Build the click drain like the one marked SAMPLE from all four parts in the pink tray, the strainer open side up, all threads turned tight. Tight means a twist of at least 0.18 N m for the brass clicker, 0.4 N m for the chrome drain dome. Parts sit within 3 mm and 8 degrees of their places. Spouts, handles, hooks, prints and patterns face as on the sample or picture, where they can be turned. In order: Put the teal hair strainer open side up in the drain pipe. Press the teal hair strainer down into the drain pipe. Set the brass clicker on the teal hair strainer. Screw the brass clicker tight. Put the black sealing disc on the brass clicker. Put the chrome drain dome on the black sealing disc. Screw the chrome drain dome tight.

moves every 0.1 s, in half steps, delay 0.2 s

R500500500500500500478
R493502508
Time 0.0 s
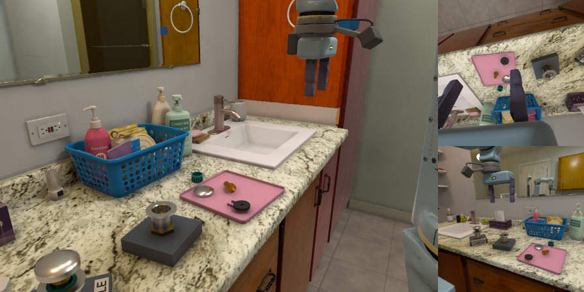C519 R545522388500600500447500415072e553465307

R482506523
R468512541501502502500
R456518555502504503500
R448524567504504505500
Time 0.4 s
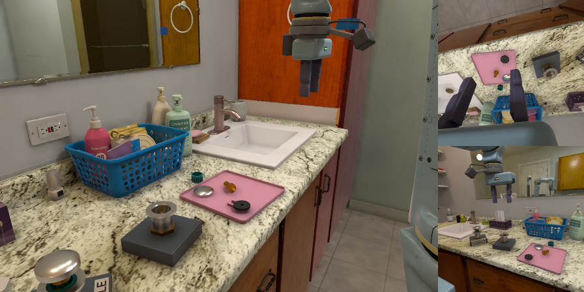C519 R543523390500600500447500415051e552466309

R438528577502504506500
R437530582504504505500
R435534581504504505500
R439536578505504506500
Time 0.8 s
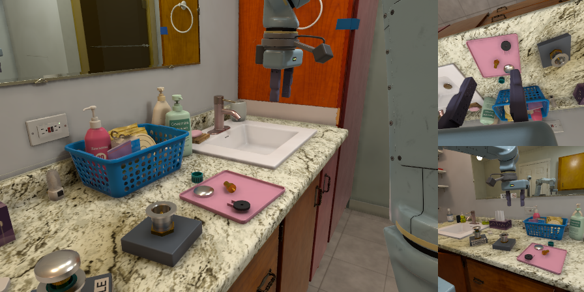C519 R530528407497600502444500417050e548468323

R437538580505504506500
R439540578505504506500
R439544578505504506500
R440548580505506506500
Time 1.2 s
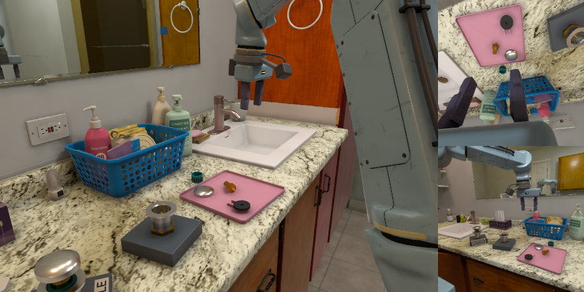C519 R517536424493600505442500419050e541475340

R440550577505506506500
R441552574505504506500
R444554572505504506500
R446562571504506505500
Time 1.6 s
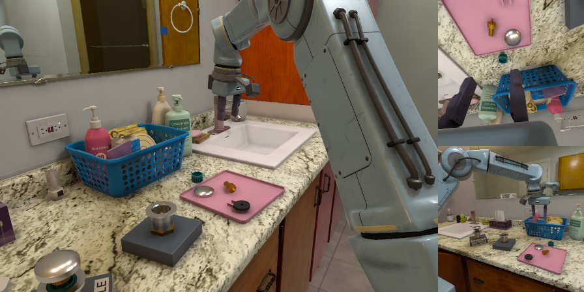C519 R504547441489599508439500421050e534486356

R449568568504506505500
R452570563506504505500
R456574558506504505500
R460584553505504506500
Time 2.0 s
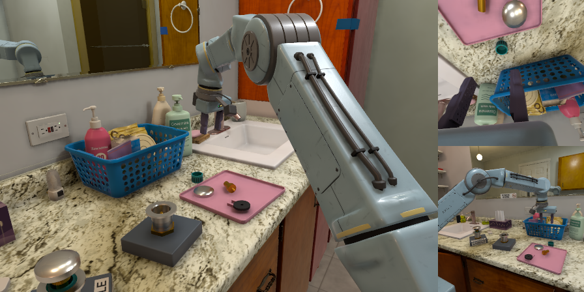C519 R494559454487599510436500423050e526502371

R466592548505506506500
R475590536506506505500
R482582523505504504500
R491564512
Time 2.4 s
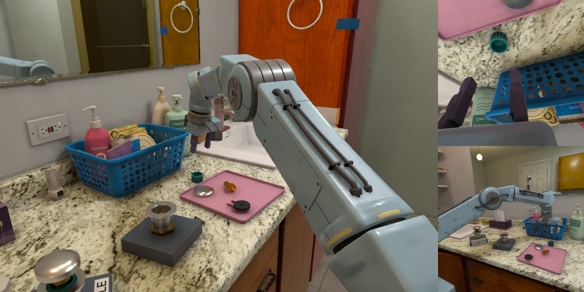C519 R484579466483597515434500425050e521518381

R498546507501502502500
R500524503
R500508500501500502500
R500500500
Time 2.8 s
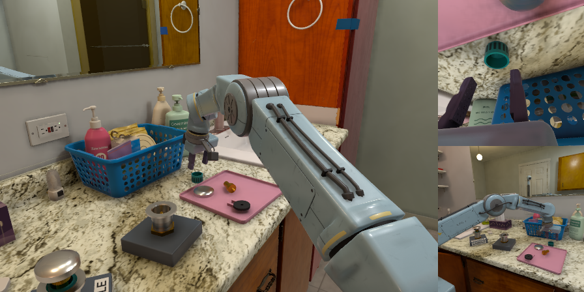C519 R482592469481597517432500426050e520526385

hold
hold
R499510498
R496524498
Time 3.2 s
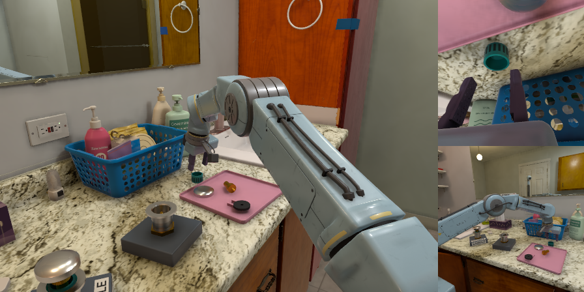C519 R482592469481597517432500426050e520526385

R496530501
R500522503
R502512503
hold
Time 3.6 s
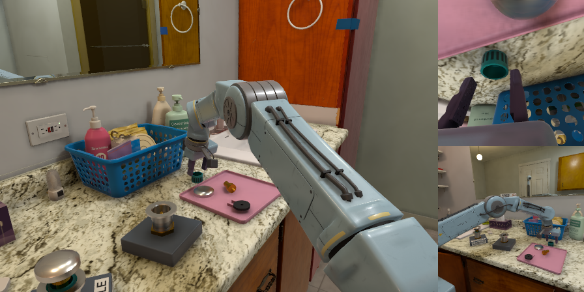C519 R482597469481597517432500426050e519528385

hold
R500500500500500500482
hold
hold
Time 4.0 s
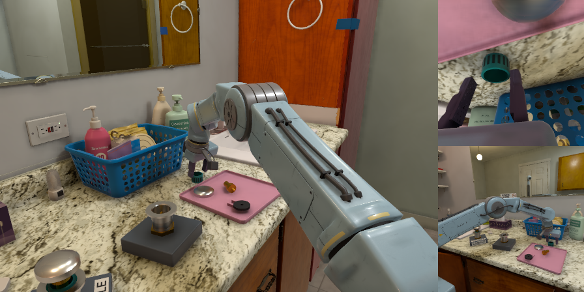C519 R482598469481597517432500426050e520529386

hold
hold
R500500500500500500494
hold
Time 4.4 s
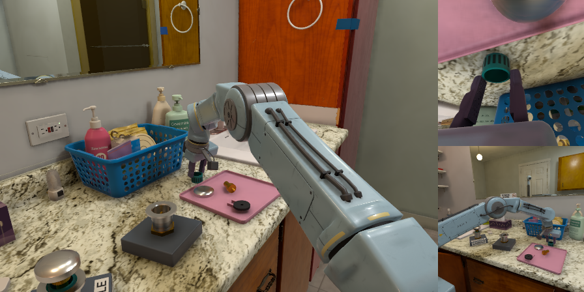C519 R482598469481597517432500426035e519529386

hold
R500482500
R499462498
R498444487
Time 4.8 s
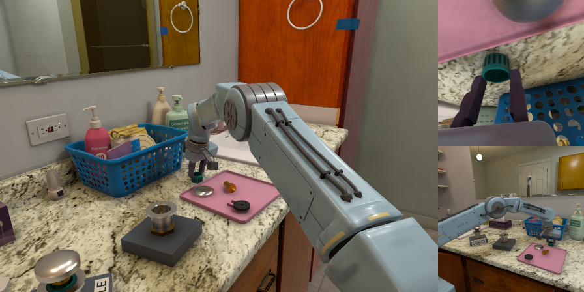C519 R482598469481597517432500426035e519529386

R496434471
R492432446
R486444425
R485458409
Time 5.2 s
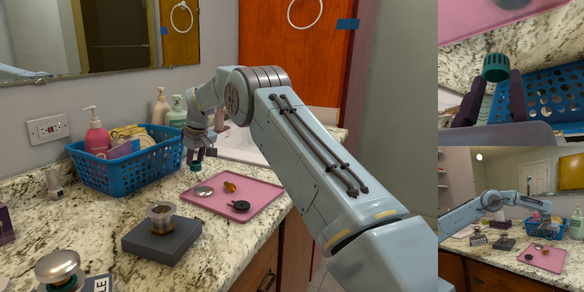C519 R481585465481597518432500426035e520521382

R485468404
R484478402
R483482400500500500500
R485486399
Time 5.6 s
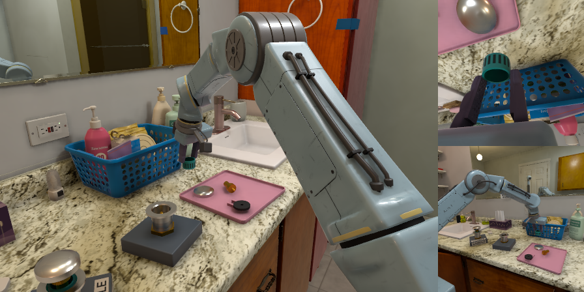C519 R478576445481596518432500426035e520501368

R485490399
R483494400
R483496400
R485496399
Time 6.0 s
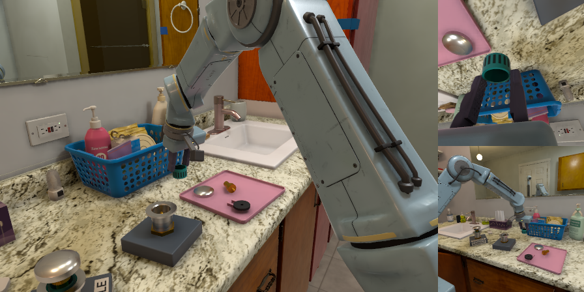C519 R474574423480596518432500427035e521488353

R484498402
R487502412
R488504424
R491506444
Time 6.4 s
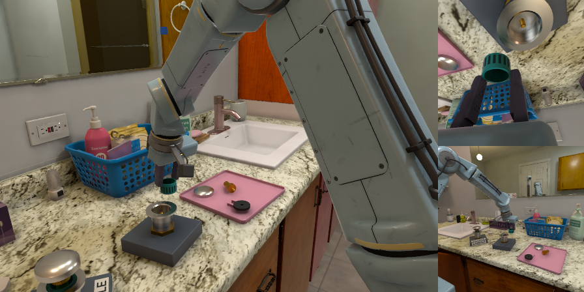C519 R471573402480596518432500426035e521480339

R494506465
R498506484
hold
hold
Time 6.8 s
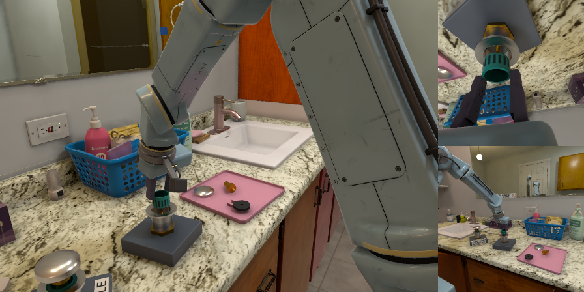C519 R469574391480596518432500427035e522476332

hold
R498506504
R498514507
R498520504
R500522500
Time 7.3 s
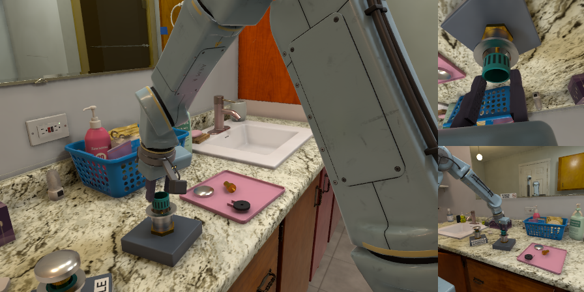C519 R469575391480596518432500426035e521477332

R500522500
R500524503
R498518501
R500514500
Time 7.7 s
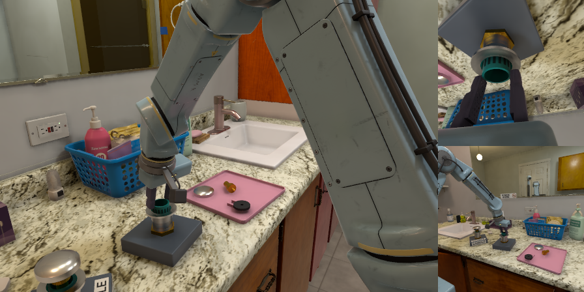C519 R469579392480596518432500427035e519478334

hold
hold
R498506501500500500510
hold
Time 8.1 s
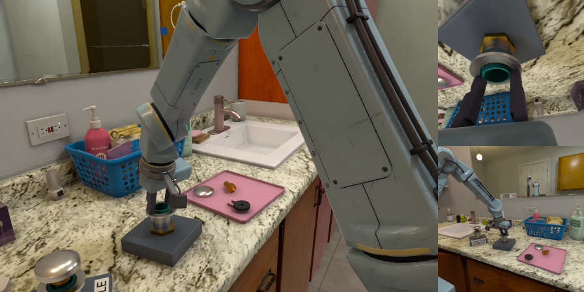C519 R469582392481596518432500426035e518479335

hold
hold
hold
hold
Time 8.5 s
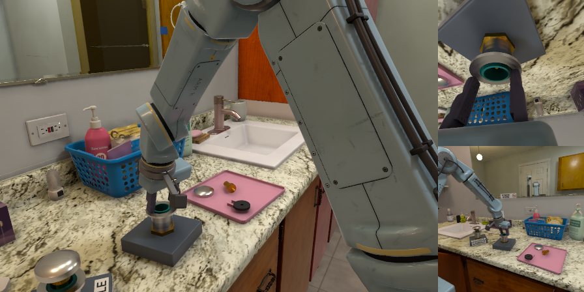C519 R469582392481596518432501426045e518479335

R501486504
R506466511498502501500
R525462534501508502500
R544474559501512502495
R554492579502514503500
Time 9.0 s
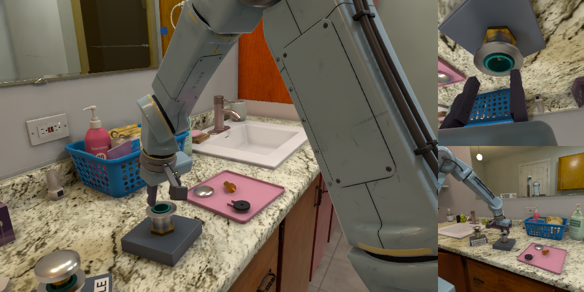C519 R470577394480596518431500427045e520478334

R560506587502516503500
R565514591502516503500
R567518592504516502500
R565522591504516502500
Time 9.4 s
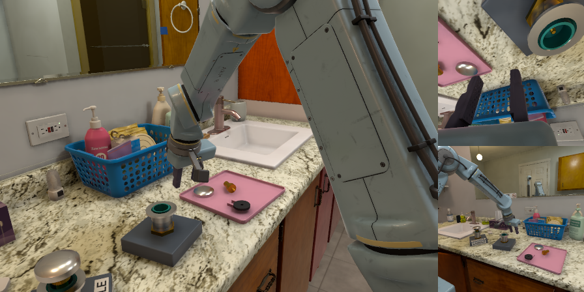C519 R482576411481596522424500435040e524479340

R564526589504516502500
R563530588502516503500
R562532586502518503500
R555536576503516500500
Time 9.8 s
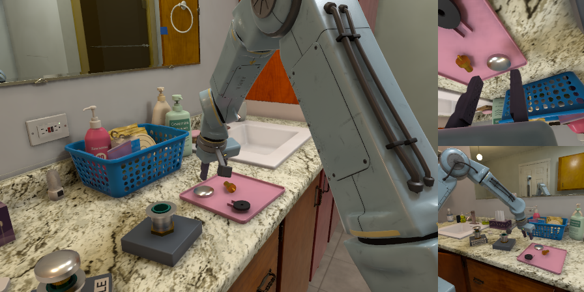C519 R495581428482595526418500443040e528485352

R545538564503512500500
R530534543503508500500
R517528522503506500500
R506514508
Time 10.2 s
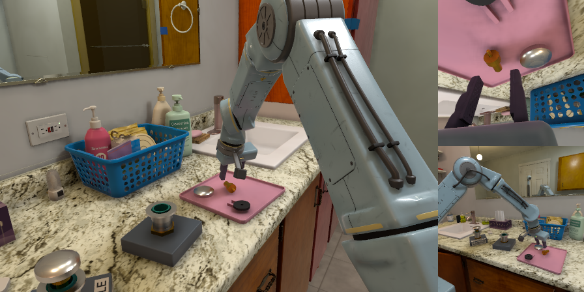C519 R508589446484594529411500454040e531493364

hold
hold
hold
hold
R498526504
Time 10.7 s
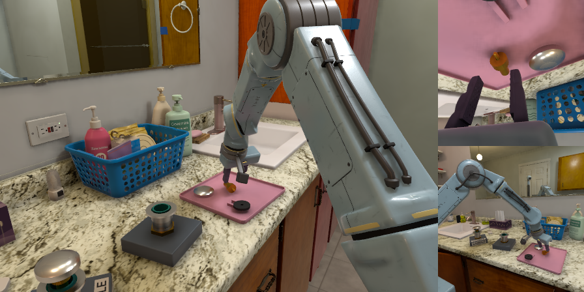C519 R509592447485594531411500455040e531496367

R496548508
R497548510
R502528506
R502512503
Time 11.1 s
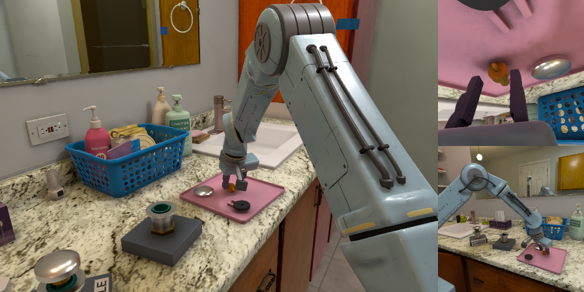C519 R508599449485594531411500455040e531499370

hold
R500500500
R500500500500500500481
hold
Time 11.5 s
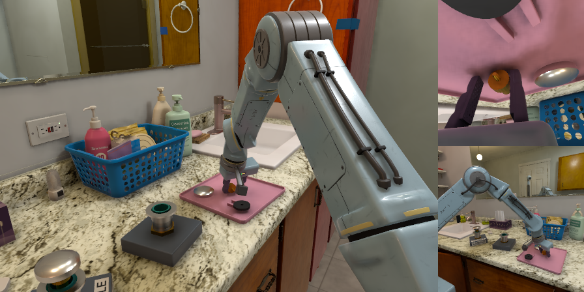C519 R509601449485594531411500455040e531501372

hold
hold
R500500500500500500492
hold
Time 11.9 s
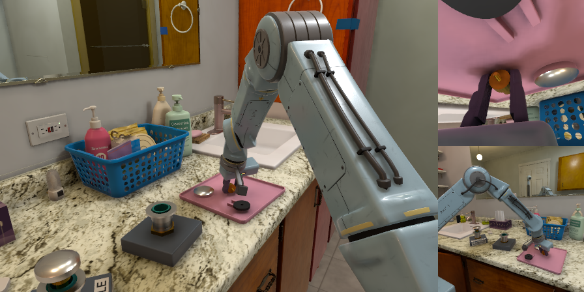C519 R509601449485594531411500455026e531501372

hold
R500500500500500500504
hold
hold
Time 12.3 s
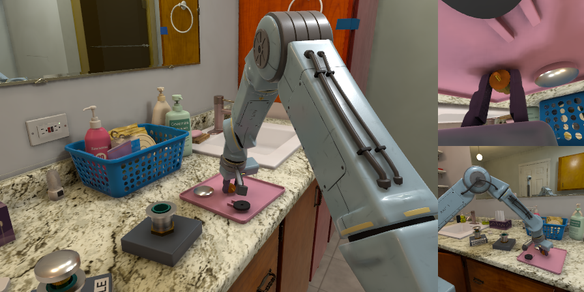C519 R509601449485594531411500455025e531501372

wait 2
R502482499497496500500
R500462497493492498500
R498444491484480489500
R495438484474468482500
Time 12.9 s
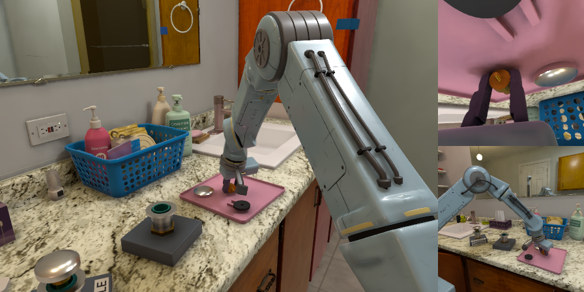C519 R509600449485594530411500454025e531500371

R487434470466460475500
R481436454466454471500
R470446443466450465500
R464456432467448460500
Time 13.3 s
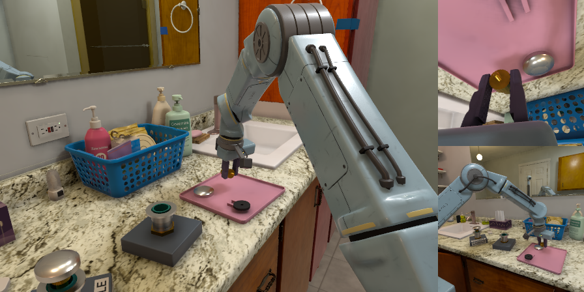C519 R508587445492599510423500437025e530499369

R459466426471448454500
R458472424475448454500
R457476422479446448500
R454482422485446446500
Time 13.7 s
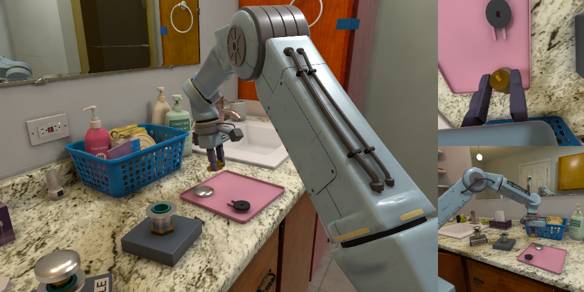C519 R500577432521597489451501413025e519499366

R454486422489446446500
R456490425495448446500
R455494426500448447500
R452494426505448446500
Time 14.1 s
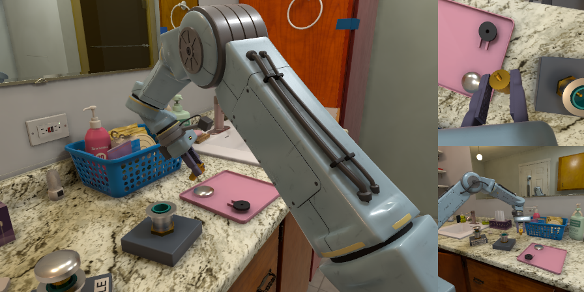C519 R491572415559580494489501401025e503500355

R456496431508452451500
R460500440512456459500
R469504456512466469500
R479506468509476478500
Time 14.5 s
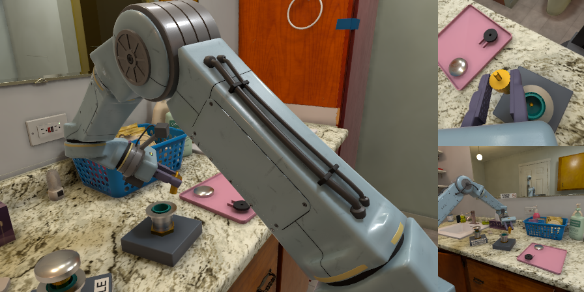C519 R481571400582552523527500404025e488501339

R490504483505488486500
hold
hold
hold
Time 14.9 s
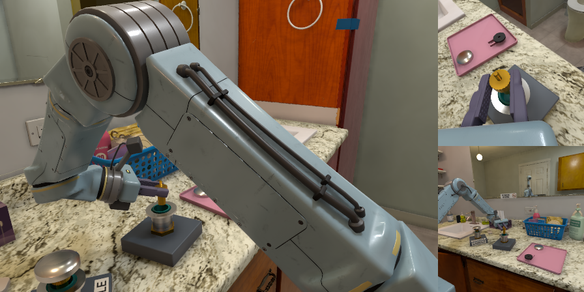C519 R476572392584535542545500411025e481502329

R500502500
R498514501
R498524501
R498522501
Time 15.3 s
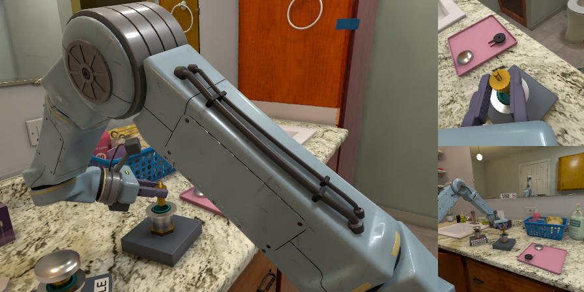C519 R476572392584534542545500411025e481503329

R500516500
R502514499500500503500
R500514500
R501512502
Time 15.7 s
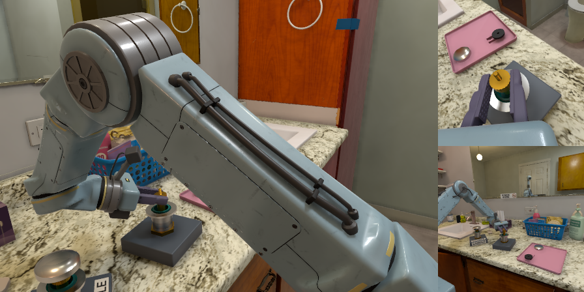C519 R476576392584534542545500411025e480505331

R500510500
R501506502
hold
hold
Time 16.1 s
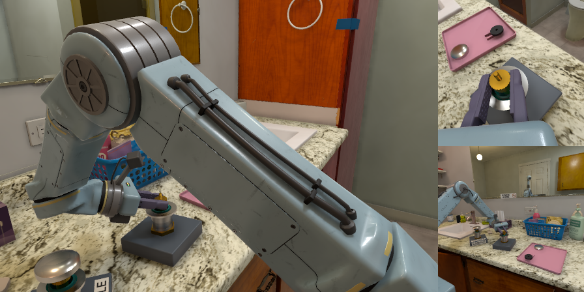C519 R476579392584535542545500411025e479506331

R501506502500500500510
hold
hold
hold
R501500502498494504500
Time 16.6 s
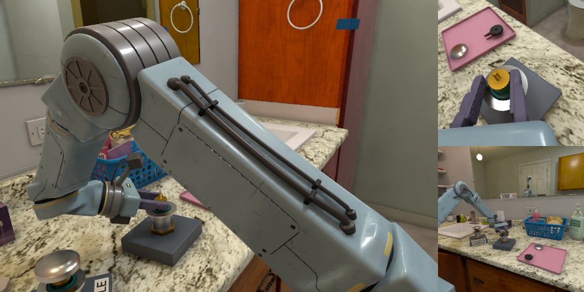C519 R476579392584535542545500411035e479506331

R503498500494484509500
R503498500489472518500
R503498500480460527500
R504500502472450533500
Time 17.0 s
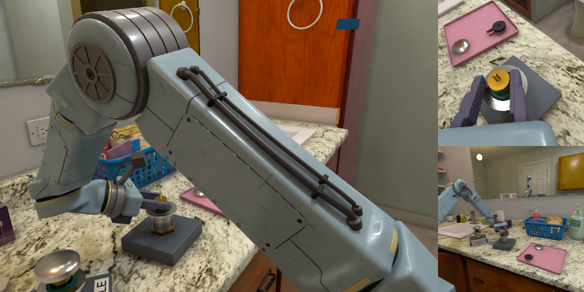C519 R476579392578541547552500415035e481503331

R504500505466444535500e603424511
R499502506460442533500
R499502506456440528500
R499500506457442522500
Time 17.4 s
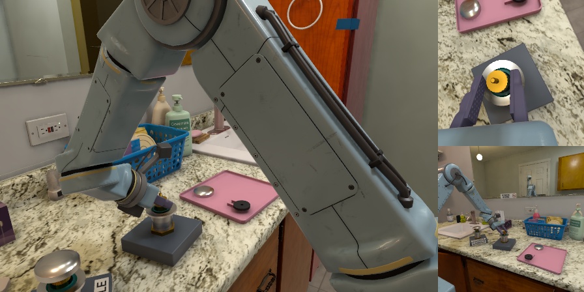C519 R477579393545568559580499440035e499488332

R499498506458446517500
R498500507460450513500
R499500506462456509500
R500500507462458503500
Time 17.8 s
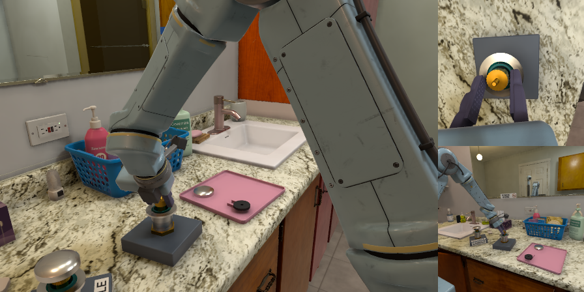C519 R477580394511589544598499478035e518479335

R500500507463458500500
R498502507462456496500
R499500506464456495500
R498500504469466496500
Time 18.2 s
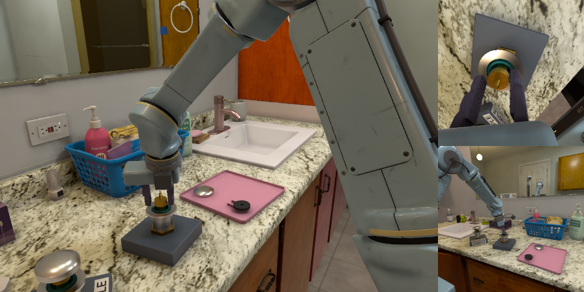C519 R477579395499598520599499510035e530480345

R500500503479478496500
R498502501490490497500
hold
R500500500500500500500
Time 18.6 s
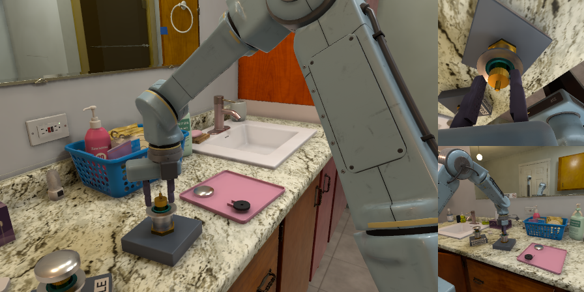C519 R476579395500600501595500532035e534485355

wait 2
R499498498
R497498500500500500487
R497498500
hold
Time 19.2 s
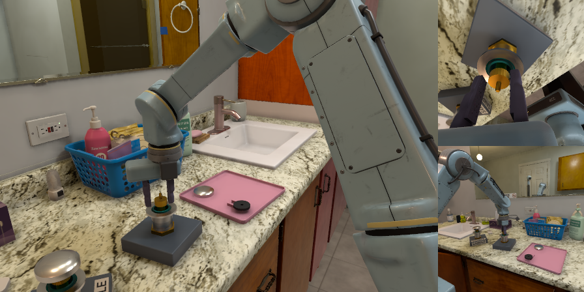C519 R476579395500600500594500533035e533485355

R500500500
R500500500500500500494
hold
R500500500500504500500
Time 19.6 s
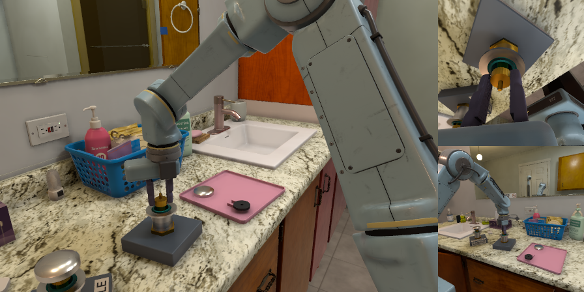C519 R476579395500600500594500533026e533485356

R502500499500524500500
R502500496500548500500
R501500492500576500500
R500500490500598500500
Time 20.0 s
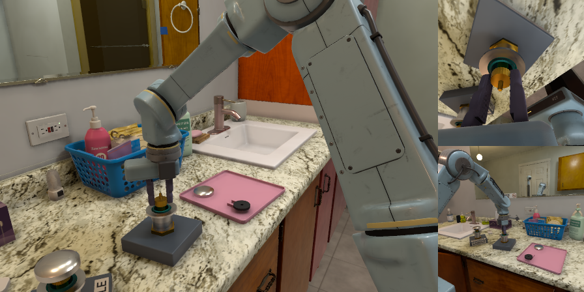C519 R476579395500600500597500526025e533485355

R497500490499610498500
R494500489499610498500
R493500490500610500500
R490500493500610500500
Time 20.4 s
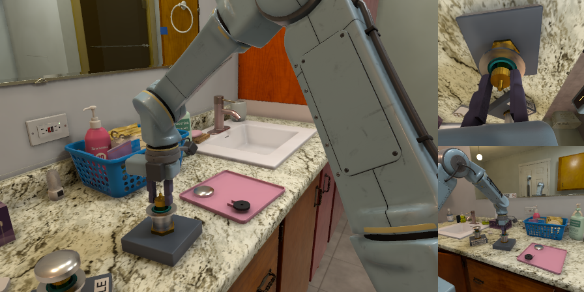C519 R476579393500600500595500469025e529483350

R489500496497612500500
R488500497498612501500
R487502500498610501500
R487502502497610500500
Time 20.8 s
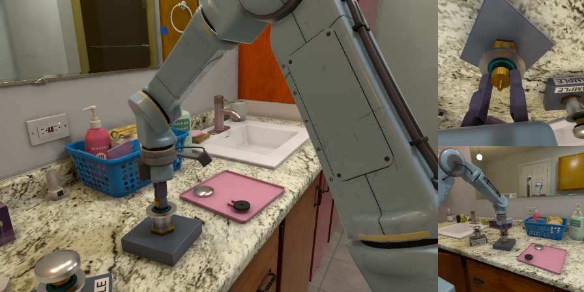C519 R474579391500600500531500405025e523482345

R489502506497610500500
R490502507498610501500
R492502509498610501500
R493502510498612501500
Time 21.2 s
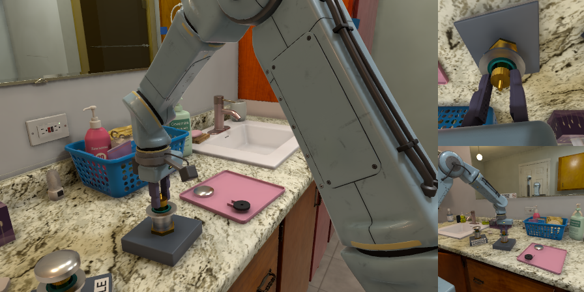C519 R471579391500600501451501413025e517482341

R497502512498610501500
R498502514498612501500
R500502513498610501500
R502502513498612501500
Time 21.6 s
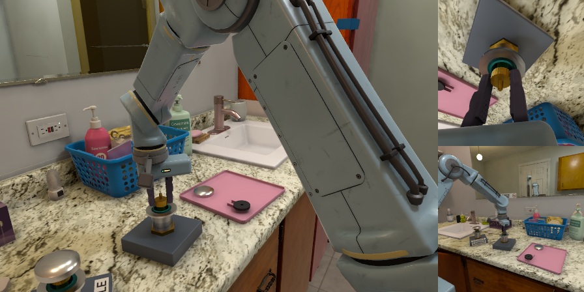C519 R470579393501600501403501478025e510484338

R506502511498610501500e482508493
R508502511498612501500e481508492
R509502508498608501500
R510502507498608501500
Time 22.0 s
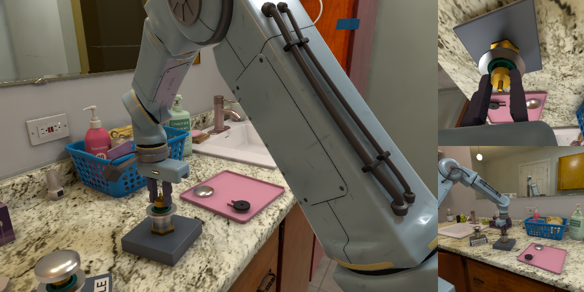C519 R470579396501600500418500558025e505486335

R512504503498610501500
R514504502500612500500
R512504499499612498500
R512504496499610498500
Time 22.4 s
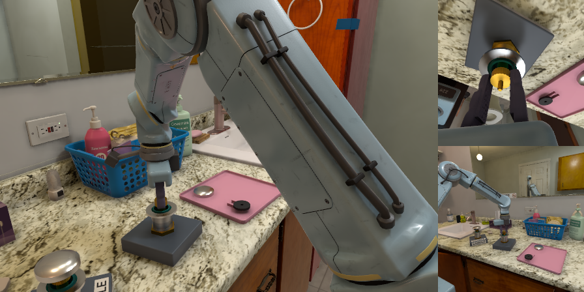C519 R472579397500600500476500597025e499488331

R511504494497610500500
R510504493497610500500
R507504490497612500500
R504504489497610500500
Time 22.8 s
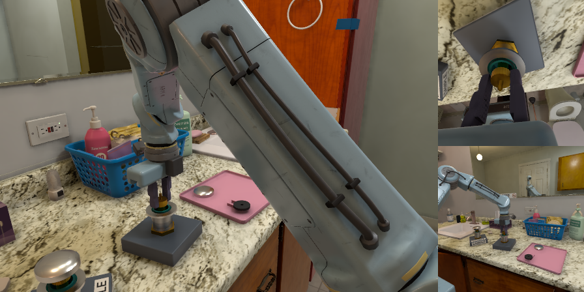C519 R475579397500600500564500577025e492491326

R503506490497594500500
R501506494497570500510e455538476
R500506497500538500500
R500504500500514500500
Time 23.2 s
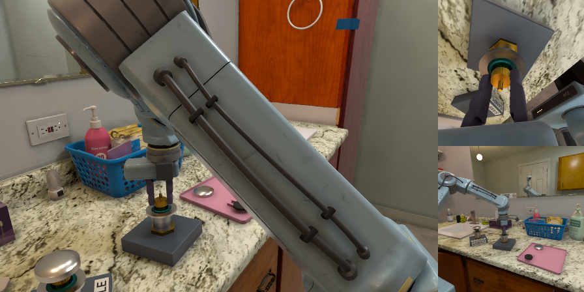C519 R476579395500600500600500509025e484496319

R499504498
R500504500498496501500
R501504502500474500500
R505502506500448500500
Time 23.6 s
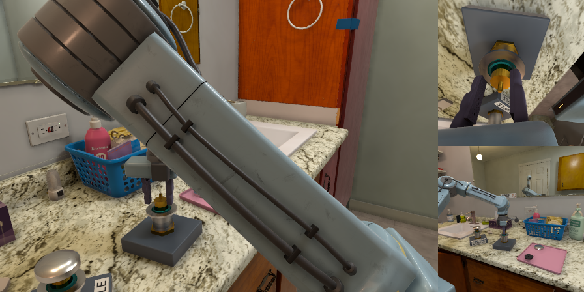C519 R476579394500600500600500491035e480500317

R503500510500418500500
R498498514500394500500
R492498513500384500500
R490498513501382502500
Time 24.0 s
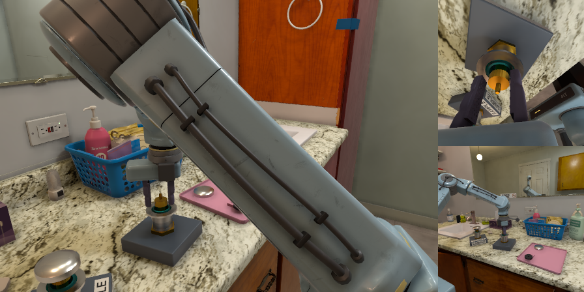C519 R476580395500600500596500528035e484496321

R487500510501382502500
R485498506501380502500
R484498502500380500500
R483500498500382500500
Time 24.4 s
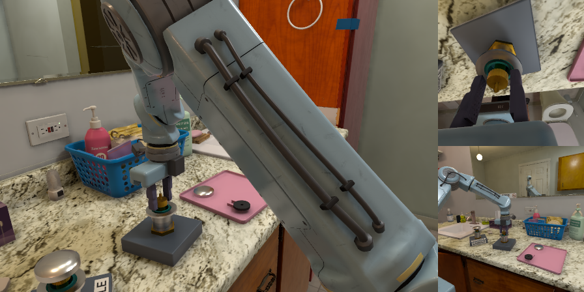C519 R474580398500600500540500592035e493491328

R484500495500384500500
R486500491500382500500
R489500488501382502500
R490500487501382502500
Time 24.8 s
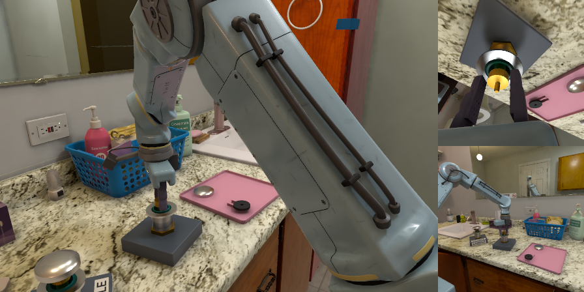C519 R471580398500600500453500588035e500488333

R494500485500382500500
R497500482500380500500
R502498483500382500500
R505498484500380500500
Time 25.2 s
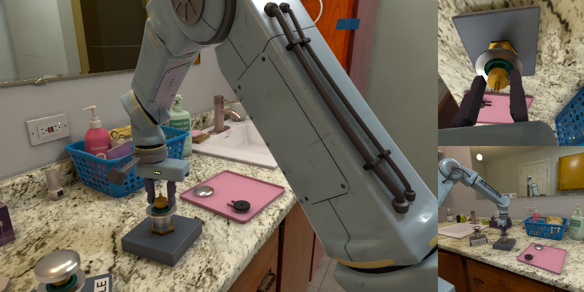C519 R469580395500600500402500519035e506485336

R509500486501382502500
R512500489501384502500
R514500492500384500500
R514500492500386500500
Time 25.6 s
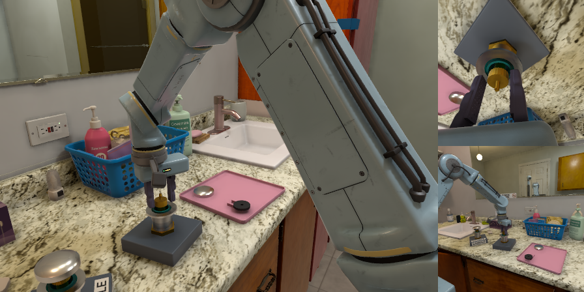C519 R470580392500600500424500436035e513483339

R515500496501386502500
R516500501501388502500
R515500504500390500500
R515500506500394500500
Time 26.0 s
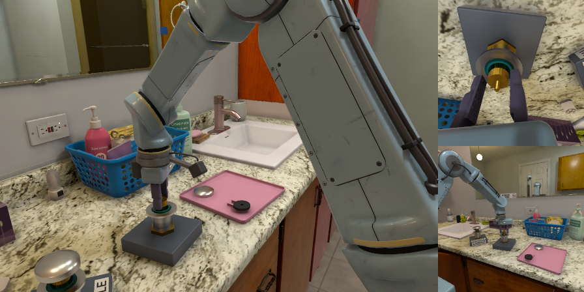C519 R472580390500600500489500401035e520482343

R513500510500392500500
R510500513500392500500
R507500512501392502500
R505500514501392502500
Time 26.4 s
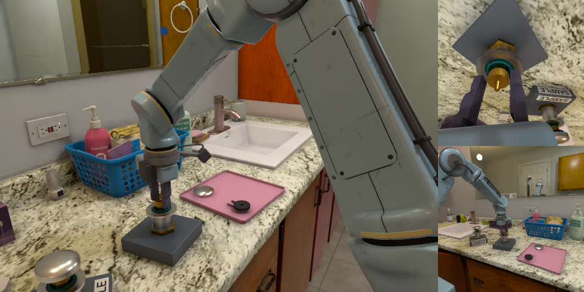C519 R476580392500600500573500432035e526482347

R502500516500398500500
R497500512500410500500
R496500508500432500500
R497500502500464500500
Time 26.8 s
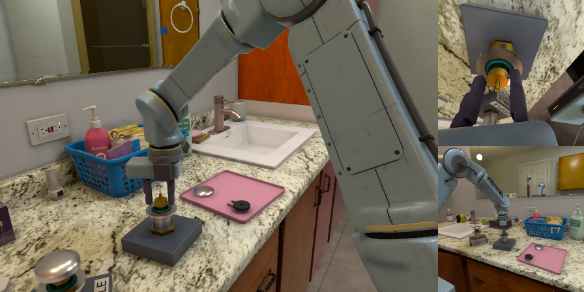C519 R477580395500600500600500505035e531484353

hold
hold
R497500500
R496500501500500500487
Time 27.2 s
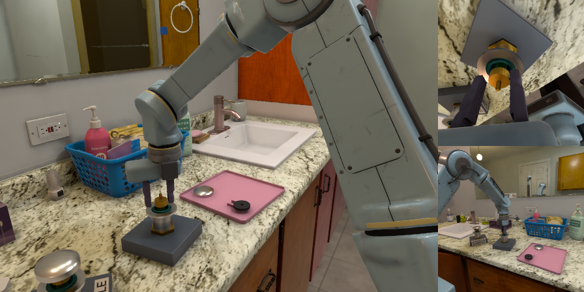C519 R476580396500600500593500536035e533485355

hold
hold
hold
R500500500500500500494
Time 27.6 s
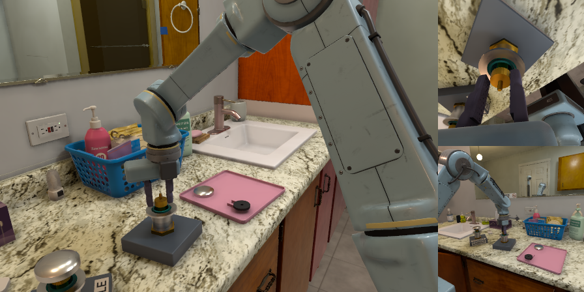C519 R476580396500600500593500536026e533485355

hold
R500500500500504500500
R500500497500524500500
R501500494500550500500
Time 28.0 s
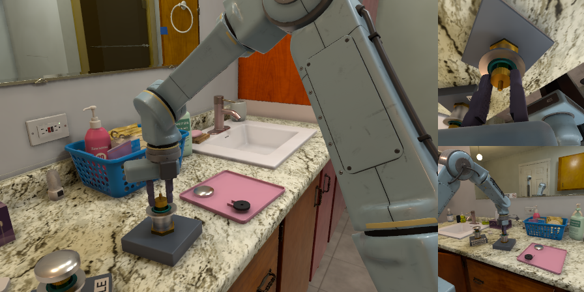C519 R476580396500600500593500536025e533485355

R500502493500576500500
R499502488500596500500
R496502488500606500500
R494502489500608500500
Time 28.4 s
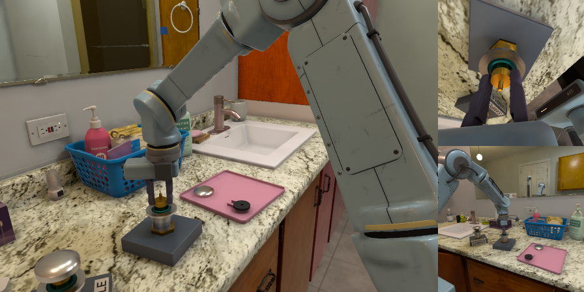C519 R476580394500600500600500502025e531484353

R491502492500608500500
R490502493498610501500
R488502494498612501500
R488502497500612500500
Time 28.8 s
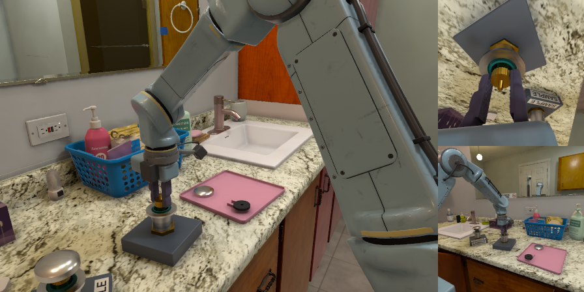C519 R475579392500600500578500438025e525482347

R484502499500614500500
R487502502498612501500
R486502505498614501500
R488502507498612501500
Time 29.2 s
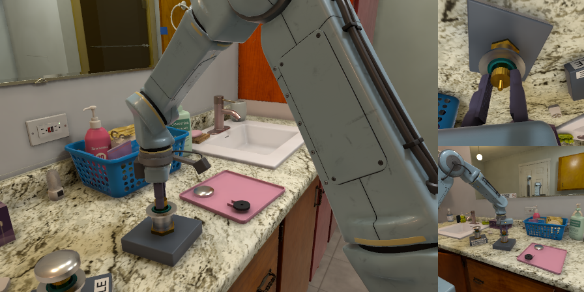C519 R473579391500600501496501400025e519482342

R490502510498614501500
R491502512498614501500
R494502512498612501500
R495502514498612501500
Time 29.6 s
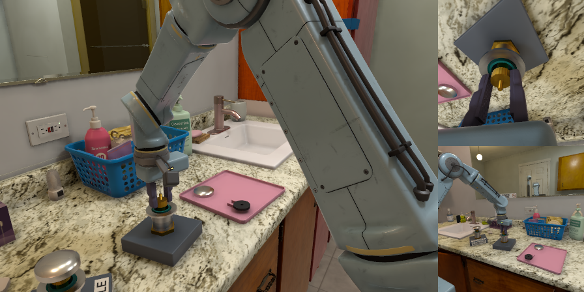C519 R471579392500600501429501430025e513483339

R500502513498612501500
R502502513498612501500
R504504512498612501500
R507504512498614501500
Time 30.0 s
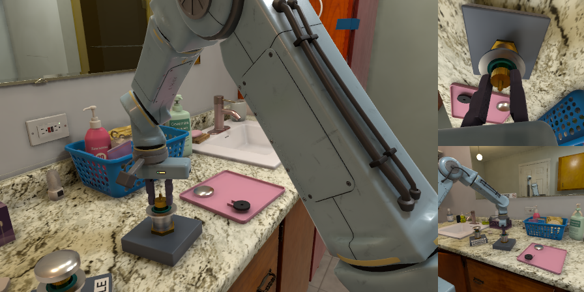C519 R470579395501600501402501518025e506485336

R509504508498610501500
R510504507498612501500
R511504504498614501500
R512504503498614501500
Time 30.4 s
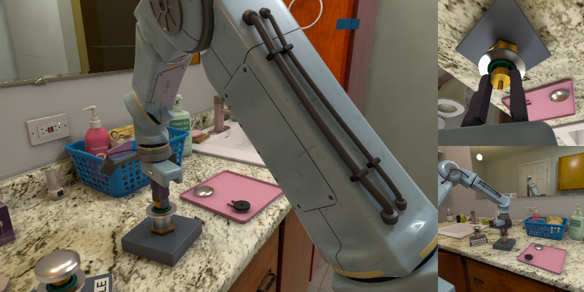C519 R471579397501600500439500579025e500487332

R512504499499610498500
R512504496499612498500
R511506494497616500500
R508506491497614500500
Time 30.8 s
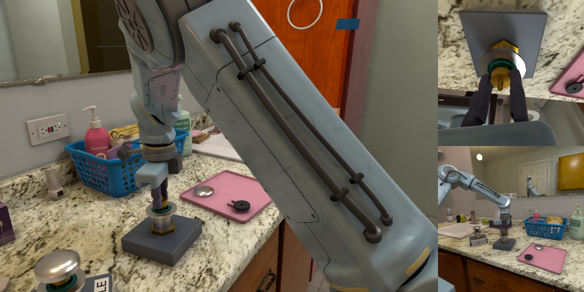C519 R473579397500600501528500596025e494490327

R506506491497612500500
R504506489497612500500
R503506490497598500500
R500506493497578500510e455544476
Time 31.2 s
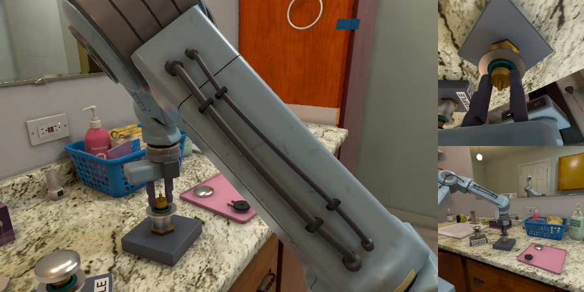C519 R476579396500600501591500542025e485495321

R499506496499546498500
R499506498500520500500
hold
R499504498498498501500
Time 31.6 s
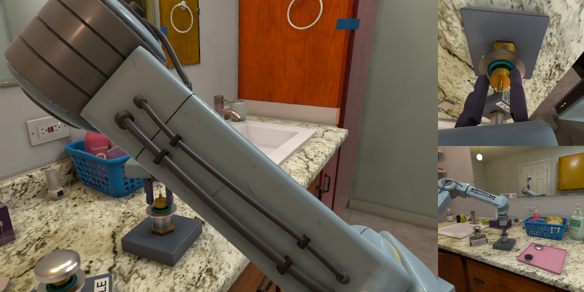C519 R476579394500600500599500486036e477503316

R501504502500478500500
R504504505500454500500
R504500509500422500500
R501498514500396500500
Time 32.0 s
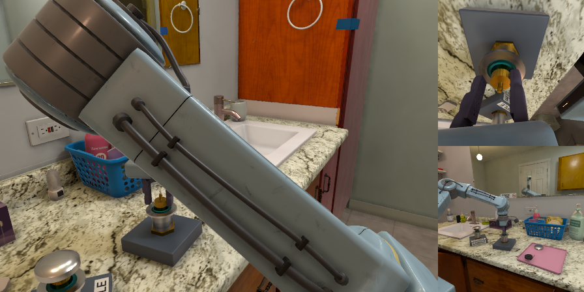C519 R476580394500600500599500490035e477502316

R494498515500384500500
R490500513501382502500
R488500511501382502500
R486498508500382500500
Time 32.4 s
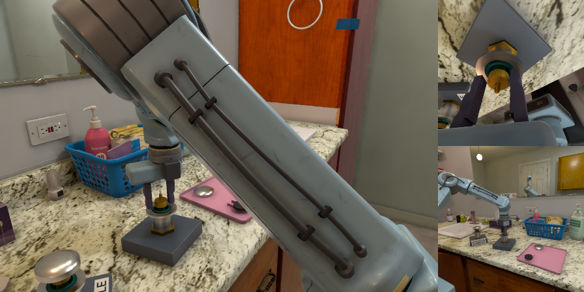C519 R476580396500600500588500548035e486495322

R484498505500382500500
R483500500501382502500
R483498498501382502500
R485500494500380500500
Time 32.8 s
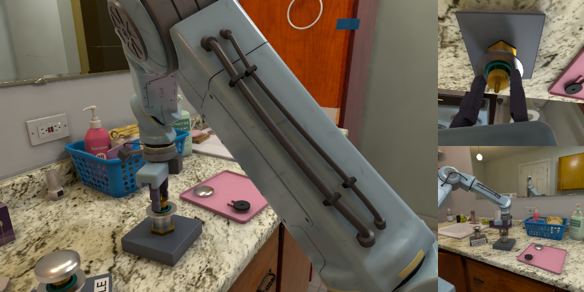C519 R473580398500600500518500598035e494491329

R487500490500384500500
R488500487500384500500
R494500485500384500500
R498500484500380500500
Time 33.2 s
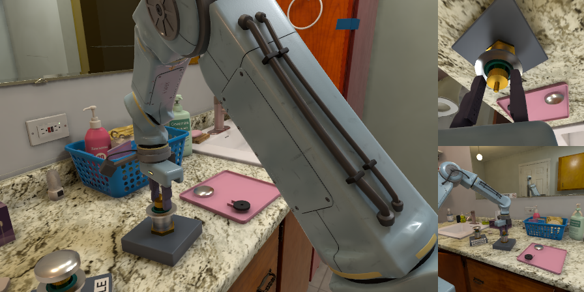C519 R470580397500600500426500568035e501488334

R500498483501382502500
R502498483501382502500
R506500485500384500500
R509500486500382500500
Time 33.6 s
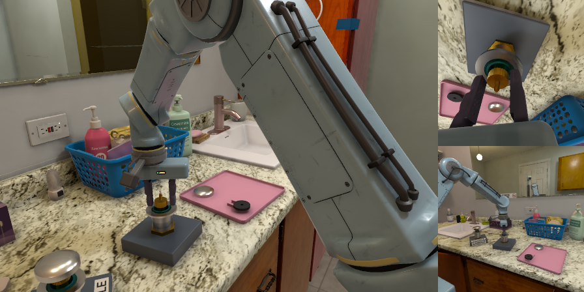C519 R469580394500600500401500485035e508485337

R512500489501384502500
R515500494501384502500
R516500498502386499500
R516500498502388499500
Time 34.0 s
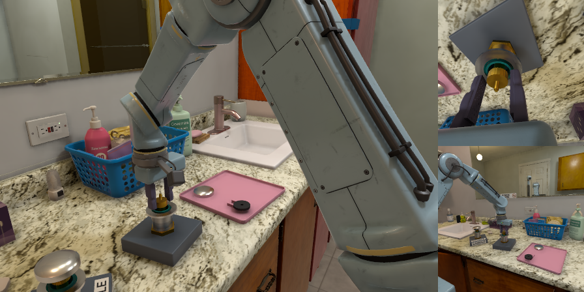C519 R470580391500600500439500421035e515483340

R516500501500390500500
R516500505500390500500
R513500508500392500500
R510500510498392501500
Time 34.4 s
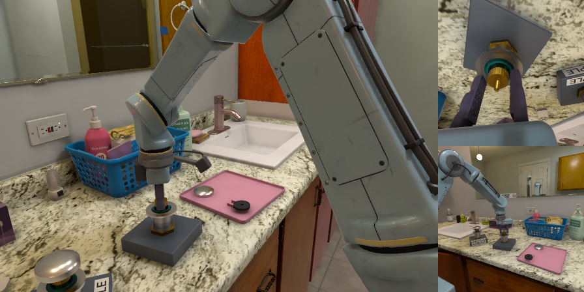C519 R473580390500600500520500402035e522482343

R510500513498394501500
R506500515501392502500
R504500515501394502500
R497500512500410500500
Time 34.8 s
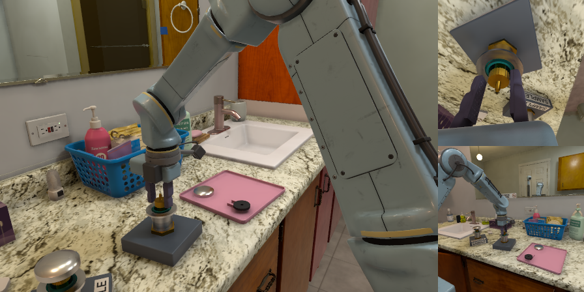C519 R476580393500600500590500456035e528483349

R496500511500428500500
R496500505500458500500
R500500503500484500500
R499500498
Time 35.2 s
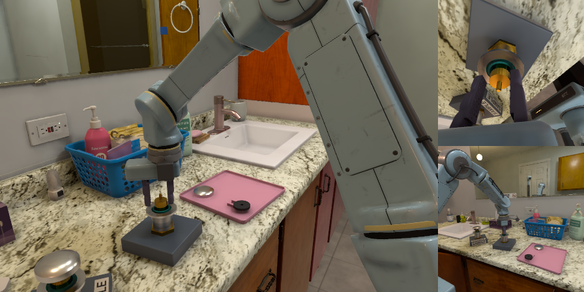C519 R476580395500600500599500517035e531485354

hold
hold
hold
hold
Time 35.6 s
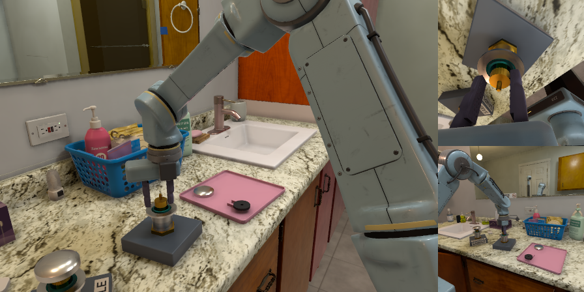C519 R476580395500600500595500530035e532485354

R497500500500500500487
hold
hold
R500500500500500500494
hold
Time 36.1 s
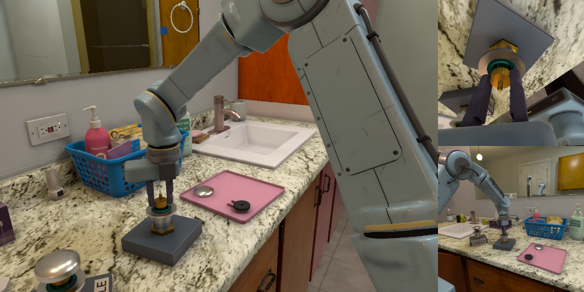C519 R476580395500600500595500530026e532485354

hold
R500500500500504500500
R500500497500524500500
R501500494500548500500
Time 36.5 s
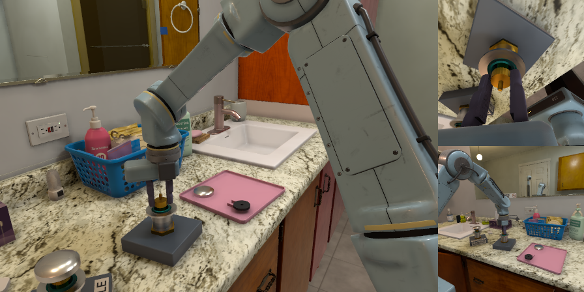C519 R476580395500600500596500529025e531485354

R500502490500576500500
R499502488500596500500
R496502488500606500500
R494502489500608500500
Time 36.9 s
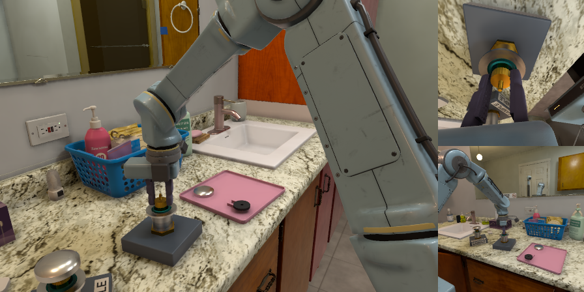C519 R476580394500600500599500486025e530484352

R491502492498608501500
R490502493498608501500
R488502494500610500500
R488502497499612498500
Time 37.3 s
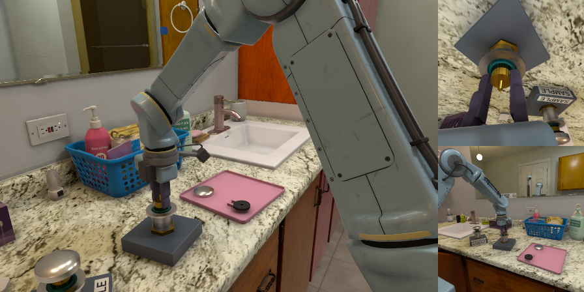C519 R475580392500600500567500425025e524482346

R487502500497612500500
R487502502497614500500
R486502505497614500500
R488502507497614500500
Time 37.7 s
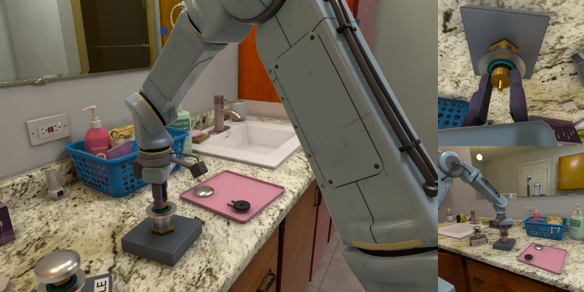C519 R472580391500600501479501402025e518482342

R490502510497614500500
R493502510497614500500
R495502514498614501500
R498502514498612501500
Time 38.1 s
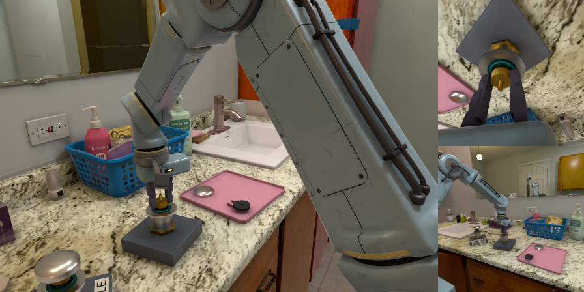C519 R470580393500600501412501452025e512483338

R501502514498614501500
R502504513498612501500
R506504511498612501500
R508504511498614501500
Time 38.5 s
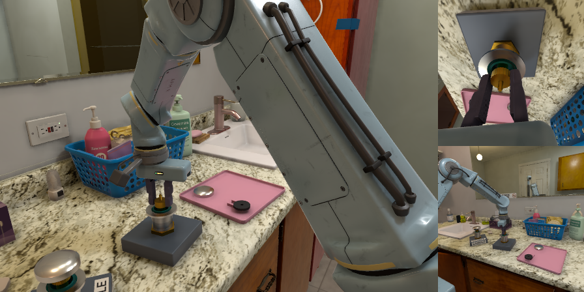C519 R470580395501600501403500524025e505485335

R510504507498612501500
R512504506498614501500
R512504503498612501500
R513504500497614500500
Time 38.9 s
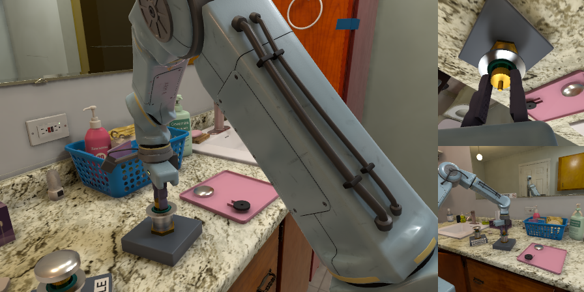C519 R471580397500600500463500593025e499488331

R513504498497612500500
R512506496497612500500
R510506493497616500500
R508506491497612500500
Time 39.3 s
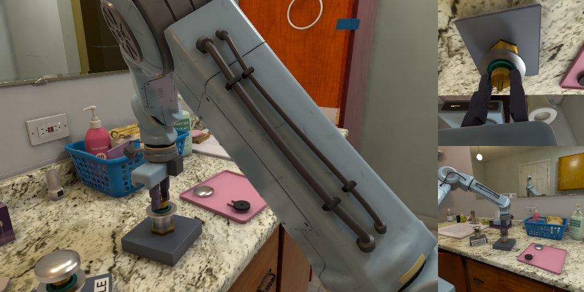C519 R474580397500600501546499589025e492491326

R506506491497600500500
R504506492497582500510
R501506494497550500500
R500504497497522500500
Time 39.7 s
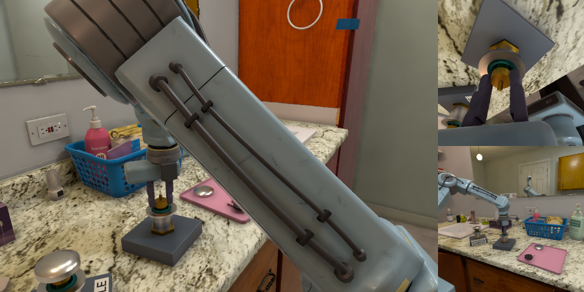C519 R476580395500600501595500531026e484497320

R499502498
R499502498500498500500
R501502502500482500500
R504502505500460500500
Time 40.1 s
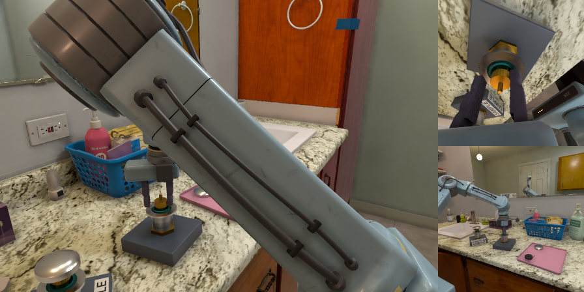C519 R476580395500600500599500516035e481499319

R503502510500434500500
R497498512500410500500
R491498512501394502500
R489500508501392502500
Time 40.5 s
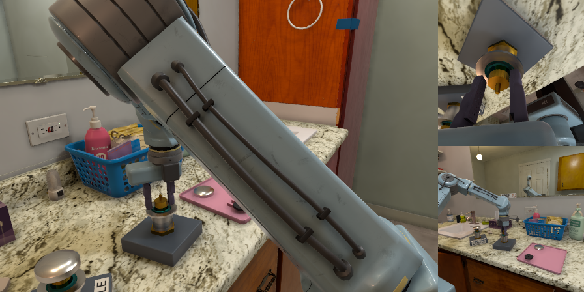C519 R476580396500600500587500550035e484497321

R488500507500394500500
R485498506500392500500
R486498501500394500500
R485498496500394500500
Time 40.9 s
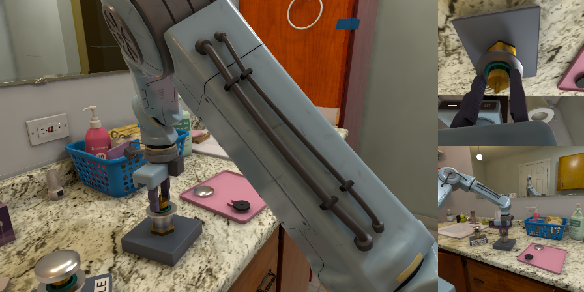C519 R474580398500600500523500597035e492492327

R486500495501406502500
R491500494501424502500
R496500495500452500500
hold
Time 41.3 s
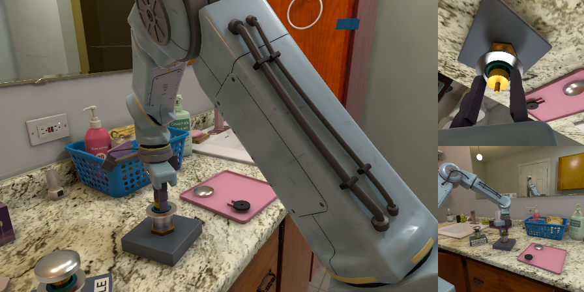C519 R471580398500600500452499587035e498489332

hold
R502500496500500500500
R504498495500500500487
hold
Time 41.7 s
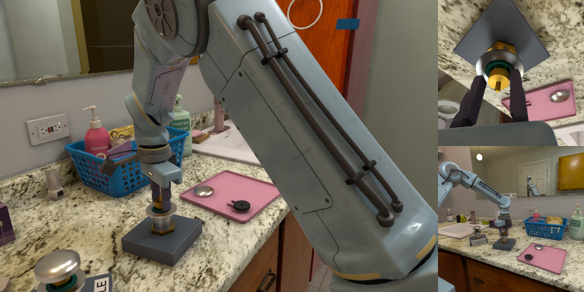C519 R470580397500600500440500580035e500488333

hold
hold
R502498499500500500494
hold
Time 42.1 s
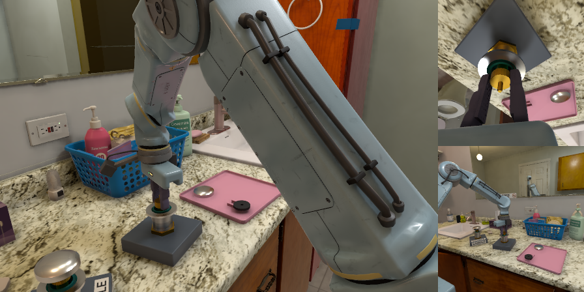C519 R471580397500600500440500580026e500487332

R500498500500504500500
R503498500500520500500
R504500502500542500500
R507500502499566498500
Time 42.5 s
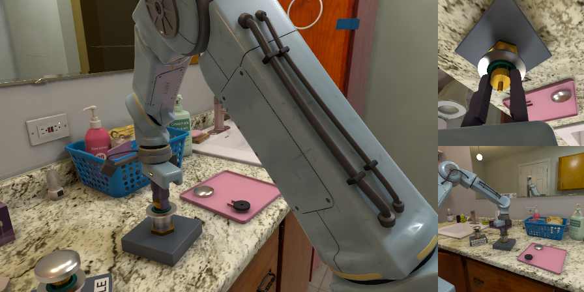C519 R471580397500600500442500581025e500487332

R510502503499586498500
R511502502497594500500
R512502499497594500500
R509502498497580500500
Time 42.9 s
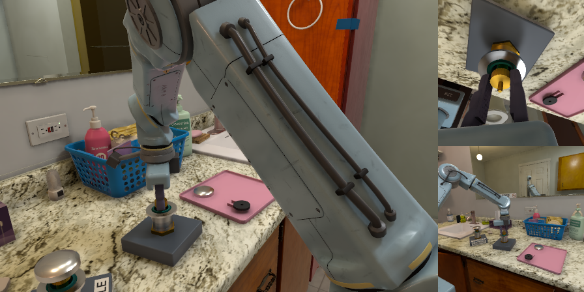C519 R472580397500600501491499600025e497489330

R508502497497564500500
R505502496497550500500
R505502496497540500500
R503502498497536500500
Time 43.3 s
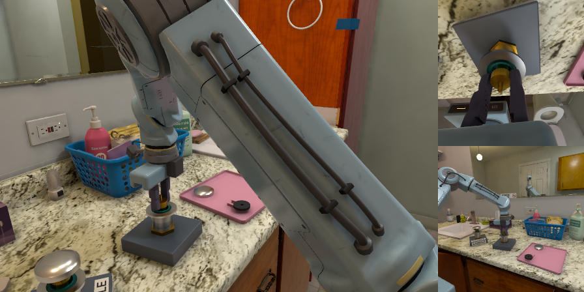C519 R474580397500600501546499589025e491492326

R503502498497534500500
R503502498497522500500
hold
hold
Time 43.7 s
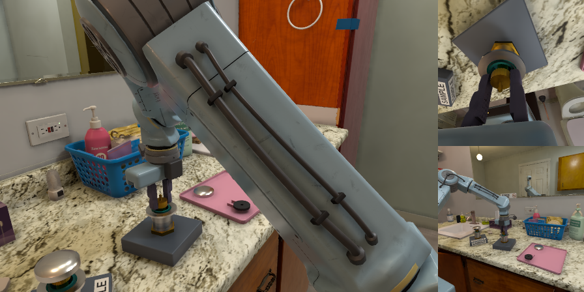C519 R475580397500600501567499574025e488493324

R502504499497514500500
R503504498497528500500
R502504496497534500500
R502504496498534501500
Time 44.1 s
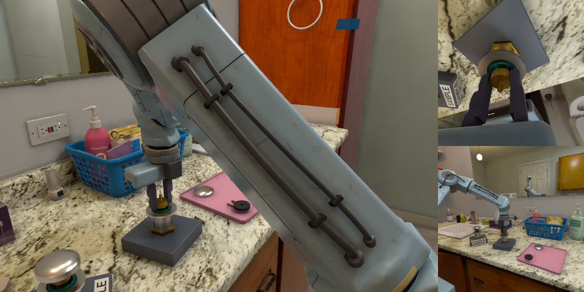C519 R475580396500600501573499568025e487494323

R502504496498534501500
R502504496498532501500
R500504497498520501500
R502504499498508501500
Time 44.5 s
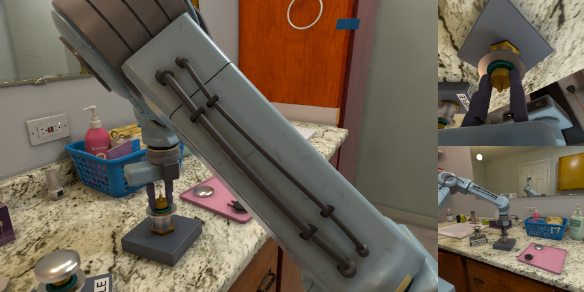C519 R475580396500600501588499547025e485496321

hold
hold
R500504497498514501500
R502504496498528501500
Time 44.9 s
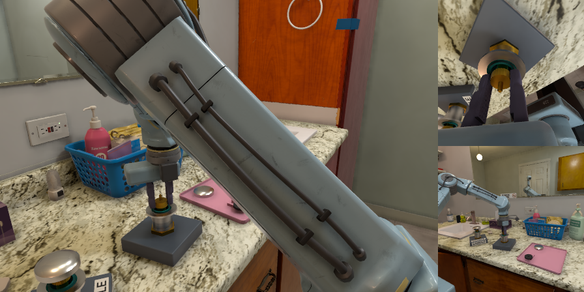C519 R476580396500600501591499541025e484497320

R502504496498534501500
R502504496498534501500
R501504494498536501500
R501504494498534501500
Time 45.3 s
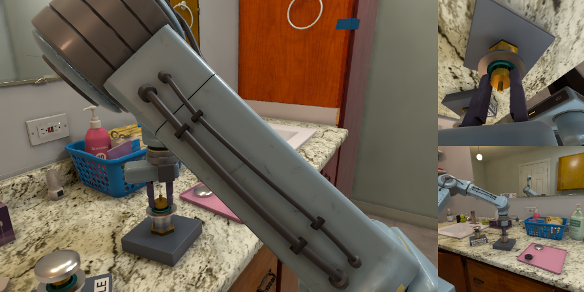C519 R476580395501600501597499523025e482498319

R500504497498520501500
hold
hold
R500504500498500501510
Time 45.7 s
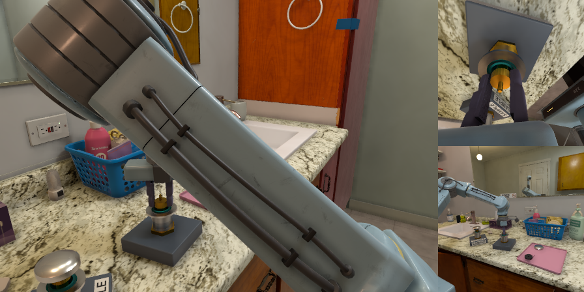C519 R476580394501600501600499504025e479501317

hold
hold
hold
R500500500498496501500
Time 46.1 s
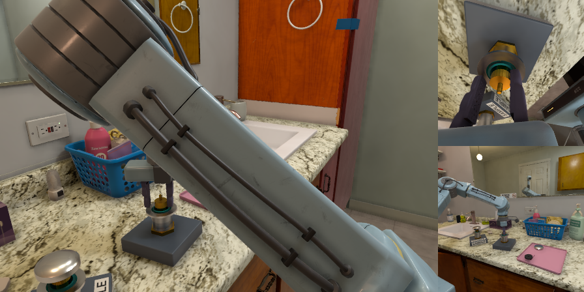C519 R476580394500600501600500503035e479501317

R504498502500478500500
R506496505500458500500
R503494508500432500500
R498498511500410500500
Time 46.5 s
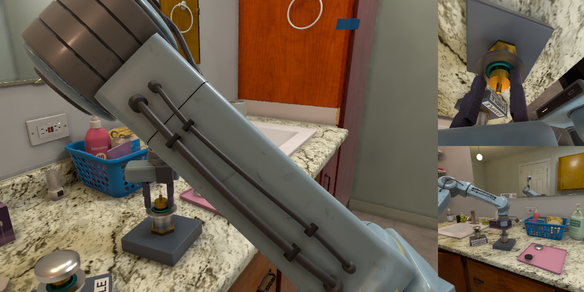C519 R476580395500600500599500514035e480500318

R493498510501402502500
R490498510501402502500
R487498510500402500500
R488500507500400500500
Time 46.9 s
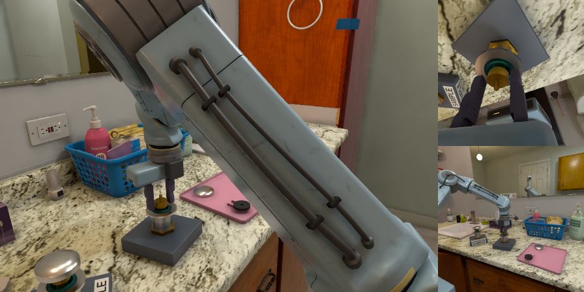C519 R476580397500600500570500572035e487494323

R486500505501400502500
R486500501501402502500
R486500498500404500500
R486500495500406500500
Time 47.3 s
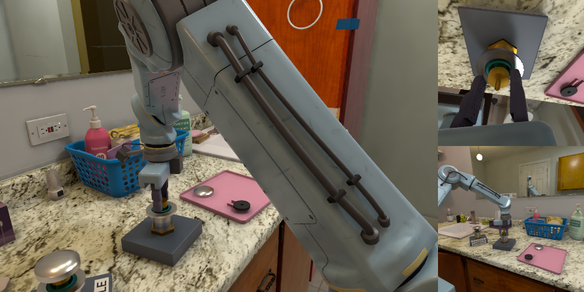C519 R473580398500600500502500600035e494490329

R491498492500418500500
R497500490500438500500
R500500493500464500500
hold
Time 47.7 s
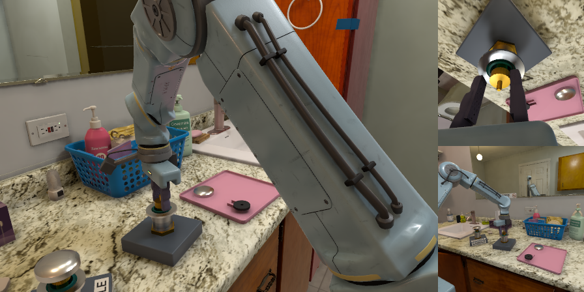C519 R471580397500600500445500584035e500488332

hold
hold
hold
R502500496500502500487
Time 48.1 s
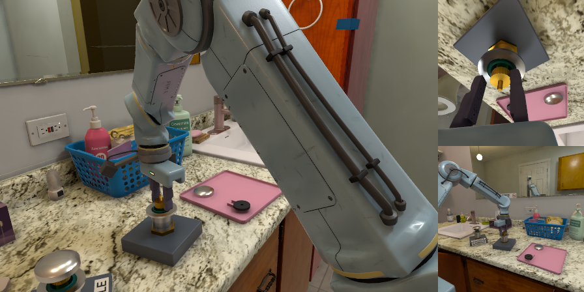C519 R471580397500600500432500573035e501487333

hold
hold
hold
R503500498497506500494
R503502498497518500500
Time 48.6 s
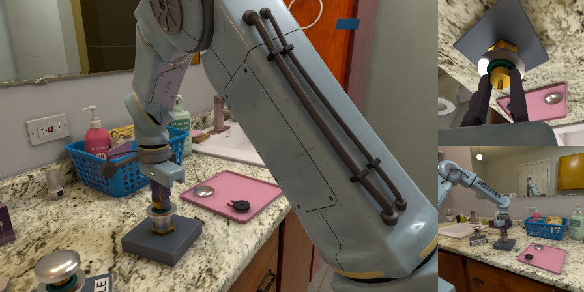C519 R471580397500600501432499573026e501487332

R504502499499530498500
R504504499499536498500
R504504499499536498500
R504504499497538500500
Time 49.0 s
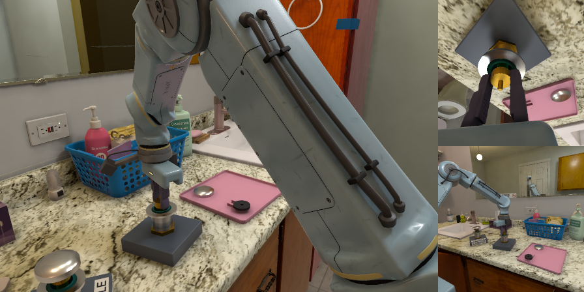C519 R471580397500600501443499582025e500487332

R504504499497536500500
R503504498497524500500
hold
hold
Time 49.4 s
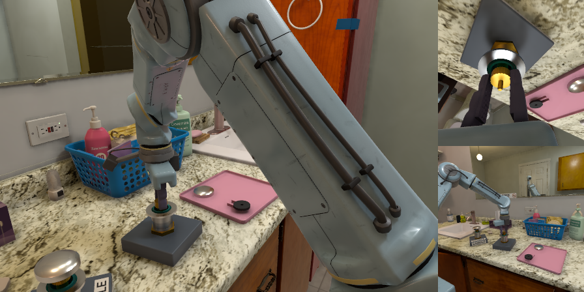C519 R472580397500600501463499593025e498488331

R500504497497502500510
hold
hold
hold
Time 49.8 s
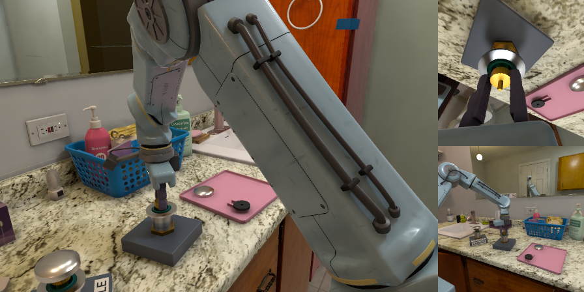C519 R472580397500600501465499594032e498488331

hold
hold
R502504496500502500487
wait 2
R500504497499502498494
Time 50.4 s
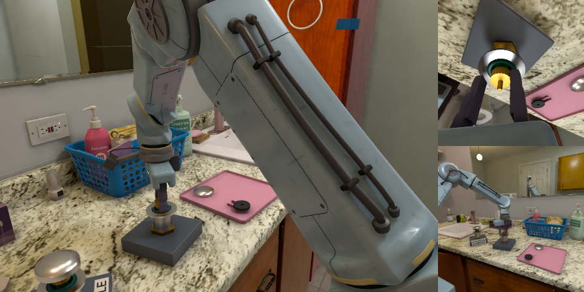C519 R472580397500600501465499594033e498488331

hold
hold
R503504498497510500500
R503504498497524500500
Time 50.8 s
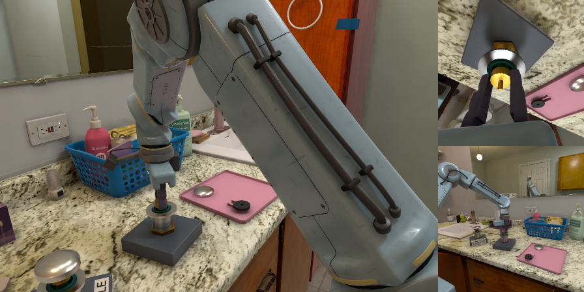C519 R472580397500600501465499594025e498488330

R504504499497534500500
R504504499497538500500
R506504498497540500500
R506504498497540500500
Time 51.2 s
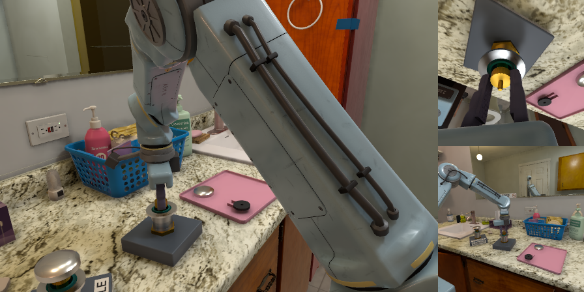C519 R472580397500600501478499598025e497489330

R503504498497532500500
R503504498
hold
hold
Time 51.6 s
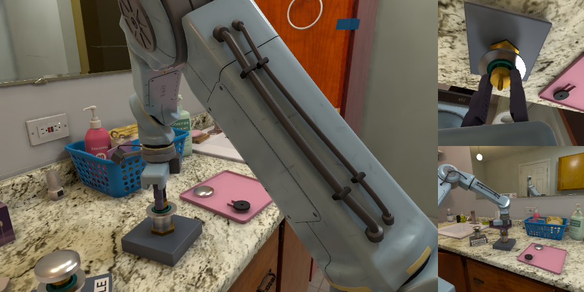C519 R473580397500600501501499600025e495489328

R503504498497522500500
R505504496497536500500
R503504498497528500500
R502504499
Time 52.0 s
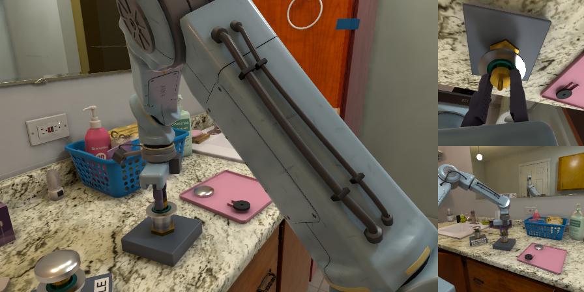C519 R473580397500600501506499600025e495490328

hold
hold
R500504500500506500510
hold
hold
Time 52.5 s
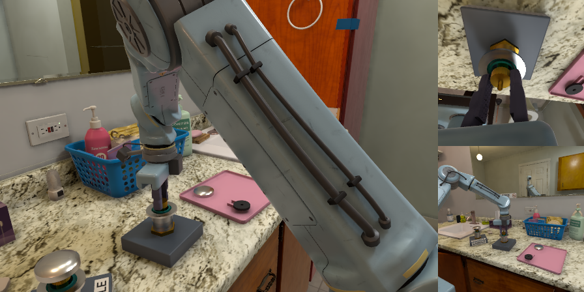C519 R473580397500600500516500599025e494490328

hold
hold
hold
R504484505499498498500
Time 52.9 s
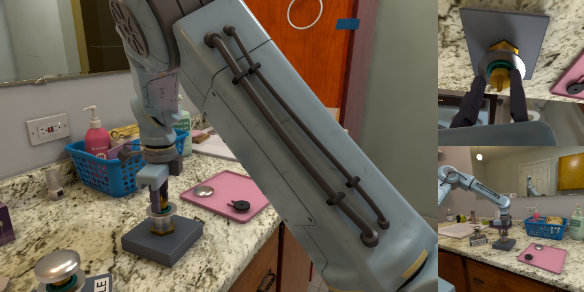C519 R473580397500600500518500598035e494490327

R511468512500488497500
R530466527501464494500
R550480543501442492512
R564498555504426489500
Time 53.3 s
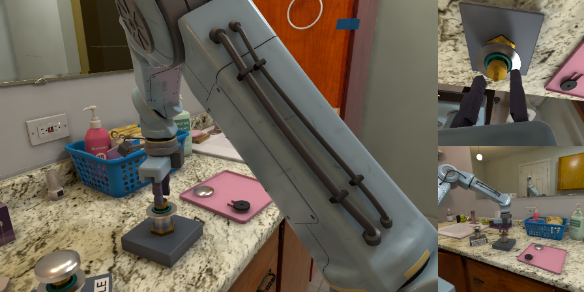C519 R475576399501600501511499599035e495489328

R572512559508416487500
R573524558509412486500
R575532554512412489500
R577538550513410490500
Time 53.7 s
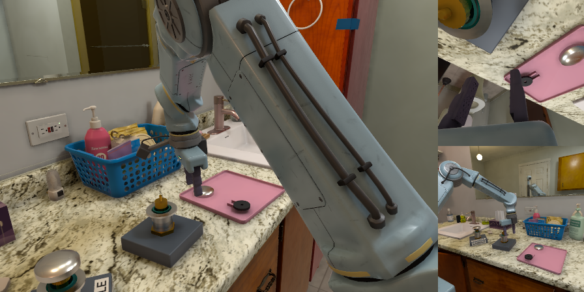C519 R489576411509599507455498589047e502488336

R575542546514412492500
R563546538514422495500
R553548528512432499500
R535540516510450500500
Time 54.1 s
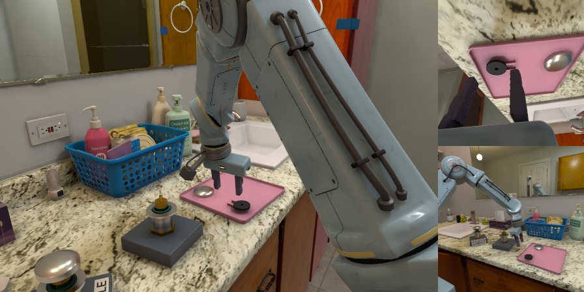C519 R506585421506598521409497542047e512486344

R518532507507466500500
R504518499503484500500
hold
R502500499500500500500
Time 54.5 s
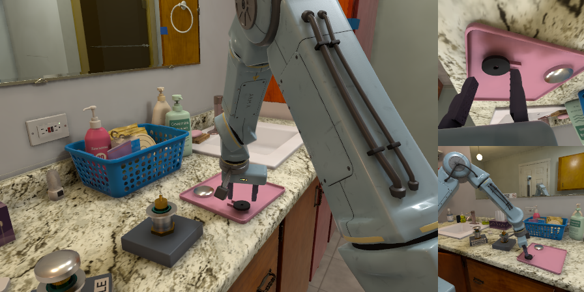C519 R512593424499596527401496511047e523486352

hold
R500500503
R500502513498502494500
R501508522496504491500
R499518518
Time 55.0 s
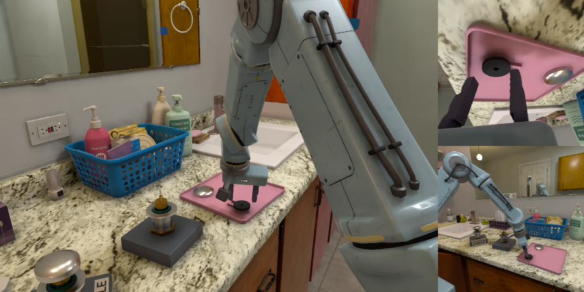C519 R512593424498596528400495509047e524487353

R502524509499500498500
R502524503
R500518503
R501510502
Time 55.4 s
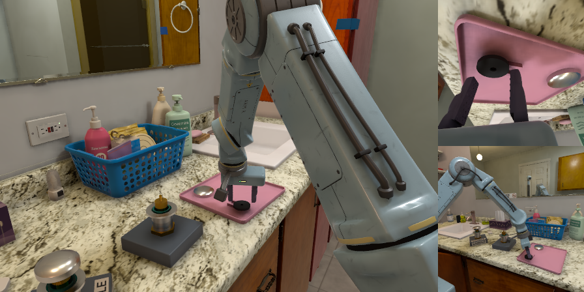C519 R512597427503597526401500510047e520490356

hold
hold
R500500500500500500492
hold
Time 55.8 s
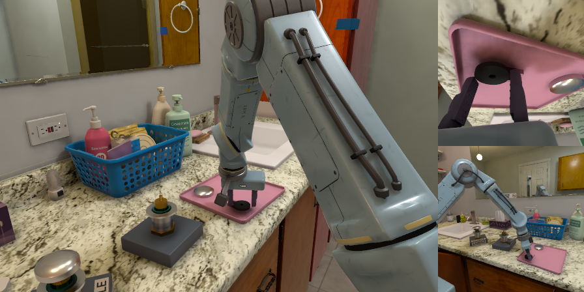C519 R512599428503597526401500510047e520492357

hold
R500500500500500500494
hold
hold
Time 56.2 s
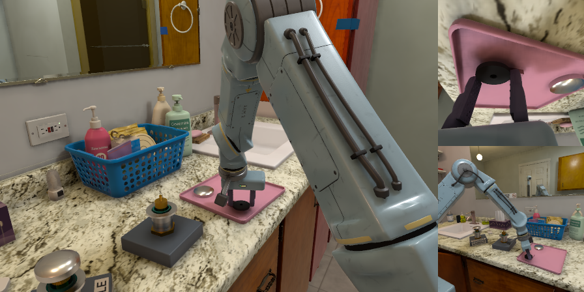C519 R512599428503597526401500510043e520492357

R499482498500498500500
R498460497500494500500
R494438492500482500500
R486424485500468500500
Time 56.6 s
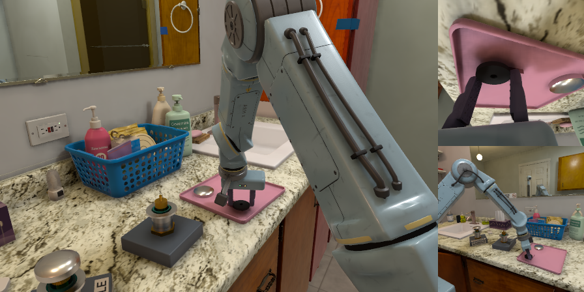C519 R512598428502597526400500509042e520491357

R471418472500460500500
R452420459500456500500
R435436446500454500500
R425452436500454500500
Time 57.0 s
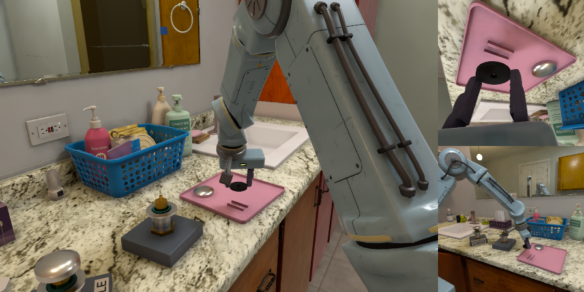C519 R509582424497597526401500489042e526483348

R420468430500454500500
R417478429500454500500
R416484431500454500500
R417490429500454500500
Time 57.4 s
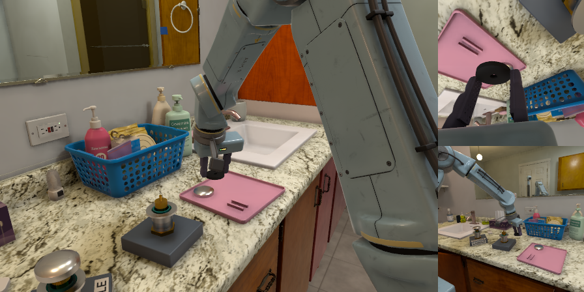C519 R494571411489597523410500456042e529477338

R424496435498456501500
R436502445498464501500
R453506460500472500500
R471508474500482500500
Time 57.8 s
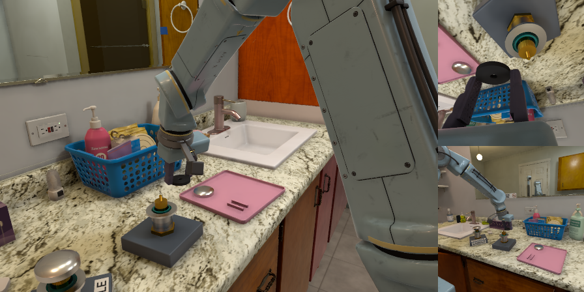C519 R476569397482597518430500429042e527475333

R487506490
R496502498
hold
hold
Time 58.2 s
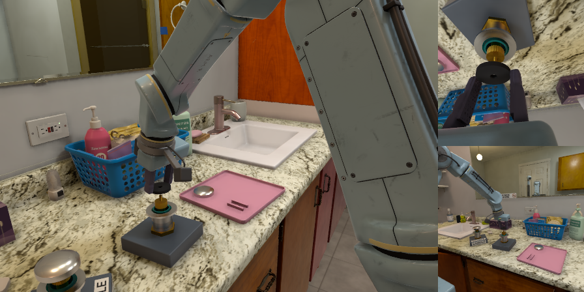C519 R469570391479597515441500419042e526476333

R500508500
R502518499
R502520499
R500518500
R500518500
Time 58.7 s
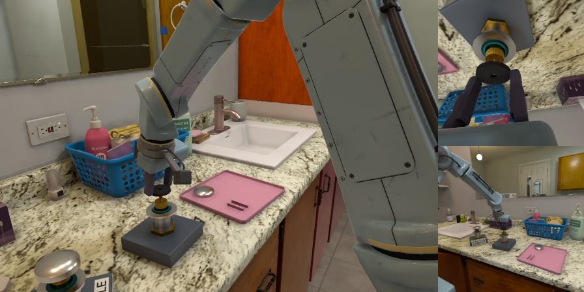C519 R469572391479597515441500419042e525476333

R500520500
hold
R500504500
hold
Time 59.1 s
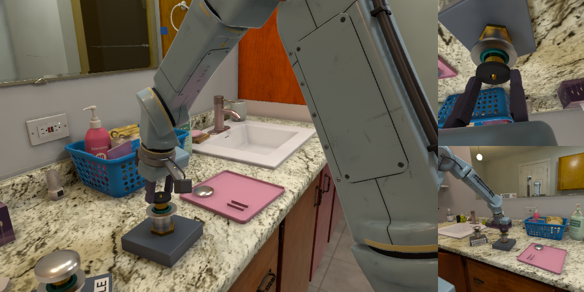C519 R469576390479597515441500419042e524477335

hold
R500500500500498500510
hold
hold
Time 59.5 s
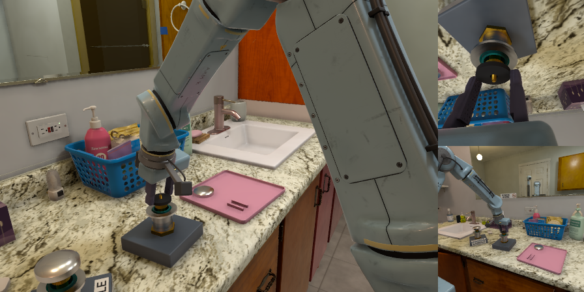C519 R469577390479597515441500419042e524477335

hold
hold
hold
R500482500
R501466504
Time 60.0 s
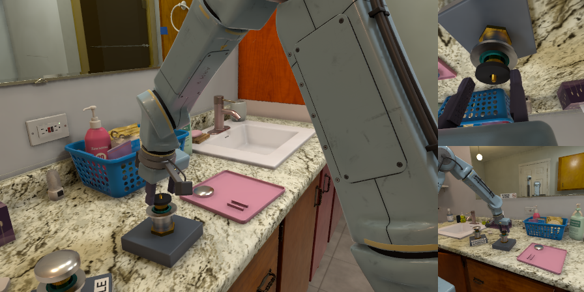C519 R469577390479597515442500419052e524477335

R511458524498494497500
R521464552495488494520
R532482576494484492500
R536502588494482489500
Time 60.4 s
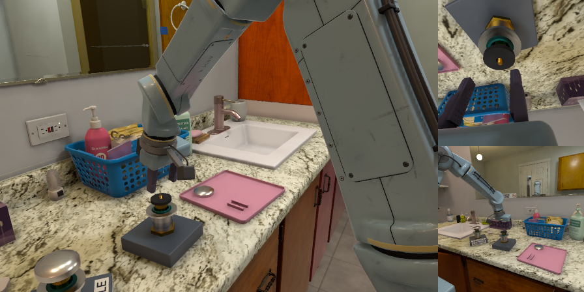C519 R469571392480597514443500418052e526476334

R538520594494482489500
R537528592496484491500
R538536591496484491500
R536542588497482490500
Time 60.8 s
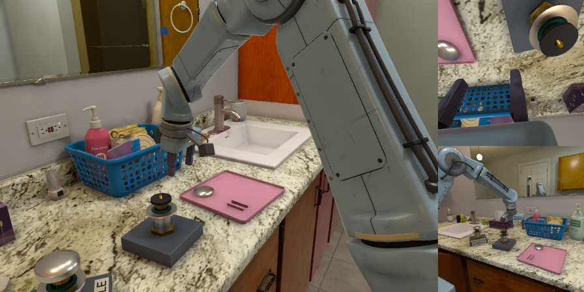C519 R478571413487599507455500411070e526482347

R535548584497482490500
R533554578497484490500
R528560564497486490500
R520560547497488492500
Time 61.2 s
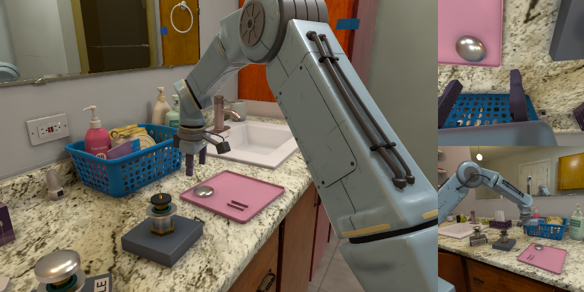C519 R485579429493600503466500406072e525494363

R512548526498490494500
R507534512499494496500
R502516503
hold
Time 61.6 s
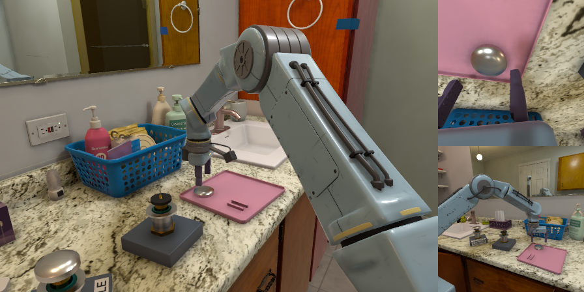C519 R490591440499600499475499403072e523506373

hold
hold
R500524503
R500546503
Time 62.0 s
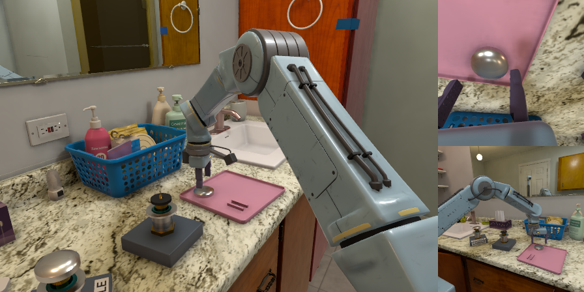C519 R490593440500600500476500403072e523507374

R501546504
R501528504
R502512503
hold
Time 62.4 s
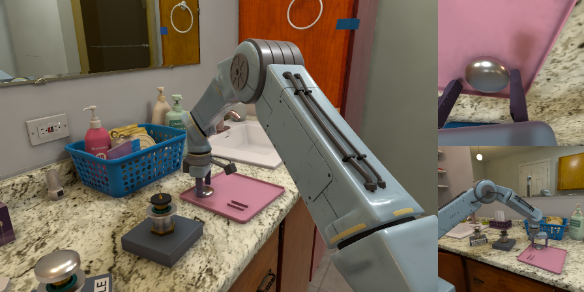C519 R490601441500600499476499403072e522511376

R500500500
R500500500500500500481
hold
hold
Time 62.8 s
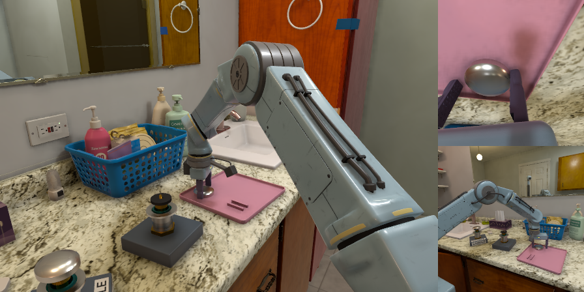C519 R491602442500600500476500403072e522512377

hold
hold
hold
R499500498500500500493
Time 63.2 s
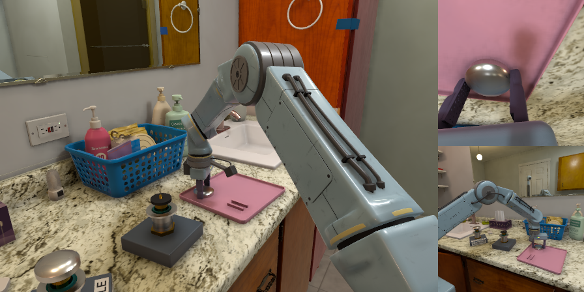C519 R491602442500600500476500403057e522512377

hold
hold
R500500500500500500504
hold
hold
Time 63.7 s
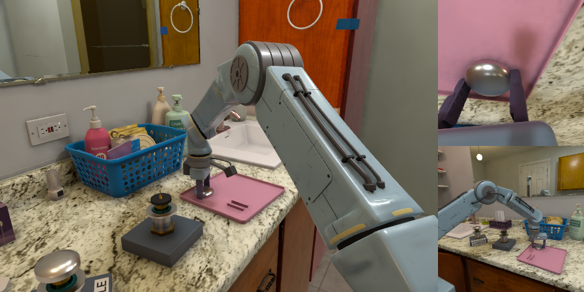C519 R490602441500600500476500403057e522511377

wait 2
R500484500500496500500
R503464500500490500500
R508442497503468500500
R510428490503446500500
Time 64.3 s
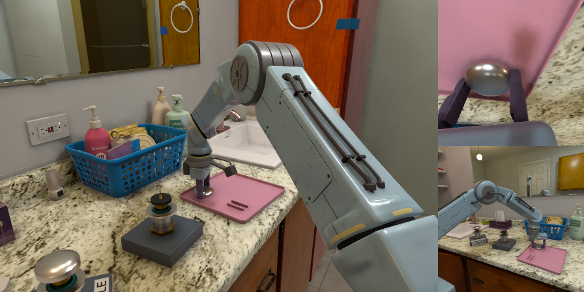C519 R490601441500600499477499403057e522511377

R509418476500430500500
R504420462500422500500
R498430447500418500500
R494444435500420500500
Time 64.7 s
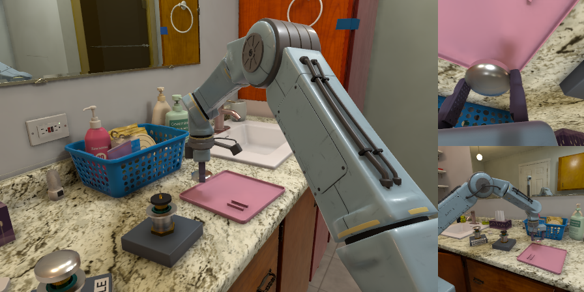C519 R492586439500600500513500401057e528503372

R487458430500418500500
R483470428500418500500
R480480427500420500500
R479484428500420500500
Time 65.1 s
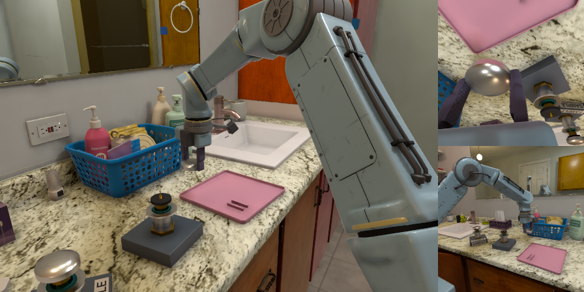C519 R491574426500600500568500427057e534491363

R473490428500418500500
R472494429500420500500
R472498436500428500500e509486486
R475502446500438500500
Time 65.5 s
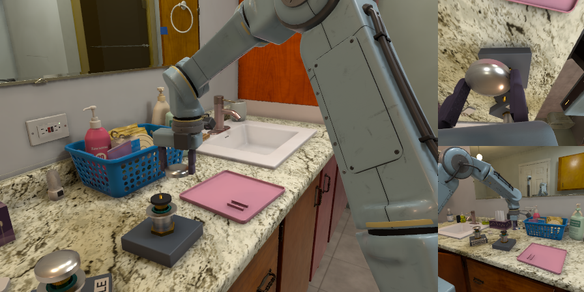C519 R487570412500600500596500472057e537485355

R480508460500454500500
R486508475500470500500
R493504488498486501500
hold
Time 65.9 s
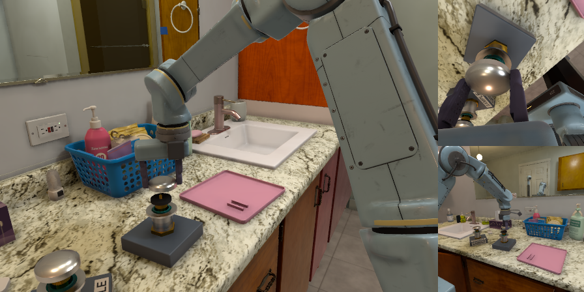C519 R480571398500600501597500526057e538482353

R500500500500500500500
hold
hold
R501506502
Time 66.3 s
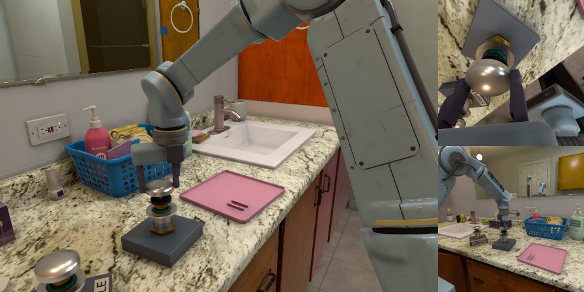C519 R479571396500600500595500533057e538482353

R501514502
R500514500
R500510500
R502508499
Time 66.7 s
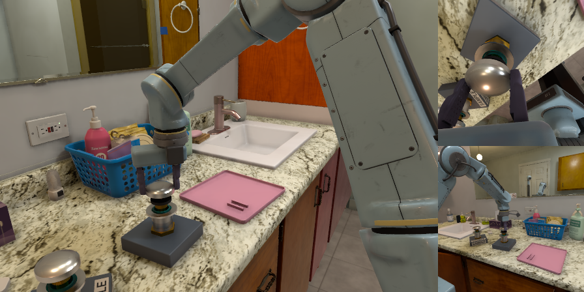C519 R479573397500600500595500533057e537483353

R500508500
hold
hold
hold
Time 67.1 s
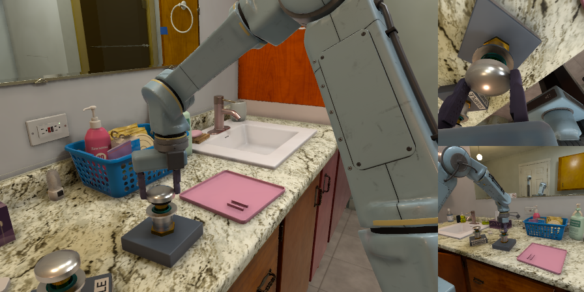C519 R480575396500600500595500533057e537484354

hold
R502500496498522501490
R502498489498548501500
R501498482498576501500
R499500478498596501500
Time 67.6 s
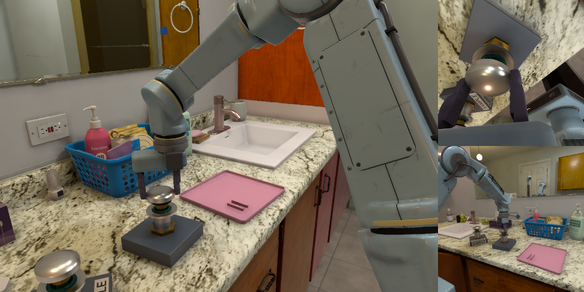C519 R480575396500600500598499522057e537483354

R495500476498604501500
R490500477498604501500
R486500481498604501500
R481500482498604501500
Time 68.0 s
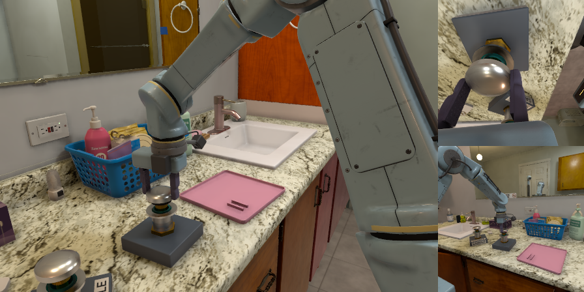C519 R480575391501600500593499463057e533480348

R478500487500604500500
R476500491500604500500
R475500496500604500500
R474500502500606500500
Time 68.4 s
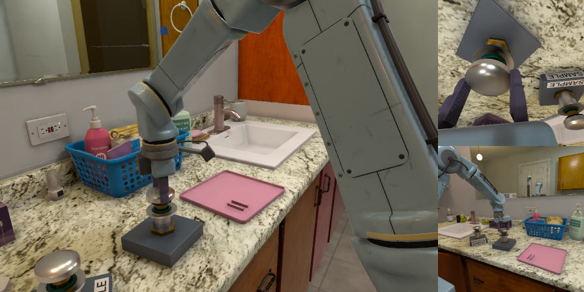C519 R476575387501600500539500408057e527479342

R475500506500608500500
R476500511500608500500
R479500516500608500500
R483500520500608500500
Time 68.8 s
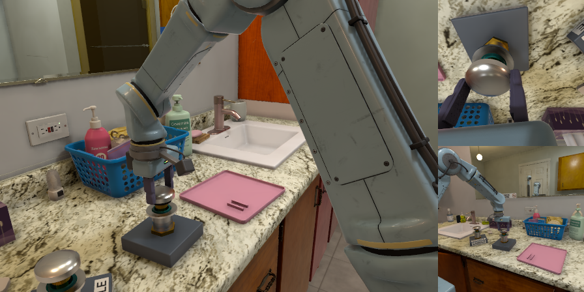C519 R470575387500600500461500408057e520480339

R487500522500608500500
R492500526500610500500
R498500527498612501500
R503500528498610501500
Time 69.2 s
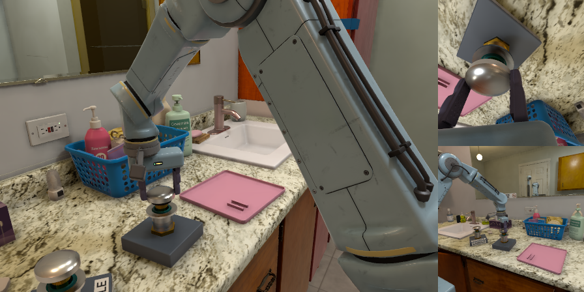C519 R466575392500600500403500474057e513482338

R506500525498608501500
R512500523498610501500
R517500520498610501500
R520502517498606501500
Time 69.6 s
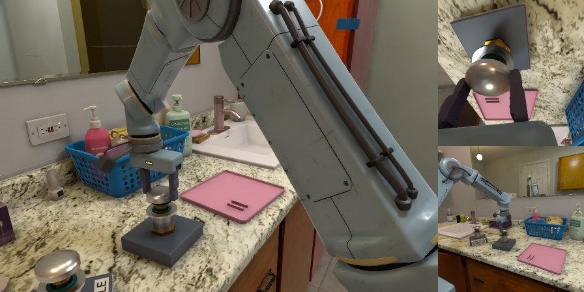C519 R467575398500600500416500554057e507485337

R524502512497610500500
R526502508497608500500e487504490
R526502501497610500500
R525502496497608500500
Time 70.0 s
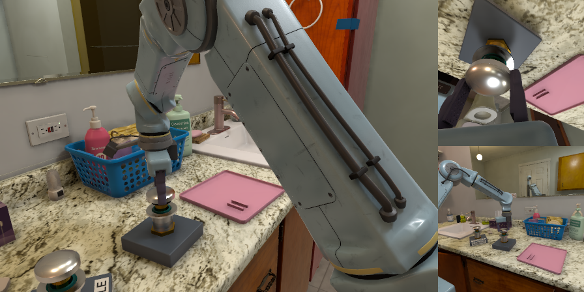C519 R471575401500600501482499598057e502487334

R524502492497608500500
R522502486497608500500
R518502481497608500500
R514502479496608501500
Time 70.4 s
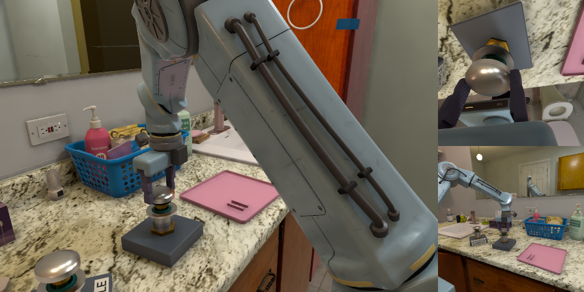C519 R477575400500600501559499580057e498487330

R509502478497598502500
R506504481497580502510e466520471
R502504489497552502500e467522480
hold
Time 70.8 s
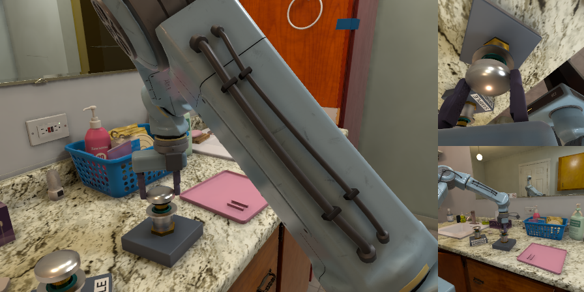C519 R480575395501600501598499518057e492490322

R499502498498504501500
hold
R501502504500484500500
R503502510500458500500
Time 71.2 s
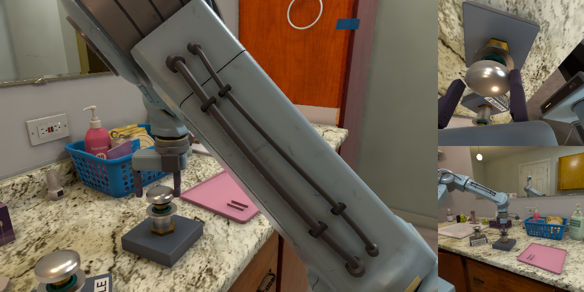C519 R480575394500600500600500501067e488492319

R502500519500428500500
R494498525501402502500
R485500526501388502500
R478500524501384502500
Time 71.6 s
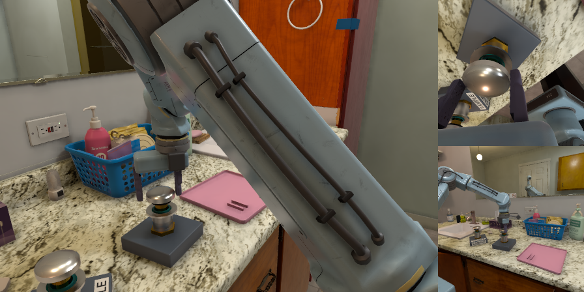C519 R480575397500600500592500540067e491491322

R472498519500382500500
R468498511500382500500
R467500502501380502500
R468500497501382502500
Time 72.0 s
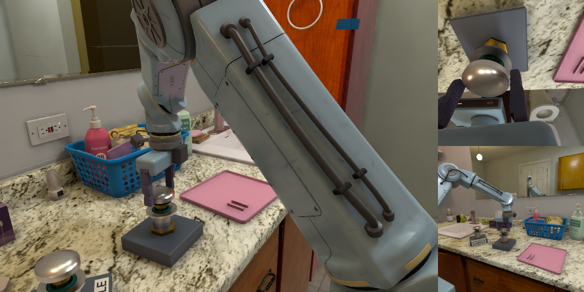C519 R476575401500600500539500592067e497489331

R470498490500382500500
R472500483500384500500
R476498478501382502500
R482500473501380502500
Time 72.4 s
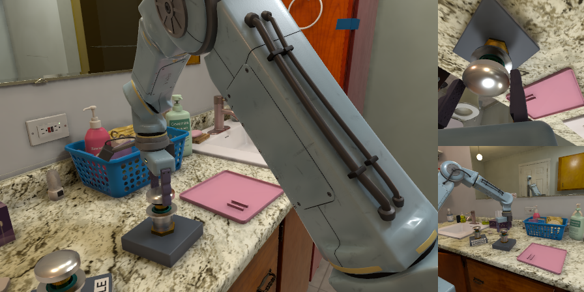C519 R469575401500600500453500588067e502488335

R490500470500384500500
R496500468500382500500
R503500468500382500500
R509500468501382502500
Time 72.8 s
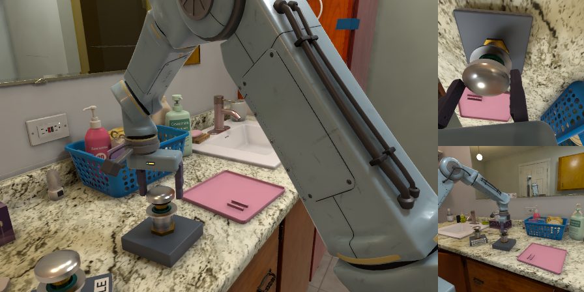C519 R465575395500600500400500508067e507485337

R516500471501382502500
R522500476500386500500
R524500482502390499500
R528500487501390502500
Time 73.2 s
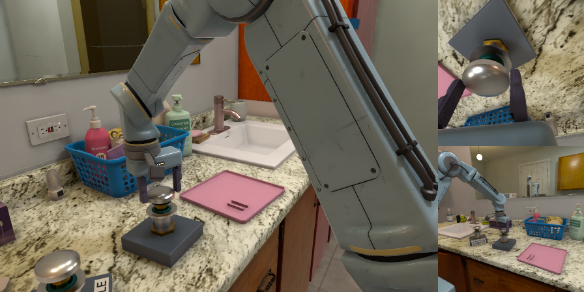C519 R467575388500600500430500428067e515482338

R530498493501392502500
R531500502500396500500
R526500505500398500500
R526500511500398500500
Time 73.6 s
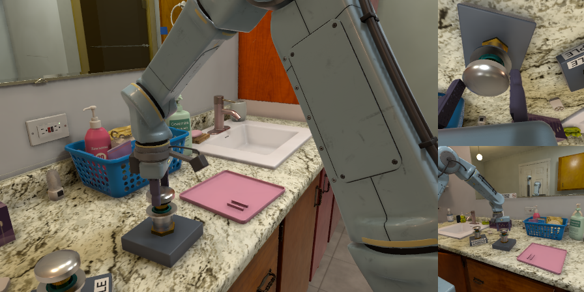C519 R473575386500600500505500400067e523479339

R524500515500398500500
R520500520500398500500
R518500524501396502500
R514500525501398502500
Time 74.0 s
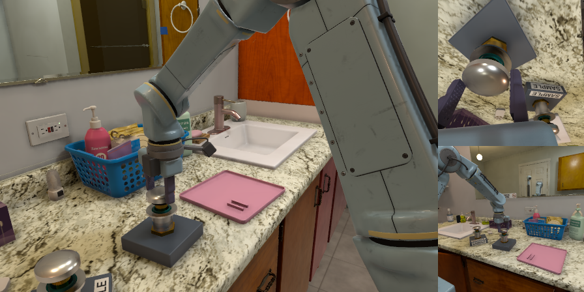C519 R479575388500600500573500432067e529479343

R506500528500398500500
R500500530500400500500
R496500525500412500500
R493500518500430500500
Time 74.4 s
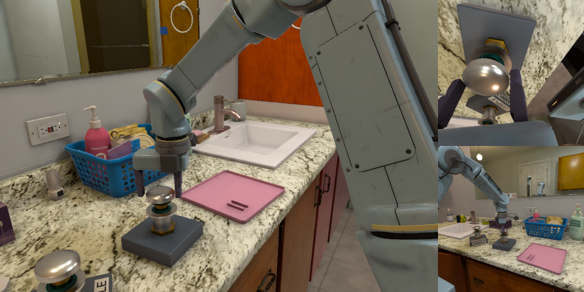C519 R481575394500600500600500502067e534481349

R493500508500462500500
R497500502500488500500
hold
hold
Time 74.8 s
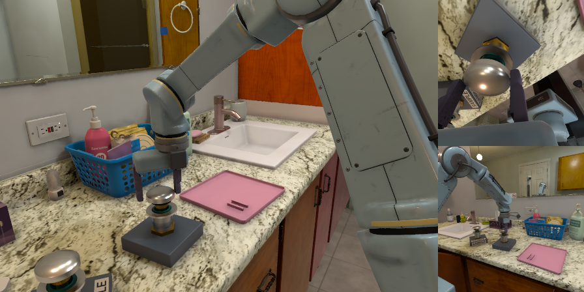C519 R480575397500600500591500542067e536484354

hold
R499500498500500500484
hold
hold
R500500500
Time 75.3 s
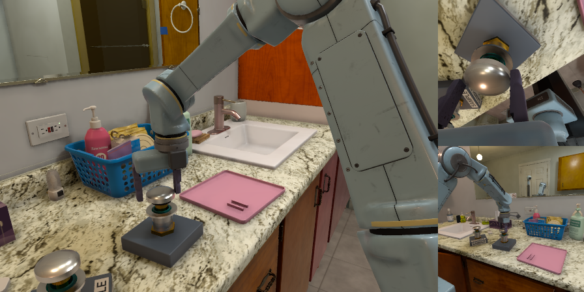C519 R480575397500600500591500542066e536484354

hold
hold
R502500499500504500490
R504500495500524500500
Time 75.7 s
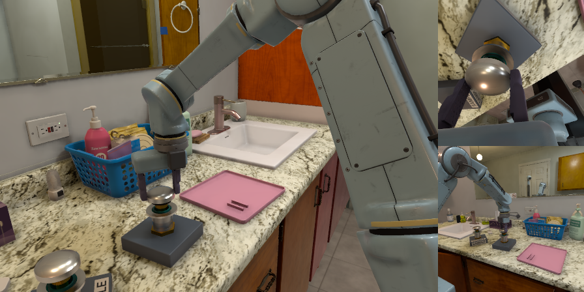C519 R479575397500600500591500542058e536484354

R504500489500548500500
R504500482500576500500
R502500476500598500500
R496500475500604500500
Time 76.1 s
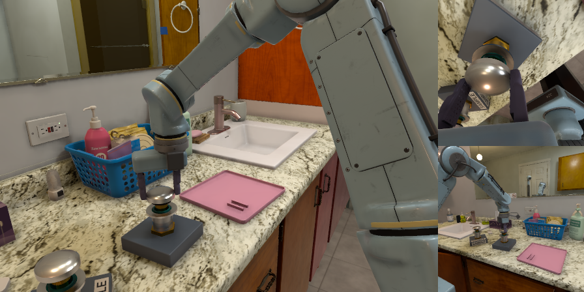C519 R480575396500600500597500526057e535483352

R492500476500604500500
R487500480500604500500
R484500482500602500500
R481500484500602500500
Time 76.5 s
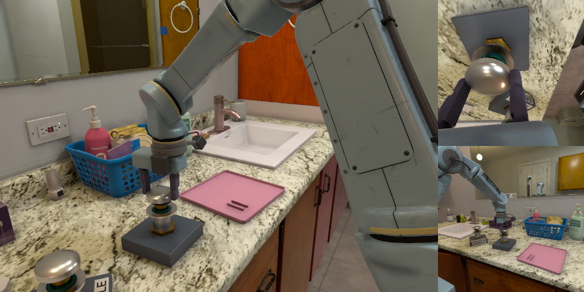C519 R479575391500600500588500453057e531480345

R477502490498606501500
R475502494498608501500
R474502499497608500500
R475502504497610500500
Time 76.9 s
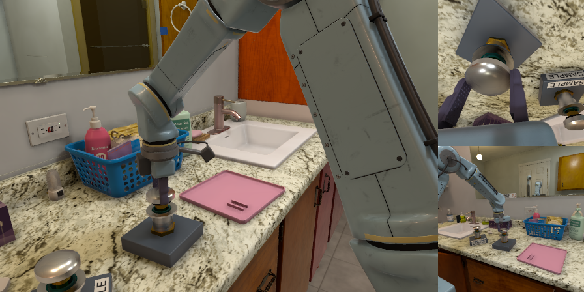C519 R476575387500600500540500408057e525479340

R476502508498612501500
R478502514498612501500e473512500
R482502519498614501500e471514502
R487502522498612501500
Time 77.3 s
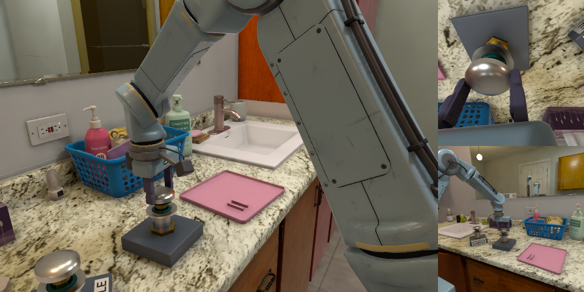C519 R470575387500600501461501408057e518480337

R491502524498614501500
R498502527498612501500
R502502526498612501500
R508502527498614501500
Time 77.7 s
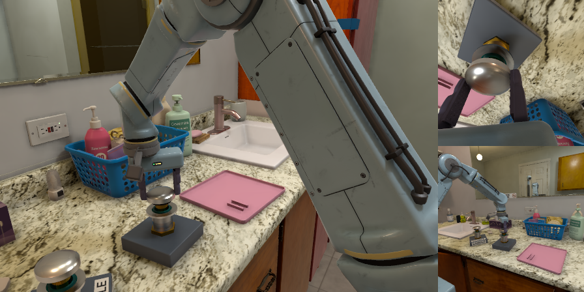C519 R466575393501600501402501479057e511483337

R514502525498614501500
R518502521498614501500
R522502516498614501500
R524502512498610501500
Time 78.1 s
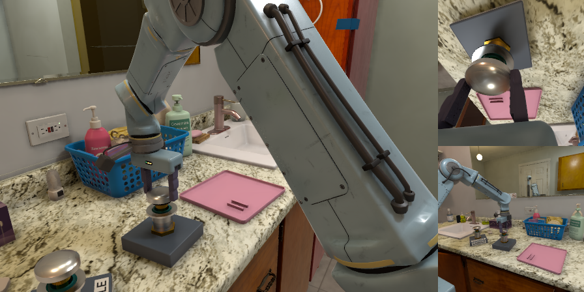C519 R467575398501600500419500559057e505486336

R525504506498610501500
R528504501498614501500
R526504495498612501500
R524504489498612501500
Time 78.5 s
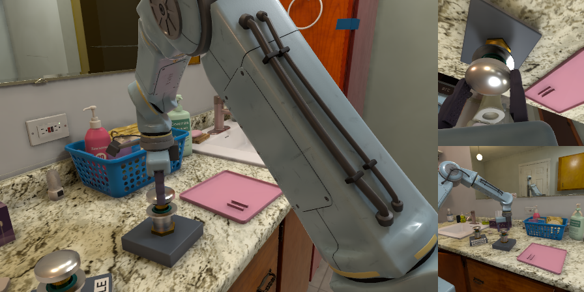C519 R472575401500600500490500600057e500488333

R521504484497612500500
R518504481497610500500
R513504478497612500500
R509504476497606500500
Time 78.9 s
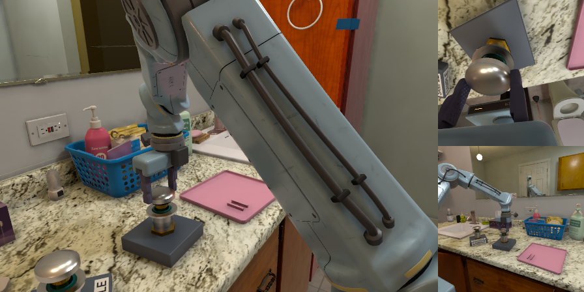C519 R477575400500600501561499580057e495489327

R504506479497588500500e452530466
R502506486497564500510e448538471
R500504493498532501500e468528484
R499504498
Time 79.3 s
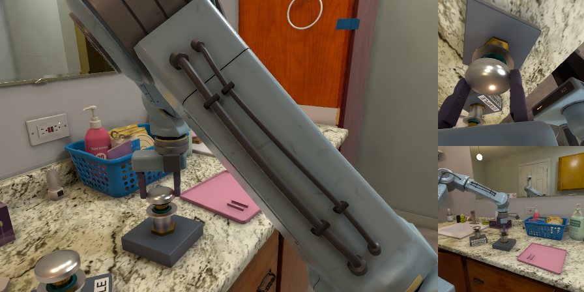C519 R480575394500600501600500505057e487493318

hold
R501502502499490498500
R503502508500466500500
R505502516500438500500
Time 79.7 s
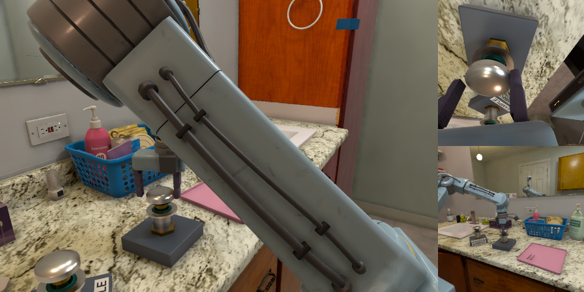C519 R480575393500600500600500491067e483496316

R499500526500410500500
R489500528501390502500
R480498527501382502500
R477498522501384502500
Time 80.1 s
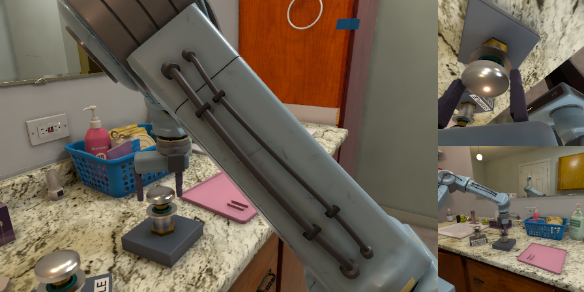C519 R481575397500600500594500533067e488493321

R472500516500384500500
R470498510500384500500
R467498502501382502500
R468500494501382502500
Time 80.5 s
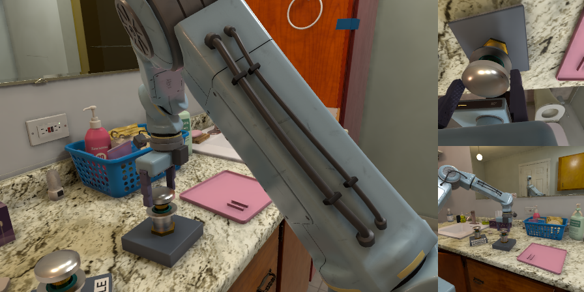C519 R476575401500600500544500590067e495490330

R470500487501382502500
R474500482500382500500
R478500477500384500500
R482498473501384502500
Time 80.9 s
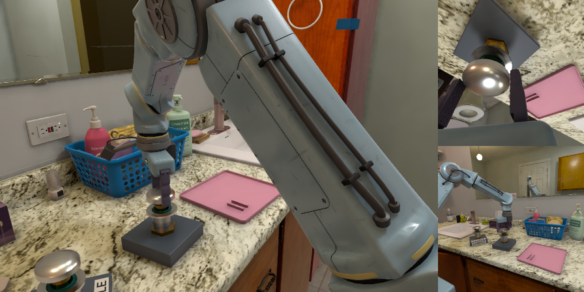C519 R469575401500600500448500585067e501488334

R489500468501382502500
R498500467500382500500
R505500466502380499500
R512500469502382499500
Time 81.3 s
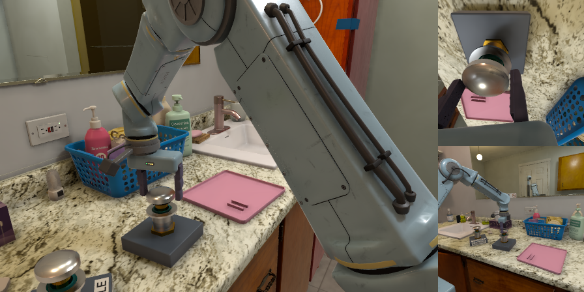C519 R465575396500600500403500525067e506485336

R517500472500382500500
R523500478500382500500
R528498484501386502500
R529498488501390502500
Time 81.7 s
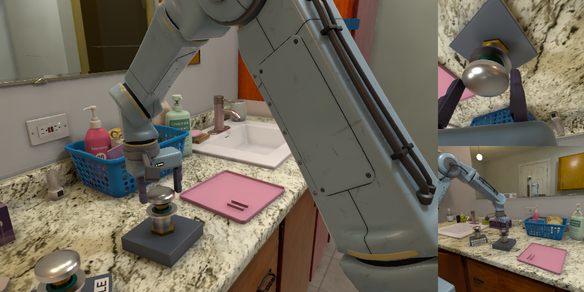C519 R466575389500600500420500441067e514482336

R530500497500390500500
R530500503500392500500
R528500507500396500500
R527500512500398500500
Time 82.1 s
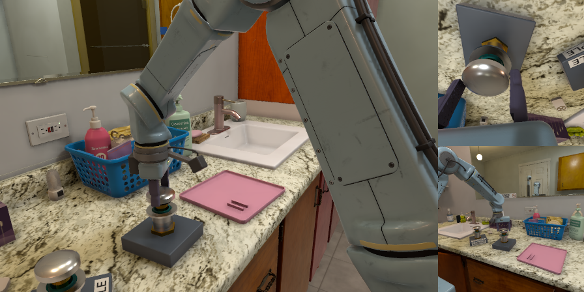C519 R473575386500600500503500400067e522479338

R523500518500398500500
R518500521500398500500
R514500525500398500500
R510500527500398500500
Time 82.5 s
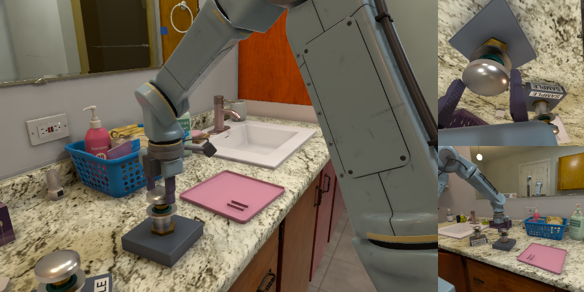C519 R479575389500600500573500431067e529479342

R506500528501400502500
R498500524501412502500
R493500518500432500500
R494500509500462500500
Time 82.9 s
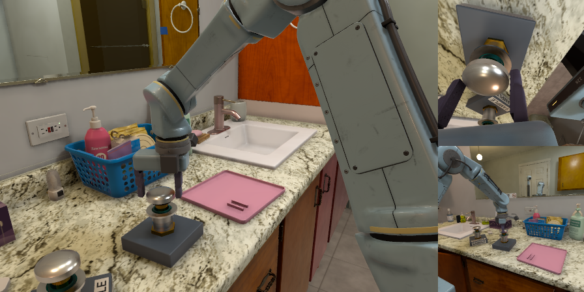C519 R481575394500600500600500501067e533481348

R498500504500486500500
R500500500
hold
hold
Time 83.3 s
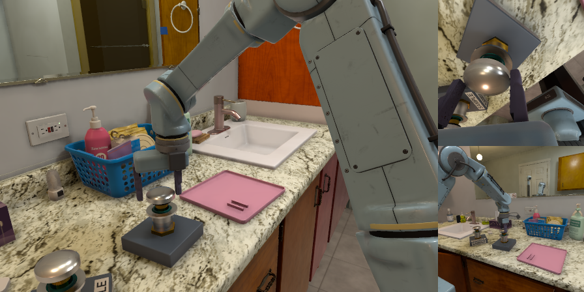C519 R480575396500600500594500533067e535483351

R497502500
R496502498500502500484
hold
R499500498
hold
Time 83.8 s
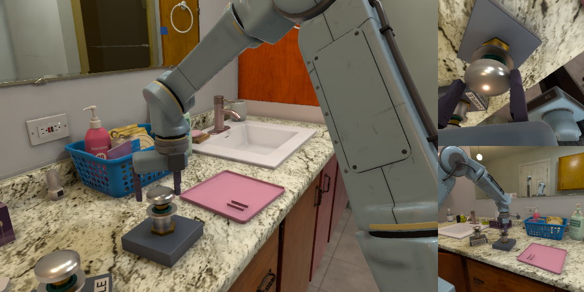C519 R480575396500600500595500532065e534483352

hold
hold
R499500498500504500490
R500500493500524500500
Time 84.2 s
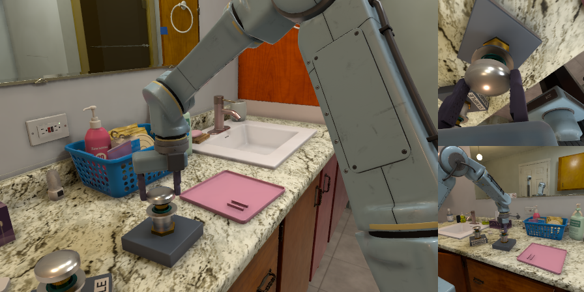C519 R480575396500600500595500532058e534483351

R500500487500550500500
R500500480500578500500
R496500475500598500500
R491500474498604501500
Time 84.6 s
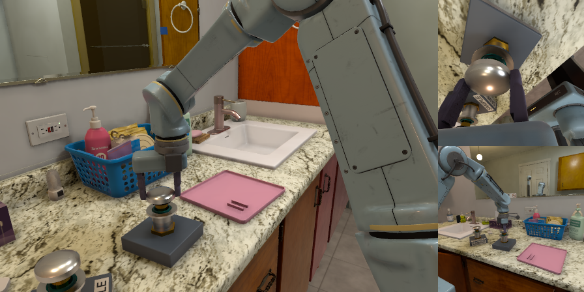C519 R480575395500600500599500514058e533482350

R488500477498604501500
R483500480498604501500
R480500483498604501500
R476500488498604501500
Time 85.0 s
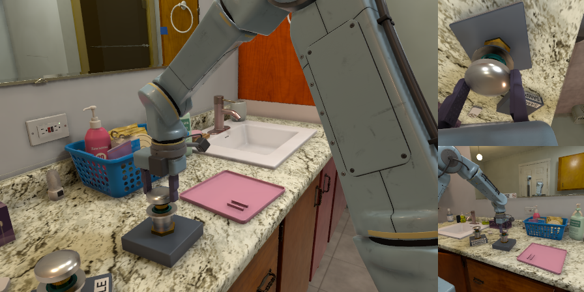C519 R479575390500600500582500443058e529479343

R474502492498606501500
R472502496498608501500
R471502502498608501500
R473502508498608501500
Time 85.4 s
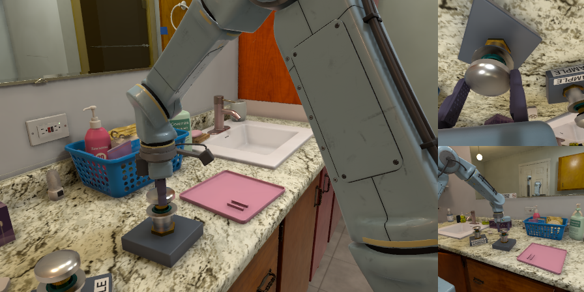C519 R474575387500600501518501402058e523479339

R475502514498610501500
R479502518498614501500
R482502523498616501500
R486502525498614501500
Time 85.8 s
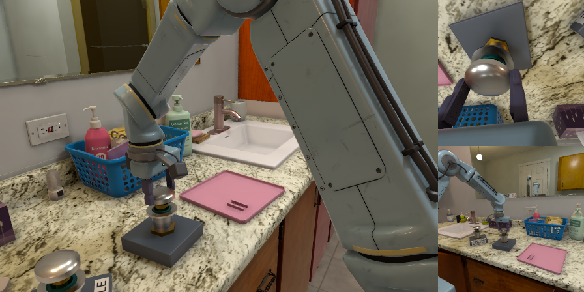C519 R469575388501600501451501413058e515481336

R493502528498614501500
R499502528498614501500
R506502528498616501500
R511502524498616501500
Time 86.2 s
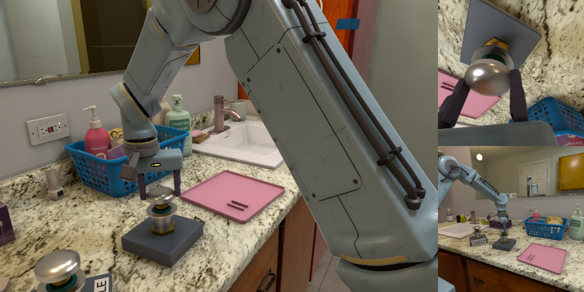C519 R466575393501600500401501490058e508484335

R517502522498616501500
R520502517498614501500
R522502513498612501500
R526504508498614501500
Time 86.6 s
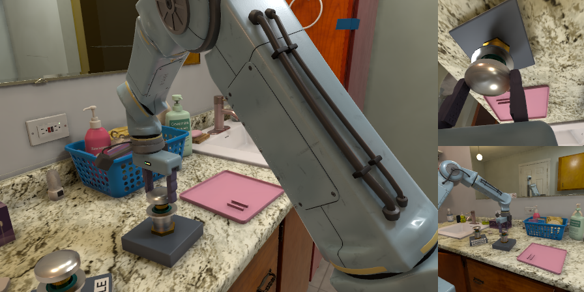C519 R467575398501600500420500561058e502487334

R527504502500616500500
R528504497500614500500
R526504491498614501500
R524504485497614500500
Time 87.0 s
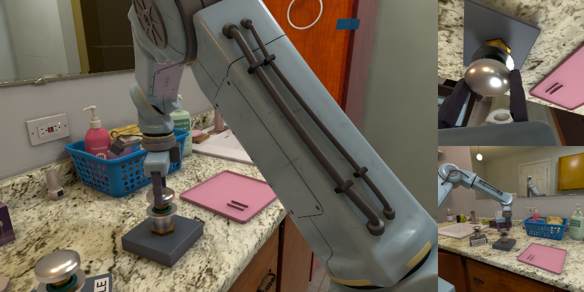C519 R473575401500600500503500600058e497489331

R520504480497612500500
R515504476497614500500
R511506474497612500500
R505506474497606500500
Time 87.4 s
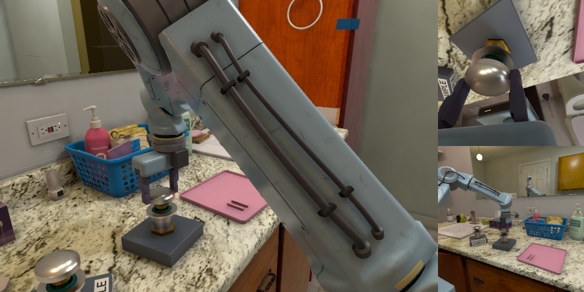C519 R479575399500600501577499564058e491491324

R502506479497586500500e448542467
R498506487497560500510e448548474
R497506492498530501500e468532487
hold
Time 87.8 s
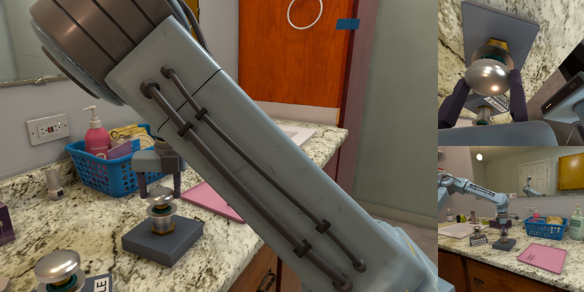C519 R480575394500600501600500501058e481498316

hold
R500504503500488500500
R504502509500466500500
R505502516500436500500
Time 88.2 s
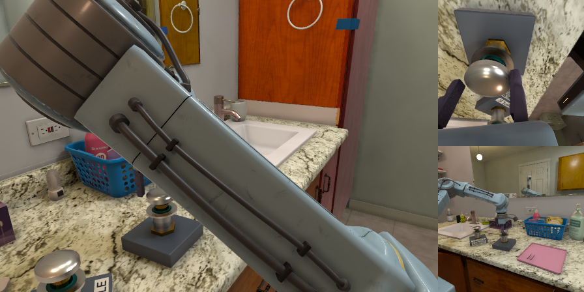C519 R480575393500600500598500480068e477501314

R500500527500408500500
R492498529501390502500
R484498529501384502500
R478498524501382502500
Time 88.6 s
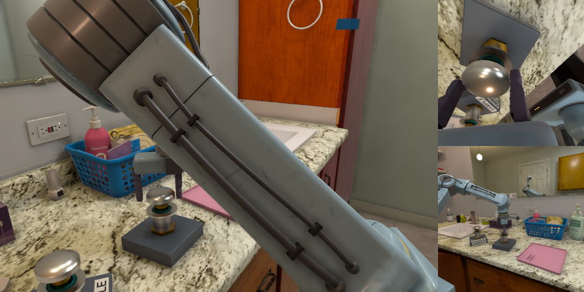C519 R481576396500600500597500524068e483497319

R474500519500386500500
R471500512500386500500
R469500506501384502500
R469500498501386502500
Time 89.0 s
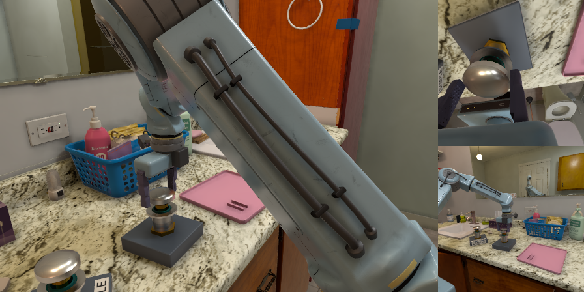C519 R476576401500600500544500590068e491492327

R470498493501384502500
R472498486500384500500
R476500481500386500500
R480500477500392500500
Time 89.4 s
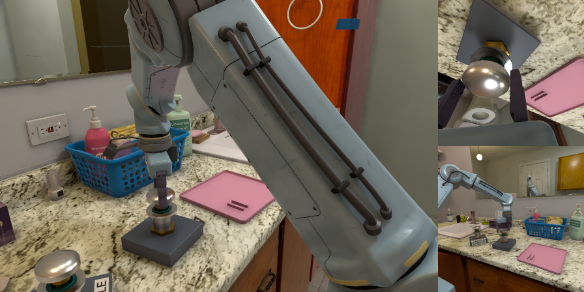C519 R469576401500600500459500591068e497489332

R489500478500412500500
R495498484501440502500
R500500490500470500500
hold
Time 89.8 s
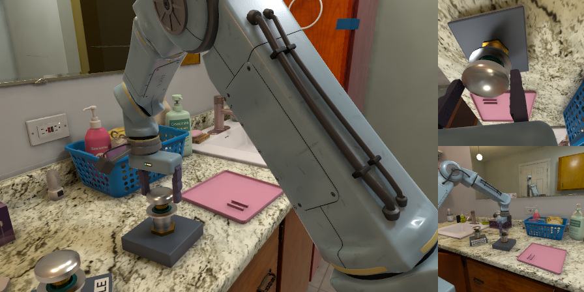C519 R465576397500600500407500537068e502487334

hold
hold
R501500502
R504500502500500500483
hold
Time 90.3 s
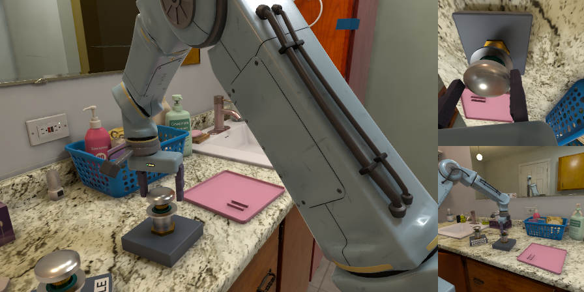C519 R465576396500600500403500524068e503486334

hold
hold
hold
hold
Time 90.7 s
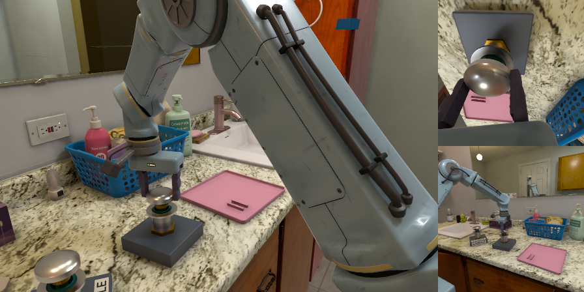C519 R466576396500600500403500524059e504486334

R501500502500504500500
R502500506500522500490
R506500511500544500500
R509502516500570500500
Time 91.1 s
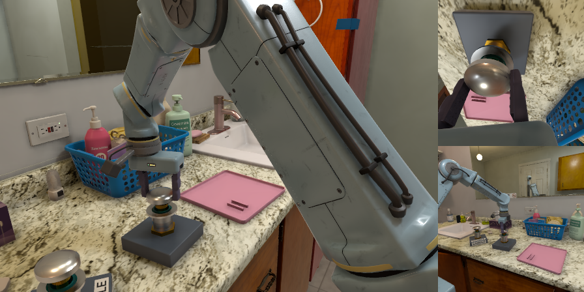C519 R466576396500600500403500525058e504486334

R514502519500592500500
R519502518500602500500
R521504514499602498500
R523506510499602498500
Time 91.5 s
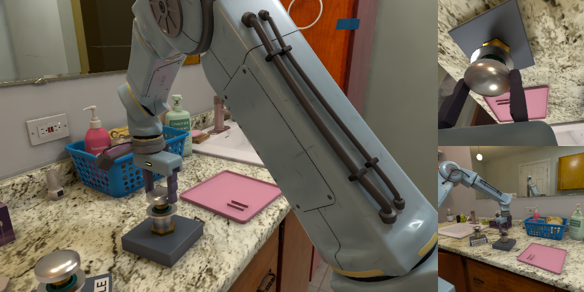C519 R468576399500600500426500568058e500488333

R525510506497602500500
R526512501497604500500
R523516498497600500500
R519518496497584500500
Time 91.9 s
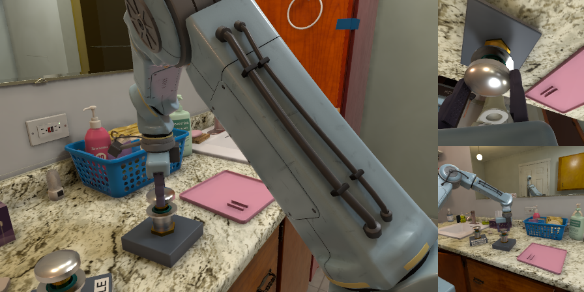C519 R473576401500600501494499600058e495490330

R514520495497568500500
R509520496497554500500
R506520495497544500500
R505520496499538498500
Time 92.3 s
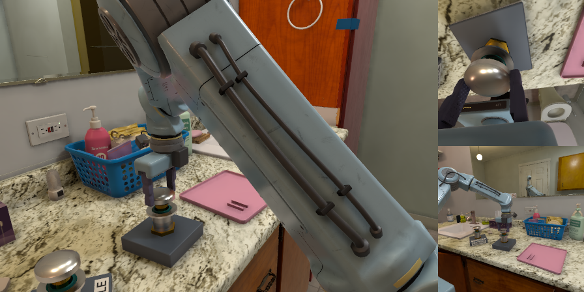C519 R477576400499600501554500584058e491492326

R505520496497538500500
R505520496497538500500
R504520495499538498500
R503520498499528498500
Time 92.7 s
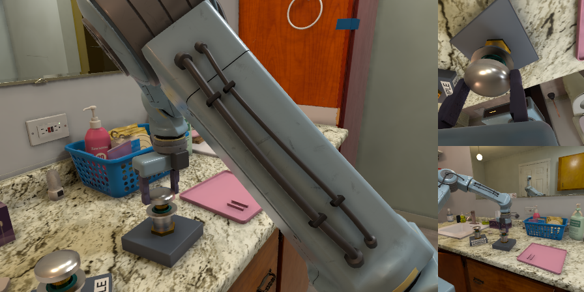C519 R478576399499600501574500567058e488493324

R500520500499516498500
hold
hold
R502520499499520498500
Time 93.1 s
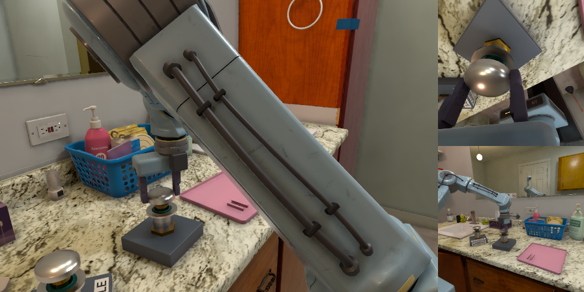C519 R479576397499600501586500550058e487494322

R502520496499532498500
R502520496498526497500
R500520500496516498500
hold
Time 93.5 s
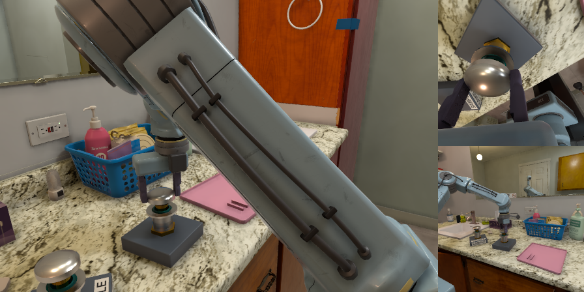C519 R480576397499600501591500541058e485495321

R500520503499506498500
hold
hold
R500520503499504498510
hold
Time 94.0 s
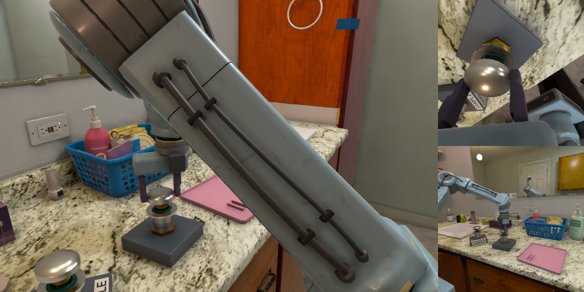C519 R480576396499600500593500536058e485495320

hold
hold
hold
hold
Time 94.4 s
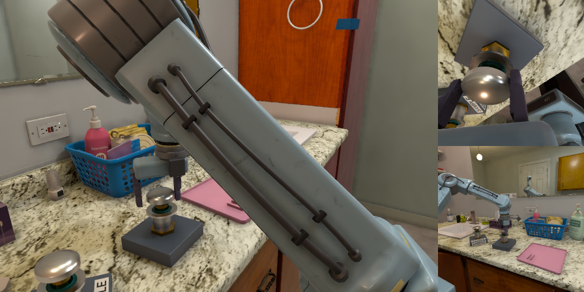C519 R480578397500600500594500535068e484497321

hold
hold
R500490497
R499480496500500500483
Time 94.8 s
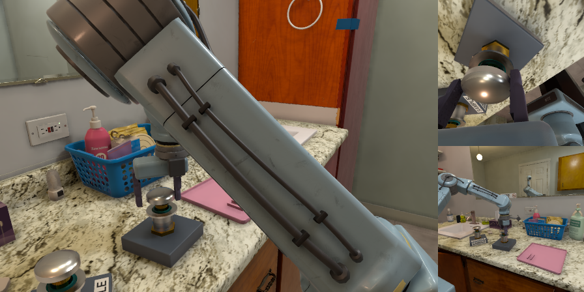C519 R480578397500600500594500534068e484497321

R500482497
hold
hold
hold
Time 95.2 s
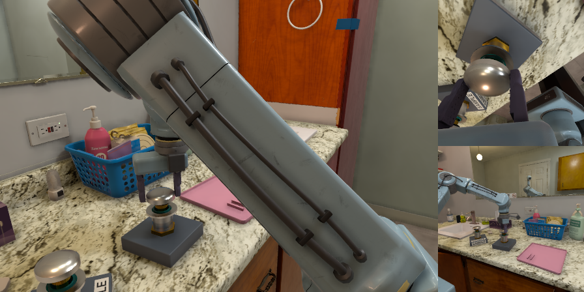C519 R480575396500600500594500534059e485495320

hold
R500500500
R500508500500500500490
R499514498500502500500
R499516496500516500500
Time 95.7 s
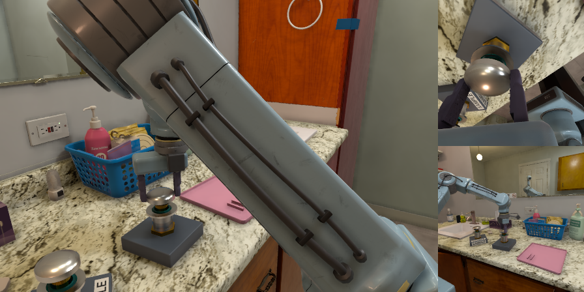C519 R480575396500600500594500534058e485495320

R501516492500530500500
R501516492500538500500
R500516490500538500500
R500516493500528500500
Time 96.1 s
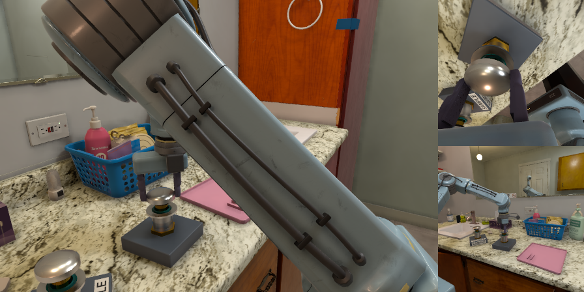C519 R480575396500600500596500528058e483496319

R499516496499518498500
hold
hold
R499516498497506500510
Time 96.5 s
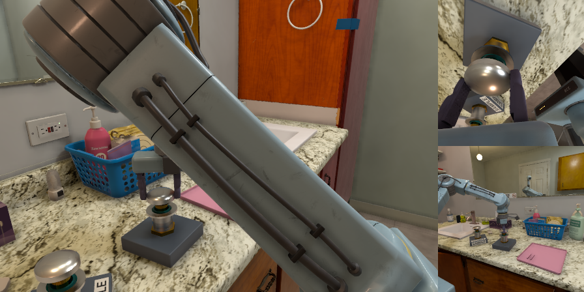C519 R480575394500600501600500508058e481498317

hold
hold
R499504498500502500500
hold
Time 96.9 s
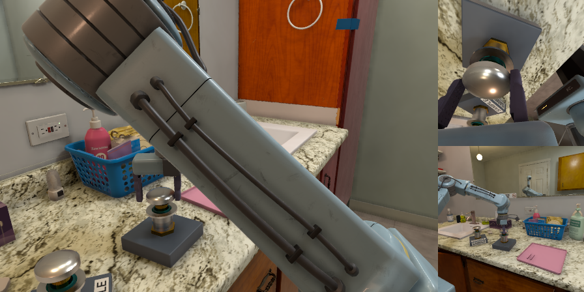C519 R480577394500600500600500506068e481499317

hold
R503486500
R504466499
R508440497
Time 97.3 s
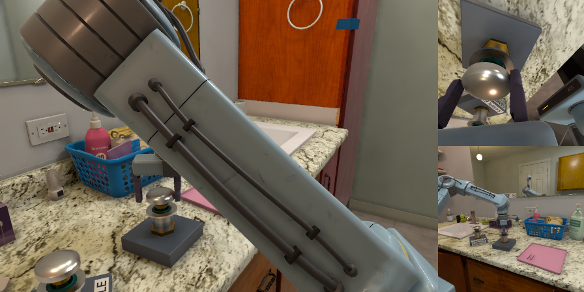C519 R480577394500600500600500505068e480499317

R510422493
R515416484
R518422477
R518442477
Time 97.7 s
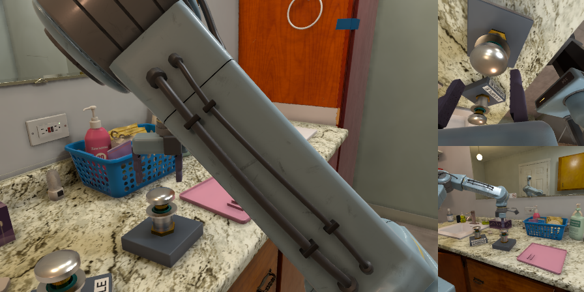C519 R482563393500600500600500505068e485493314

R516464481
R510486490
R503496498
hold
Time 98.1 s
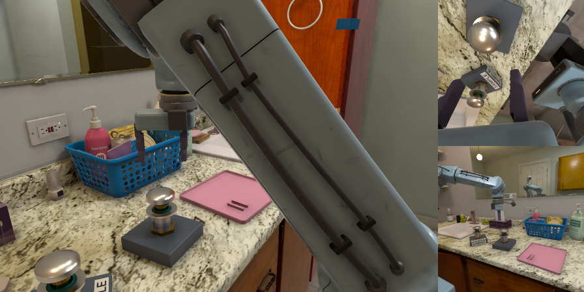C519 R485552388500600500600500505068e493486309

hold
hold
hold
hold
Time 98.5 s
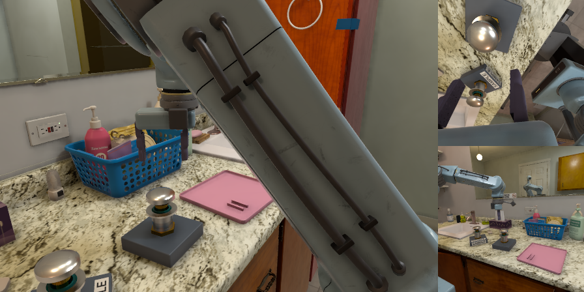C519 R486552388500600500600500505068e493486308

hold
hold
hold
hold
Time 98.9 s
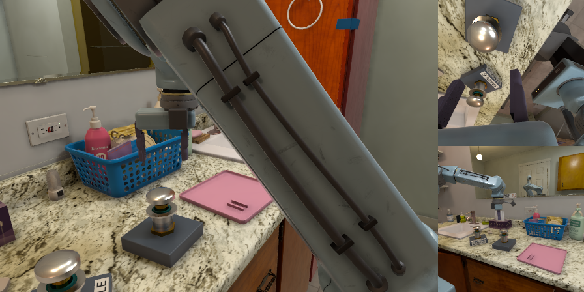C519 R486552388500600500600500505068e493486308

hold
hold
hold
hold
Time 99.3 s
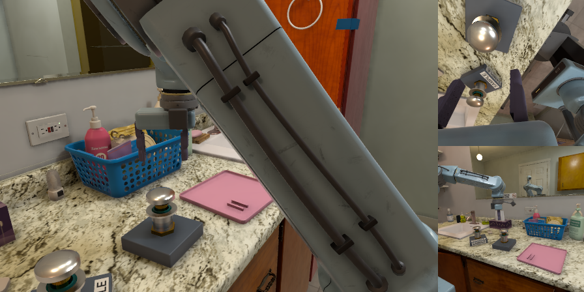C519 R486552388500600500600500505068e493486308

done
